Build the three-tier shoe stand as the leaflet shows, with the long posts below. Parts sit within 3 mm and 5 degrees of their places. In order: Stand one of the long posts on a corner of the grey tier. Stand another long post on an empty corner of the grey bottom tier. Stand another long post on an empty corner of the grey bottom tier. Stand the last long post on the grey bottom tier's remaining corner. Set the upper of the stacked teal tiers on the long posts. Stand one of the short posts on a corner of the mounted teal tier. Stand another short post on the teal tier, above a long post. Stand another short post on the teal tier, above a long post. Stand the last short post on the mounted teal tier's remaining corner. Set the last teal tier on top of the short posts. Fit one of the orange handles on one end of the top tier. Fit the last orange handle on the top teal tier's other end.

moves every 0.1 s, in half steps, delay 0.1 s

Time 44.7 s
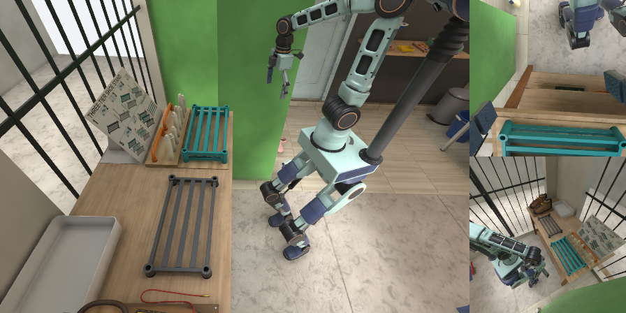C546 R556638490500600499533499406138e617534438

hold
R500496500
R500484500e500484500
R500470500e498468501
R500458500e500458500
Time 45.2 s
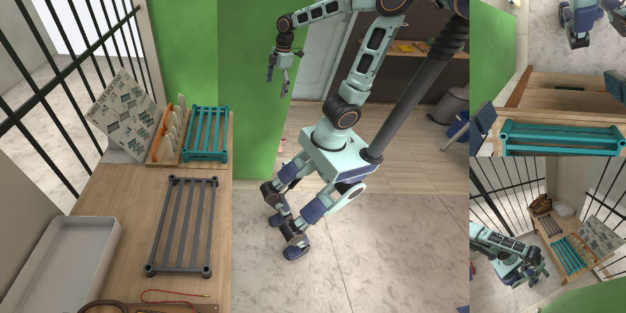C546 R556634490500600499533500406138e617531438

R500450500e504458500
R500448500e504458500
R500458500e500460500
R500462500e498460501
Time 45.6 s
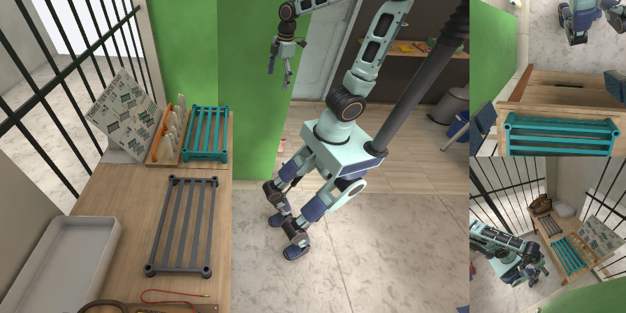C546 R556624490500600499533500406138e618522438

R500458500e500458500
R500458500e500458500
R500458500e500458500
R500462500e497458499
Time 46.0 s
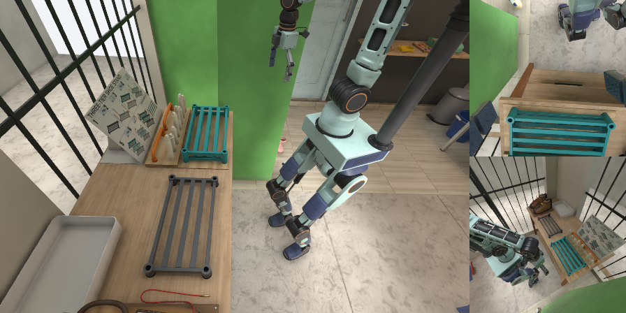C546 R556615490500600499533500406138e618512438

R500462500e497458499
R500468500e494458500
R500480500e493468498
hold
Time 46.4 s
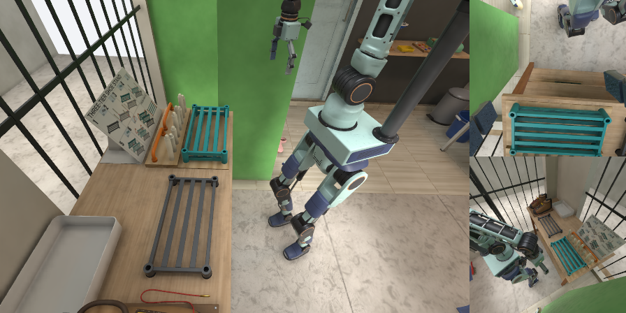C546 R556608490500600499533499406138e617504438

hold
hold
hold
hold
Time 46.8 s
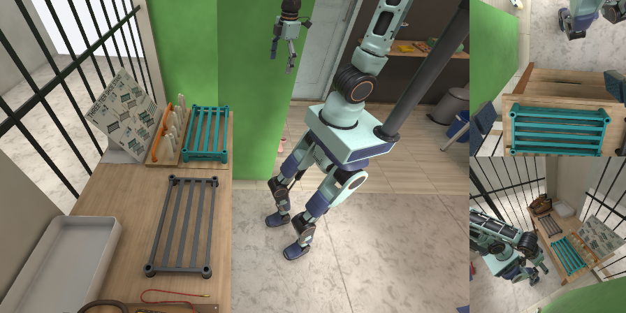C546 R556608490500600499533500406138e617504438

B504500500
B515500500
B531499500
B543498500
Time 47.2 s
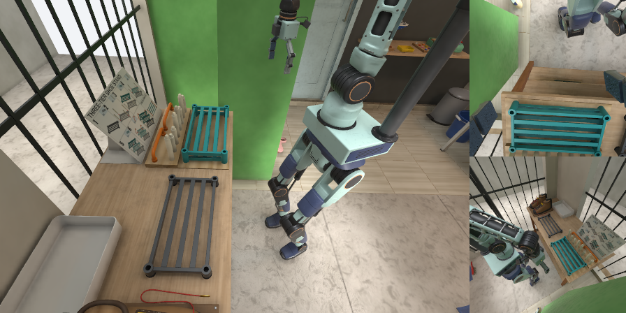C546 R552608489499600499533500406138e615504437

B547498500
B543499500
B530499500
B512500500
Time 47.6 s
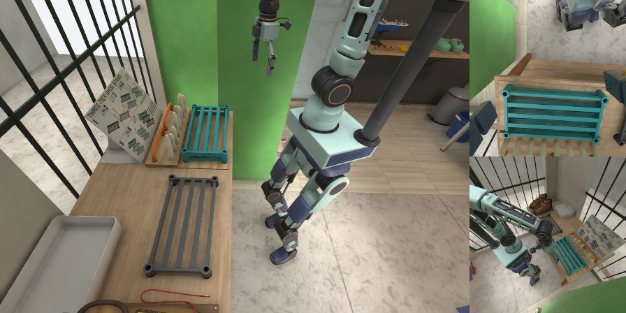C546 R533608483500600500533500406138e597504431

hold
hold
hold
hold
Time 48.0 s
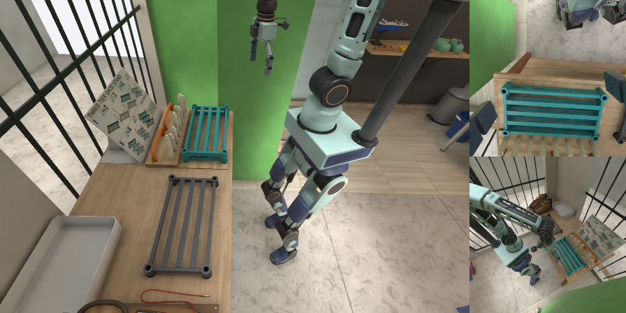C546 R532608483500600499533500406138e594504431

hold
hold
R484504491499500503496
R466508479499500503486
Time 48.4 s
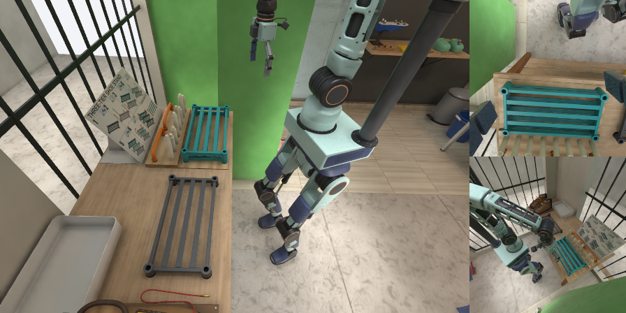C546 R532608482500600499533500406138e594504431

R444512466500500504500
R424514455497500508487
R413516448497500510500
R408518446497500510484
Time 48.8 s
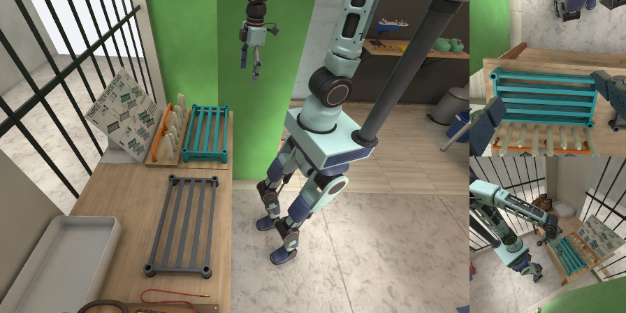C546 R519611474496600498533499406114e587503429

R408518446495500510500
R405518445496500512484
R405518445496500512500
R408518446496500512485
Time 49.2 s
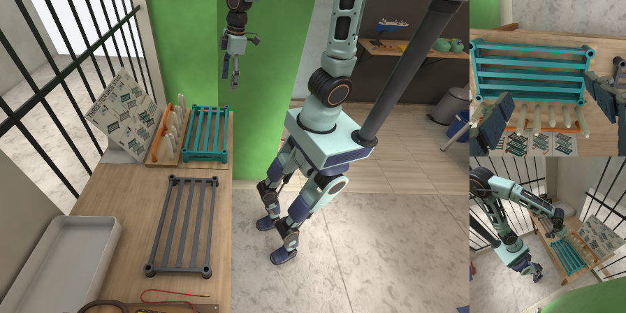C546 R496615461488599495533500406092e570504424

R407518444496498512500
R405518445496500512485
R408518446495500510500
R408518446495500510485
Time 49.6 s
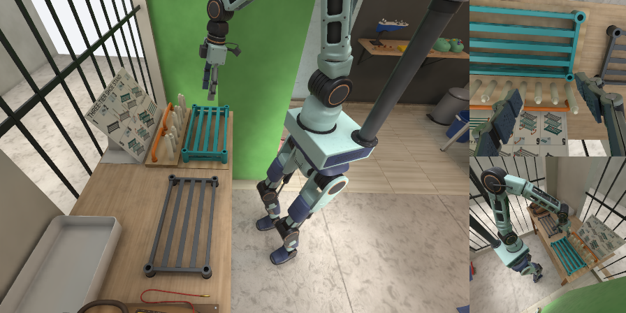C546 R479619451482598493533500406072e560507420

R408522446498500512500e442524473
R413524448498500512486e444526473
R416526449495500510500
R419530452495500510488
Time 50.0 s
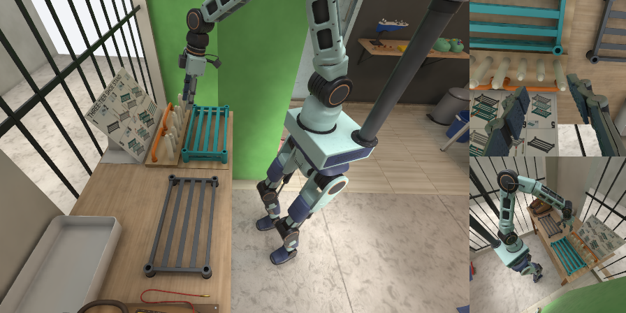C546 R457625438475596491533500406052e544514413

R423540457497500510500
R430548459497500510494
R445556468497500508500
R462562479498500507500
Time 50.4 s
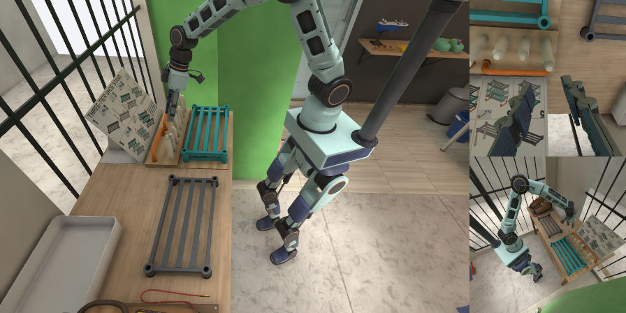C546 R442635429470595489533499406040e532521410

R479556489
R493542498
R499520503
hold
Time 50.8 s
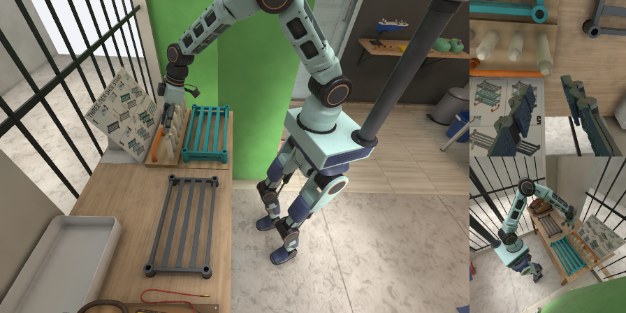C546 R439644428468594489533500406040e527525411

R500500500
hold
R500502500
R500518500
R497536499
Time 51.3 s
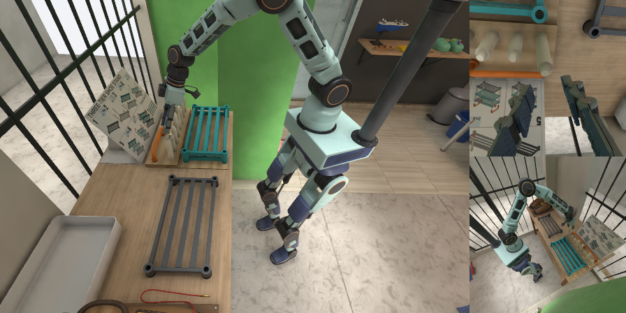C546 R439644428468594489533500406040e527525411

R497552497e475524501
R497556497e471528503
R500558500e471526509
R500554500e475524512
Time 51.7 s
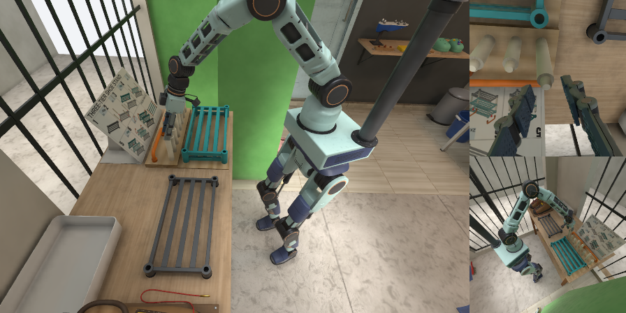C546 R439654427468594489533500406040e522530412

R500548500e477522513
R500538500e483518511
R500520500e490510506
Re496504501
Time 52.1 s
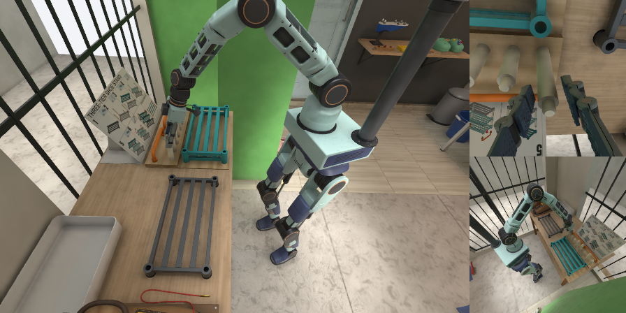C546 R439665427468594489533500406040e516535414

hold
R500500500500500500460
R500500500
hold
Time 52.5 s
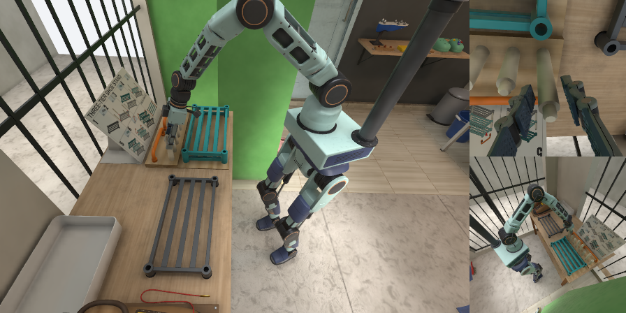C546 R439666427468594489533500406037e516535414

hold
hold
hold
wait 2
R500482500
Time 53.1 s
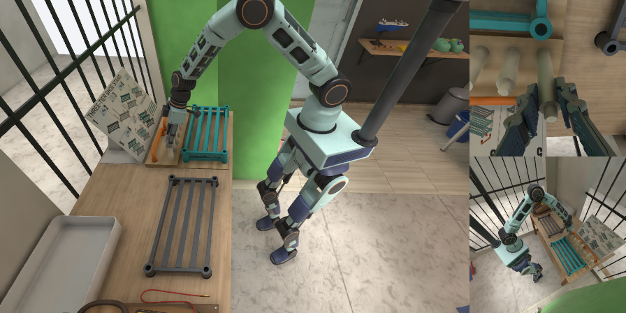C546 R439666427468594489533500406024e516535414

R499462498
R501446491
R501438476500498500500
R504442449500496500500
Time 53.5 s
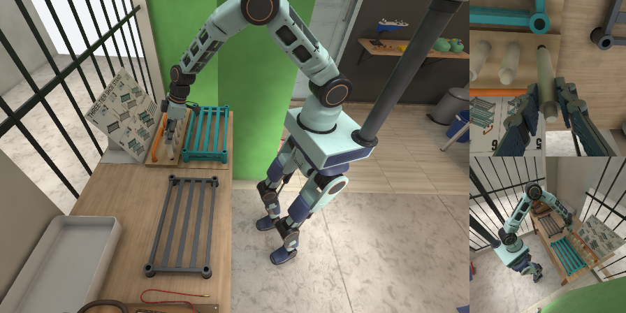C546 R439657426467594489533500406024e522530411

R503452421500496500500
R503468404500494500500
R503480398499492498500e524496446
R504490395500494500500
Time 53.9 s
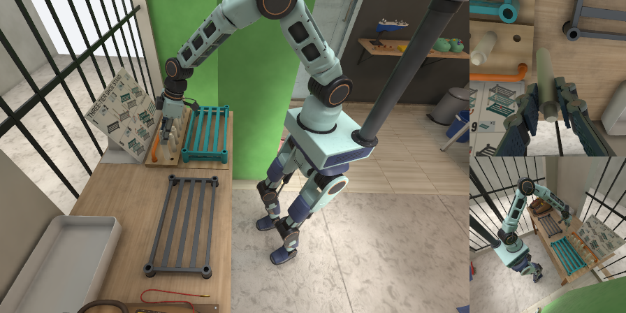C546 R440648408468594488537500407024e528526401

R504496391500494500500
R505498386500492500500
R505500386498492501500
R504502391498494501500
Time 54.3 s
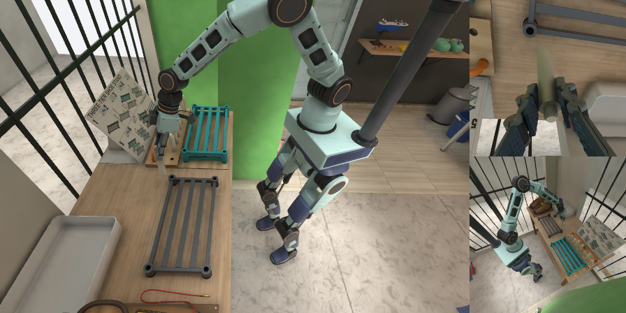C546 R440647388469594486541500409024e531527392

R506500388498492501500
R506502388500492500500e514522443
R506502388500492500500
R505502386498492501500
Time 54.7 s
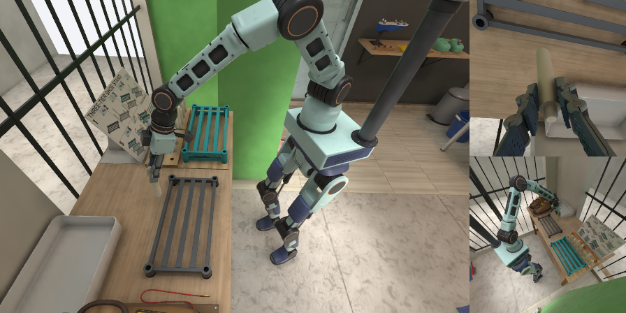C546 R442647361470594484547500411024e535533378

R504500391498494501500
R504500391498494501500
R505502393500492500500
R506504395500492500500
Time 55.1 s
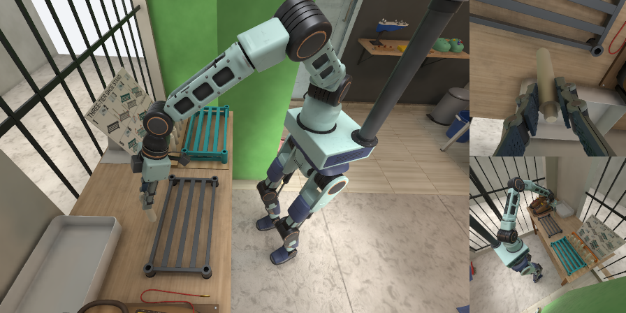C546 R442647340470594483550500413024e536537370

R505504399498494501500e508544456
R504506406498494501500
R505510414498494501500
R502514435498496501500
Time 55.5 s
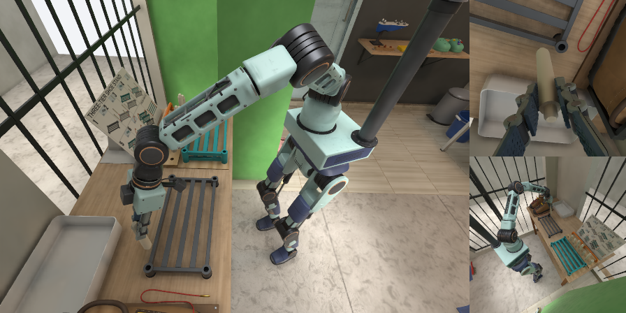C546 R443648315472594481555500416024e537550359

R501516459
R501510480498498501500
R500504496
hold
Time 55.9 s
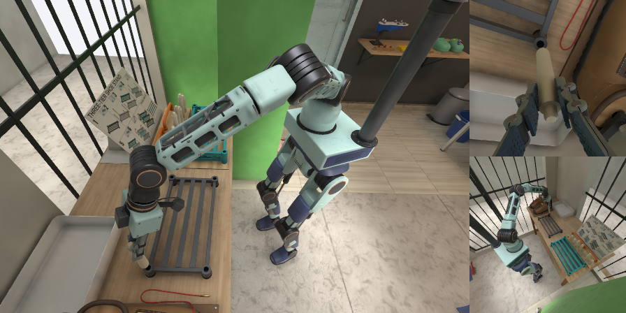C546 R444651307472594481556500417024e537553357

hold
R500512504
R498524507
R498528505
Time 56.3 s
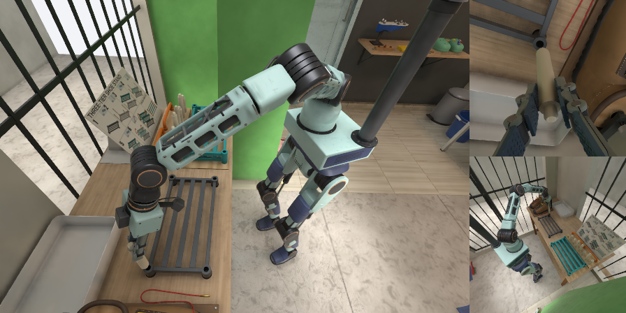C546 R444653308472594480556499417024e536554357

R501524502
R501522502
R500522500
R500522500
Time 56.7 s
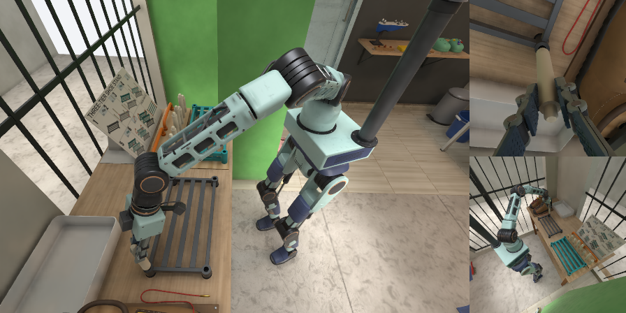C546 R444658308472594480556499417024e535556357

R500520500
R500512500
hold
hold
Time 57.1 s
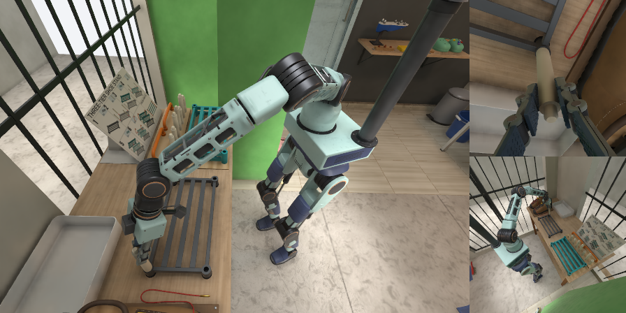C546 R444661308472594480556499417024e534557356

R500502500502500499516
hold
hold
hold
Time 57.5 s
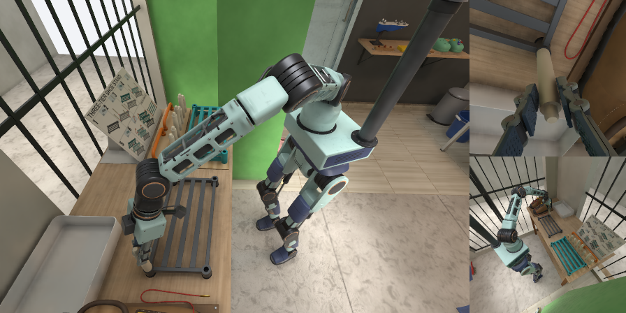C546 R444662308472594481556500417033e534558356

hold
hold
hold
hold
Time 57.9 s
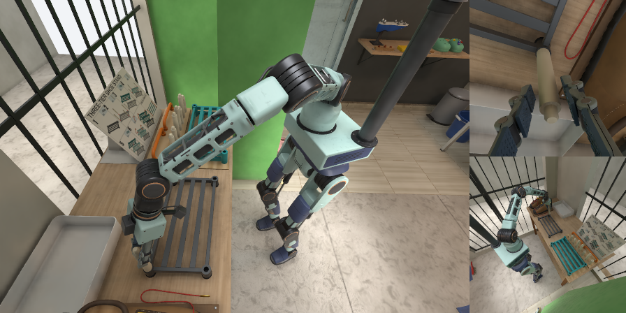C546 R444661308472594481556500417040e534558356

hold
hold
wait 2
R500482500
R500460500
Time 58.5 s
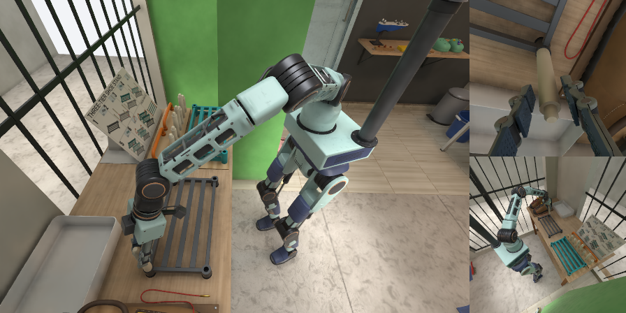C546 R444661308472594481556500417040e535557356

R501434502
R500420506
R499418526
R497426548500498500500e515446526
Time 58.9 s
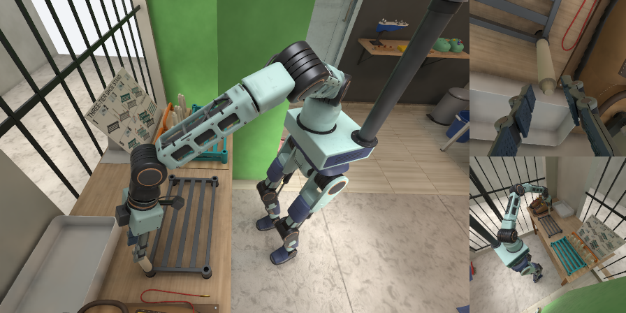C546 R444646309472594480556500417040e538548360

R495444575502496499500e511446534
R496462589502496499500e504446543
R495480601501496497500e498452550
R496490605501494497500e494460550
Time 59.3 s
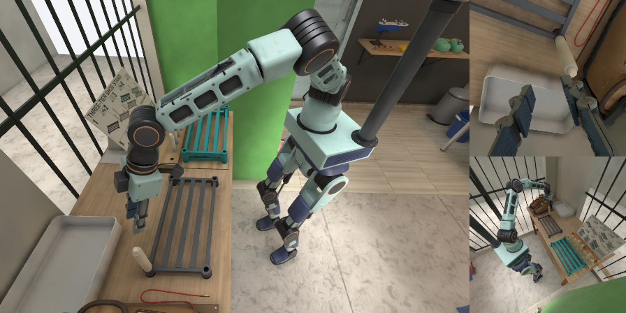C546 R443636324472594480558500419040e539539366

R496500609501494497500e492464550
R496504609501496497500
R496508609503496497500
R498508610504496499500
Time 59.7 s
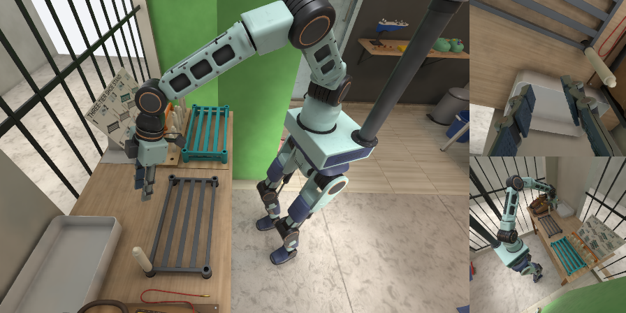C546 R442636350475595479562499421040e536530380

R496508611502494499500
R496508611501494497500
R496508609501496497500
R496508609502496499500e483494543
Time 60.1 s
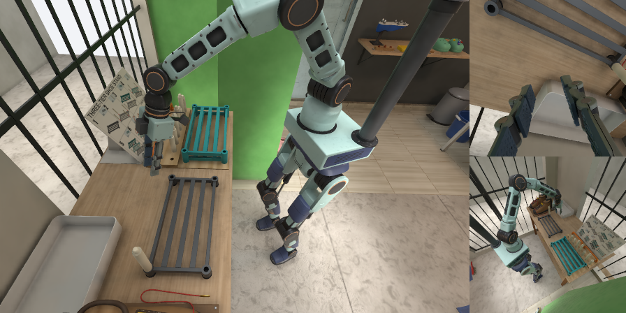C546 R442637371476595480565500424040e534527389

R496508611502496499500
R496508611501494497500
R496508611501494497500
R497508613504496499500
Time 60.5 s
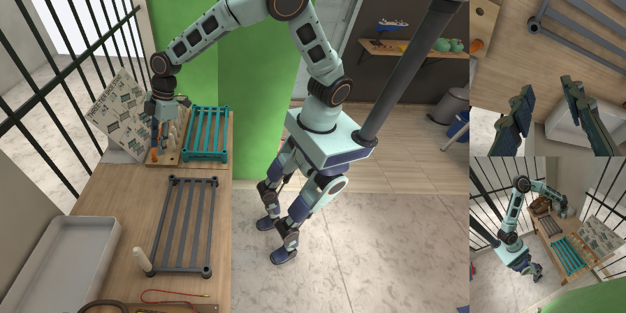C546 R441639398478595479568499427040e529525403

R497508608504496499500
R497510608502494499500e476512544
R496510611501494497500
R496508611501496497500
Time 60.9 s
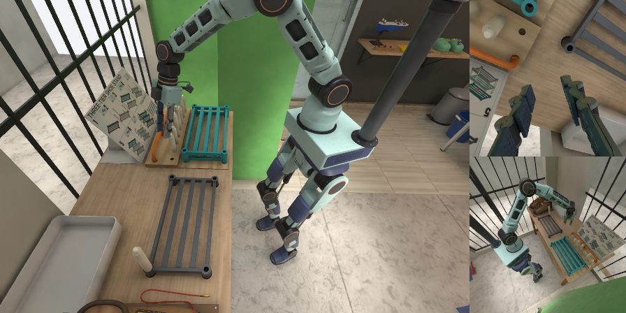C546 R440641419479596480570500429040e525527411

R497508607502496499500
R497510607502496499500
R497510602502496499500
R498512598502496499500e477528546
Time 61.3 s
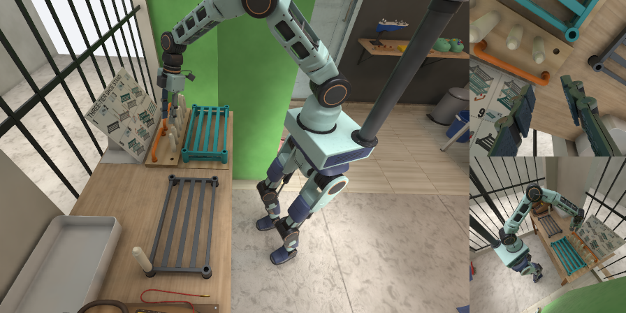C546 R440643445482596479573499432040e519532425

R497514591502496499500e477530541
R497516585502496499500
R497518563
R498518539501498502500
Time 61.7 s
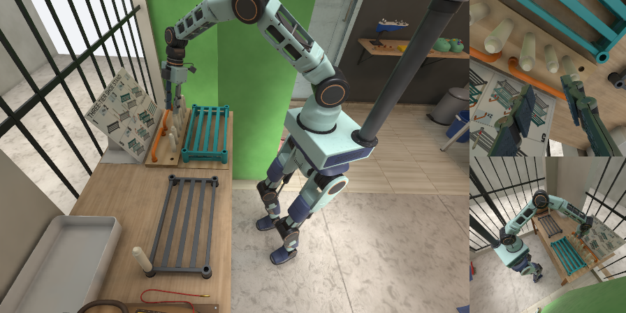C546 R439646464483596479575499434040e514539435

R498512518
hold
hold
hold
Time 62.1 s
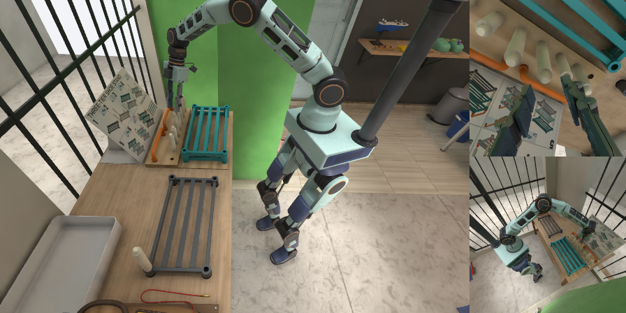C546 R439648468483596479576500435040e513540436

R500514500502500499500
R498530501
R497542499501500497500
R498546501
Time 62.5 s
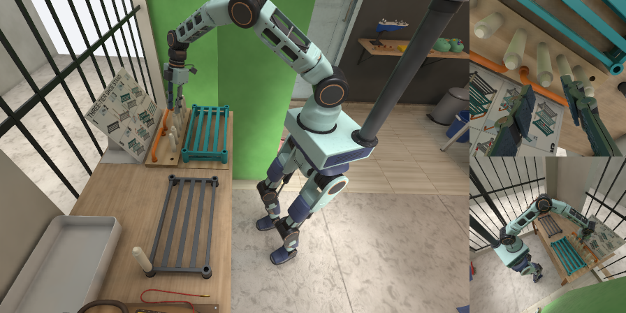C546 R439651468483597480576500435040e512542436

R500548500
R500546500
R500540500
R500530500
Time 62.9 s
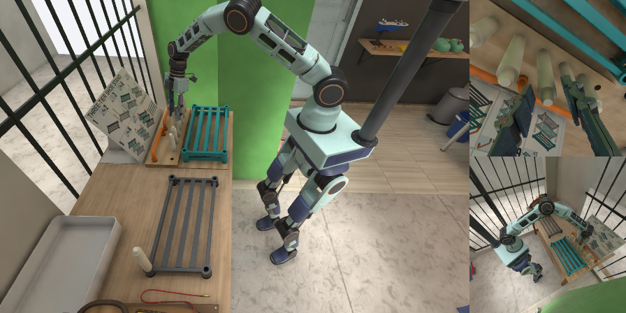C546 R438661468484597481576500435040e509547438

R500516500
hold
R499500498
R499500498500500500460
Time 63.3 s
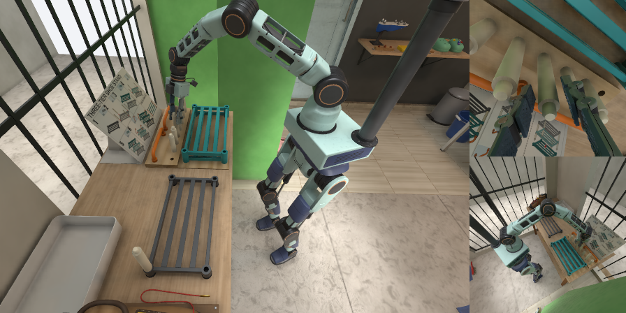C546 R438665468484597481576500435040e508549439

hold
hold
hold
hold
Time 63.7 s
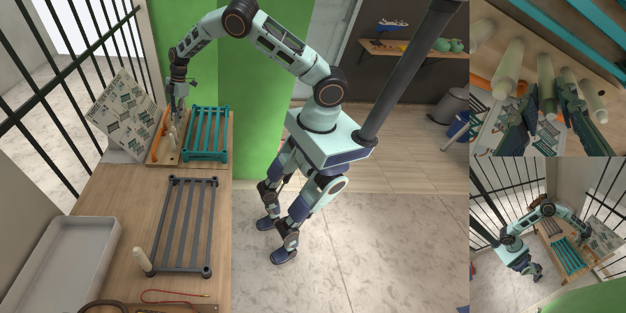C546 R438665468484597481576500435024e508549439

hold
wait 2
R500482500
R500462500e511480485
R502442499
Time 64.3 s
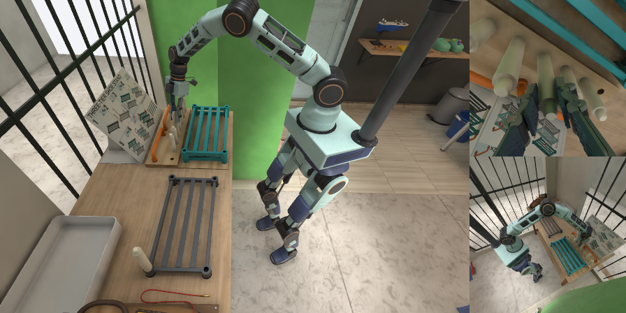C546 R438662468483597481576500435024e509547437

R500428500
R501418502
R500412500
R503410490
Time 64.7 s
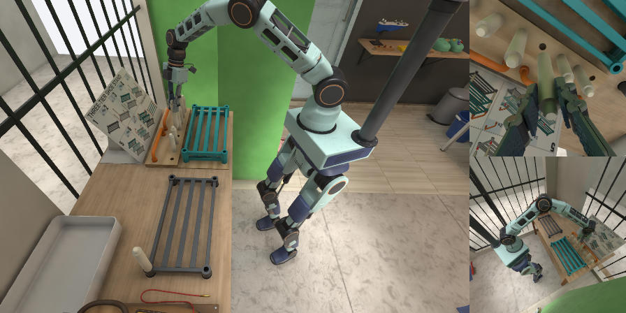C546 R438647468483597481576500435024e513541436

R508414476500500500500
R516430448
R522452425e538454449
R529472409
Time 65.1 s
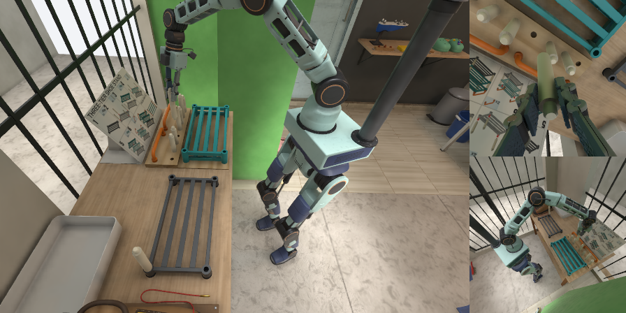C546 R442629458483597481576501435024e522529428

R530488402
R533500397
R533508393
R532512395
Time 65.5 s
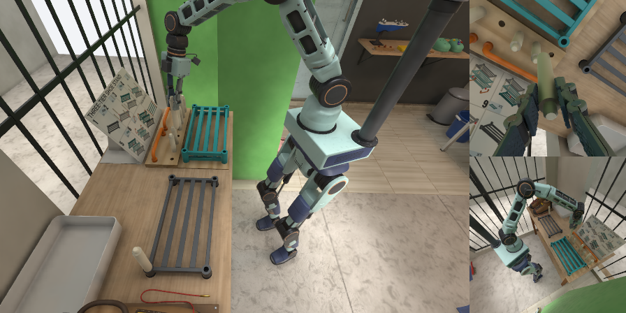C546 R448628438483597481576501435024e529522420

R532514395
R532516395e533484457
R533516393
R533514393
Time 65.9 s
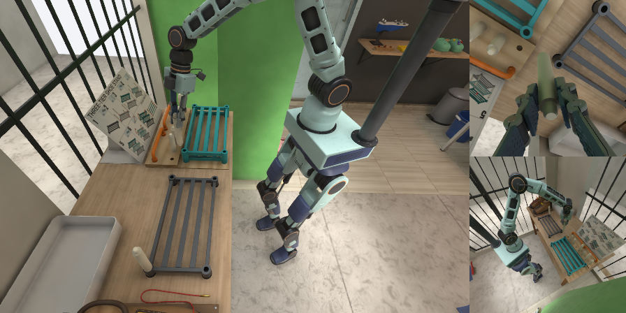C546 R456632412483597481576500435024e539517409

R534514394
R534516394
R534516394
R533514393
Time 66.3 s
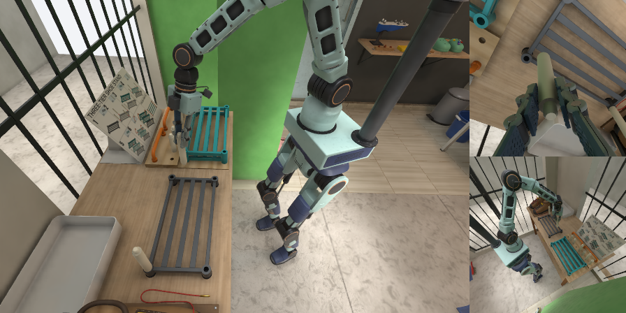C546 R463635389483597481576500435024e545515401

R531514393e520502458
R533516393e519506454
R535516392e519508454
R533516393
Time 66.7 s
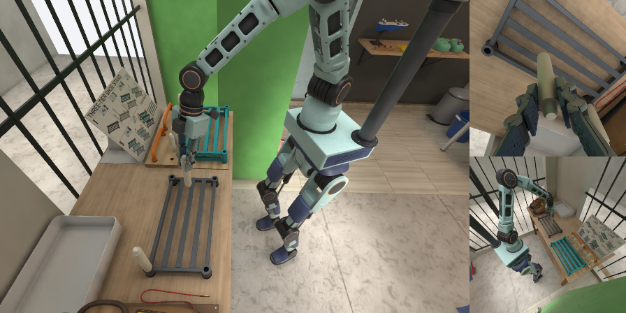C546 R470639366484597481576500435024e549516392

R533514393
R533514393
R534516394
R534516394
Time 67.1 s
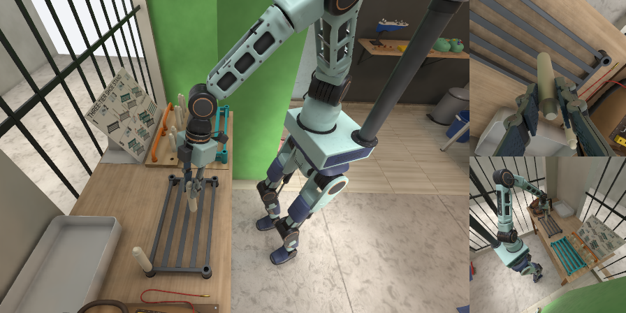C546 R477642343484597481576500435024e552520381

R534516396
R532516401
R530518407e520530447
R528520412
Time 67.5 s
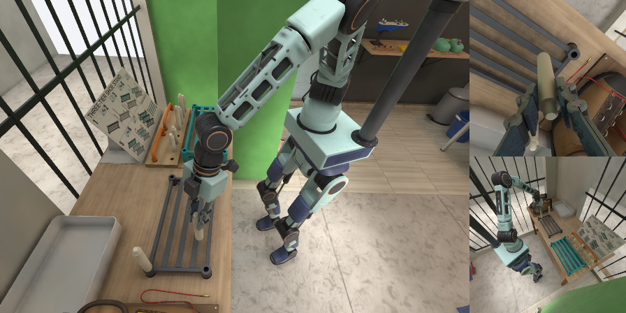C546 R484646321484597482576500435024e556526370

R525522417
R520522441
R513522463
R504512483
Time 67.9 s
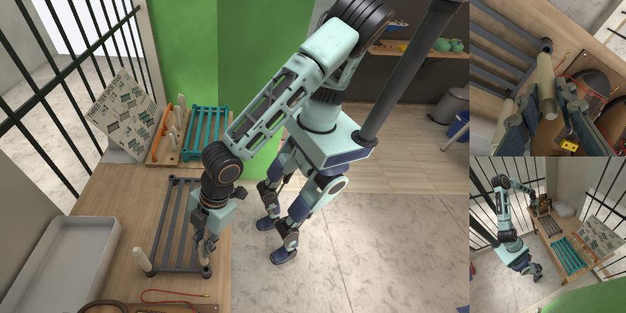C546 R489651308484597482576500435024e558532362

hold
R500500500
hold
R501502502
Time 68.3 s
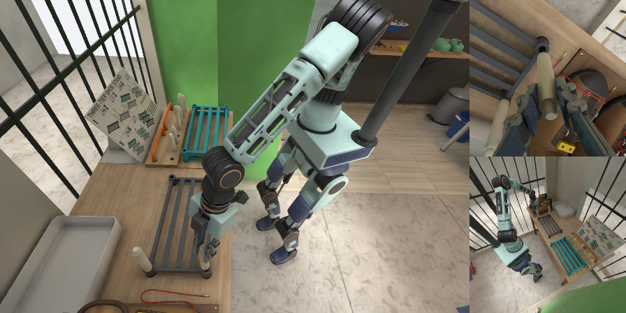C546 R489651307484597481576500435024e558532362

R501512502
R501524504
R501528502
R500524500
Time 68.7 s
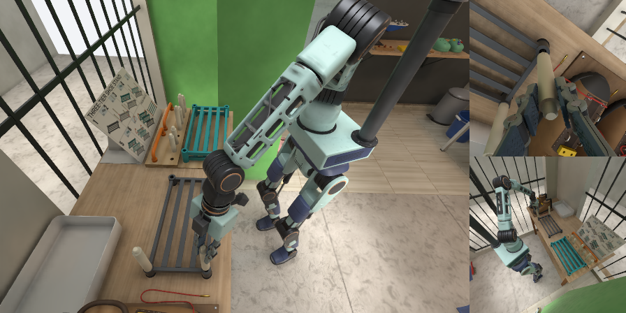C546 R489655308484597481576500435024e557533361

R500522500
R500522500
R501520502
R500518500
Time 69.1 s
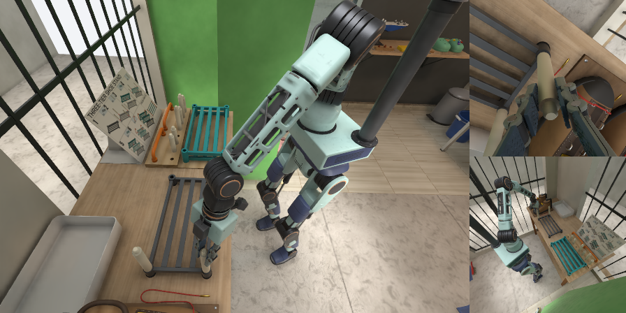C546 R489660307484597481576500435024e555536359

R500512500
hold
hold
R500504500500500500516
hold
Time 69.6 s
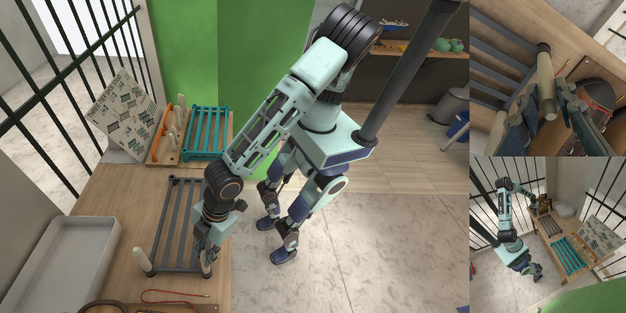C546 R489661307483597481576500435024e554536359

hold
hold
hold
hold
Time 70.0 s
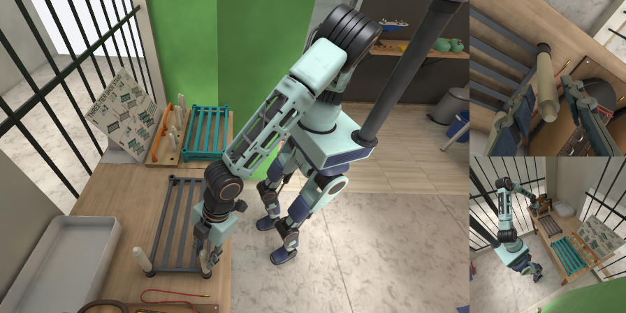C546 R489662307483597481576500435040e554536359

hold
hold
hold
hold
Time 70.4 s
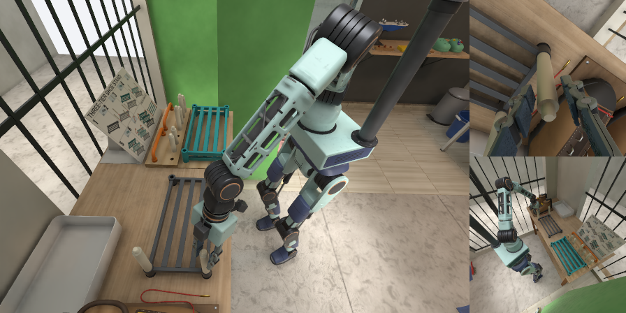C546 R489662307483597481576500435040e554536359

hold
R500480500
R500460500
R501436502
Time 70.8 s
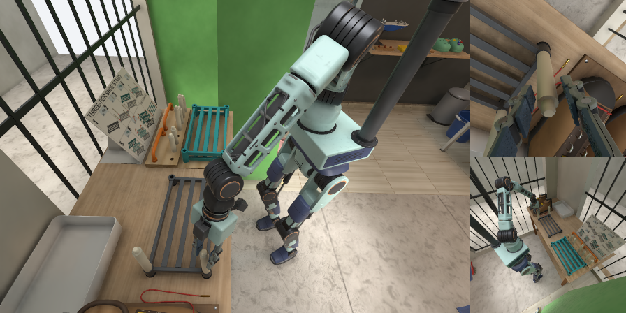C546 R489659307483597481576500435040e555536360

R498422505
R494418522500502500500e526462528
R487424544502504499500
R481444567502508499500
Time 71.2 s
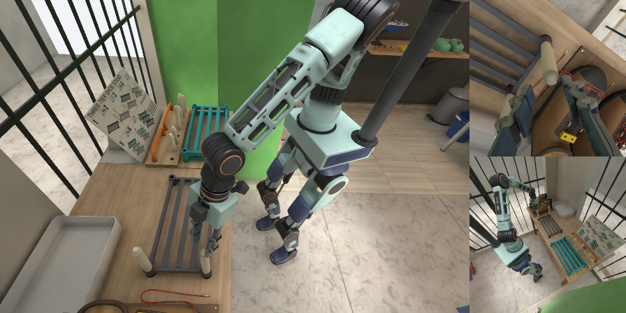C546 R488642311483597481575500434040e559528365

R475462583500510500500
R473478595500510500500
R470488600500510500500
R467498603502510499500
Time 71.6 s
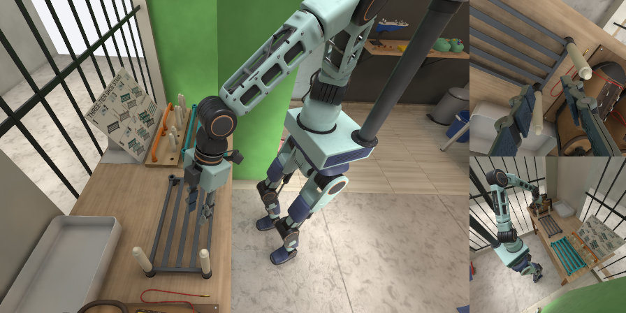C546 R483635329482597482570500429040e560520375

R468504605502510499500
R468506605500510500500
R469506607500510500500e485490532
R468506605502512499500
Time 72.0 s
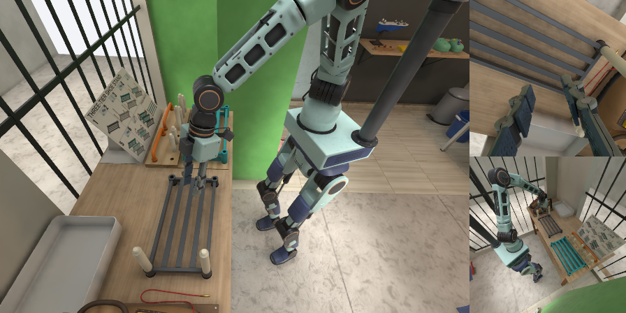C546 R475636355481597483564499423040e556516386

R469508602502512499500
R469508607500510500500
R470506604501510502500
R469506607503512501500
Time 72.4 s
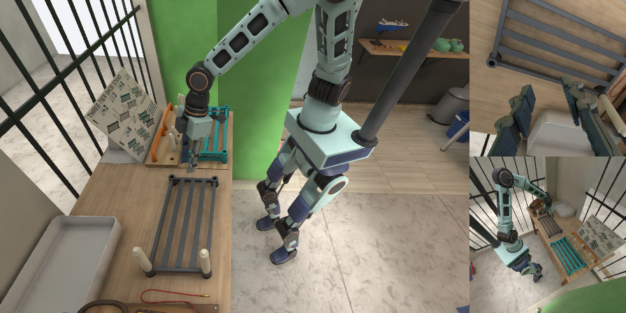C546 R469637375480597484559499419040e552515392

R470508604502512499500
R469508607500510500500e469506525
R470506604500510500500
R470506604502510499500
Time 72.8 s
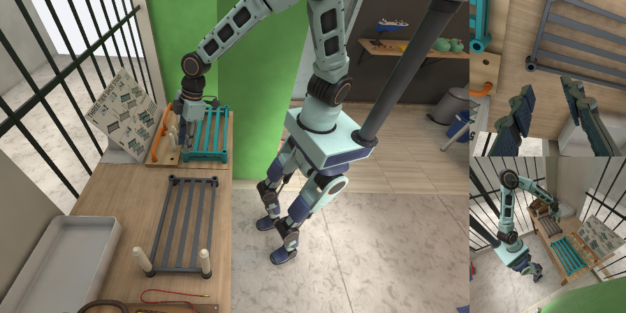C546 R462639401478597486551499414040e544516400

R470508604502510499500
R468508605501512502500
R471508606501512502500
R471506606500510500500
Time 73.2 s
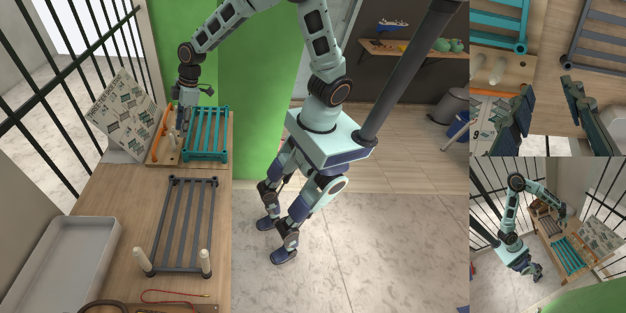C546 R455640423477597489544500410040e536519408

R471506606500510500500e458524529
R470508604503512501500e458528529
R470508604503512501500e461528537
R469508602501510502500e460530541
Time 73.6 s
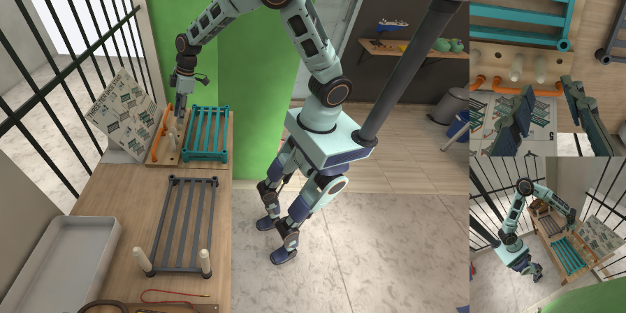C546 R450642443477597490537500407040e529523413

R471508602500510500500
R472510597500510500500
R473510595501510502500
R476512587501510502500
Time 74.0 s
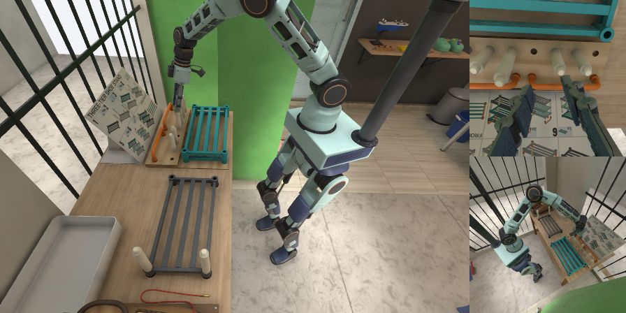C546 R443644468476597492530499404040e518532426

R478514580501508502500
R482518559501506502500
R489518537
R495512515503502501500
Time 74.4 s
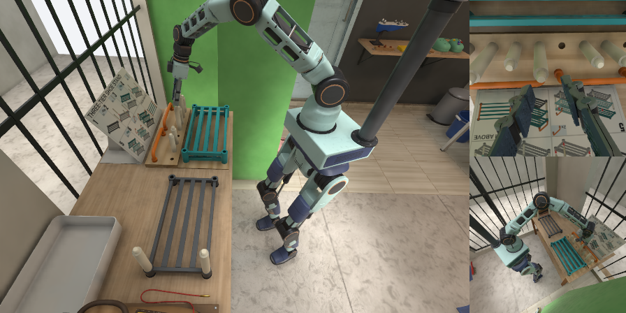C546 R439647481475597493525499403040e514539434

hold
hold
R500498500
hold
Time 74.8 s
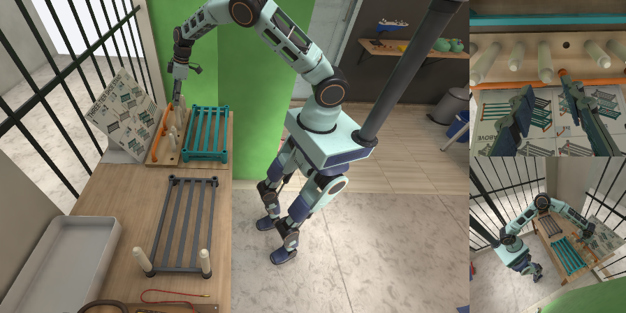C546 R439648481475597494525500403040e513540434

hold
R500514500
R499530498498500501500
R499544498e484524504
R500548500
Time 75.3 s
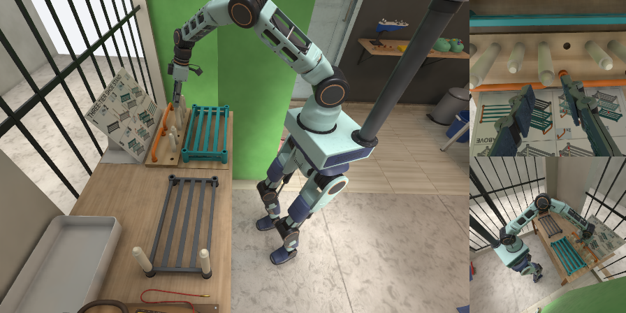C546 R438652481475597493525500403040e512542434

R499548498
R500544500
R500540500
R501532502
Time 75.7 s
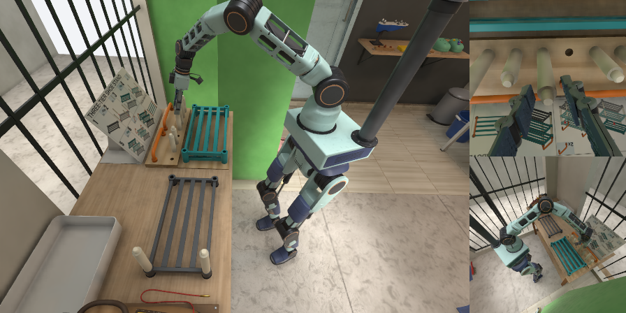C546 R438661481475597493525500403040e510546436

R500516500
hold
hold
R500500500500500500460
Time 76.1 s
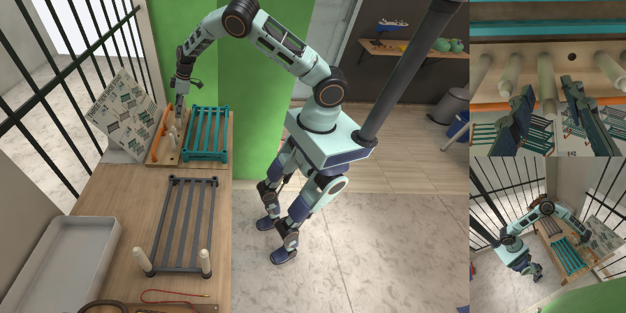C546 R438665481475596493525500403040e508548437

hold
hold
hold
hold
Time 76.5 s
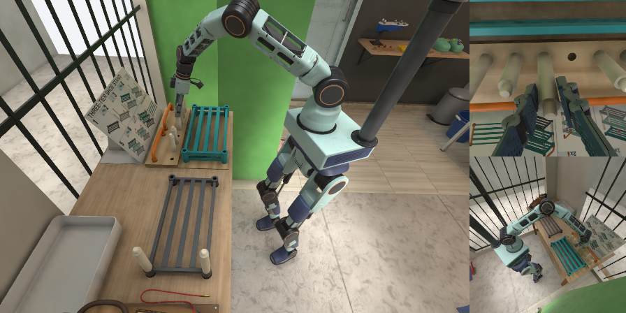C546 R438665481475596493525500403024e508548437

hold
hold
hold
R500484500
R500464500
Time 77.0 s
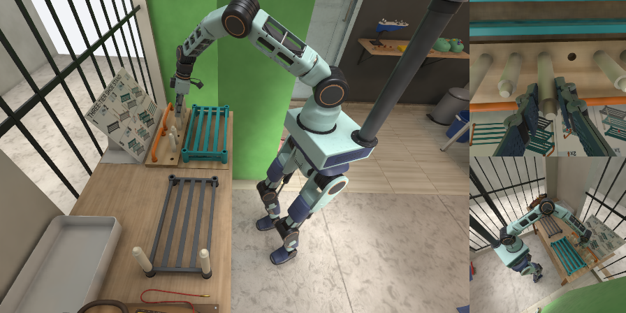C546 R438665481475597493525500403023e508548437

R500446500
R500434500
R500422500
R500414500
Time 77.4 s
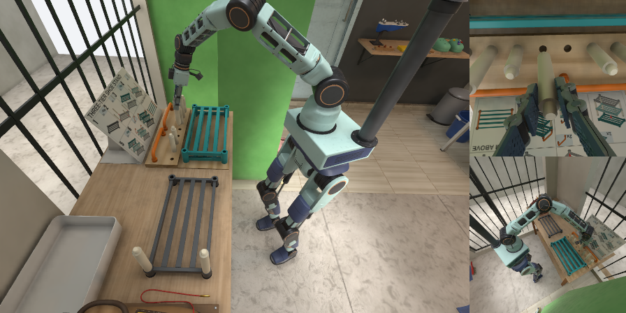C546 R438650481474596493525500403023e513541434

R500412494e522468479
R500416483e522468474
R502428456
R505446431
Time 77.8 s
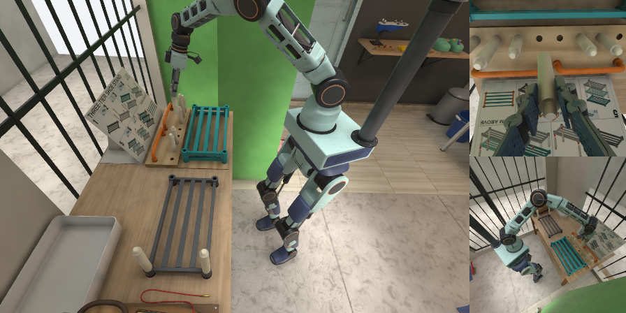C546 R439633477474596493525500403023e519533429

R506466412
R507486403
R507500398499500498500
R508508396
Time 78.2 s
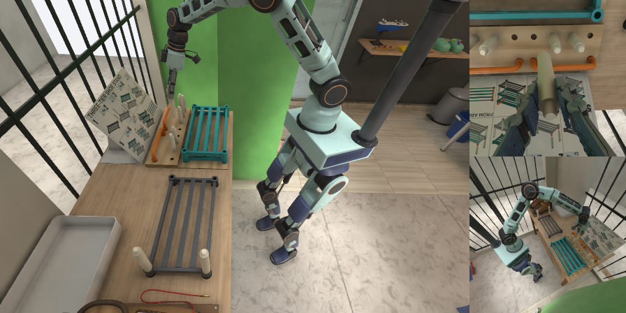C546 R440628459474596494525500403023e524527420

R508512394e522486446
R508516394e519490445
R507518392
R508518396
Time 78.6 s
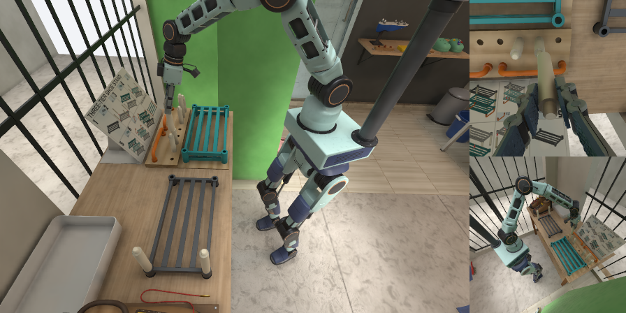C546 R442632433475597494525500403023e530523406

R508520396
R507526398
R505532403
R506538412
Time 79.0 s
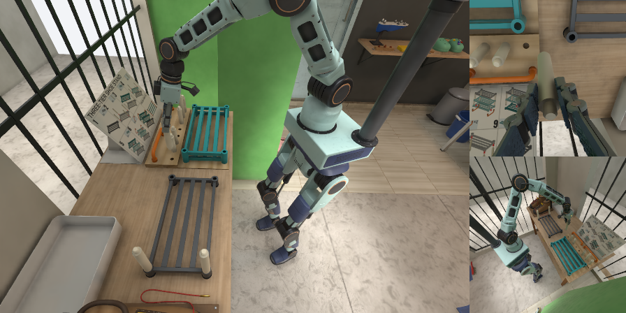C546 R444636414475597493525500403023e533523399

R506550422e497520458
R506558438
R502552463
R501538487
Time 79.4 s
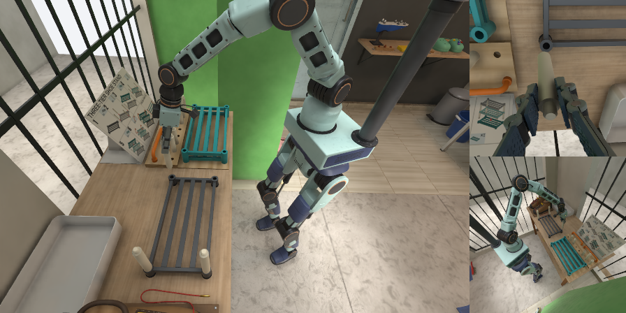C546 R445647398475597494525500403023e532527390

R501520497
R502508499
hold
hold
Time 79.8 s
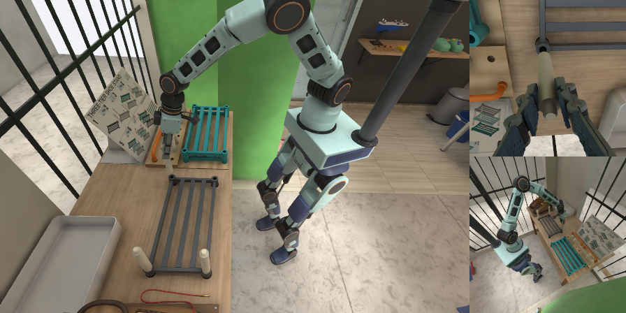C546 R445651397475597493525500403023e530529390

R500510500
R500522500
R500526500
R500524500
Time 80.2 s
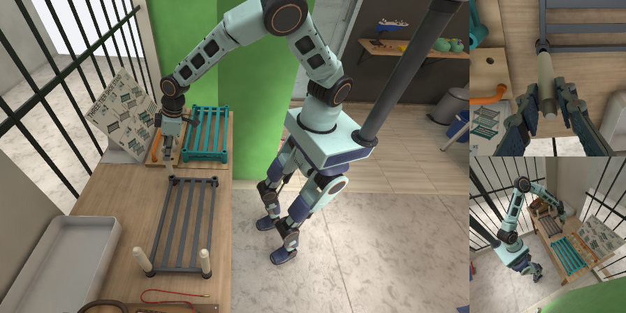C546 R445655397475597493525500403023e528531390

R500520500
R500522500
R501520502
R500518500
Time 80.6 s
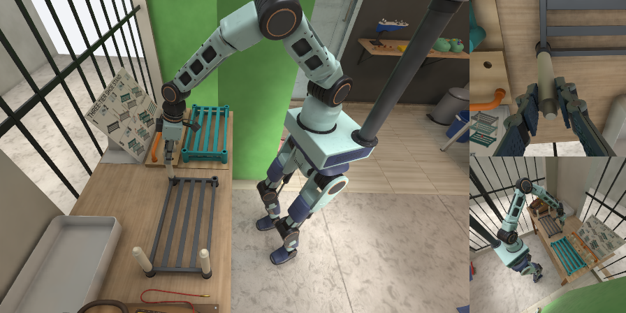C546 R445660398475597493525500403023e526533390

R500510500
hold
hold
R500500500500500500516
hold
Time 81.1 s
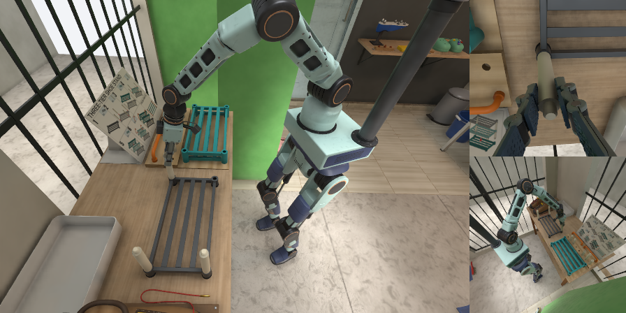C546 R445661398475597493525500403023e525534390

hold
hold
hold
hold
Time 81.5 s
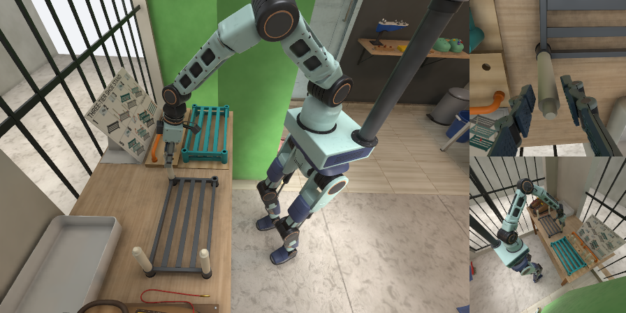C546 R445661398475597493525500403040e525534390

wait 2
R500480500
R500460500
R500436500
R500420506e537470496
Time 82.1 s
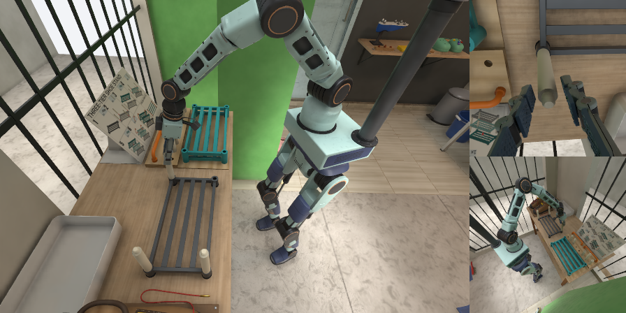C546 R445653398475597493525500403040e529530390

R499418524500502500500
R497428548500504500500
R495448575500506500500
R495466590500506500500
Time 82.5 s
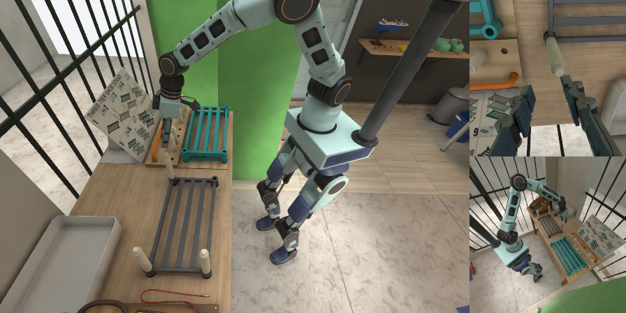C546 R444638407474596494522499402040e534524394

R495484601502506499500
R494496605502508499500
R493504608500508500500
R492508611500508500500e469514540
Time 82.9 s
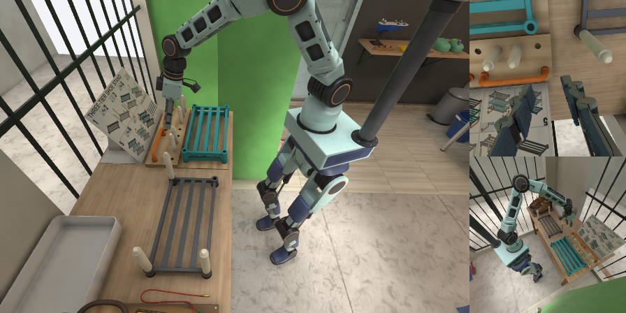C546 R443636427474597495518500402040e532523401

R494512610500508500500e468518538
R495514607500508500500
R495512607500506500500
R494512610502506499500
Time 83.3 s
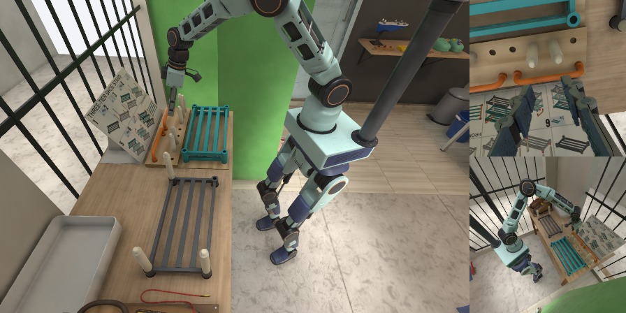C546 R442638454475597496512499401040e523528414

R494512610503508501500
R493512608501508502500
R494512605501508502500e471534552
R495514603500508500500
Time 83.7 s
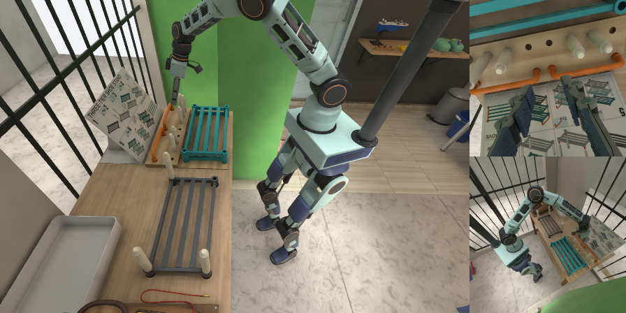C546 R440641477474597498506500400040e517534426

R495514601500506500500
R494514599501506502500
R495518592503506501500
R495518581503506501500
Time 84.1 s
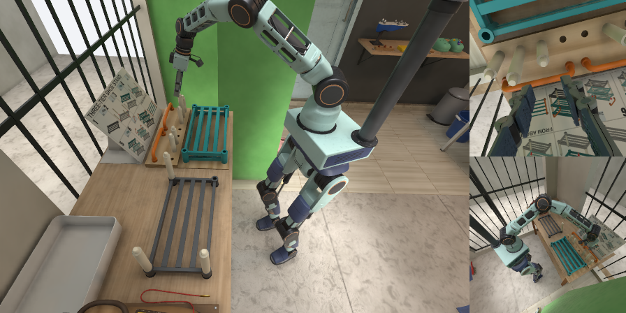C546 R439644496474597499502499400040e513541437

R496520562
R498520539501504502500
R500512517
R500504504
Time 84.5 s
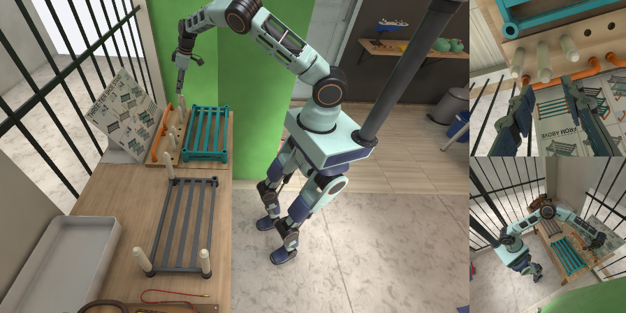C546 R439648508474597500499500400040e511549446

R499498498500500500500
R499500498
hold
R500502500
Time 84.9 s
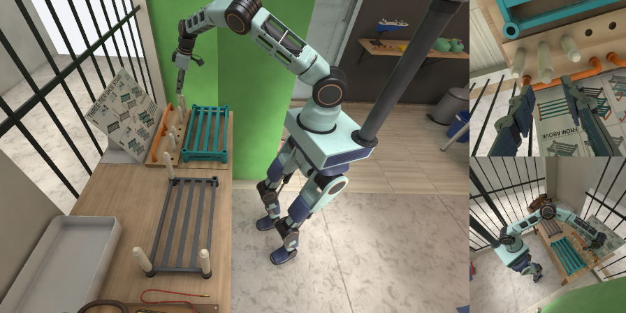C546 R439648508474597500499500400040e511549446

R498514501
R497530499
R497542499
R499546498e487524499
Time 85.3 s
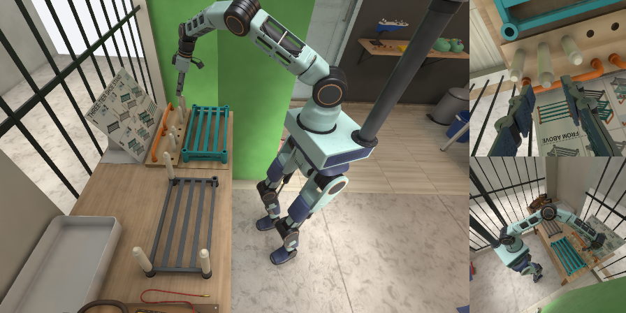C546 R438654508474597500499500400040e509551447

R500548500
R500548500
R501540502
R500532500
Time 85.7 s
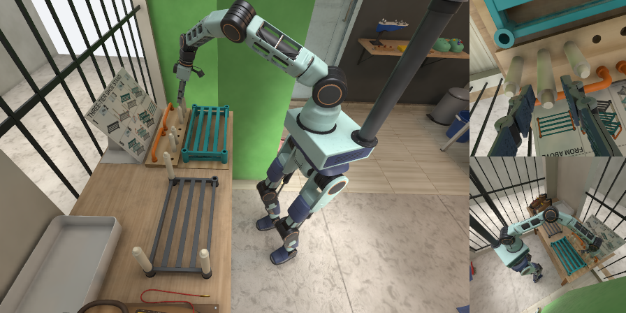C546 R438664508474597500499500400040e507557448

R499516498
R500506500
hold
R500500500500500500460
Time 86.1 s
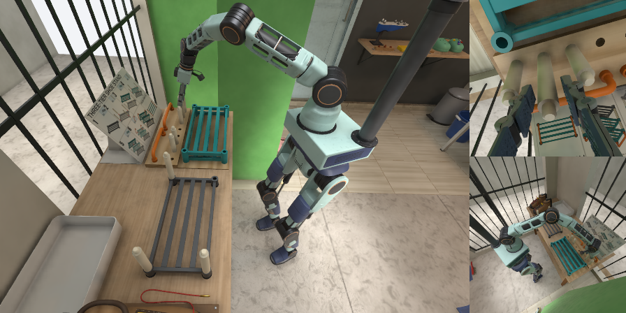C546 R438666508474597500499500400040e507558449

hold
hold
hold
hold
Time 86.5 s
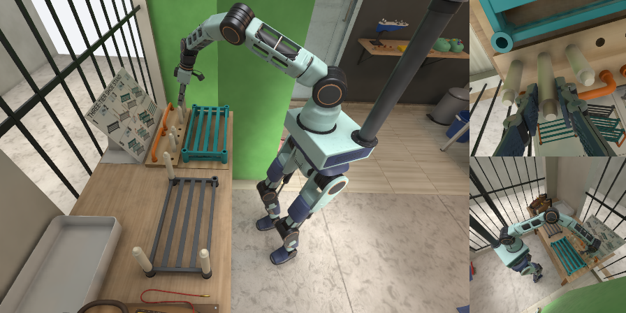C546 R438666508474597500499500400024e507558449

hold
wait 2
R500484500
R500466500
R500446500
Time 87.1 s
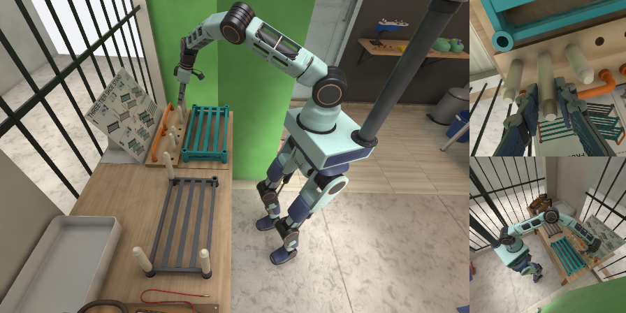C546 R438662508474597500499500400024e507556448

R500434500
R500424500
R501418497
R506416487
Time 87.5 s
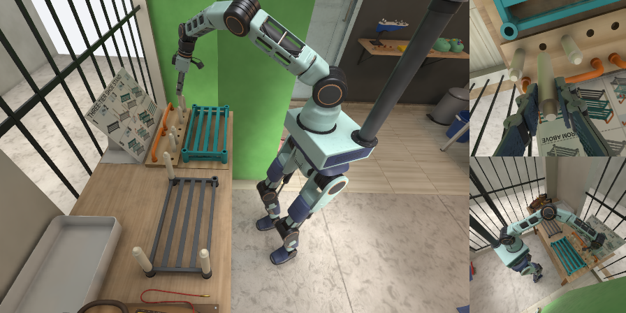C546 R438649508474597500499500400024e510550447

R512422471500498500500e520454464
R523438450e525446449
R532456429499496498500
R539474418499496498500
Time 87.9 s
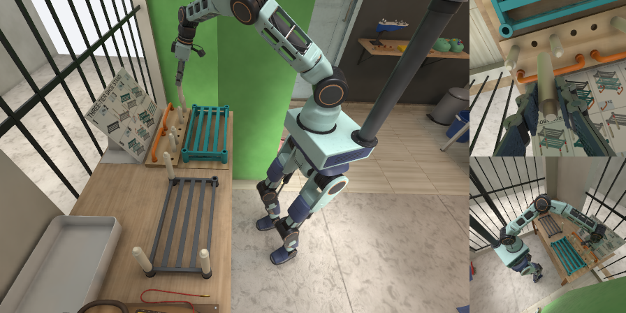C546 R442634500473596500500500400024e515540439

R541488413499496498500
R543500408499496498500
R543504406499496498500
R543508408499496498500
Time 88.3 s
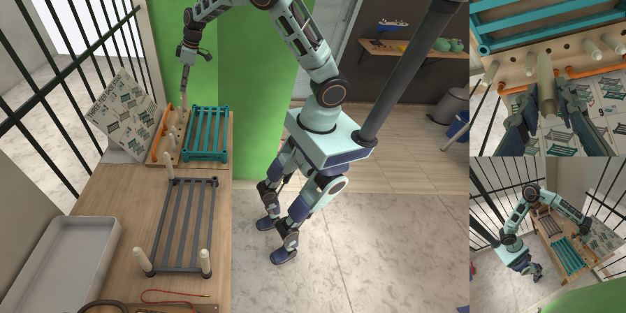C546 R452632478474596500503500400024e527524424

R543512406499494498500e544464453
R543512406e544468455
R544512405500496500500e549470461
R544512405500496500500
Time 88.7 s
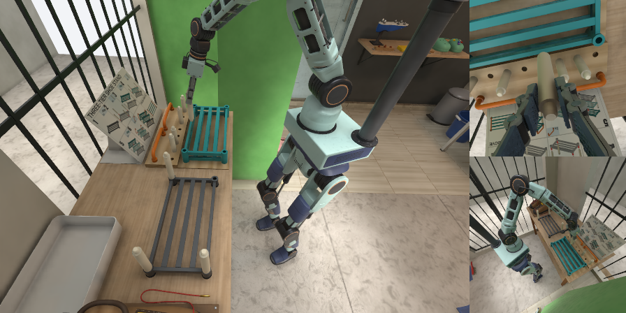C546 R462635457474596499507501400024e538517415

R544512405499496498500
R543512406499494498500
R544512403
R544512405497496499500
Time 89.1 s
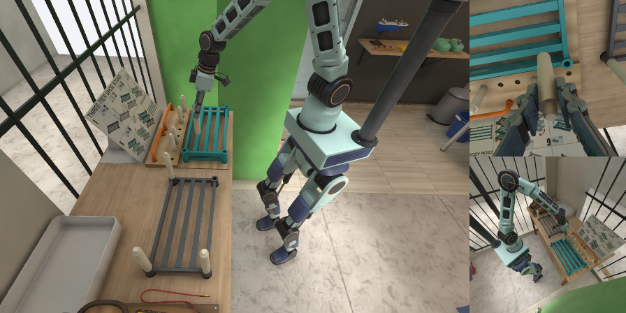C546 R472637436474596499510501400024e549512409

R543514406497496499500
R543514406499494498500
R541516409
R539518414498496501500e527496475
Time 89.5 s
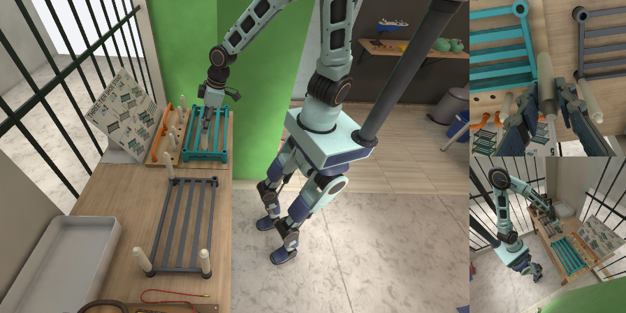C546 R480640418474597498513501401024e556509406

R539524418498496501500e519500473
R537530423499496498500
R531536432499496498500
R521538455
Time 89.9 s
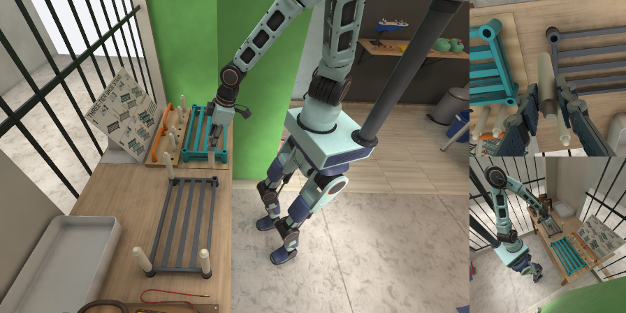C546 R488646401474597497515501401024e560509400

R511532479
R503518492
hold
hold
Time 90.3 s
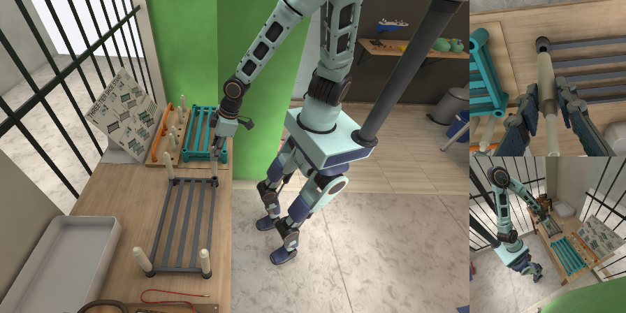C546 R490651397475597496516500401024e557511397

hold
R500512500
R500526500
R500528500
R500524500
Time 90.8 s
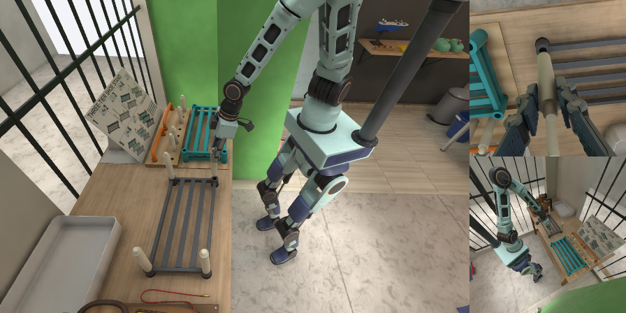C546 R490655397475597496516501401024e553513397

R502522499
R500522500
R500520500
R500516500
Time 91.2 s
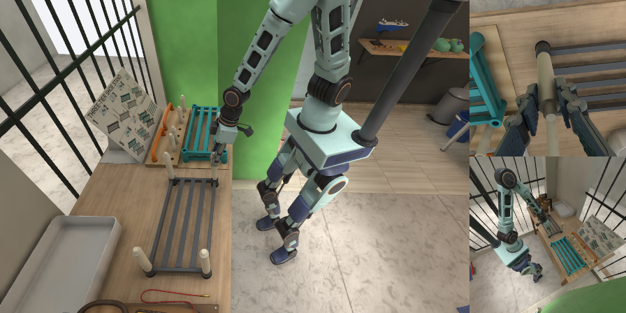C546 R490660397474597496516501401024e547514399

R501510502
R500504500
hold
hold
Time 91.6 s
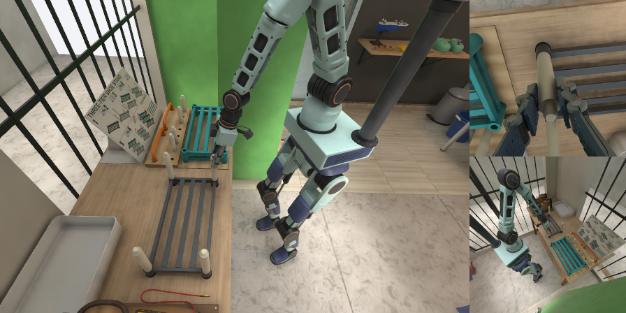C546 R490661397474597496516500401024e546515400

R500502500500500500516
hold
hold
hold
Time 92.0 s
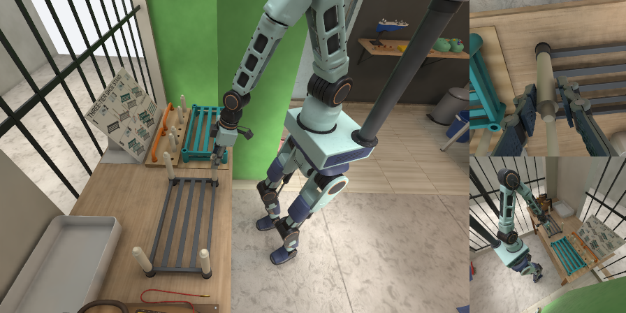C546 R490662397474597496516501401039e546515400

hold
hold
hold
hold
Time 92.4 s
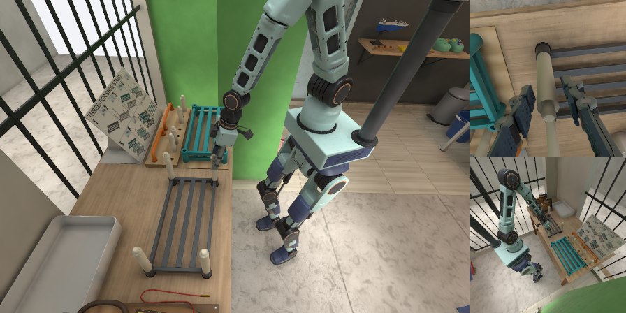C546 R490662397474597496516501401040e546515400

R500482500
R500460500
R500436500
R498422501500498500500
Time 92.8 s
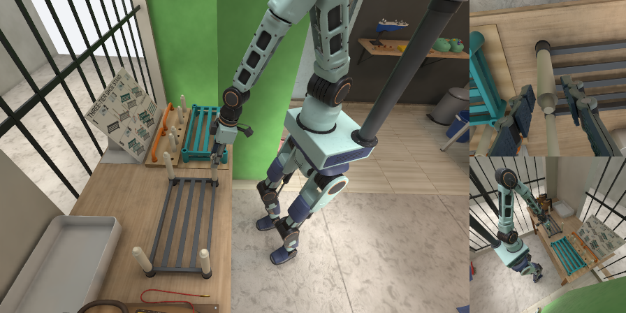C546 R490658397474597496516500401040e550513398

R499416509500496500500
R497420520501490497500
R492442540502480495500
R487468559504472494500
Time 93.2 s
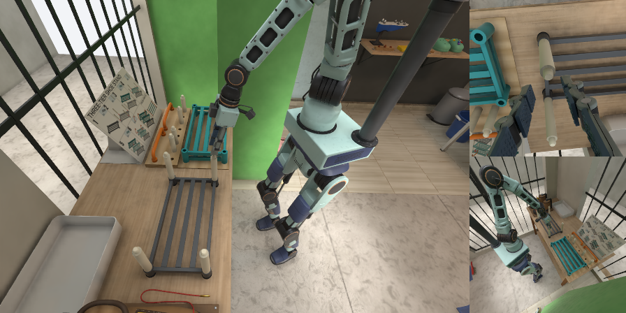C546 R490640399475597495520500402040e566507402

R486494568502468495500e476504516
R488512567502464493497
R488522567504464494500
R487530572506464493500
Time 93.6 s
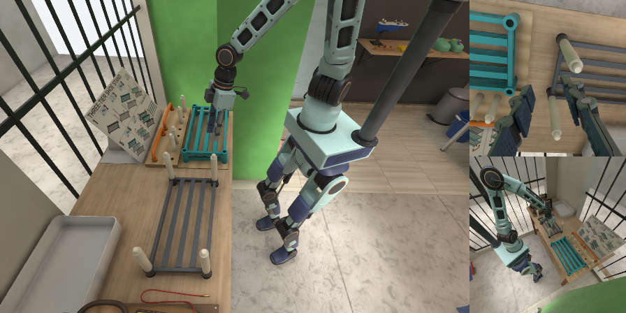C546 R487638414482598490546500411038e559508407

R489534571504464494500
R489536571504462494500
R487534572505462496500
R487534572507462495500
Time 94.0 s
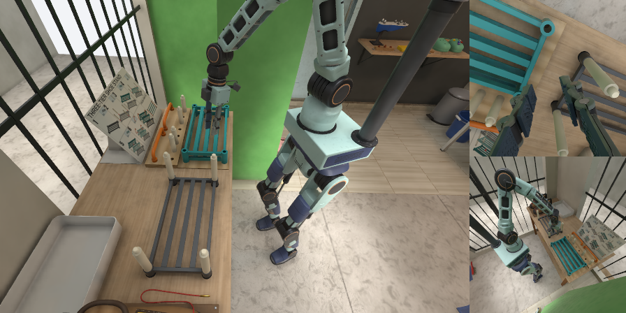C546 R485644427489599489565499424037e548512409

R488534569507464495500
R487536572507464497497e445532524
R487534572506464498500e448532527
R487534572506462498500
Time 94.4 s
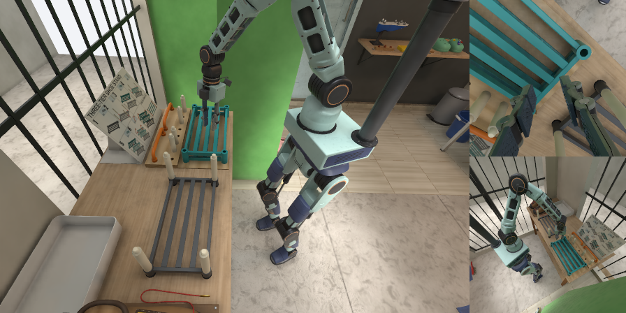C546 R482652442495599491584499445036e535518415

R487536570507462497500
R488536569508464499500
R489534565506466500500
R489534565506468500500
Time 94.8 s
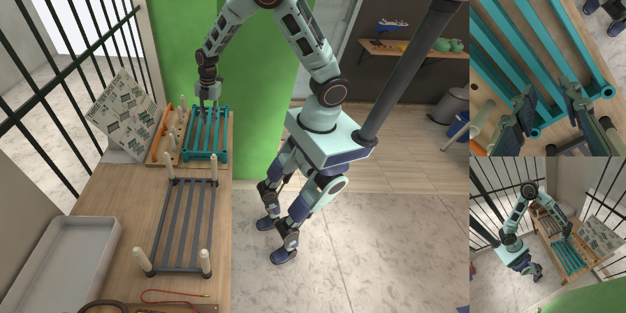C546 R479660460499600495597499474034e523527425

R489536560506470500500
R491536553506472500497
R493532542504480500497e478528520
R495528526504488500500e483522511
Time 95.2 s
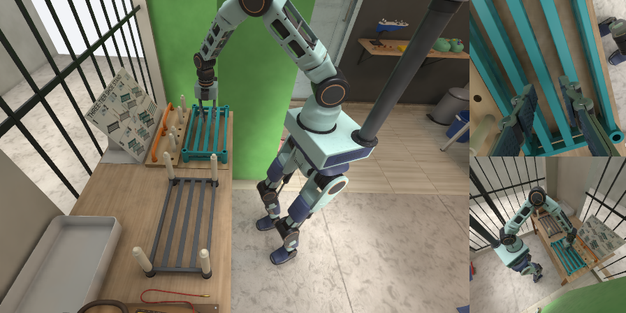C546 R477667471501600498600499494033e519533431

R498516512503494501500e492510507
hold
hold
R500500500
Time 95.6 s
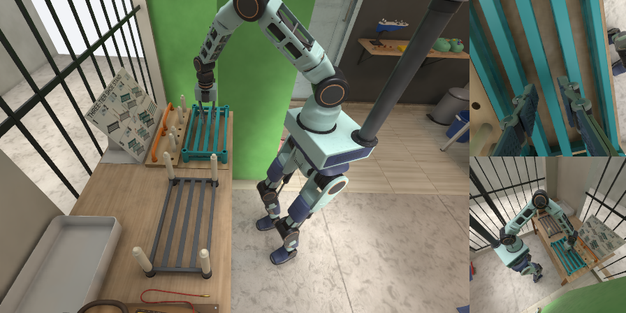C546 R476671474501600500600499500031e516536433

hold
hold
R498512501
R497522499501500502500
R497530499
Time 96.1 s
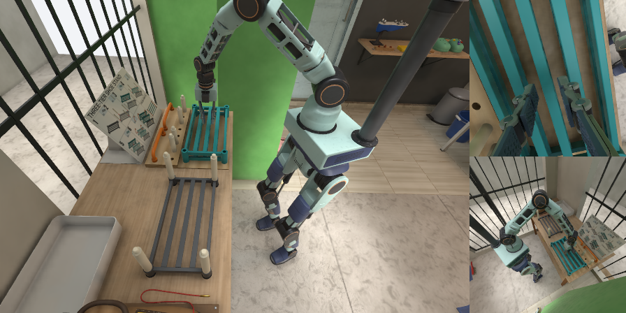C546 R476672474500600500600500500031e516536433

R498530501
R498530501
R500528500
R500524500
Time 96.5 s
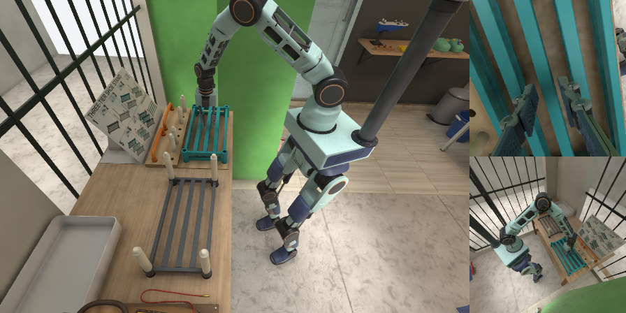C546 R476679474500600500600500500031e513541435

R500522500
R500514500
hold
hold
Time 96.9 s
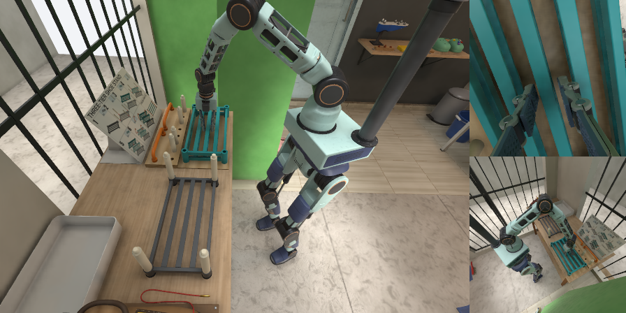C546 R476683474500600500600500500031e512543436

R500498500500500500469
hold
R500500500
hold
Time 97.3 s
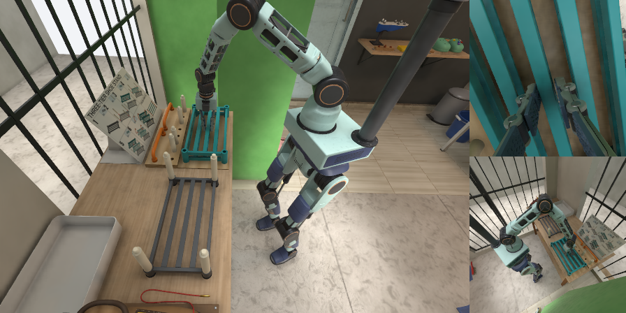C546 R476683474500600500600500500018e512542436

hold
hold
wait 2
R500484500
R500464500
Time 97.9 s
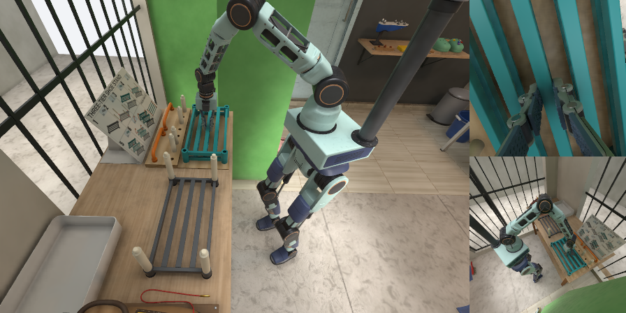C546 R476682474500600500600500500017e512542436

R498442501
R500426500e528460474
R500416500
R501412497
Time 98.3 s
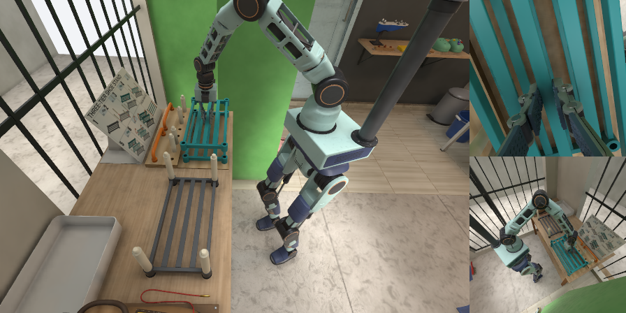C546 R476667474500600500600500500017e518533432

R500412489
R499418475
R494430453
R493442432
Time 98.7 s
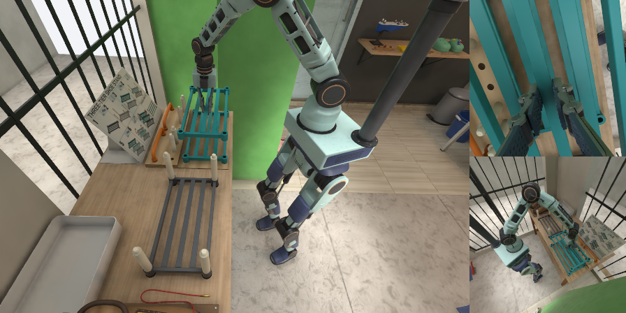C546 R475649469499600500600501499017e528524426

R492458415e531474447
R493468406
R494478402
R493486400
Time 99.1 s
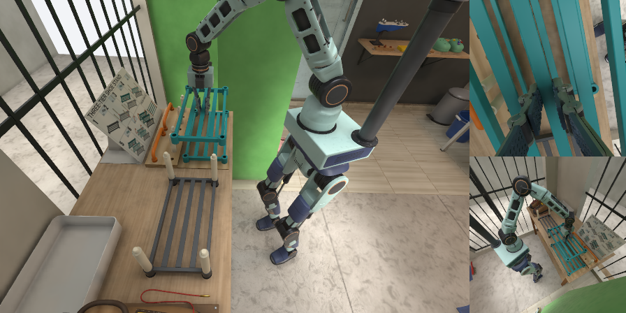C546 R474643452500600501600500499017e533520417

R491490396
R491494394
R493494393
R493494393e515502456
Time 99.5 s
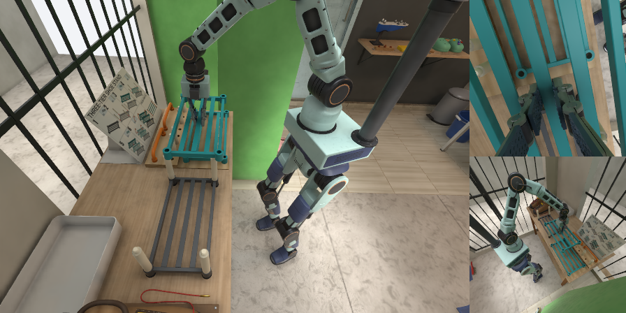C546 R472641426500600501600500499017e539517406

R493494393
R493494393500500500500
R491494394
R493494395
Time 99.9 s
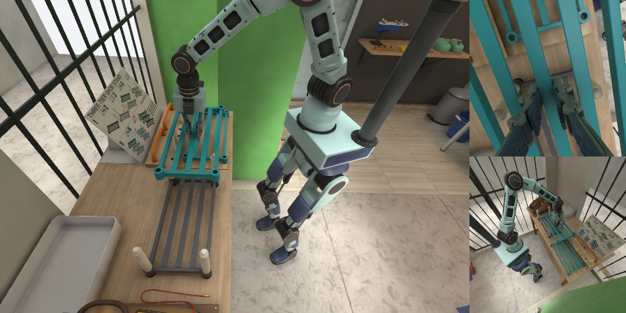C546 R470640403500600501600500499017e541519397

R493494393
R491494396
R493496400498500501500e502518456
R494498402
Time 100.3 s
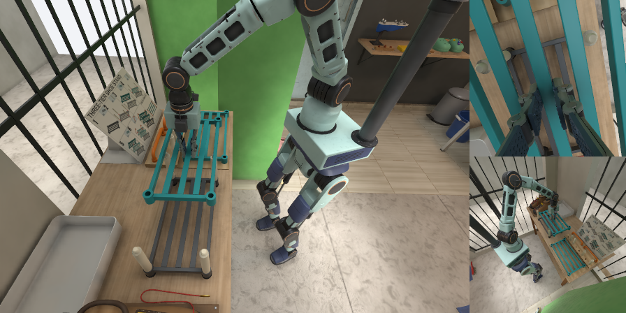C546 R469639380500600501600500499017e542522388

R493498406
R494498412
R494502419
R494506425
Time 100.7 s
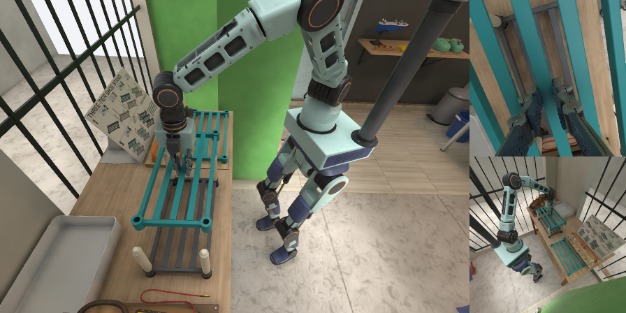C546 R467639363500600501600500499017e541525382

R497510443
R498512462
R498508484
hold
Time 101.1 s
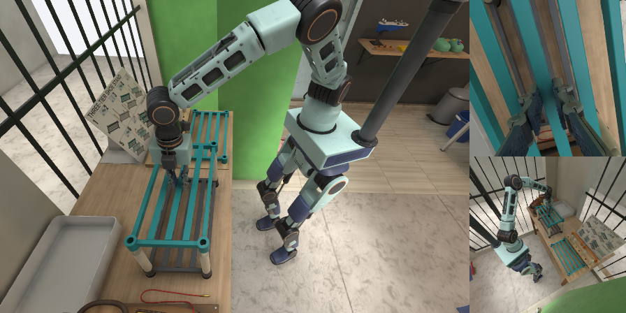C546 R467641352500600501600500499017e540530376

hold
R501496502
hold
hold
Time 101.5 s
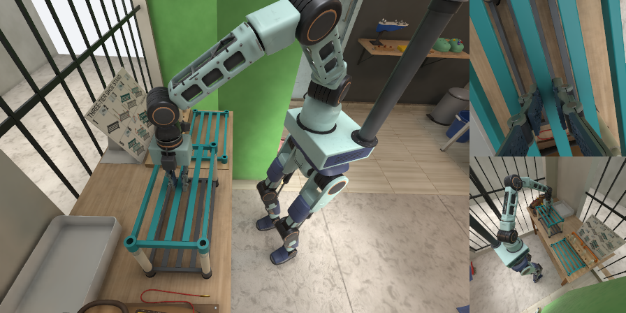C546 R466641352500600500600500499017e540530376

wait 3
R501508502
R499518503
R498522501
R500520500
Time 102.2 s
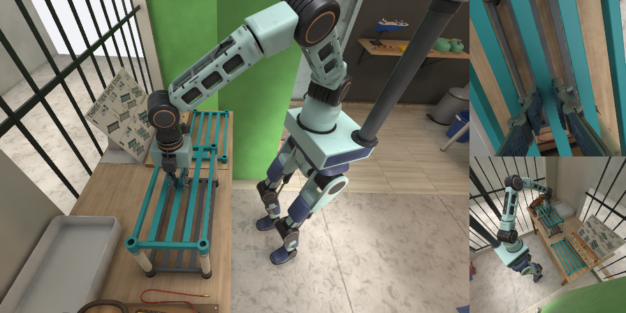C546 R466644353500600500600500499017e539531376

R502518499
R500516500e496508491
R501516502e496510491
R500514500
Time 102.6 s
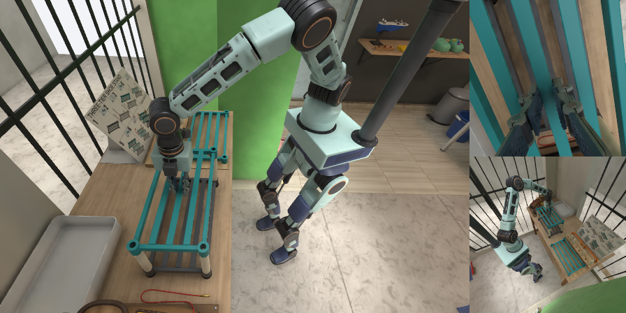C546 R466648352500600500600500499017e538533374

R500508500
hold
hold
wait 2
R501500502500500500515
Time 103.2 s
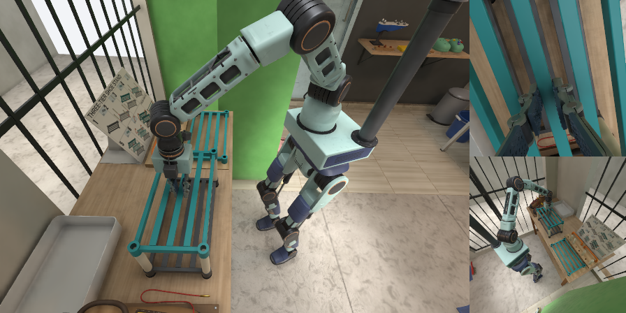C546 R466650352500600500600500499017e537534374

hold
hold
hold
hold
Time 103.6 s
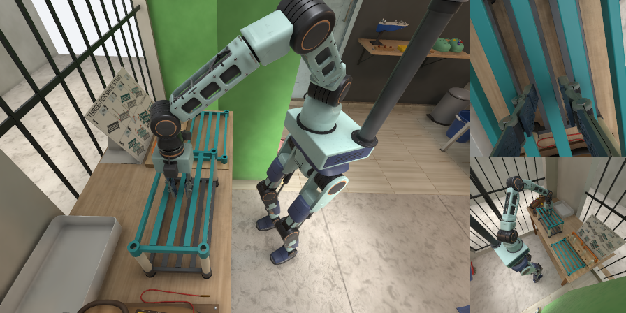C546 R466650353500600500600500499032e537534374

hold
R500484500
R500464500
R500438504500502500500
R497426514497504499500
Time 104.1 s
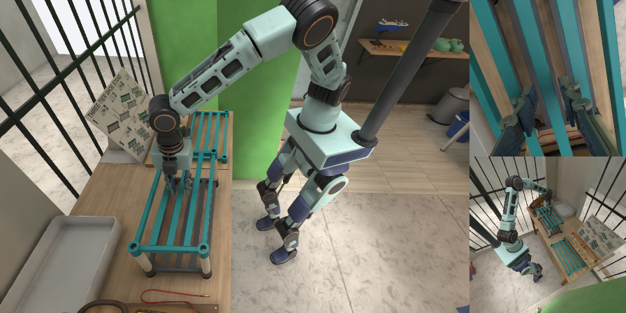C546 R466645353500600500600500499032e539532375

R487432537494506500500
R480450564491510499503
R474472581489514500503e493478543
R471492591487516501500e485486544
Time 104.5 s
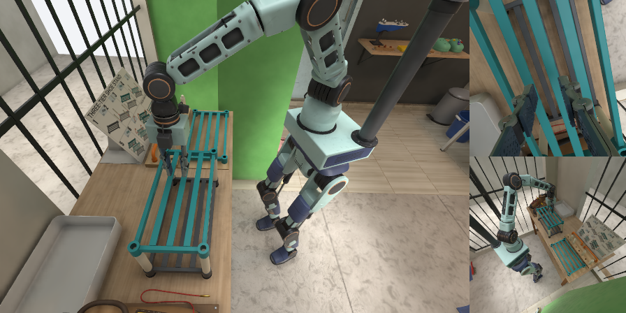C546 R462631365499600494600500491035e540524385

R470508593487516501500e477492546
R469516596487516501500e473496547
R471522595486516503500e471500546
R470526598486516503500
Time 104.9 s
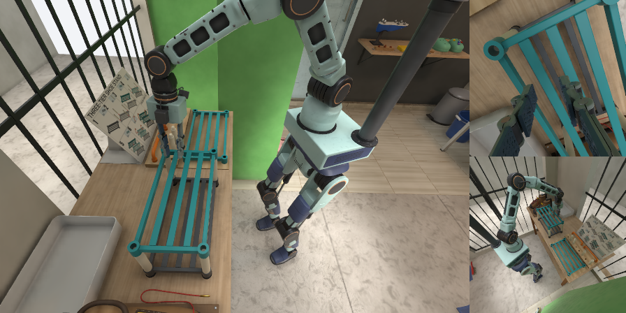C546 R457633383498599485598500481035e536523393

R472526597488516503500
R469528596489516504503
R469528596487516505500
R471526595487516505500
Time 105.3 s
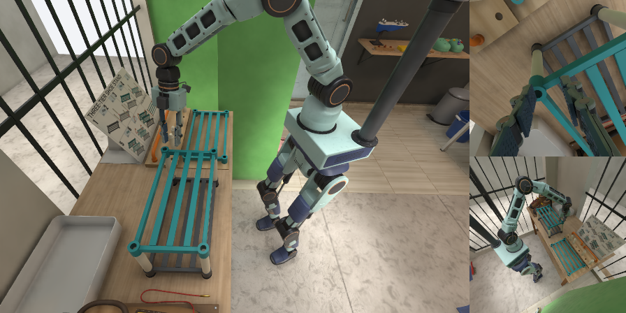C546 R449640407492596475595500467038e527526407

R471528595487518505500e467524552
R471530591490516506500
R473534586490514506500
R474536581490514506503
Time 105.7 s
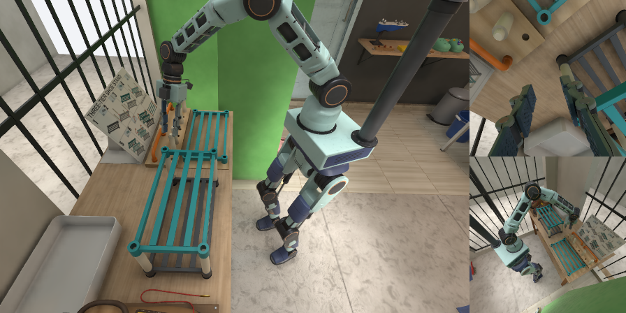C546 R444646424486594468591500458038e521530416

R476542576491514506500
R480544564493512505500
R488542541495508504500
R494534522
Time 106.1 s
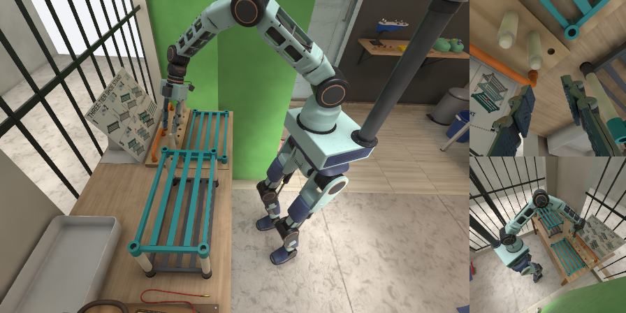C546 R439655439480591464586499450041e514538428

R498518507
hold
R500500500
hold
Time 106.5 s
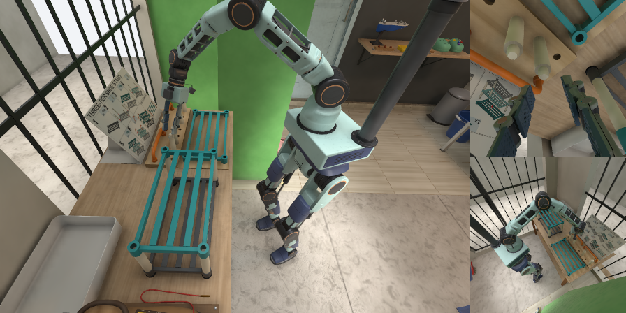C546 R439658441479591464586500449041e512541431

hold
hold
R500514500
R498530501e487518501
R498542501498500501500e482526503
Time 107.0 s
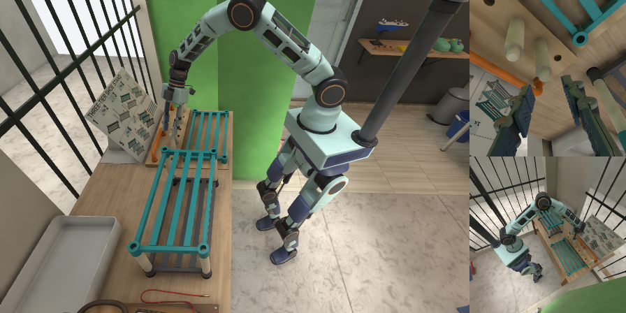C546 R438660441479591464586500449041e512541431

R498546501
R500548500
R500546500
R500538500
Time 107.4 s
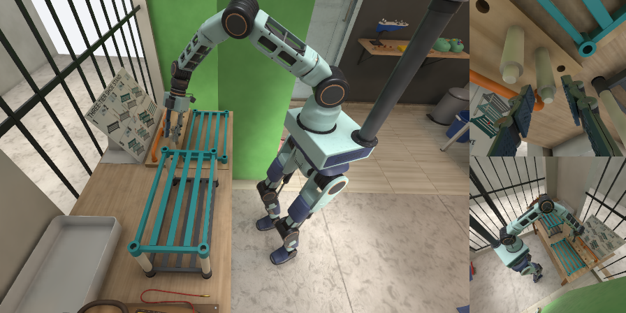C546 R438670441479590463586500449041e508547432

R500530500
R500518500
hold
hold
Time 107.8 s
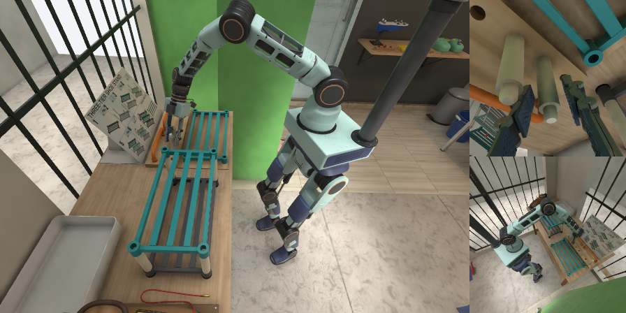C546 R438676441478590463586500449041e506551434

R500498500500500500460
hold
hold
hold
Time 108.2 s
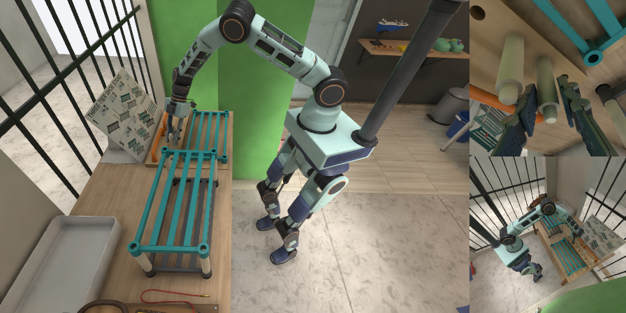C546 R438676441478590463586500449024e506551434

hold
hold
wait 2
R500484500
R500464500
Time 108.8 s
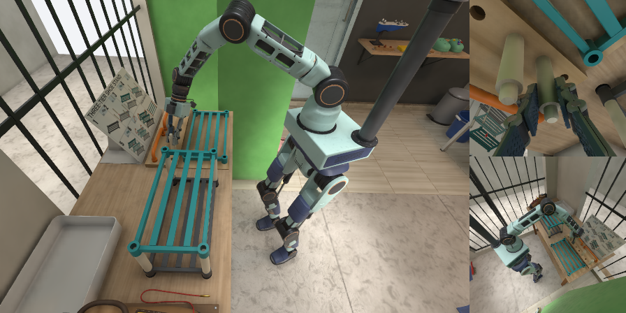C546 R438676441478590463586500449023e506551434

R500446500
R500434500
R500422500
R500414500e529456480
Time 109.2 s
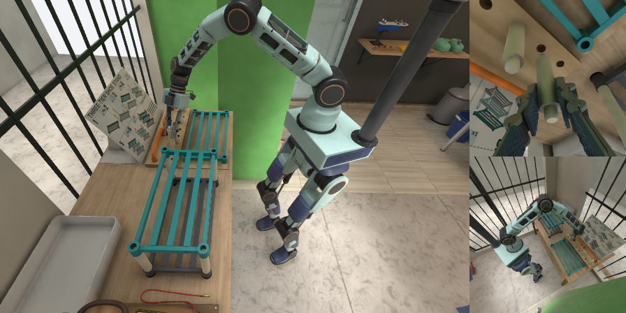C546 R438661441478590463586500449023e511542432

R500412500
R499412498
R501412497
R501412491
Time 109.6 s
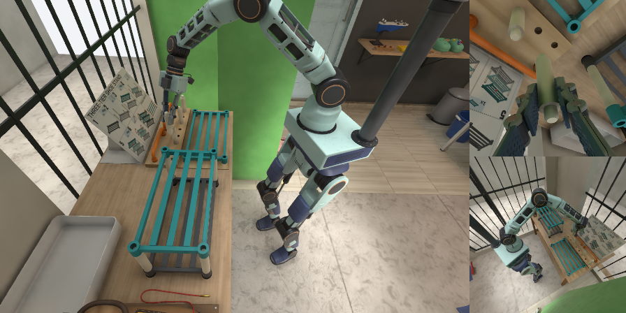C546 R438644441478590463586500449023e516535429

R501420470500502500500
R500432446500504500500
R502444424500504500500
R502458413499504498500e532474451
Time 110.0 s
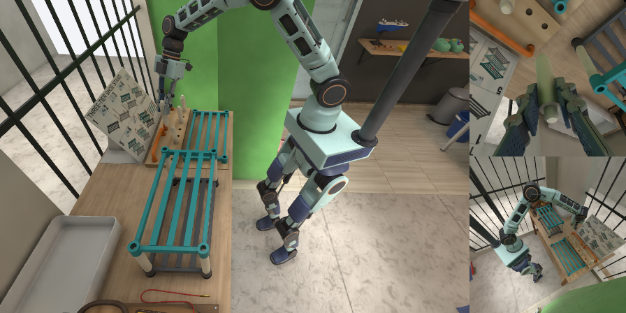C546 R439626430477590464585500447023e526525422

R504472406499506498500
R503480398500506500500
R504486395500506500500
R506492395500506500500
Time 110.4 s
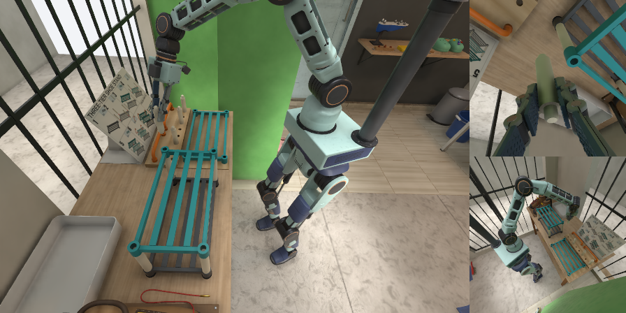C546 R440621409476591465582500443023e533521412

R504496391
R505494393498504501500
R504494391498506501500
R504494391500506500500e518500452
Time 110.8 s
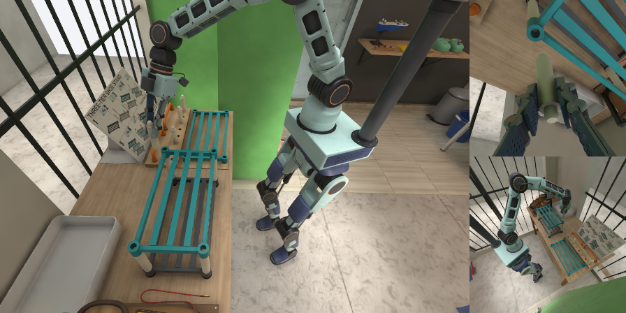C546 R441620386474590466580500440023e537519404

R504494391500506500500e514504449
R504496391500506500500
R504496395498506501500
R505494393498506501500
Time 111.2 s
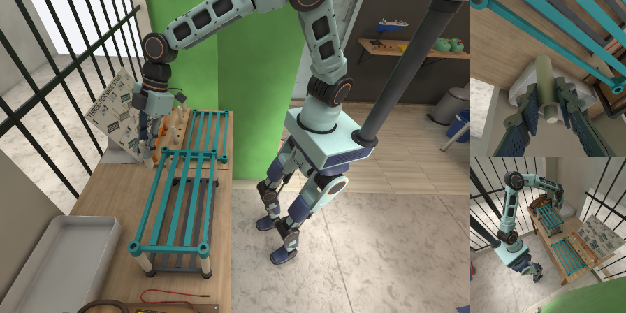C546 R441619365473591467577500437023e539520396

R504494391500506500500
R504494391500506500500
R505496393498506501500
R505496397498506501500e509528445
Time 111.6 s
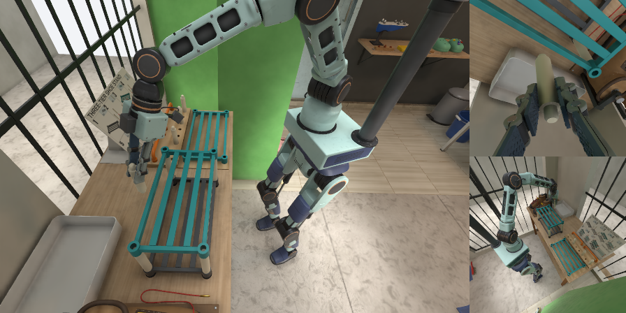C546 R442618339472591469574500433023e541524383

R504498402498506501500
R504500402
R505502410501504502500
R504506417500504500500
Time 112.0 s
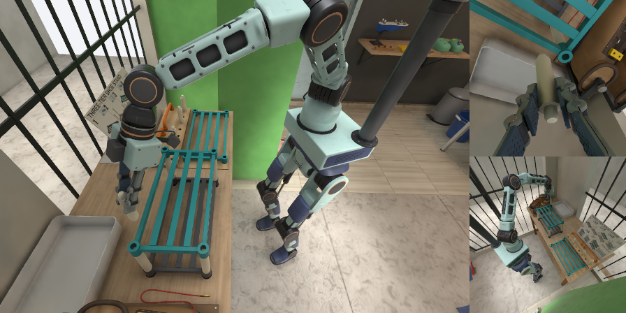C546 R443618320471591470572500430023e542530374

R503512437498504501500
R502514461
R500508483
hold
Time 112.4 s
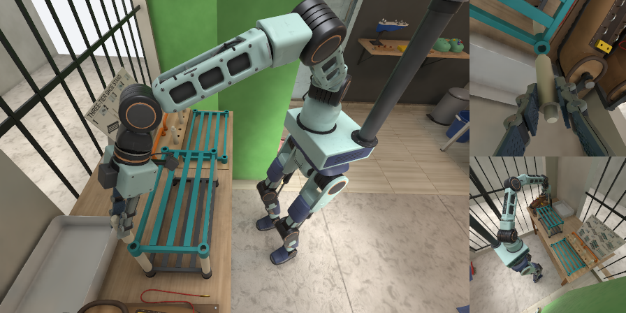C546 R444620308470591470570500428023e542536367

R500500500
hold
R500500500
R500512500
R501524502
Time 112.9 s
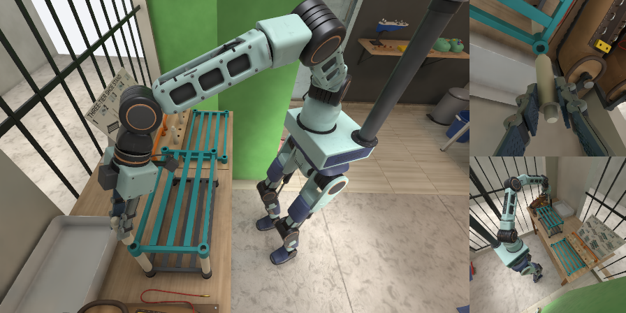C546 R444621308470590470570500429023e541537367

R501528502
R499524503500502500500
R498520501
R500522500
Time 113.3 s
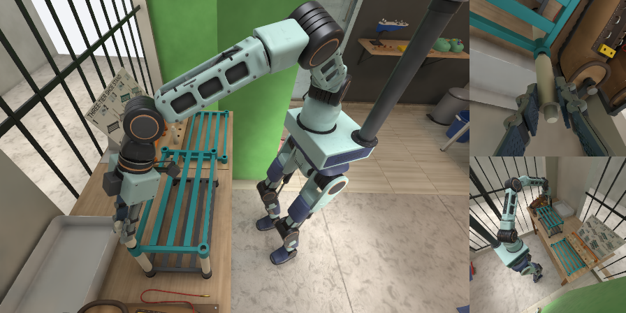C546 R444626308469590470569500428023e540538366

R500522500
R500520500
hold
hold
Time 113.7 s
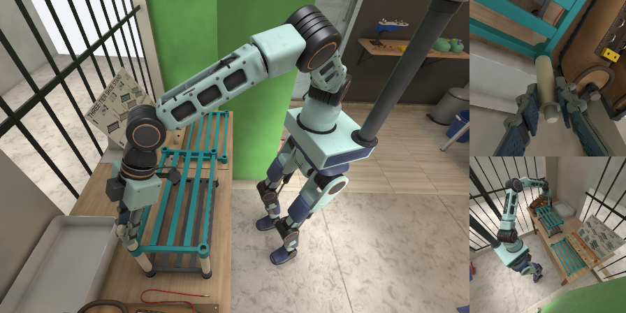C546 R444630308469590470569500428024e540539365

R502500499
hold
R500500500
hold
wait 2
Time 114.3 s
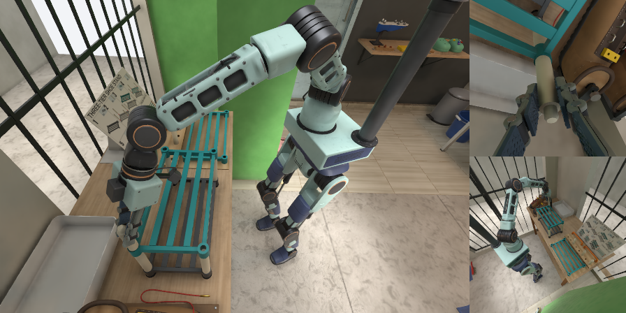C546 R444630308469590470569500428023e540539365

hold
R499500498500500500516
hold
hold
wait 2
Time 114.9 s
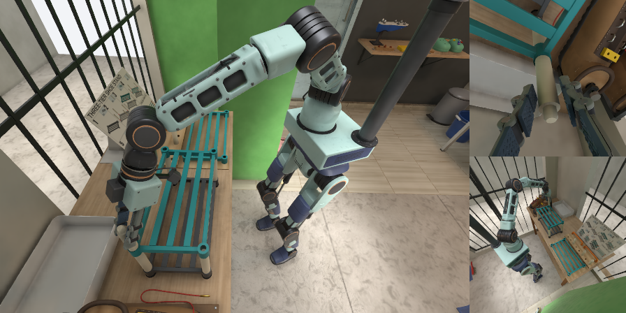C546 R444630308469590470569500428039e540540365

hold
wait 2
R500482500
R500462500
R501436502
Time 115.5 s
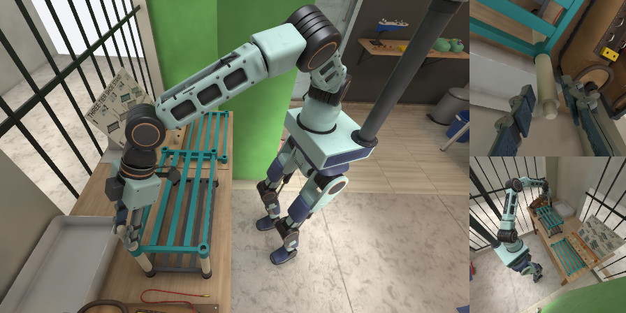C546 R444628308469590470569500428040e540539366

R500426506e514482508
R498422527502500499500
R498434550502502499500
R495458575501504497500
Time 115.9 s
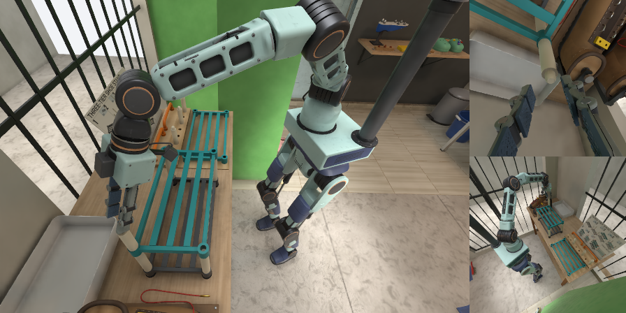C546 R444612312469591471569500428040e543535368

R495486592503504497500
R496508600503504497500
R496518600503506497500
R495524601503506497500
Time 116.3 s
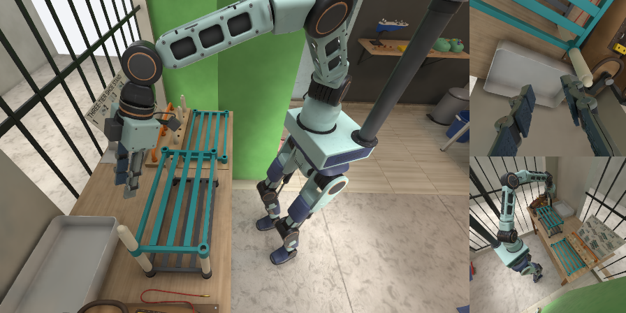C546 R443610332470592473567500426040e544527377

R495532603503506497500e498484527
R495534603503506497500
R497534602503504497500
R496532605503504497500
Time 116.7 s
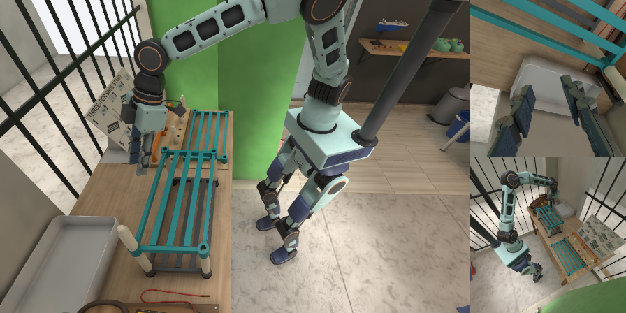C546 R442618357471593476563500423040e543522386

R495532603503506497500
R497534602505506496500
R497534602505506496500
R495532603504506499500e480504525
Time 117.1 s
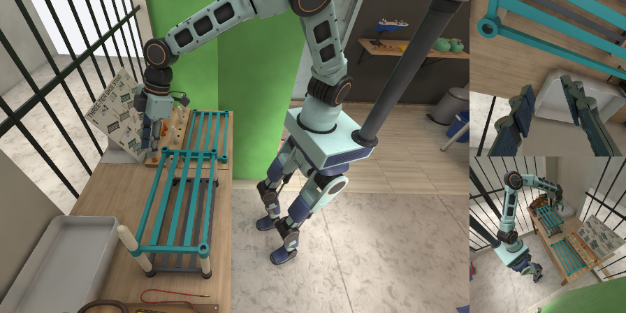C546 R441625379473594479560500420040e539521393

R495532603504506499500e478506526
R497534602503504497500e472508528
R497534602503504497500e469510531
R497534602503506497500e469514531
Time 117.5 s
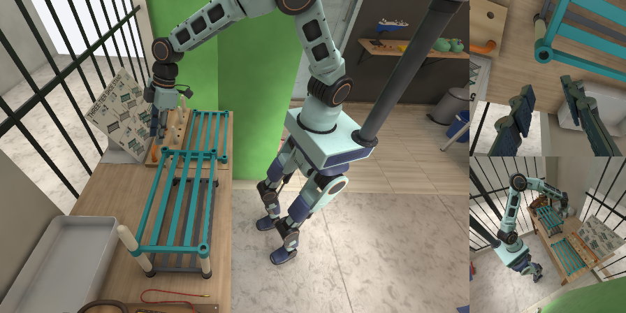C546 R440632402474595482557500418040e533523400

R495534603503506497500e468516534
R495532603503506497500e466518535
R497534602501506497500e465520537
R496534600501506497500
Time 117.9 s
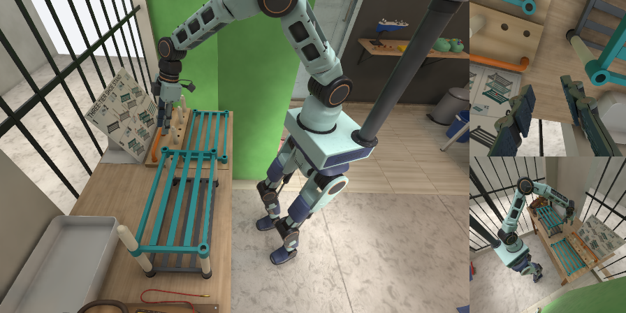C546 R440639421475596484554500416040e528525406

R496536598503504497500
R496538589504504499500
R497542585504504499500
R498546578501504497500
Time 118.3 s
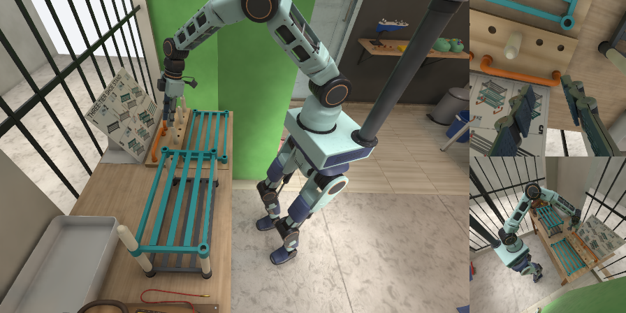C546 R439648444477596486551500414040e518533417

R499550569501504497500
R499546546
R500536522
R500518506
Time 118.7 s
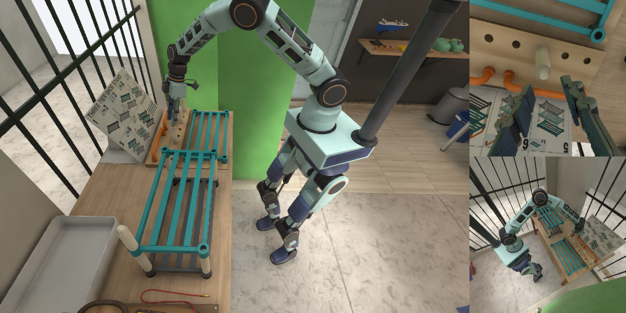C546 R438657454478597487550499413040e514538423

R501506502
hold
hold
hold
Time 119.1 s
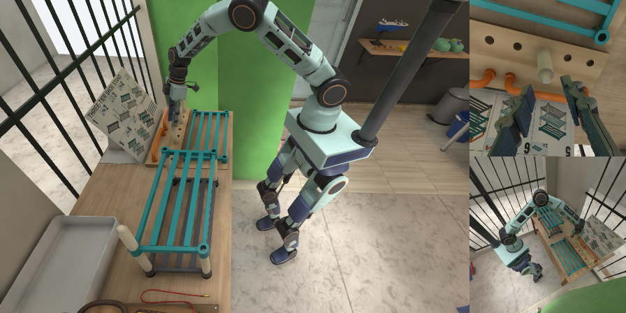C546 R438658454478597487550500413040e513539424

R500514500500502500500e493510492
R500528500
R499542498
R499546498
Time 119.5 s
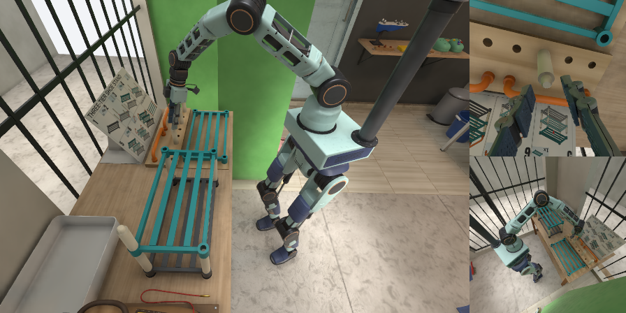C546 R438662454478597487549500413040e511541423

R498546501
R500546500
R500540500
R500530500
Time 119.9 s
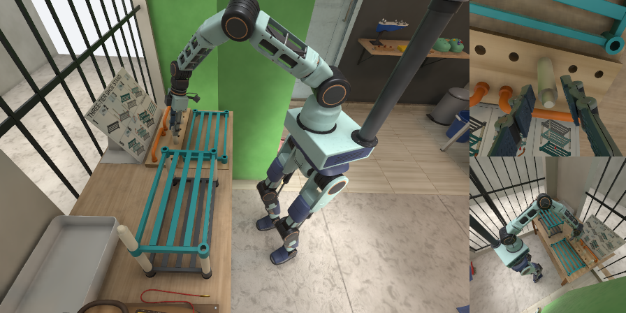C546 R438672454478597487549500413040e508546425

R500516500
hold
hold
R500498500500500500460
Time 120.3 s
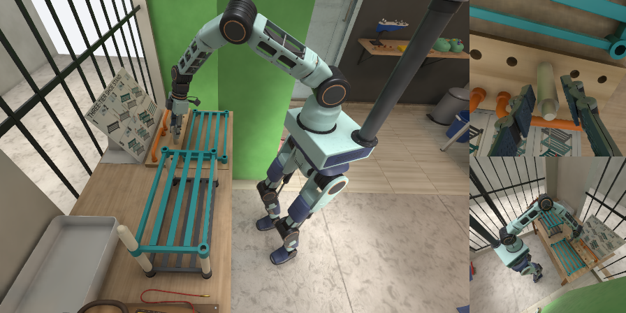C546 R438675454478597487549500413040e507549426

hold
hold
hold
hold
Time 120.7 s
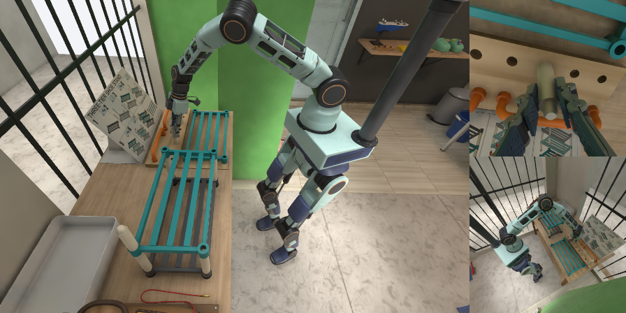C546 R438675454478597487549500413024e507549426

hold
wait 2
R500482500
R500464500
R500444500
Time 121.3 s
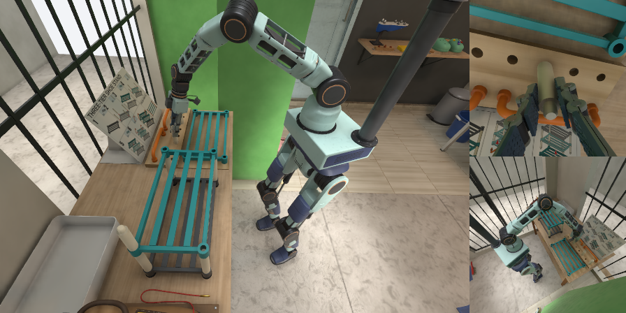C546 R438673454477597487549500413024e507548426

R498430501
R500420500e526462479
R500414500
R500412500
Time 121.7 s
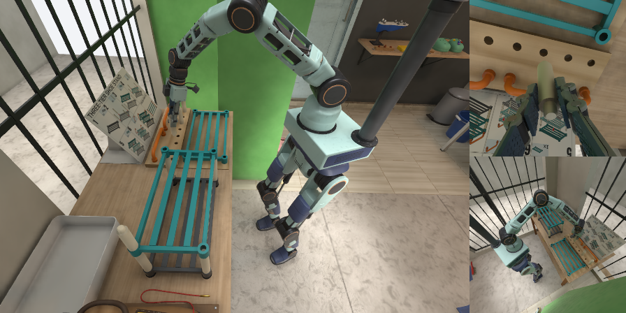C546 R438657454477597487549500413024e512540423

R500410500
R504410488500500500500
R510416470
R518428448502498499500
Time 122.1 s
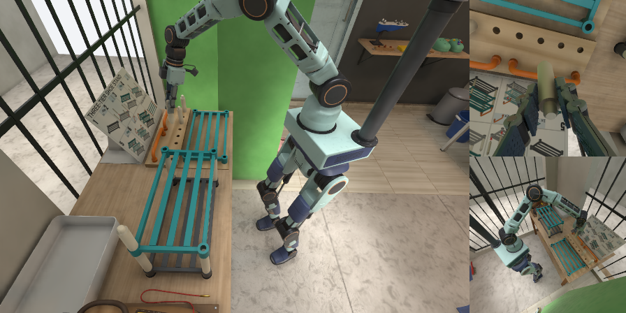C546 R439636451477596487549500413024e522529419

R523442428
R528458414500498500500e549464455
R532470406499496498500
R533480403499496498500
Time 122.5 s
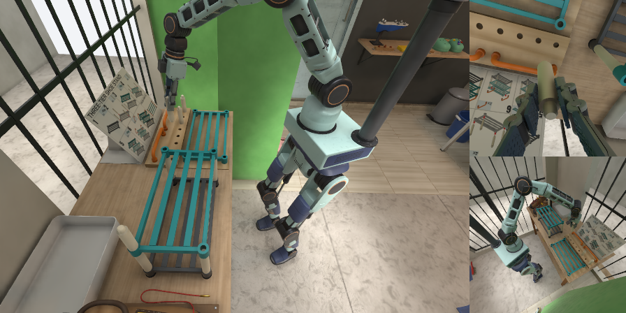C546 R445626434477597488550501414024e533520410

R533486399500496500500
R536490396500496500500
R536492394499496498500
R534492396497496499500
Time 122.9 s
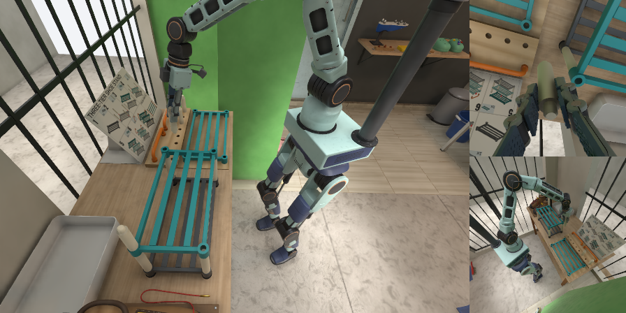C546 R453623411478597487553501415024e544515403

R534492396497496499500e543488472
R538492395500496500500
R536494394500496500500
R536494394499496498500
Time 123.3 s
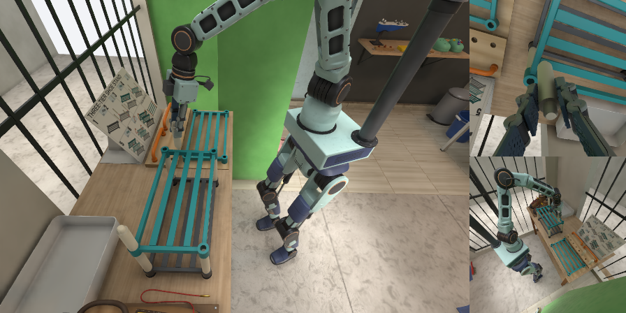C546 R460622392478597487555501416024e551513399

R536492396497496499500
R534492396498496501500
R536494396500496500500
R536494394500496500500
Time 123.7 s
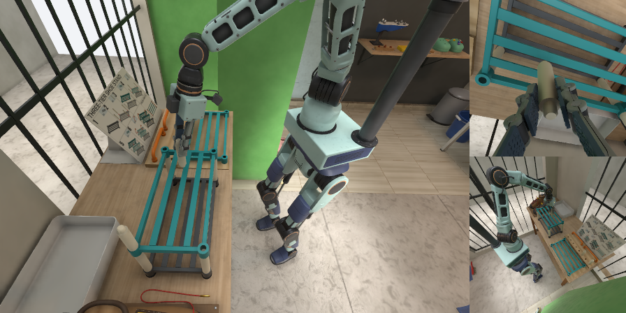C546 R468620369478597486557500418024e558512394

R536494394500496500500e522506463
R536492396497496499500e521508462
R536492396497496499500
R535494398500496500500
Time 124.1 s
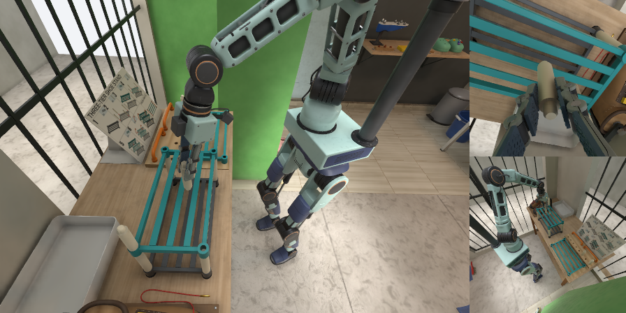C546 R477619343479597485560500420024e564514385

R535494398500496500500
R536496400498496501500
R532498406498496501500
R530502411
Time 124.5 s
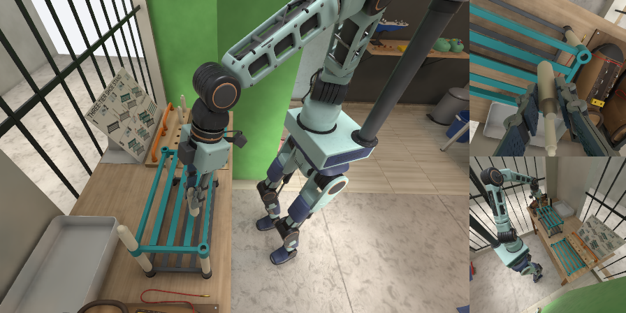C546 R484618322479597485562501421024e566517377

R528506418
R521510438498498501500
R514512460
R506510483
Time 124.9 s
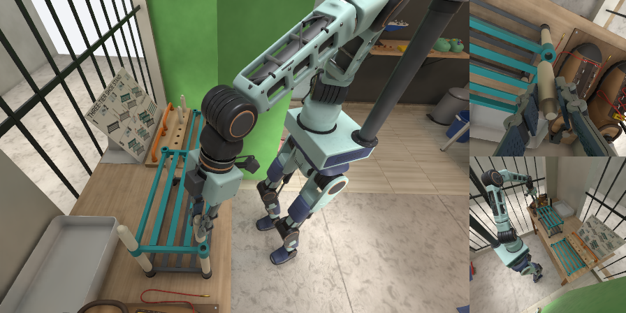C546 R488619309479597484563501422024e567521371

R502502495499498498500
hold
R499500503500500500500
hold
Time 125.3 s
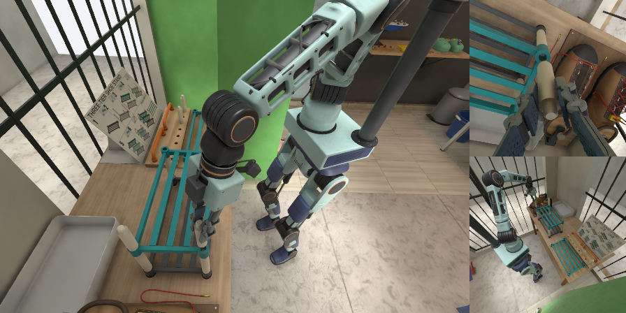C546 R489620307480597484563500422024e567522370

R498502501
R498512501e503506490
R499526503
R500530500
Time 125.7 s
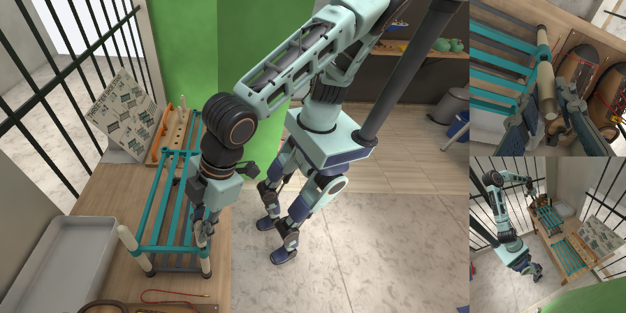C546 R489622308480597484563500422024e567522369

R500524500
R501522502
R501522502
R500522500
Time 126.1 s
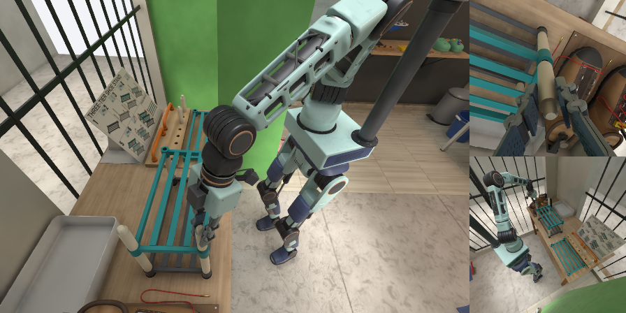C546 R489628308480597484563500422024e566524367

R498520501
hold
R500506500
hold
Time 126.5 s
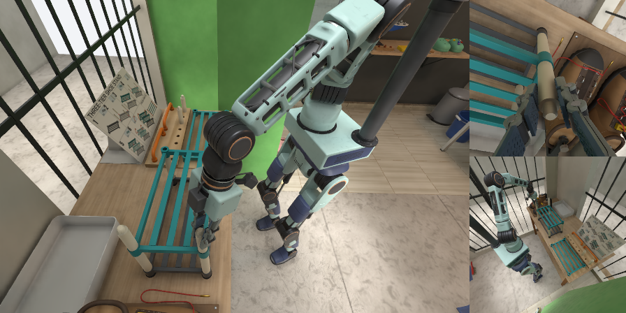C546 R489630308480597483563500422024e566525366

hold
R499500498500500500500
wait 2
R500502500
R500502500500500500516
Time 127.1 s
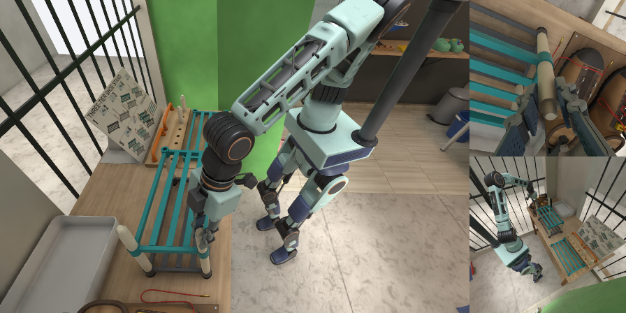C546 R488630308480597483563500422024e565525366

hold
hold
hold
hold
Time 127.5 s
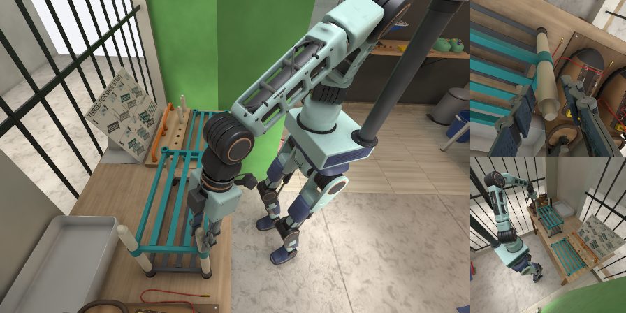C546 R488630308480597484563500422040e565525366

hold
hold
hold
R500482500
R503462501
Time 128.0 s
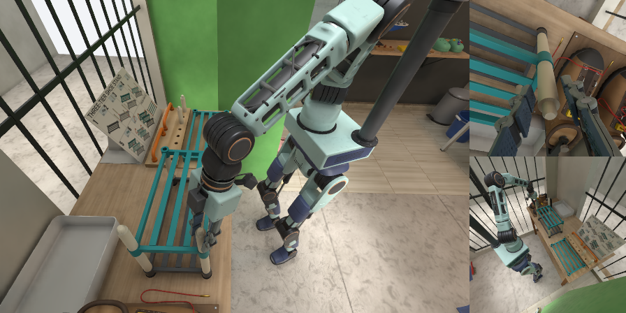C546 R488630308480597484563500422040e565525366

R503438501
R500422504503500501500
R492420523503502501500
R488434546500504500500
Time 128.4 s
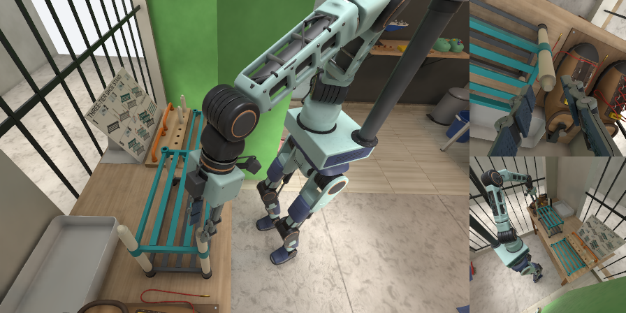C546 R488614309479597484563501422040e568520372

R480466575499506498500
R473498595500508500500
R470518604500508500500e498480537
R473526605502508499500
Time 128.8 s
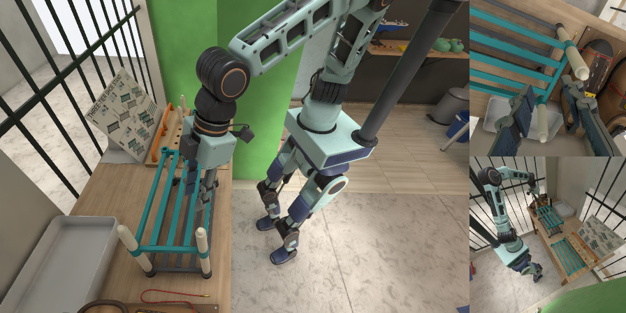C546 R484610325479596485559500419040e568515380

R474528603502508499500
R470528604500508500500
R470526604500508500500
R471526606502510499500
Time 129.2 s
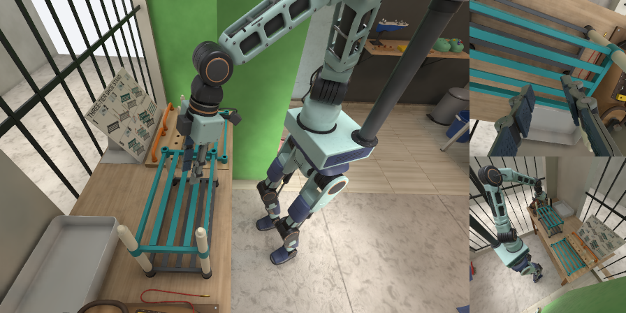C546 R477617351478597486554500416040e565511390

R472528603502510499500
R472528603503508501500
R472526603501508502500e481500516
R473526605500508500500
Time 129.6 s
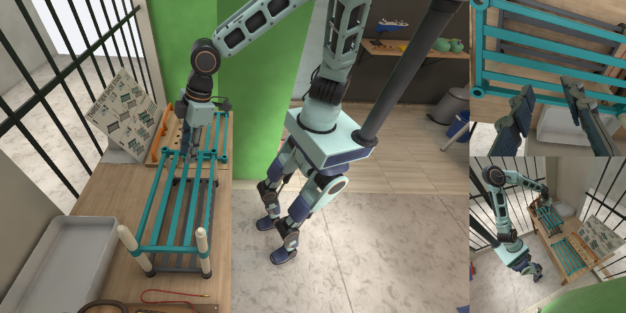C546 R472622371477597488549500413040e562510394

R471528606502508499500
R472528603502510499500
R473528605500510500500
R473528605501508502500
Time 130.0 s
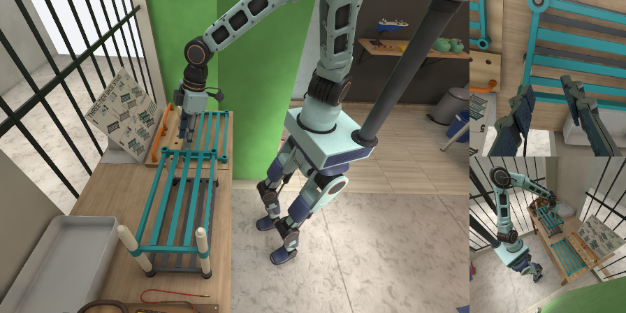C546 R465629396477597489542500409040e553512399

R473526605503508501500
R473526605502508499500e452518515
R471528602500508500500
R472528603501510502500
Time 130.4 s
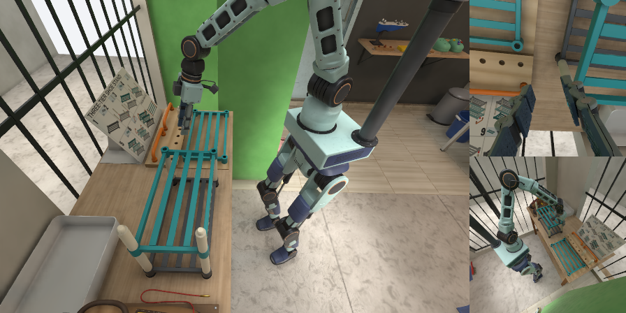C546 R459635419476597491537500407040e543516403

R473528605501510502500
R472526603500508500500
R471528606502508499500
R472526603503508501500e450534537
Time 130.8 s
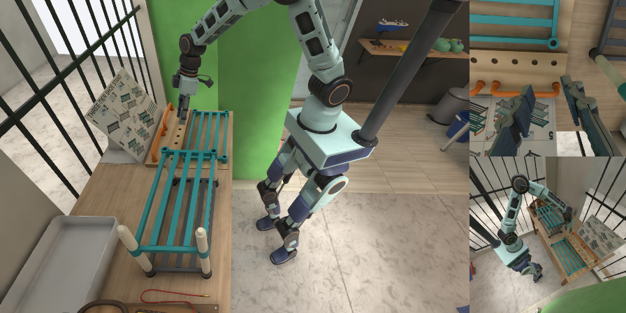C546 R452641442476597492530500405040e531522412

R474526603501508502500e450538541
R474526603500508500500
R473528605501510502500
R473528605501510502500
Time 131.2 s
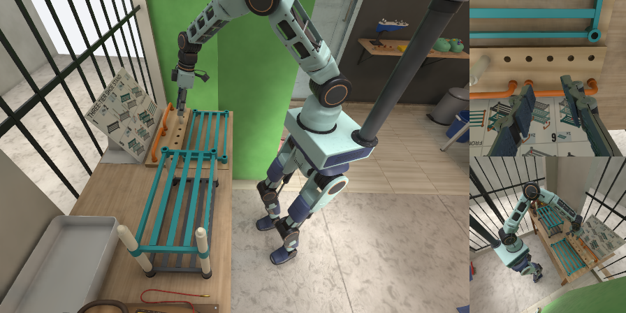C546 R446647464475597494524500403040e520531422

R474528603501508502500
R474528598501508502500
R475530589501508502500e465554548
R478532582503506501500
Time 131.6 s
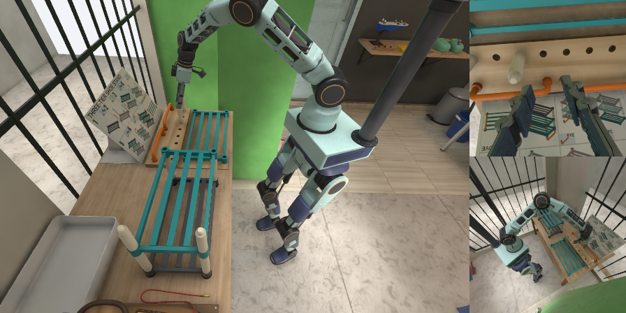C546 R441653486475597495518500402040e512542435

R484532558503504501500
R492526535501504502500
R495514515
hold
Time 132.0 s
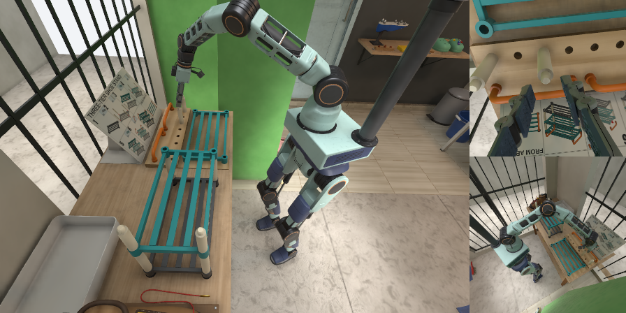C546 R439658495475597496516500401040e509549441

hold
hold
R500514500
R501530497499500498500
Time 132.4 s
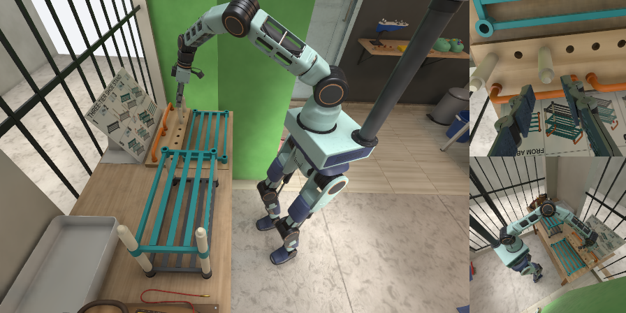C546 R438659495474597496516501401040e508549441

R501542497
R500544500
R500544500
R500544500
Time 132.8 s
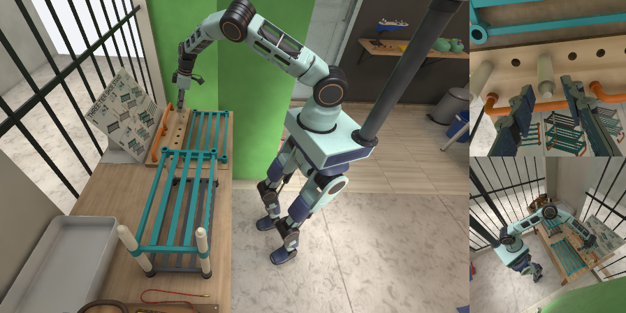C546 R439668495475597496516500401040e507553442

R500538500
R500532500
R500516500
hold
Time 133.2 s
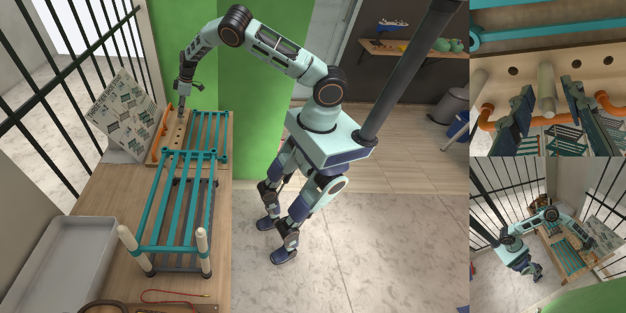C546 R438675494475597496516500401040e505558444

hold
R500500500500500500460
hold
hold
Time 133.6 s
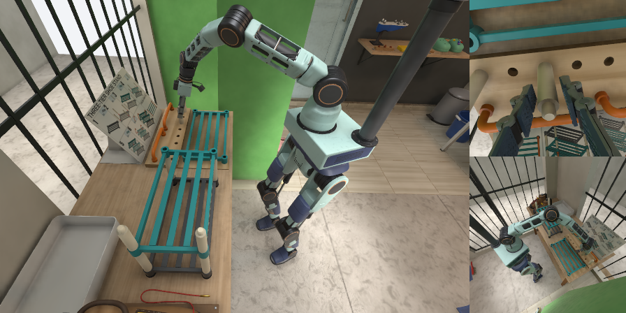C546 R438675494475597496516500401032e505558444

hold
hold
hold
R500482500
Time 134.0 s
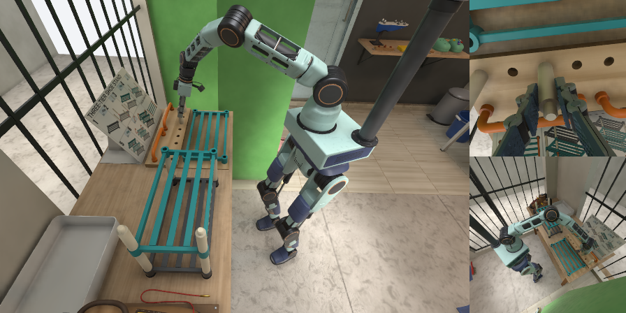C546 R438675494475597496516500401023e505558444

R501464497
R500446489
R502438478e514460469
R502434456e517452455
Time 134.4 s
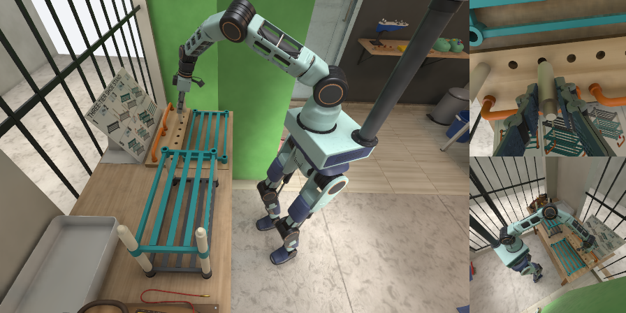C546 R439665492475597496516500401023e507551441

R504436434e521446444
R505440421e525446439
R504446412e529450437
R505450408e531454436
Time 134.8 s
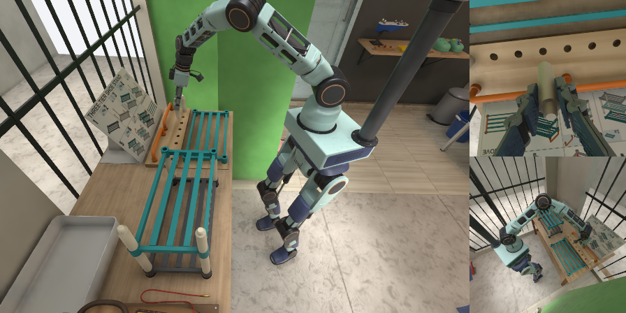C546 R440652476474597496516501401023e513539428

R506452405e533456437
R506454401e536460439
R507456403e538464442
R506456401e540468443
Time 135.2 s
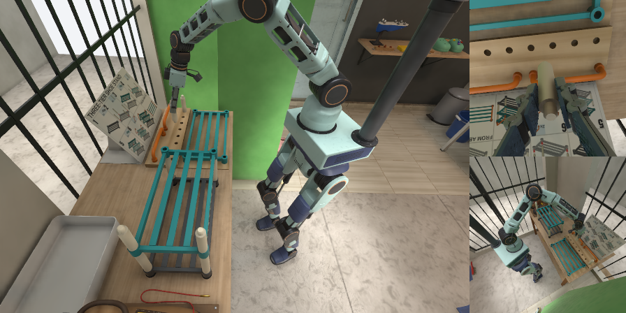C546 R441643457474597496516500401023e519532417

R506456401
R507456398
R506454401
R506456401
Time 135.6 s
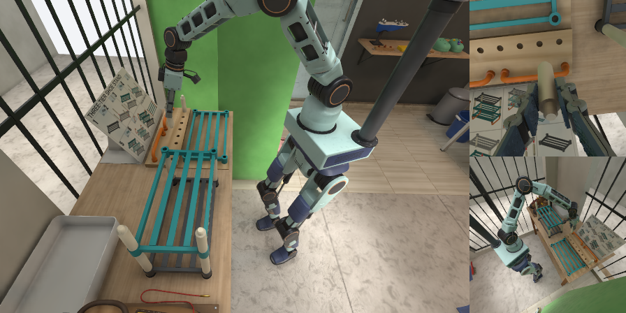C546 R443632433475597496516500401023e531524403

R506456401
R505460403e537488458
R505462408e533492459
R505466410
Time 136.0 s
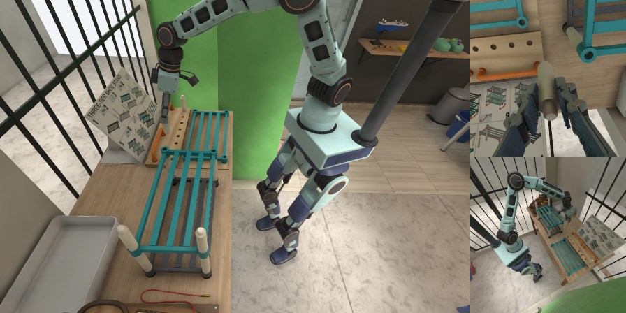C546 R444623412475597496516500401023e539521394

R506474418
R504486438
R501498459
R501504480
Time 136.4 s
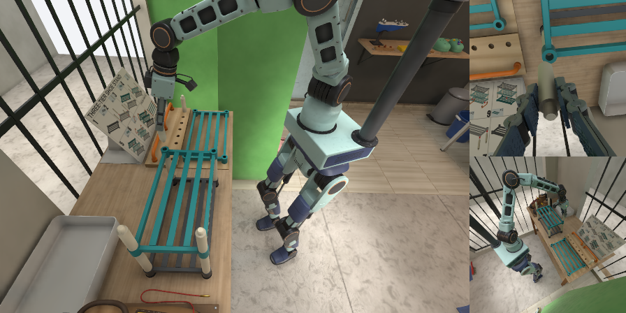C546 R445620398475597496516500401023e543520389

hold
R500500500
hold
R500502500
R500514500
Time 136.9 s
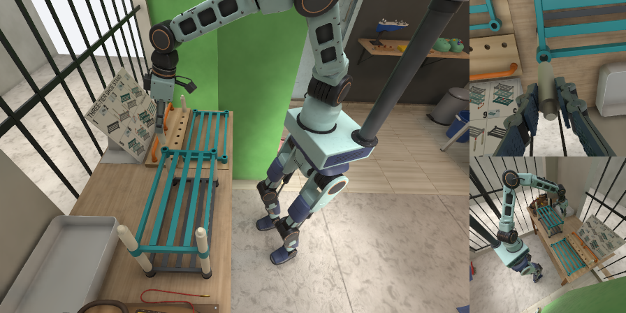C546 R445620397475597496516500401023e543520389

R500524500
R500528500
R500524500
R500522500
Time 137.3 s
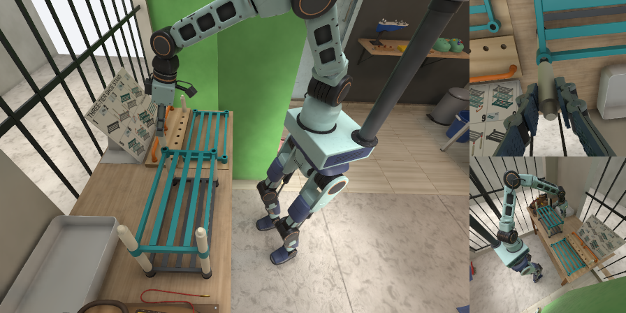C546 R445624397475597496516500401023e542521389

R500522500
R501522502
R500518500
R500510500
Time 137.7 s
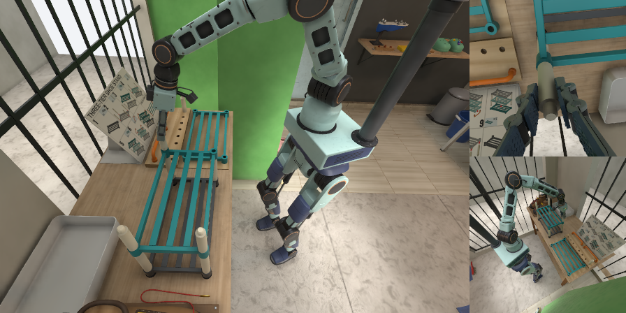C546 R445629397475597496516500401023e540523388

hold
hold
R500500500500500500516
hold
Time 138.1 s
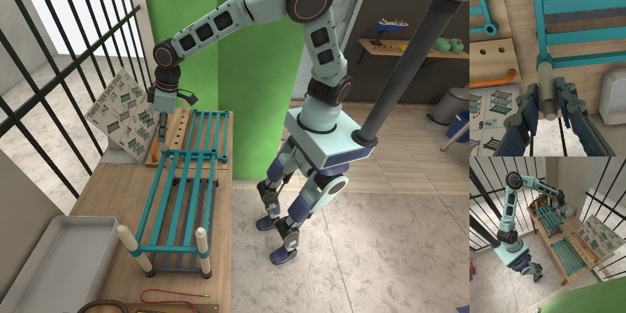C546 R445630397475597496516500401024e539523388

hold
hold
hold
hold
R500480500
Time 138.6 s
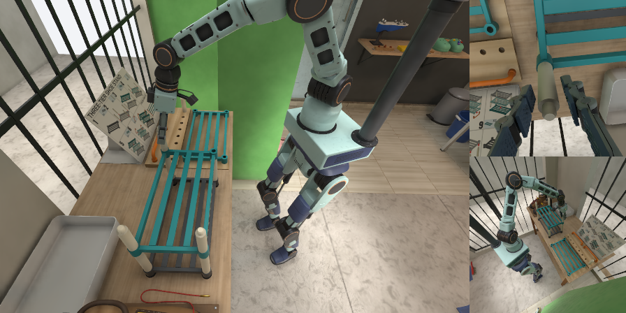C546 R445630397475597496516500401040e539523388

R500458500
R499434498e524484501
R501420502
R500416515500502500500
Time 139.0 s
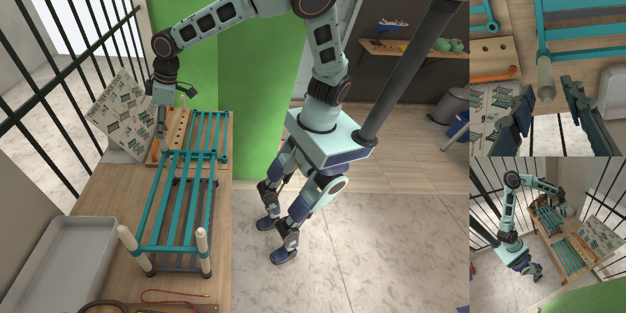C546 R445620397475597496516500401040e544520389

R498424537500504500500
R496452566500506500500
R494484588500508500500
R495512601500510500500
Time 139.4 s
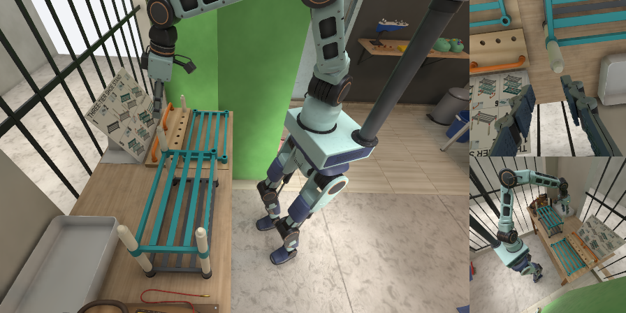C546 R445606408475597497513500401040e545517395

R493528604500510500500e471510520
R493538604500510500500
R493544602500512500500
R495546603503512501500
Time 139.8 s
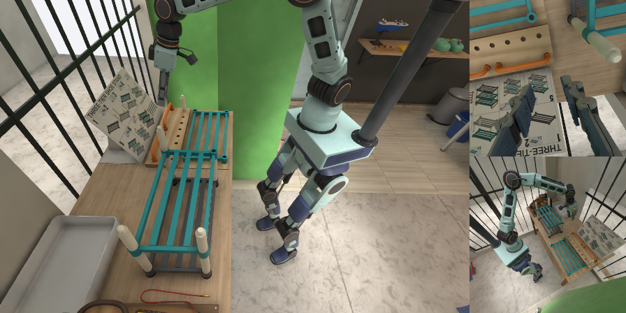C546 R443613430475597498505499400040e537519401

R495546601503510501500
R496546600500510500500
R495546601500510500500
R495546603501510502500e453532540
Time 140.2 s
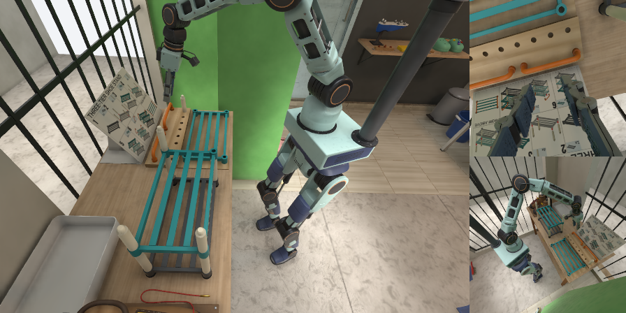C546 R442623452475597501497500400040e528524410

R495546601501510502500
R495546601500510500500
R495546601500510500500
R495546603501512502500
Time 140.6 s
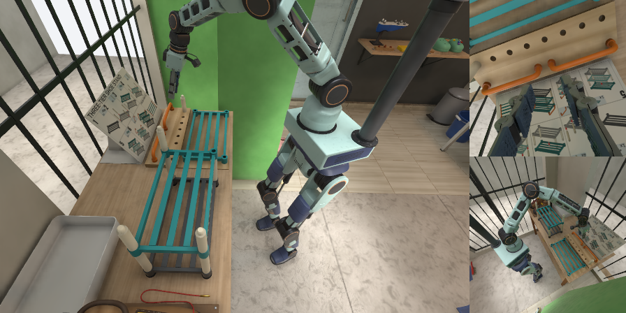C546 R441632471475597502491500400040e520531417

R495546601503512501500
R496546598503510501500e466550556
R494546595501508502500e471552557
R496544594501510502500
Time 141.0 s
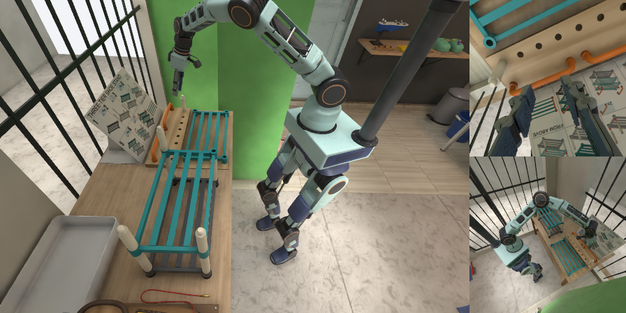C546 R440642493475597505482500402040e512541431

R496544589501510502500
R496546583501508502500
R494544573501508502500
R497538553
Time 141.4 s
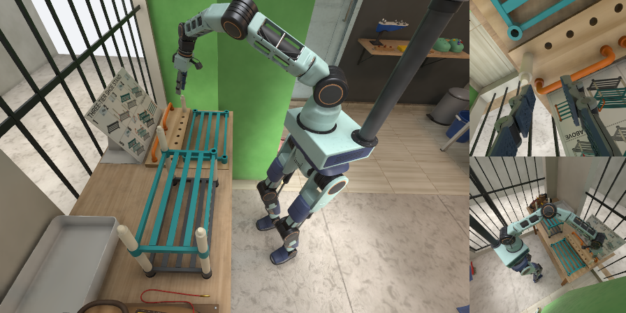C546 R439653515475597506475500403040e507556448

R498530533503504501500
R500516515
hold
hold
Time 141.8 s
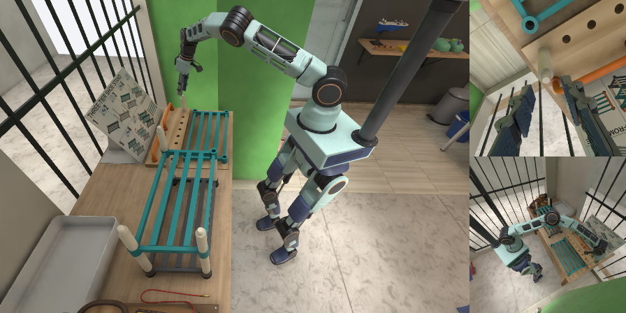C546 R438658521475597507473500404040e506560451

hold
R498516501
R498530501
R500542500497500499500
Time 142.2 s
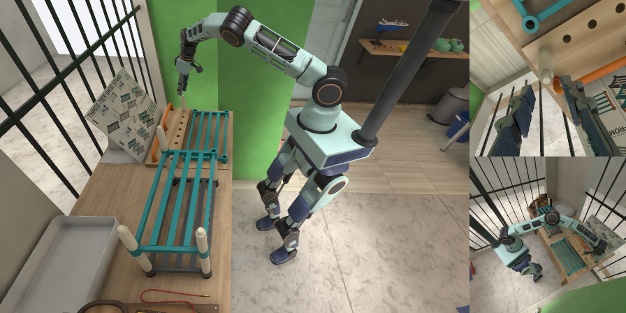C546 R438659521475596508473501404040e506561451

R499544498
R500546500
R498544501e492528501
R500540500
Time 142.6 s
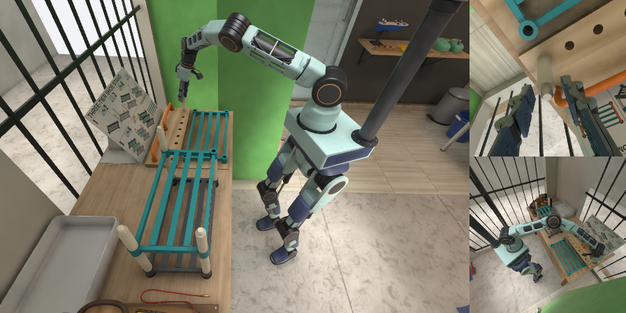C546 R438669521476597507473500404040e505566454

R500532500
R501516502
R500504500
hold
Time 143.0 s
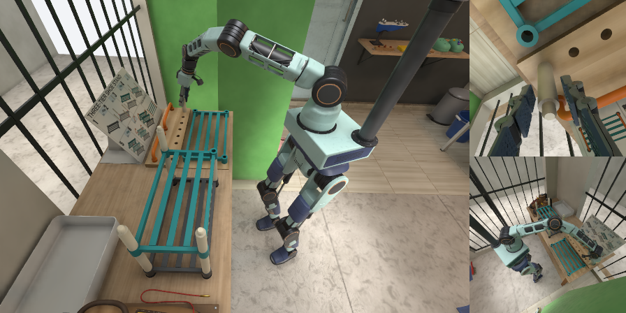C546 R438675521475597507473500404040e504570454

R499500498500500500460
hold
hold
hold
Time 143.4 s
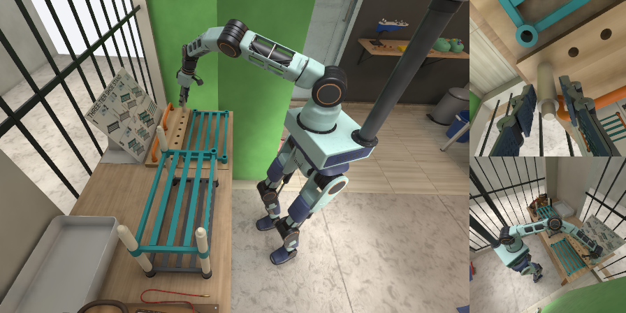C546 R438675521475597507473500404025e504570454

hold
hold
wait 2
R500484500
R502464499
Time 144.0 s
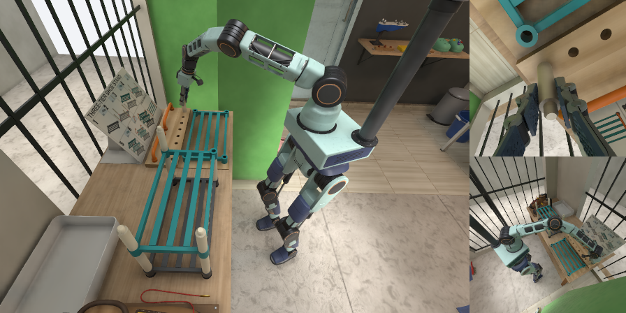C546 R438675521475597507473500404024e504569454

R505446490
R510440477500502500500
R517438457502506499500
R526442436502508499500
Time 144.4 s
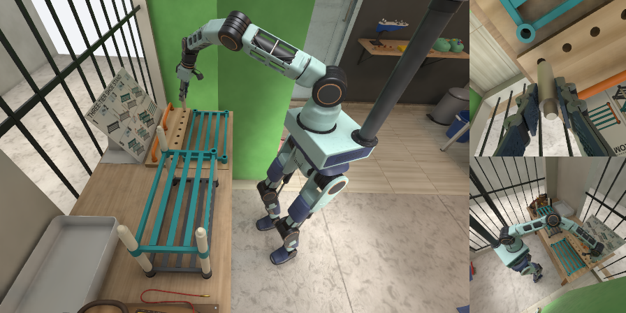C546 R440664518475596507472500404024e506558447

R532448419499510498500e516428421
R535454415499510498500e522434418
R536460411499510498500e527436421
R539462407499512498500e534440422
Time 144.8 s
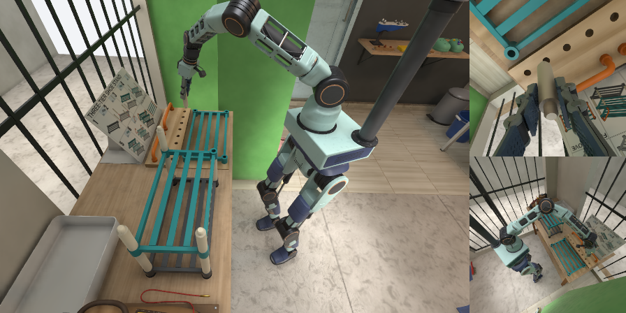C546 R447653501475596510465500406024e511542430

R538464406499512498500e540444422
R538466406499512498500e543450423
R539466403499512498500e549452423
R539468403499510498500e554458425
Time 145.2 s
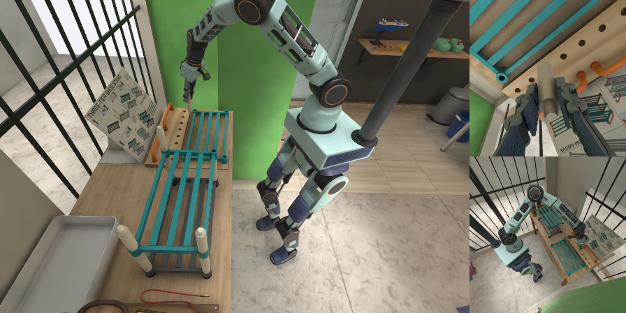C546 R454646483476596511458500409024e518532417

R539468403499510498500e558462428
R537466404499512498500e563466430
R537466404499512498500e565470431
R537466404499512498500e571474434
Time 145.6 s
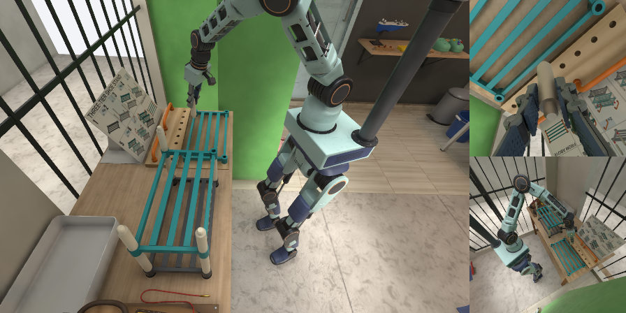C546 R464638459477596513449500414024e535522398

R539466403499512498500e574478437
R539466403500512500500e577484438
R537466404500512500500e577490440
R537466404499512498500e579496443
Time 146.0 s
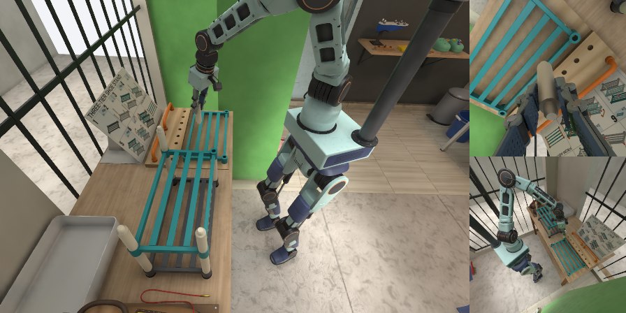C546 R473631438478596515442500419024e553517385

R538466406499512498500e578502446
R536468406500510500500e576506447
R536470406500510500500
R535472409500510500500
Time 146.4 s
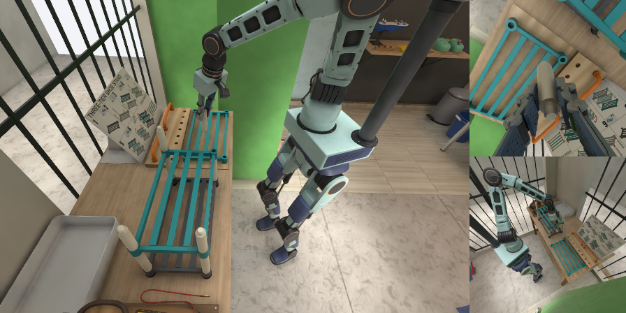C546 R480625420480597516436500423024e566518376

R534478416499510498500
R530482424499510498500
R522494442500508500500
R514504460
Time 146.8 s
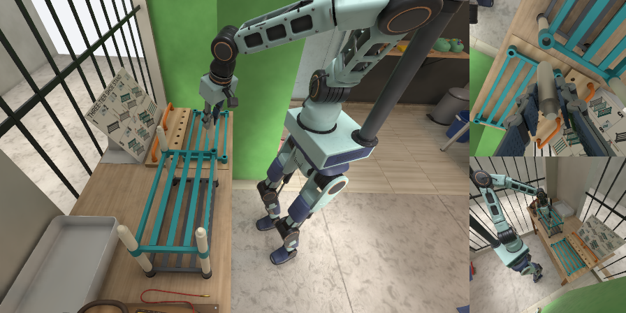C546 R488619400481597518430500429024e582522366

R505506481
hold
R500500500
hold
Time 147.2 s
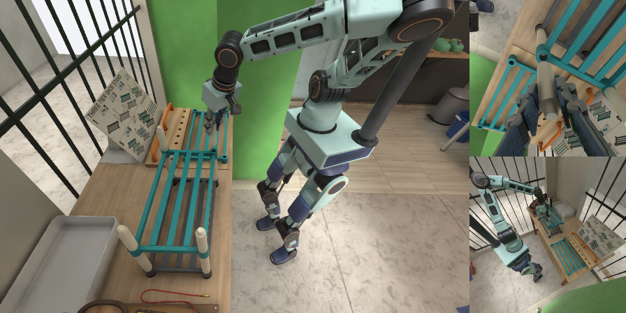C546 R490620397482597518429500430024e583523365

R500502500
R501512502498500501500
R501524502497502503500
R501526502
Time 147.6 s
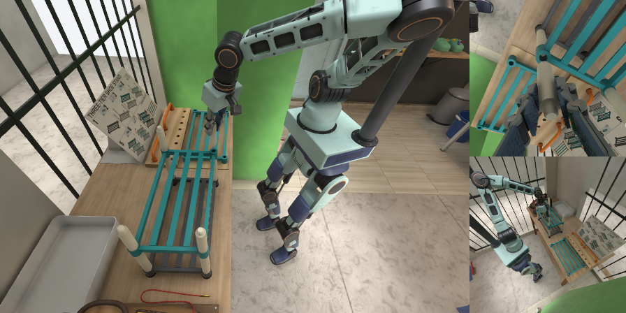C546 R490622397481597517429499430024e583523365

R500524500
R500522500
R500522500
R500520500
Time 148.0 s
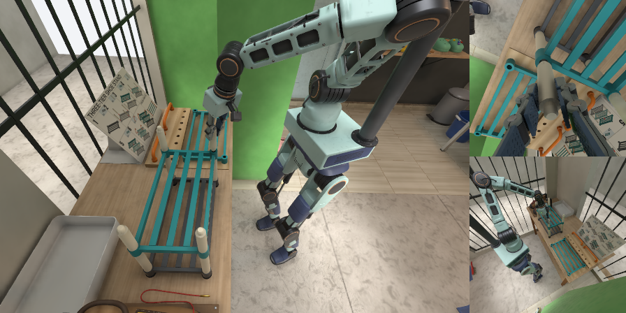C546 R490628397480597517428498430024e581524364

R500518500e495508493
R500512500e498506494
Re499502498
hold
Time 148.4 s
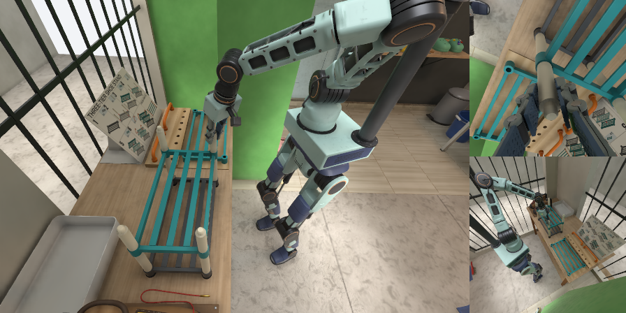C546 R490631397480597517428498430024e580525363

hold
R500500500500498500516
hold
R500500500500500500500
hold
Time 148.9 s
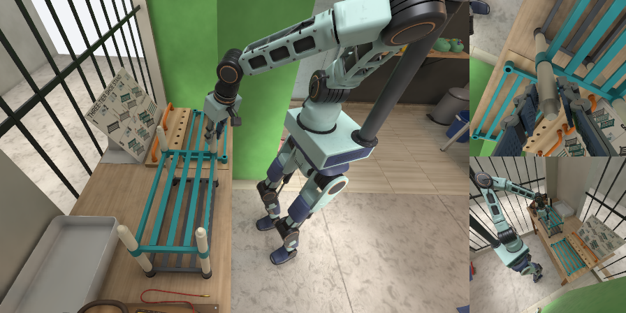C546 R490631397480597517429498430039e580524364

hold
hold
R500482500
R502460499
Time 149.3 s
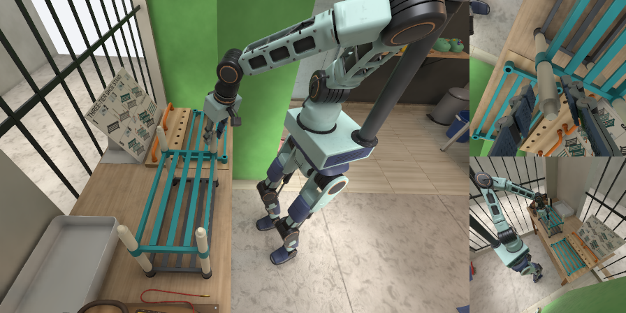C546 R490630397480597517429498430040e580525364

R503436501
R499422503
R497420514499504498500
R495432532499510498500
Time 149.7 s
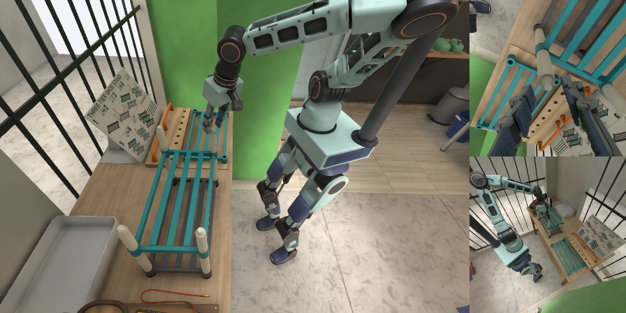C546 R490614398481597517428498430040e586521367

R489474560496518495500
R485522581495524493497e433494511
R482552586495524493497e420500510
R485564581494524496500e415502514
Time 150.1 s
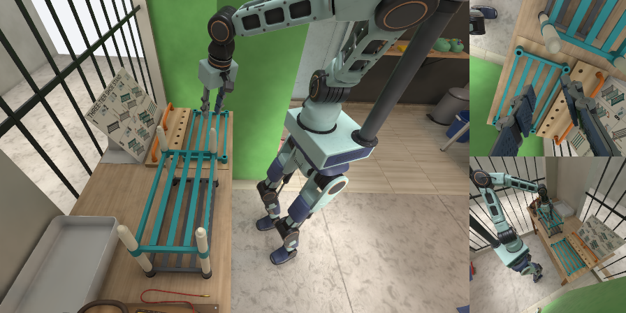C546 R487614411486598516419498441037e578520370

R488572578494522496500e413506519
R488576580494522496500e408514523
R486578579495522498500
R485576577495522498500
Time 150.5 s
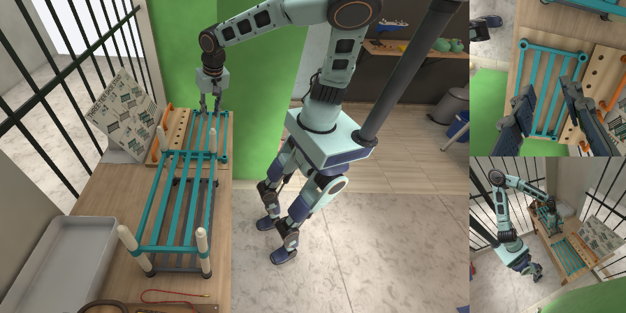C546 R484631430493599513410499457037e553523375

R487576576495522498500
R487576576493522498497
R488576578493522498500e404542546
R487574576493522498500e408548549
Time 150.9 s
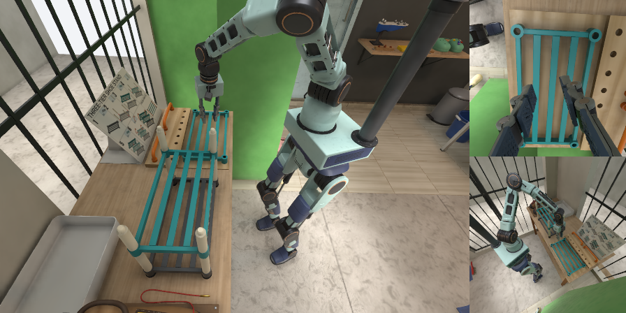C546 R481648446497600509404500473034e532531385

R488576573493520498500e417550556
R487572572494520500500e425552562
R488570569494520500500
R489568565496518500500
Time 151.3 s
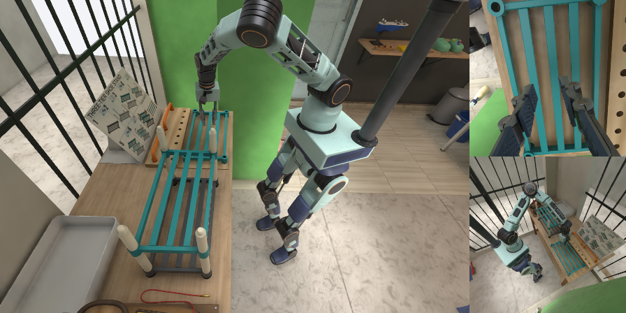C546 R479662460500600504401500487034e518540395

R489568560496516501500
R491564553496516501500
R495548536496512501500
R496536523
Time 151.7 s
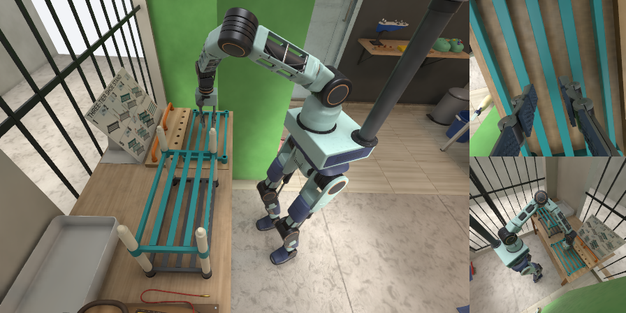C546 R477677473501600500400501500034e505553410

R497518510501502502500
hold
hold
hold
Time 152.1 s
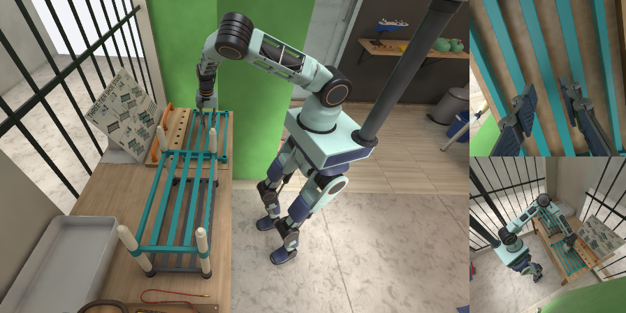C546 R476680474500600500400500501034e504555412

hold
R498510501
R496522500e490520502
R496530500e489524500
R497530499
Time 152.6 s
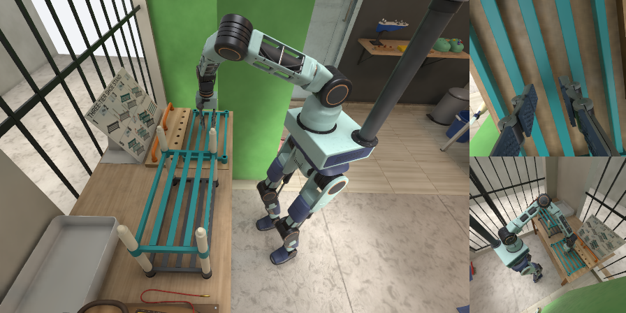C546 R476683474500600500400500501034e502558412

R500528500
R501528502
R500526500
R500522500
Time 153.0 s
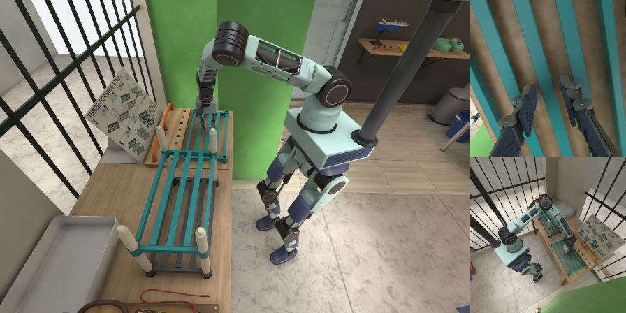C546 R476689474500600500400500501034e501562414

R500512500
hold
hold
R500500500500500500466
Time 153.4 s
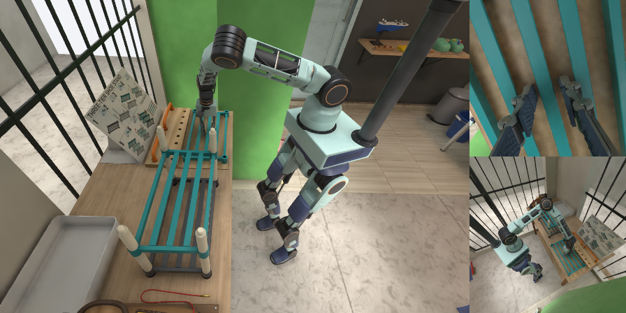C546 R476691474500600500400500501034e500563414

R500500500
hold
hold
hold
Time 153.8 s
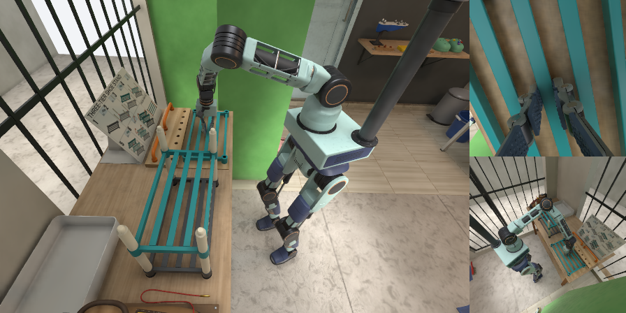C546 R476691474500600500400500501017e500563414

hold
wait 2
R500482500
R500462500
R500440500
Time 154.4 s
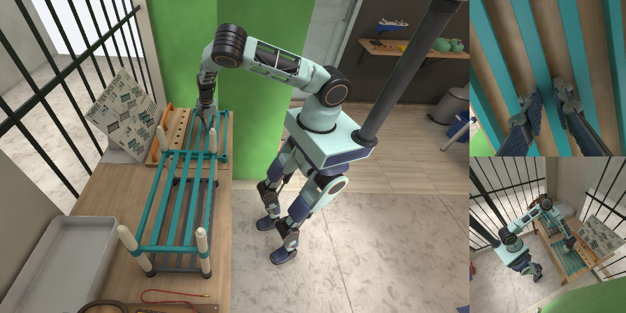C546 R475689474500600500400500501017e501562414

R500422500e521458481
R500414500e524456480
R500412500e526454483
R500412500e528454485
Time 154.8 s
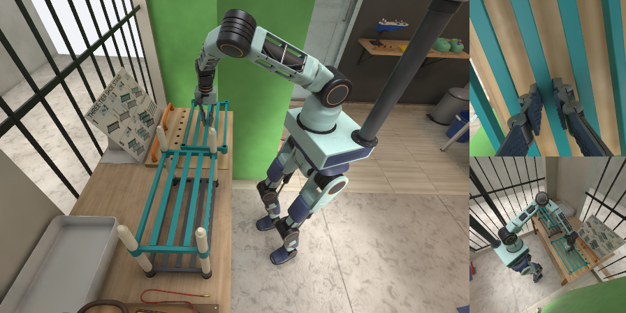C546 R476670474500600500400500501017e507550409

R500410500e528456485
R500410500
R500412500
R500412500
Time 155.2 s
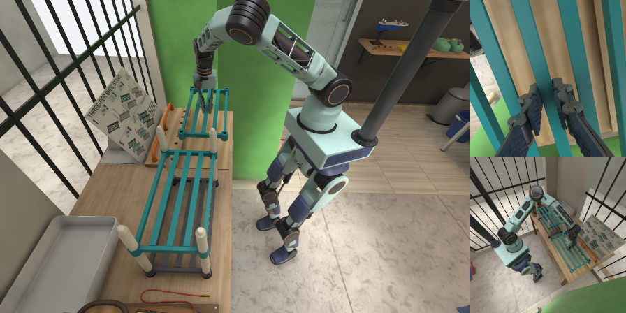C546 R476653474500600500400500501017e512543407

R498410501
R498410501e529470491
R500412500
R499412492
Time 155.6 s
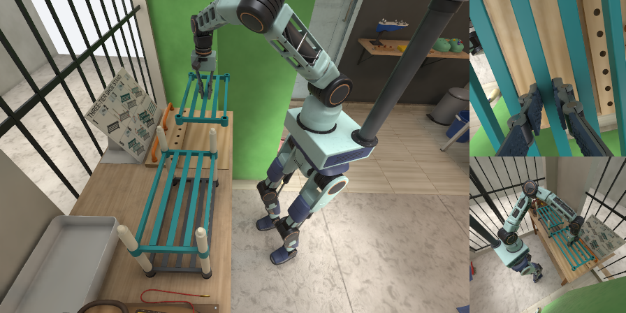C546 R476634474500600500400500501017e519534405

R498412484
R497422460
R495436438e539478461
R494452419500500500500e540484450
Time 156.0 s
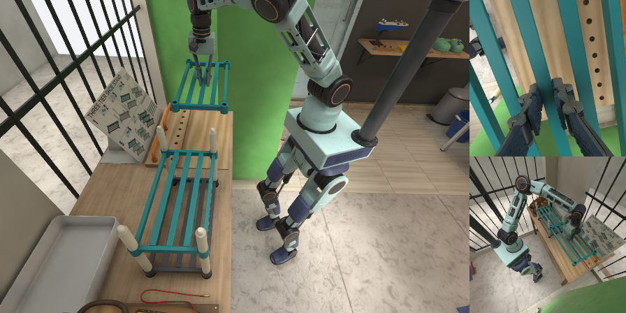C546 R475616468500600500400500501017e527527402

R494466408
R494476402
R492484398
R491490394e538500449
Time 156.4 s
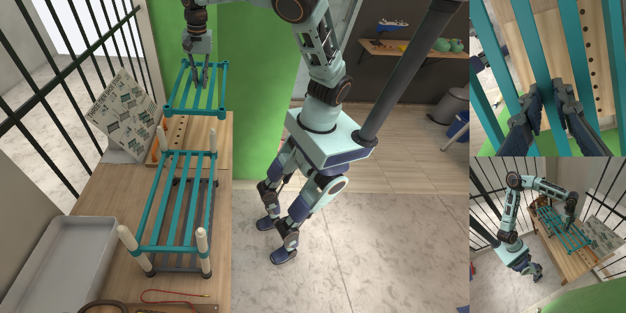C546 R473609445500600500400500501017e539524388

R492494391e535504447
R492496391e535506452
R492498391e534508456
R492496391e531510460
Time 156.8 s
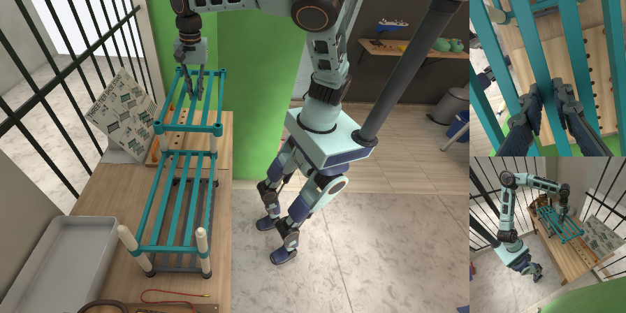C546 R472609422500600500400500501017e546525377

R493496393e530510460
R492496391498500501500e527512464
R493496393e524514467
R493496393
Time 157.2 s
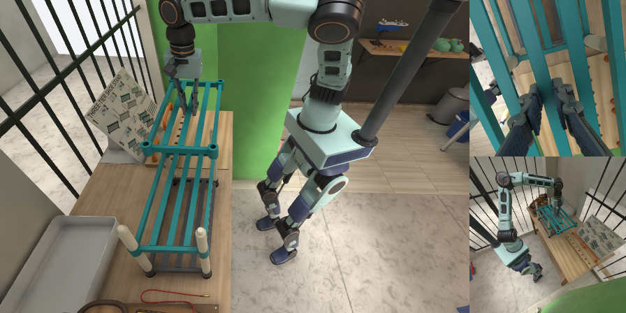C546 R470608401500600500400500501017e551527370

R493496393
R493498395
R495498399
R494498403e504524473
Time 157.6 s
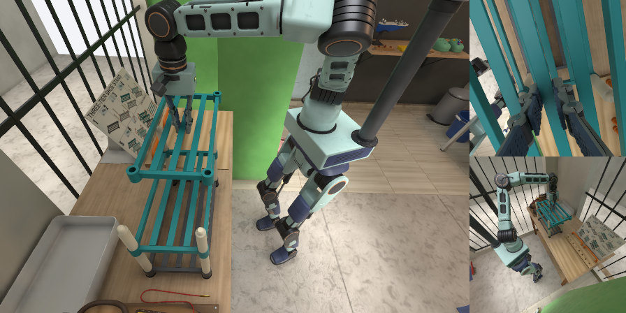C546 R468607376500600501400500501017e555532362

R494500408
R494504419
R495506427
R495512444
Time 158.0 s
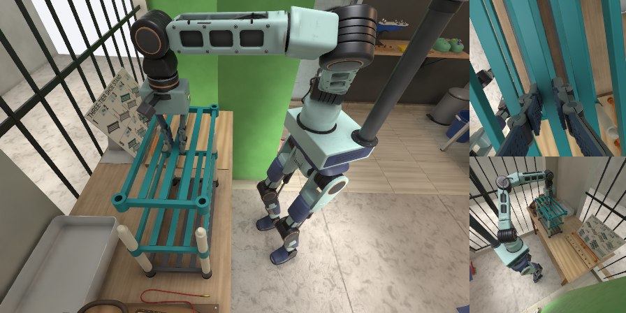C546 R467608357500600501400500501017e555538357

R498514462
R500508483
R500500496
hold
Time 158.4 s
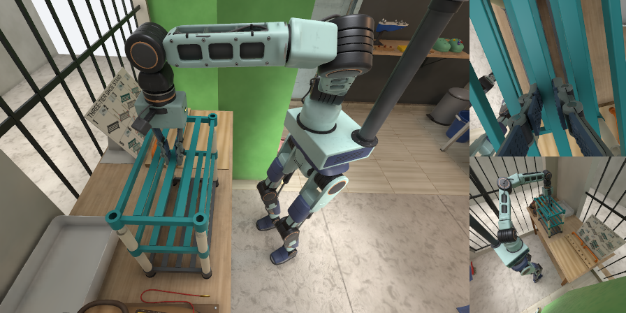C546 R466610352500600500400500501017e554539356

hold
R497508503
R495516504500502500500
R497518503
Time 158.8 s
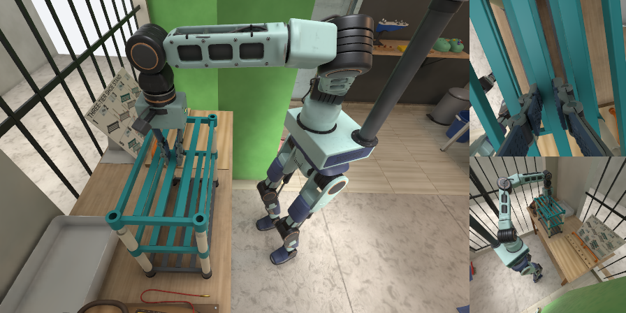C546 R466612353500600500400500502017e554540356

R500514500
R500514500
R500514500e497512493
R500514500
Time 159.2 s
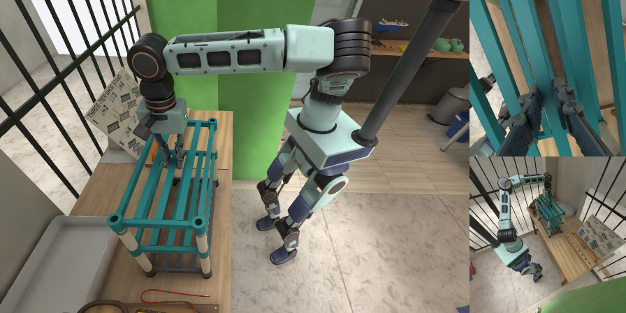C546 R466615353500600500400500502017e554541355

R500512500
R500512500
R501512502
hold
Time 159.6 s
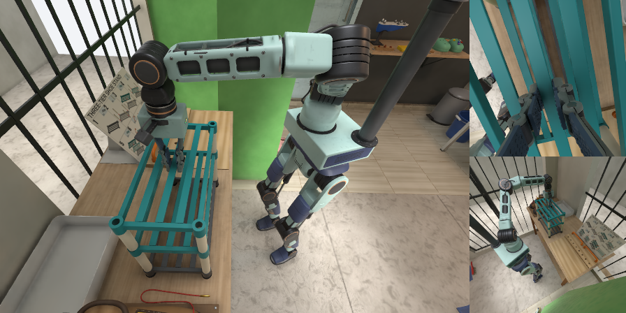C546 R466619353500600500400500502017e553543354

hold
R500500500
hold
R500502500499500498515
hold
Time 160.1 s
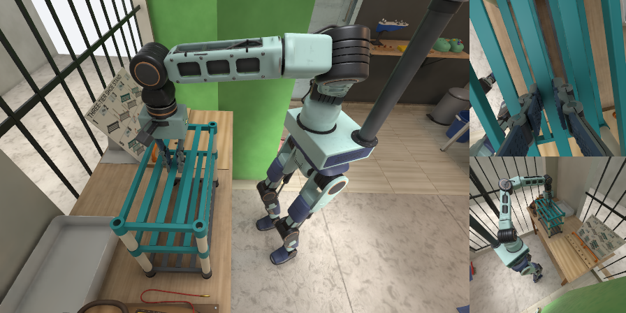C546 R466619353500600500400500502017e553543354

hold
hold
hold
hold
R500482500
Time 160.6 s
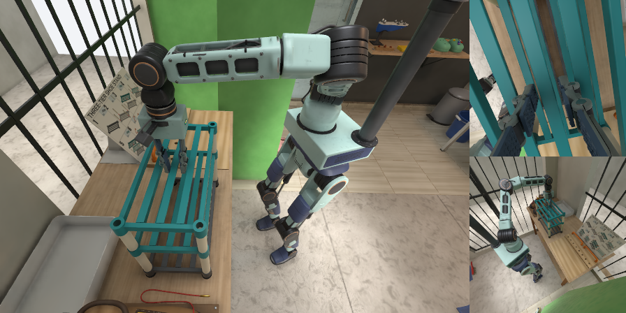C546 R466619353501600500400501502032e553543354

R500462500
R500446500
R500434500
R499422503
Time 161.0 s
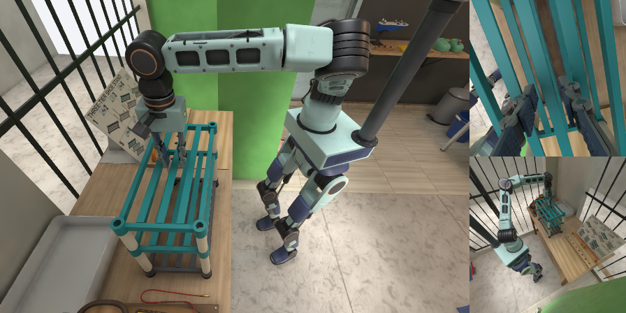C546 R466610353501600500400501502032e553539357

R497416510501500502500e496480517
R490428534
R481450561501500504500
R473482586500500504500
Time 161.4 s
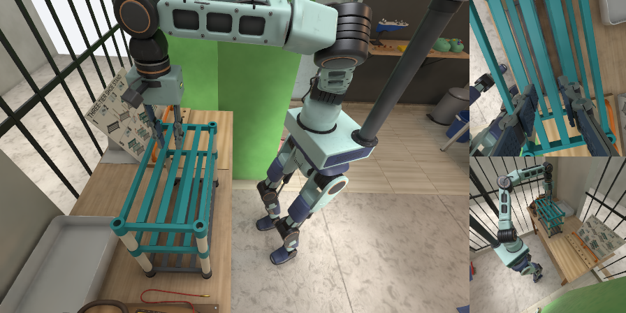C546 R464594357499600500400499502032e552534362

R471510595500500506500
R470530598500500506500e484496515
R471538595500500506503e479500512
R469544596500500506500e476502516
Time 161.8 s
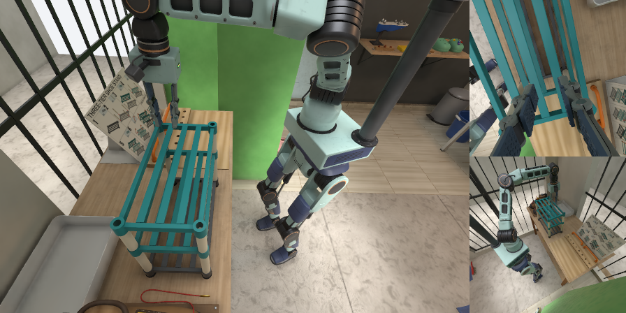C546 R458597378495600500400495502032e548532366

R469546596501500508500e472502517
R471546595501500508500e469504519
R472546593501500508500
R471548595502500506500
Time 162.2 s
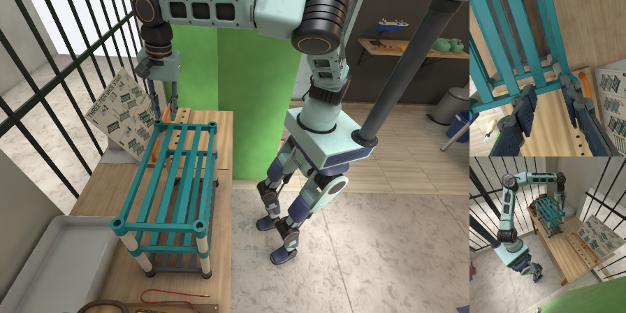C546 R452607399490599499401490502035e541533371

R469548596502500506500
R469548596501500508500
R472548597501498508500e454516535
R473546595501500508500e452520536
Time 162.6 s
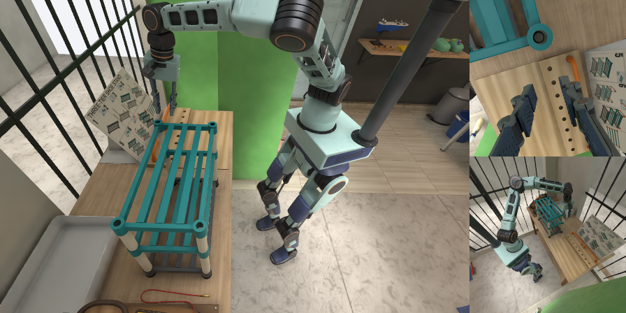C546 R446617417486599500401486502035e533535377

R471548595501500508503e450520543
R471546595501500508503e450520548
R471546595500500506500e450524552
R471548595500500506500e451528556
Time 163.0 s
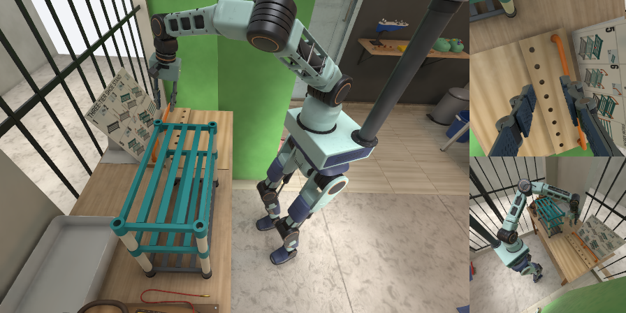C546 R439628440480598500402480501038e519541390

R471548595501500508500e454530559
R471546595501500508500e458532562
R471546595501500508500e458534568
R471548595501500508500e461538571
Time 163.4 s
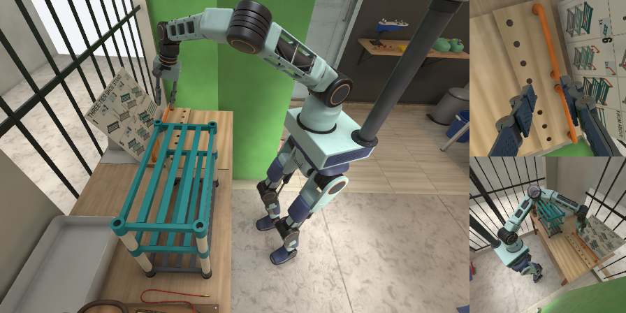C546 R433638461476597500403476501038e509548404

R472548593501500508500e466542571
R473548590499500509500e469544574
R472548588499500509500e474546575
R473550586500500506500
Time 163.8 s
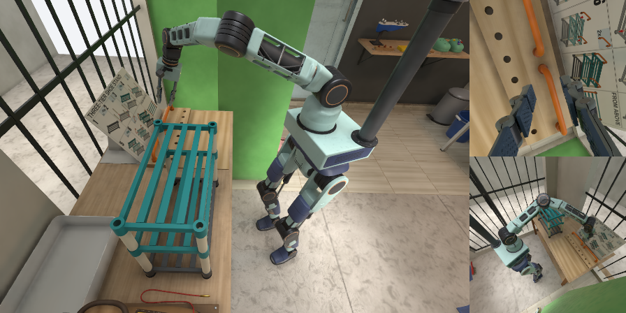C546 R427649481471596500404471501038e502558421

R476552580500500506503
R476556570501500508500
R480558559
R487550537501500504500
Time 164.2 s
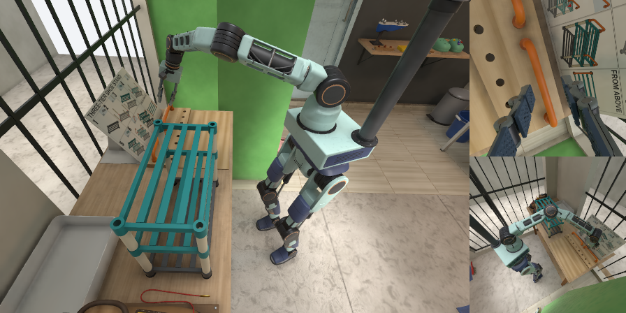C546 R421661498467594500406467501041e499570436

R492538518
R496520506
R498506501501500502500
hold
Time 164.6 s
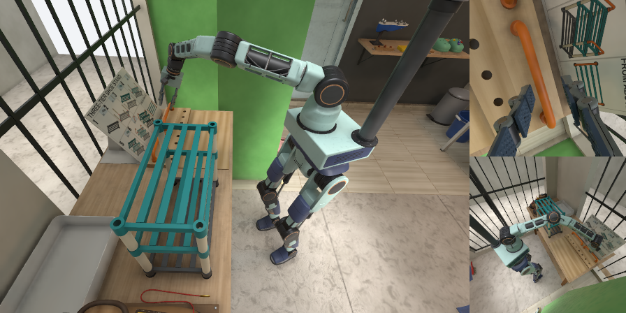C546 R420668502466594500406466501041e499574440

hold
hold
R498516501
R497534503
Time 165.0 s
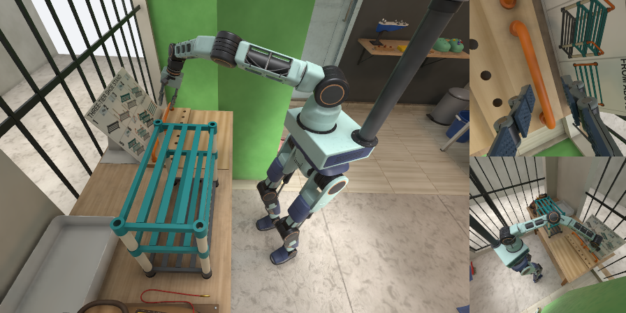C546 R420668502465594500406465500041e498575440

R497546503e493536509
R498544501
R499542498500500500500
R499532498
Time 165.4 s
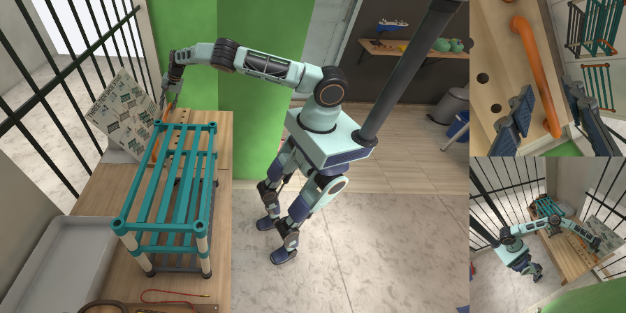C546 R419677503466594500406466500041e498581441

R501520502
hold
hold
R500500500500500500460
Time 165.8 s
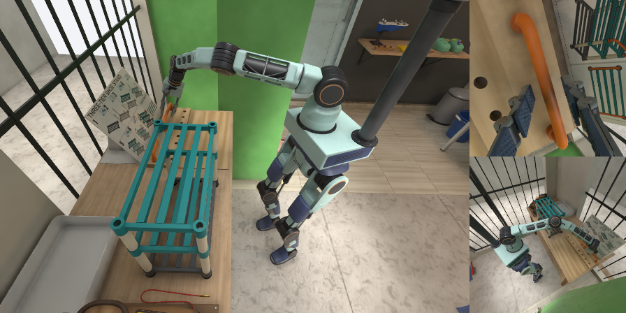C546 R419681503466594500406466501041e498583442

hold
hold
hold
hold
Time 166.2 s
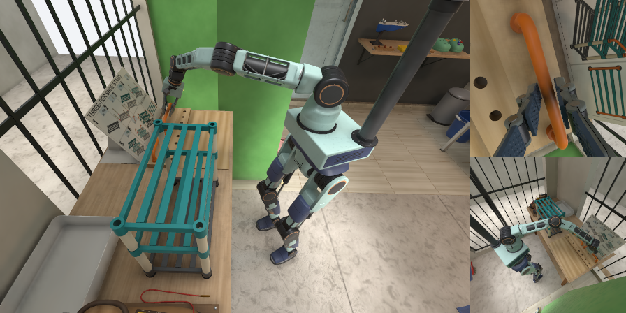C546 R419681503466594500406466501016e498583442

hold
hold
hold
R500482500
R500462500
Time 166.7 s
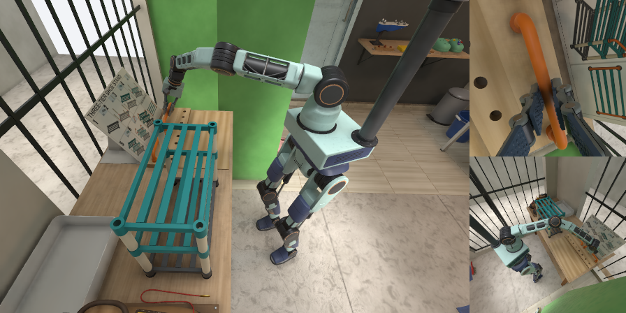C546 R419681503466594500406466501014e498583442

R500442500
R500430500
R499418498e505460490
R500412500e506462489
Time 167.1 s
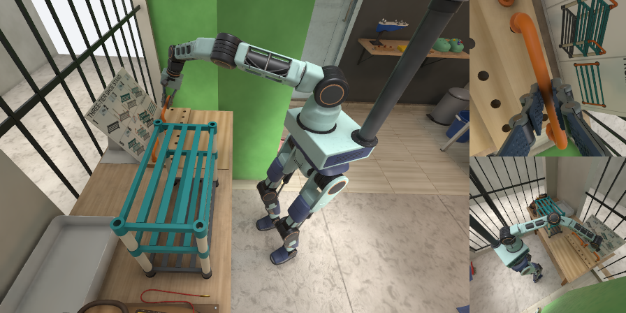C546 R419667503465594500406465501014e498576440

R500410500
R500408500
R500408500
R499410498499500498500
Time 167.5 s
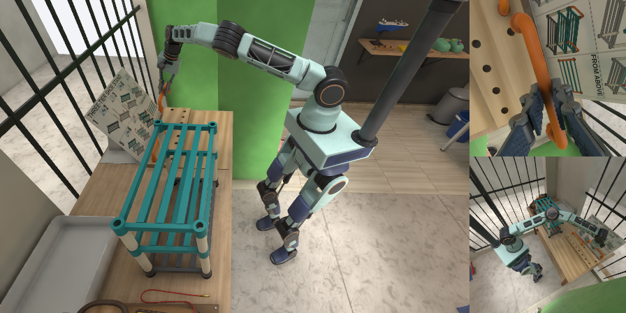C546 R419645503465594500406465501014e501564438

R500410500
R498410501
R500410500e511476506
R500410500
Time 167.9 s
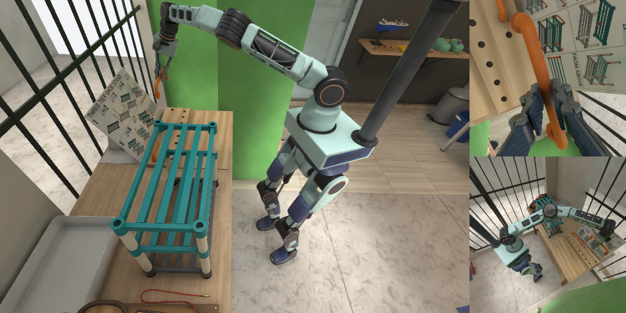C546 R419625503466594500406466501014e504557439

R500410496500498500500
R504410488500496500500
R510422464500492500500
R513432439500486500500
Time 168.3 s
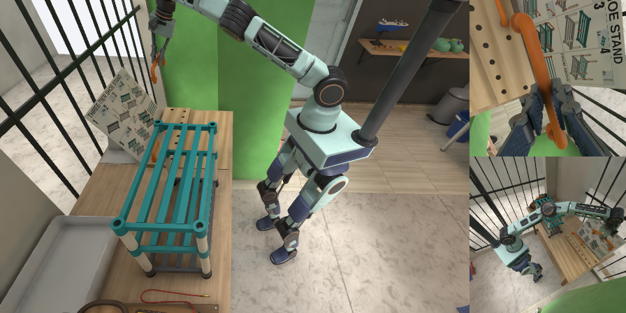C546 R420609501466594500406466499014e507553441

R517448418500482500500e518452435
R523462410500480500500e520454425
R523474401499478498500
R524484396499476498500
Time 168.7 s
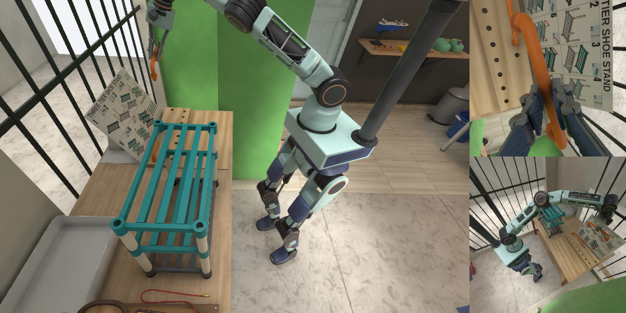C546 R425598480466594494408465484014e512540424

R525490394499474498500
R526494391499474498500
R526496391499474498500e539468435
R528496390499474498500e540472437
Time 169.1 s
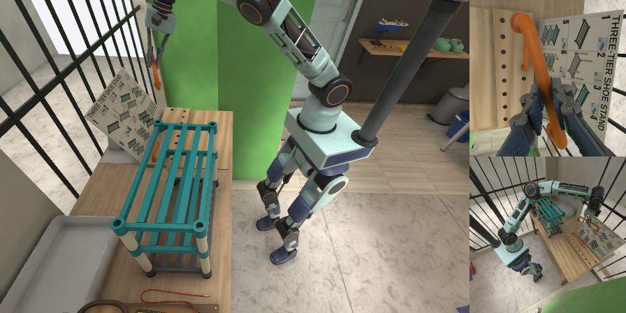C546 R430596456468594488412465466014e521531410

R527496393499476498500
R525496394499476498500
R525496394499476498500
R526496391500474500500
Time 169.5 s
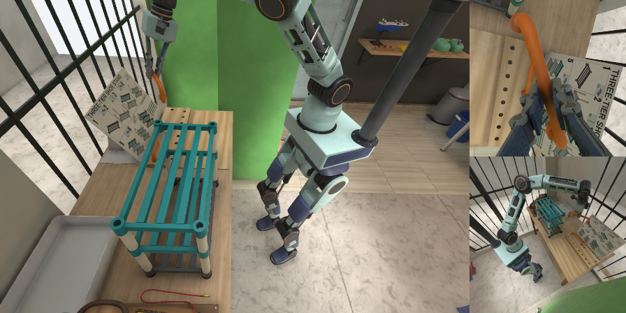C546 R435596436470594483419466453014e528526401

R528496390500474500500e543482462
R527496388499474498500e539488463
R524496392499476498500e536488471
R525498394499476498500e535488475
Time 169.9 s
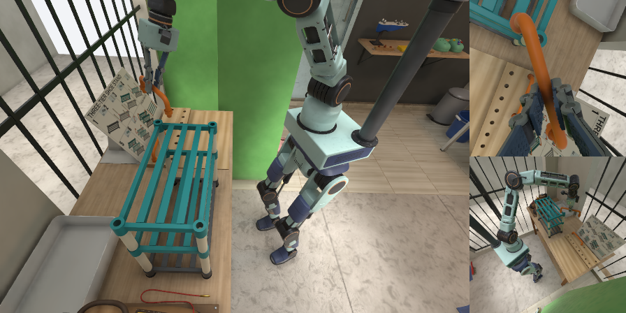C546 R441595412474594478429466438014e538522393

R526496391498474501500e534490476
R526496391498474501500
R526496391499474498500
R526496391499474498500
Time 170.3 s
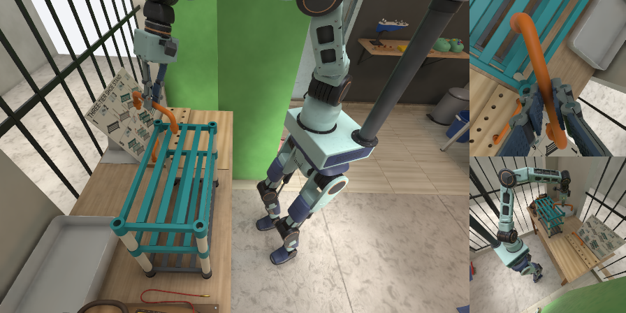C546 R447594388479594473442466426014e546519388

R527496393500476500500
R527496393498476501500e518506474
R526496391498474501500
R526498391499474498500
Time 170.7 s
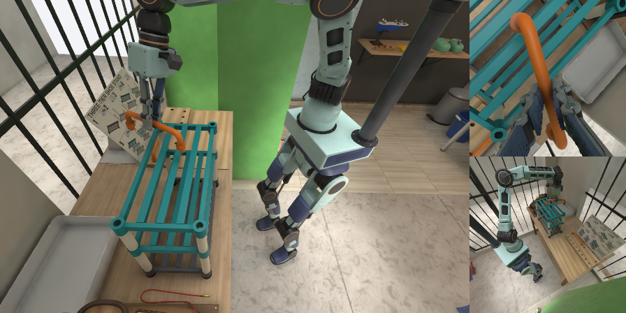C546 R453594362485594469460466415014e551520381

R527498393499476498500
R527498393498476501500
R526498395498476501500e501518470
R526498395498476501500e496524467
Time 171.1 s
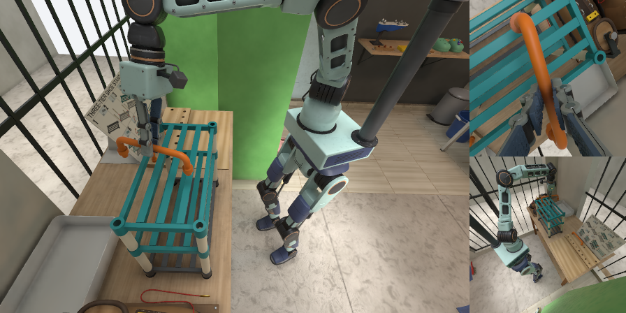C546 R459593338491594467476466409014e551524376

R524500398498476501500e493524471
R523502405498478501500e489526472
R521504412498480501500
R520508419499480498500
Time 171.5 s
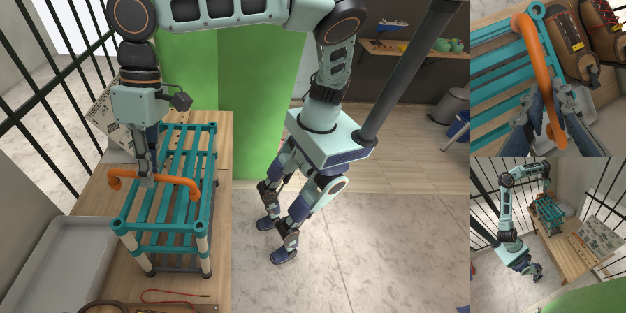C546 R464593317496594466491466406014e549529369

R515512440499486498500
R509516462498492501500
R505508481
R502502495
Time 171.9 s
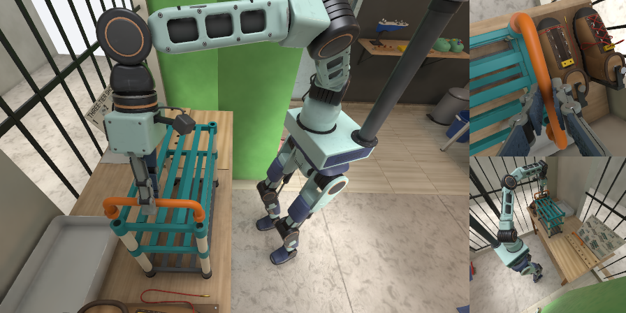C546 R466596308500594466498466406014e547533366

hold
hold
R496510501502498499500
R494520502
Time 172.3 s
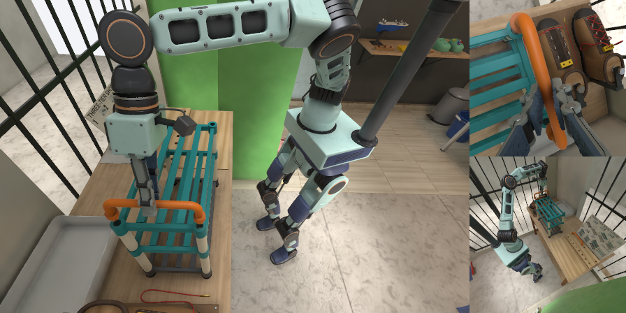C546 R466596308499594466499466406014e547533366

R494524500
R498522501
R500520500
R502520499
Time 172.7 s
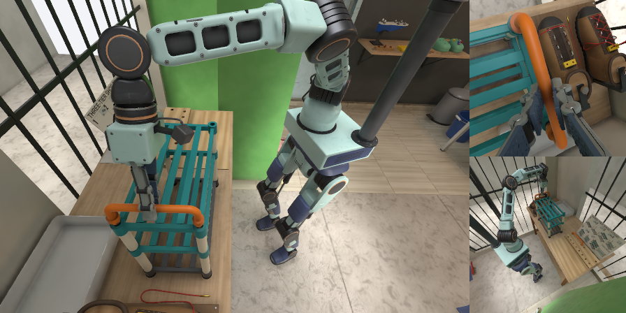C546 R465601308500594466499466406014e546535365

R500518500
R500516500
R501510502
hold
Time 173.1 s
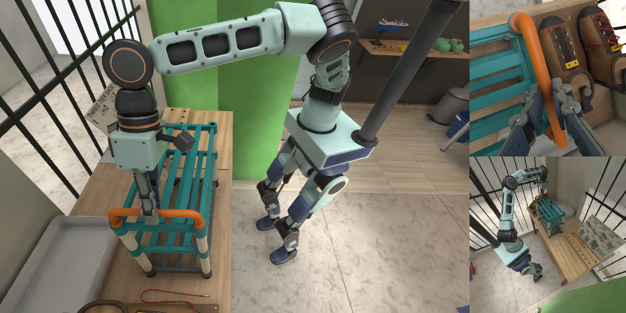C546 R465605308500594466499466406014e546535365

hold
hold
R498502501500500500526
hold
R500502500
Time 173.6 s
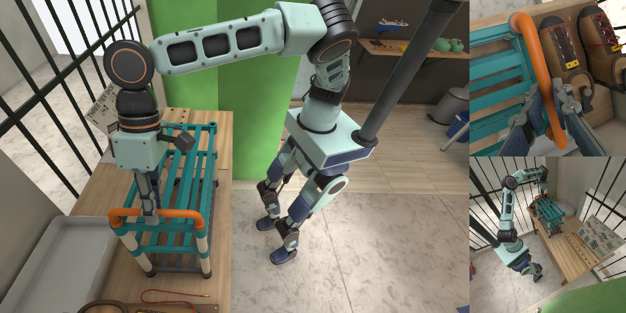C546 R465605308500594466499466406024e546535365

hold
hold
hold
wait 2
R500482500
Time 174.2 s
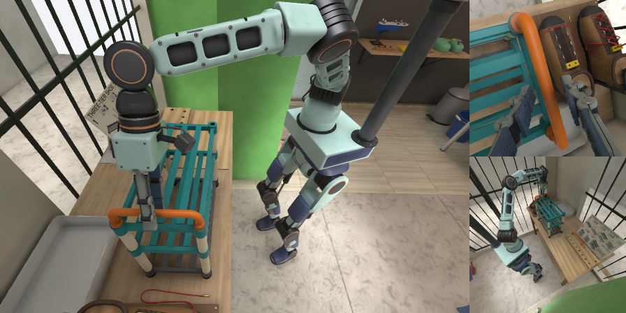C546 R465605308500594466499466406040e546535365

R498464501
R500448504e495496504
R497440510502504499500
R491438532502512499500
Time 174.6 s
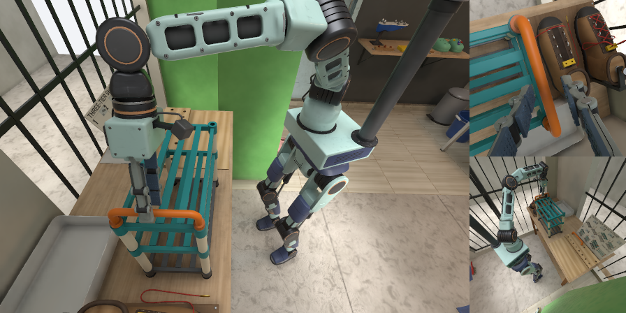C546 R465595309500594467498467406040e546534366

R478444560502520499500
R472464582502526499500
R468486594502530499500
R467504597504530499500e509480518
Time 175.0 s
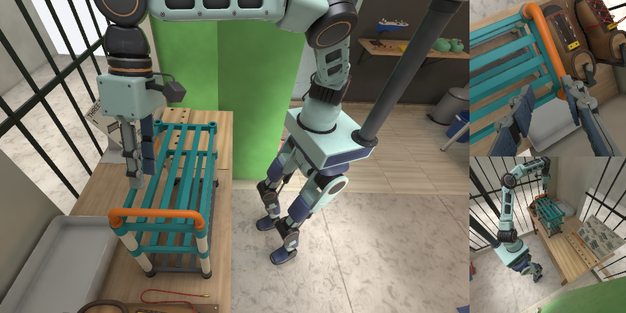C546 R460587325494595468481468407040e547528372

R467512601504532499500e505488513
R464518600504532499500e503490514
R467522601506532500500
R465524602506534500500
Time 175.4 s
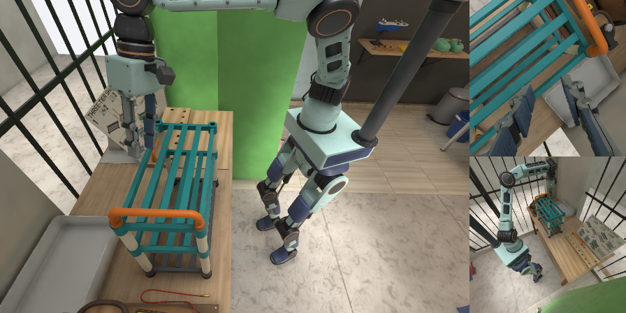C546 R453590344489595472461470413040e548526375

R466524599504534499500
R466522599504532499500
R467524601504532499500e477510507
R467526603503532497500
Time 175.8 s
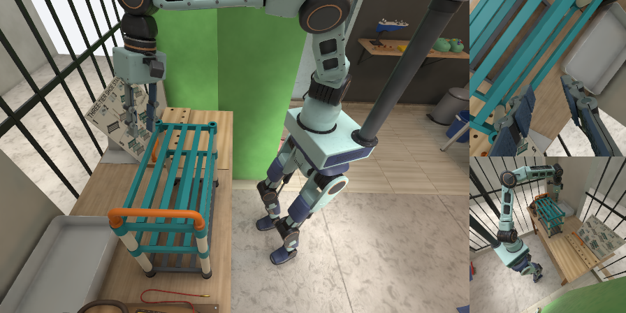C546 R445596369483596479438473426040e544526378

R466524599503532497500
R467524601504534499500
R467524601504534499500
R467524603504534499500e456524513
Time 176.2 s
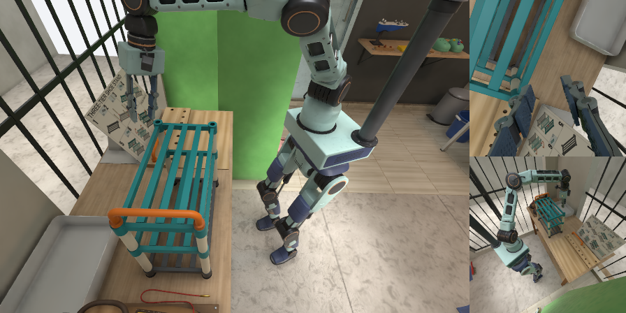C546 R439600388481597484423475441040e539528381

R465524602503532497500
R466526599503532497500
R468524599503532497500
R468526599503532497500
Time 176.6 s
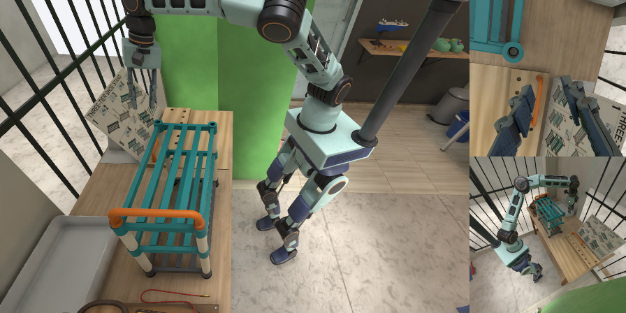C546 R430606413481598492409479464040e525535388

R468530599502532499500e450536532
R469538596502532499500e449540535
R471544591501530497500e451542539
R472554582501526497500e453544540
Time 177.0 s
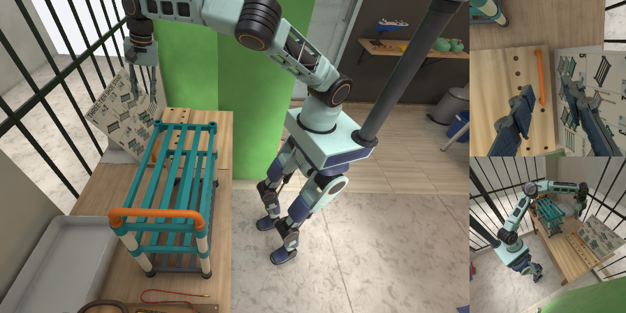C546 R425613431482598496403482484040e517541394

R477566572502522499500e460544535
R484578552500516500500e469544521
R489588532500510500500
R495594515501506502500
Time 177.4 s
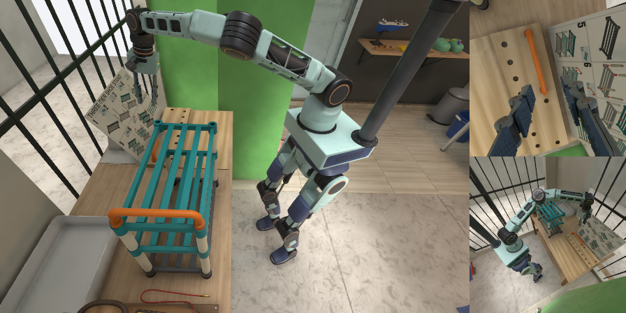C546 R420631446484599499401484499040e506553402

R498598505501502502500
R502598499
R499596498e484544491
R499594498
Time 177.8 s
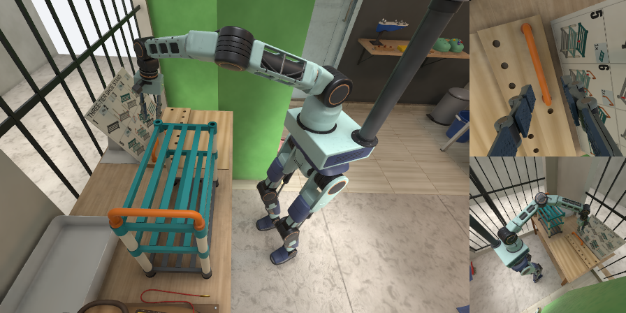C546 R420652447483599499401483500040e503562401

R501588497
R503568501
R501546502
R500522500
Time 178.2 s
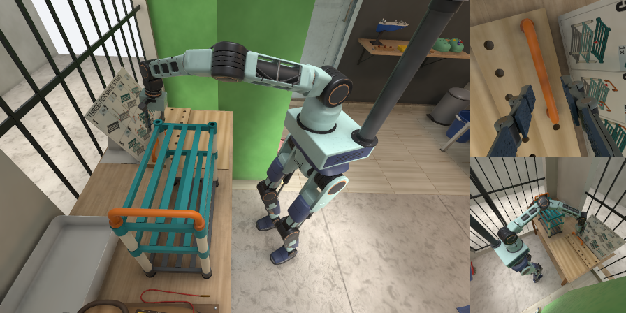C546 R420667446483599500401483500040e500569401

hold
hold
hold
R496516501
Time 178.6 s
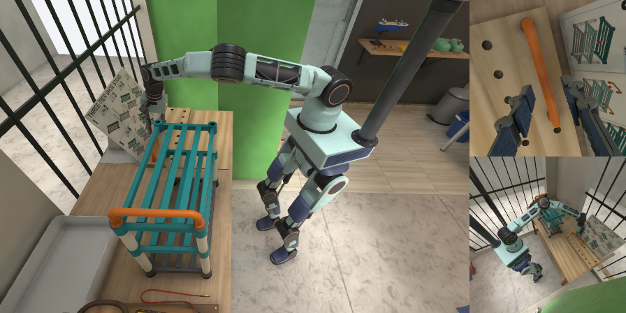C546 R420668446483599500401483500040e500569401

R494532502500502500500
R496542501
R498542501
R500540500e495528498
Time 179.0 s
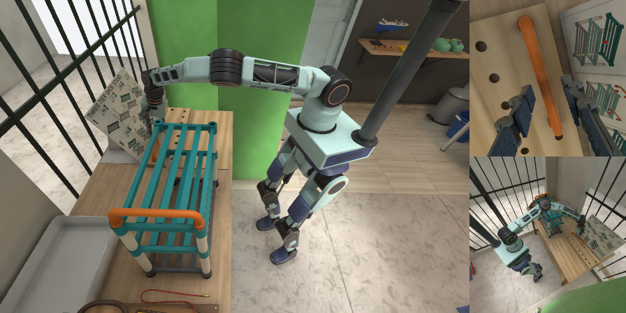C546 R419675447483599500401483501040e499573402

R500534500
R501520497
R500506500
hold
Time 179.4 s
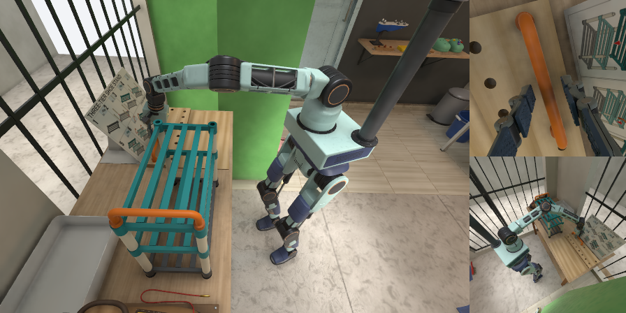C546 R419681447483599500401483501040e498577402

R500500500500500500460
hold
hold
hold
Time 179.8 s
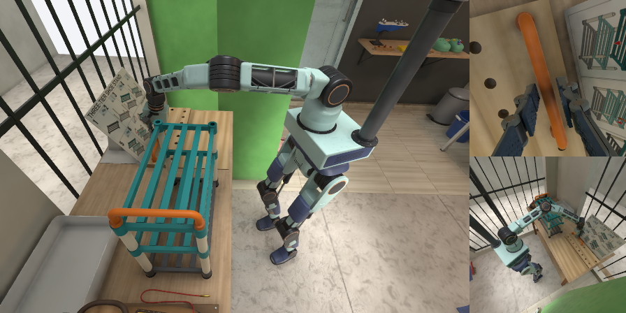C546 R419681447483599500401483501015e498577402

hold
hold
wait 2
R500482500
R500464500
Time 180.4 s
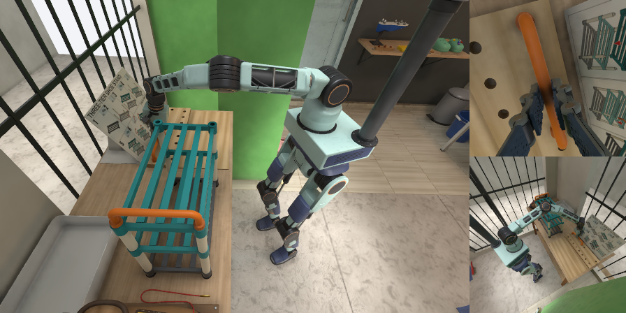C546 R419680447483599500401483501014e498576402

R500444500
R500430500
R500418500
R500412500
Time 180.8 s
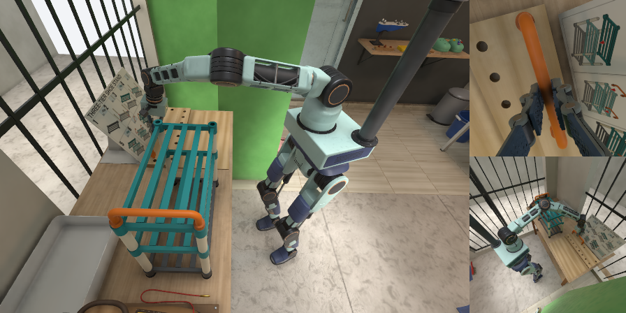C546 R419670447483598500402483501014e500571402

R500410500e515462494
R500410500
R500410500
R498410501
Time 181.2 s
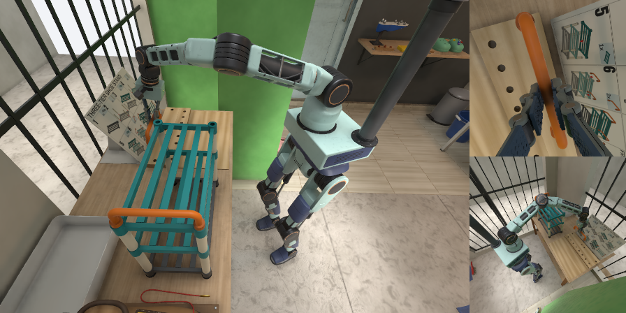C546 R419648446483598500402483501014e504559401

R498410501
R500412500
R504410499500498500500e514472503
R506410493500494500500
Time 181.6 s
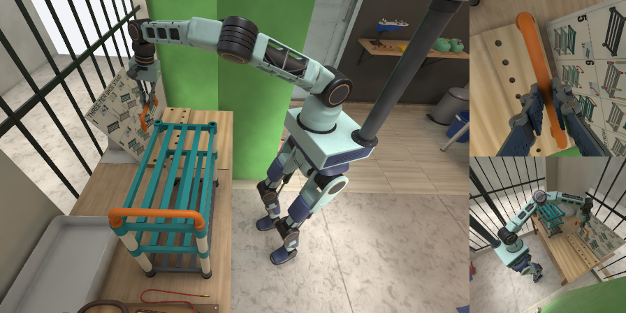C546 R419628447483598500402483501014e507552403

R516416481500484500500
R526422473502474499500
R534440465500468500500
R538456459500466500500
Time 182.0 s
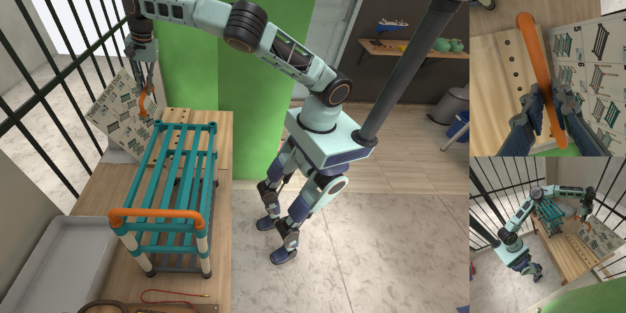C546 R422612443482598498402482490014e511545402

R540470459499464498500
R540476459499462498500
R540482459499462498500
R540484459499462498500e535472480
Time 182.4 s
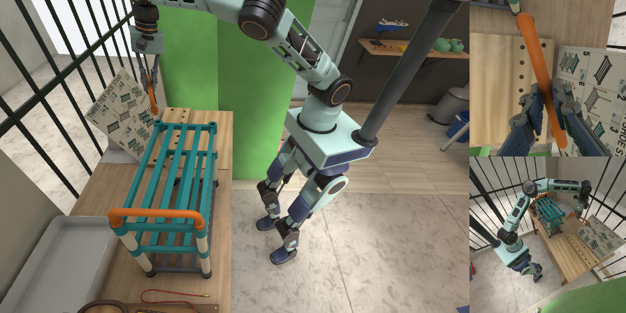C546 R431605434483598493409482463014e520535398

R542484458502462499500e536472482
R542484458502462499500e538472487
R542486458499462498500e536474492
R540486459499462498500e535474495
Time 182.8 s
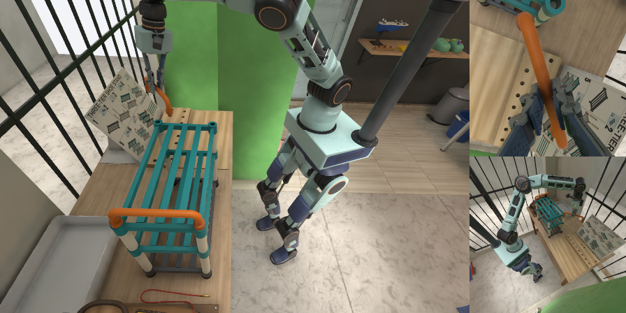C546 R440602425486598490423482439014e529529394

R540486459499462498500e536472494
R542484458499462498500e537474496
R542484458499462498500
R542484458500462500500
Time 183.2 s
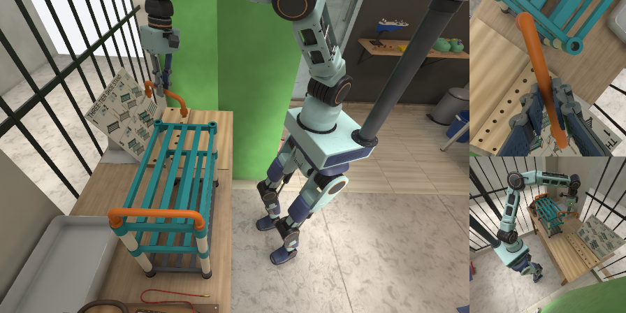C546 R449598416490598486444482419014e537523393

R540486459500462500500
R540486459499464498500
R537488462499464498500
R537492464499466498500
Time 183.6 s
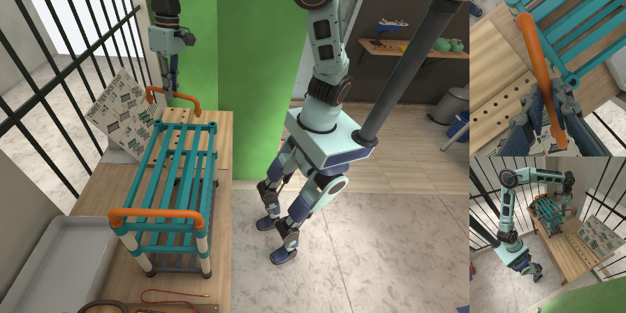C546 R458595406495598483472483406014e547516394

R536494465500468500500
R531498469500472500500
R523506476499478498500
R515510483499484498500
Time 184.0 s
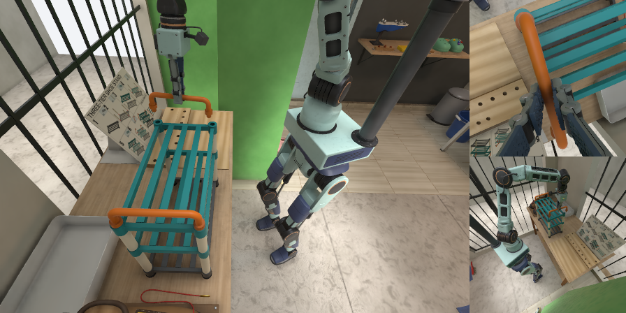C546 R466594399498598483494482402014e552513395

R508508493e503502492
hold
hold
hold
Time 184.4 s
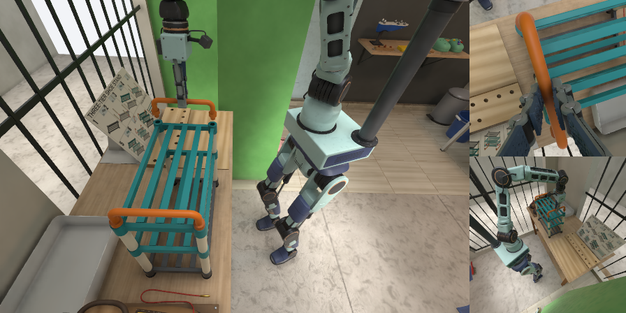C546 R467596397500598482499482402014e553514394

R496512501
R494522502502500499500
R496526501
R498522501
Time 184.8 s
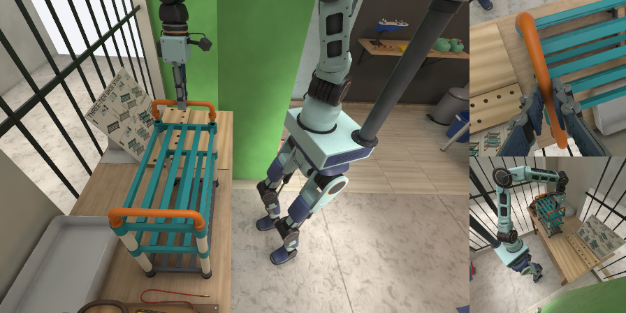C546 R467598398500599483499483402014e551514394

R500520500
R500520500
R500518500
R501516502
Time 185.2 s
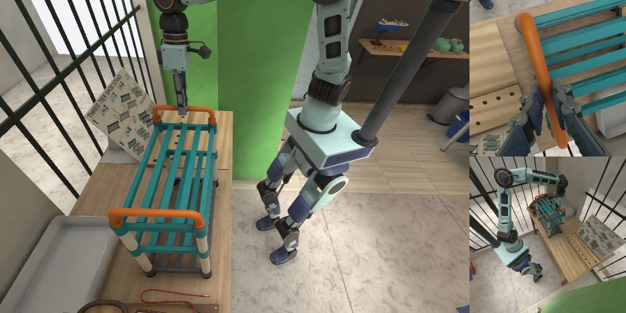C546 R466603397500599483499483401014e550515393

R501510502
hold
hold
R500500500
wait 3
R500500500500500500526
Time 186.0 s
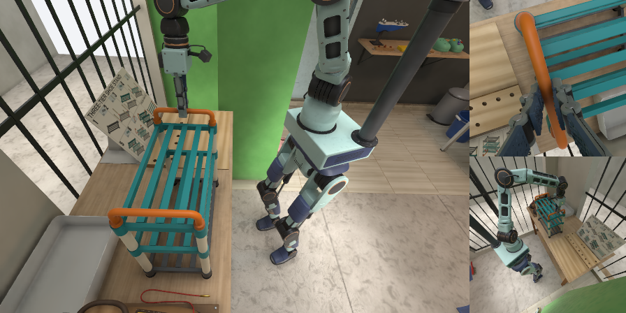C546 R467605398500599483499483401014e550515393

hold
hold
hold
hold
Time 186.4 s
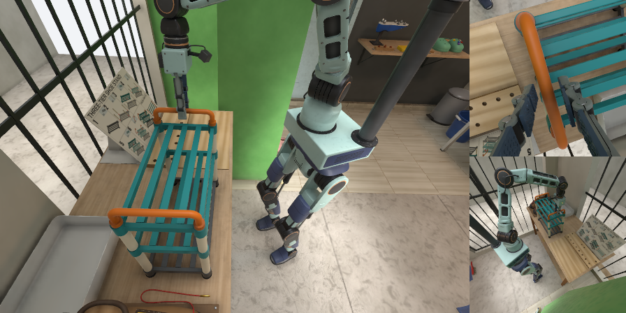C546 R467605398500599483499483401040e550515393

hold
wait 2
R500482500
R498462501
R501442504
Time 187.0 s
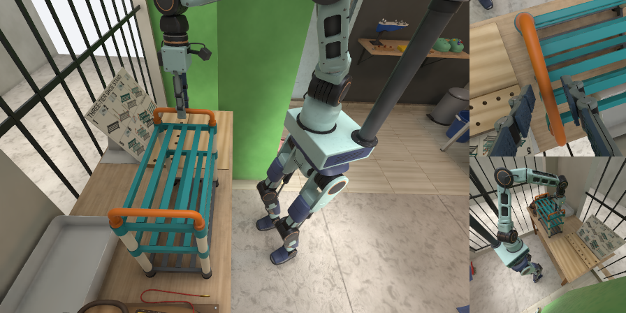C546 R466601398500599483499483401040e551515393

R506430509500500500526
R522436534
R537454563499500498540
R551472585499500498540
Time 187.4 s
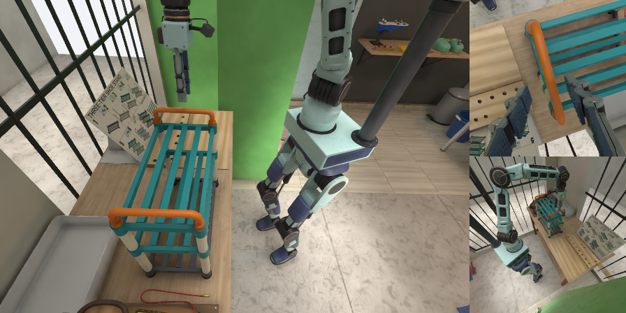C546 R471588405500599483499483401063e556511400

R554486595500500500540e542476546
R553492591500500500540
R550494584502500499540
R539494566501500497533
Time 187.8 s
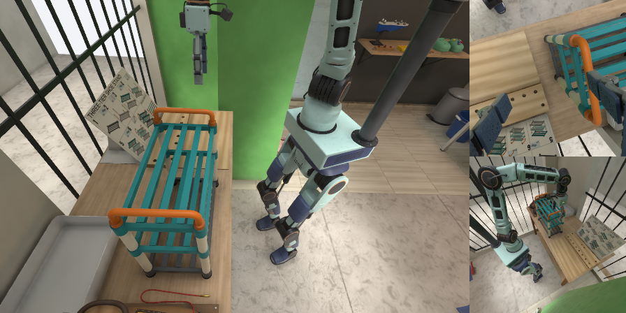C546 R482586424500599483499483402119e566506411

R525496542
R510500520
hold
R500500500
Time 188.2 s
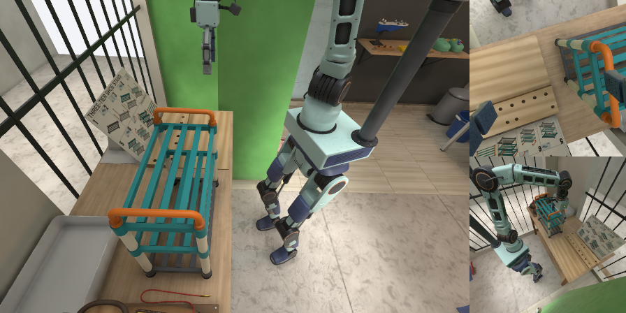C546 R485585430500598483499483402138e567505413

hold
hold
hold
hold
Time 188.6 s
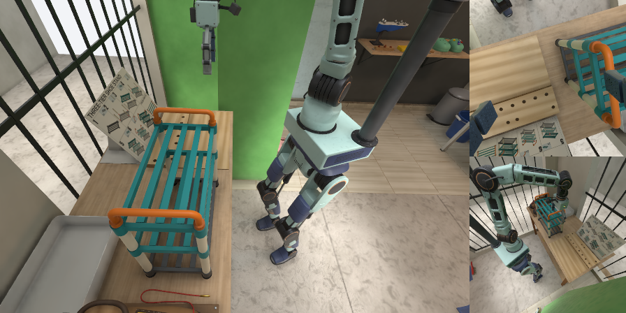C546 R485585430501599483499483401138e567505413

hold
hold
hold
hold
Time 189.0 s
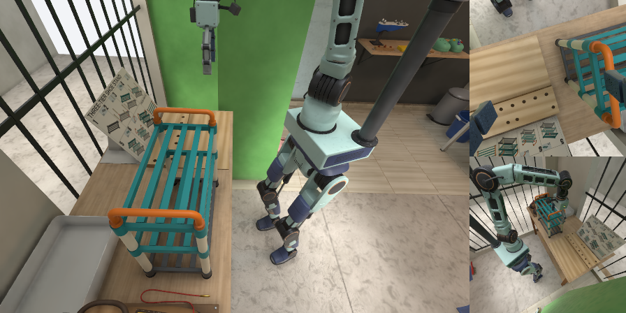C546 R485585430501599483499483401138e567505413

done
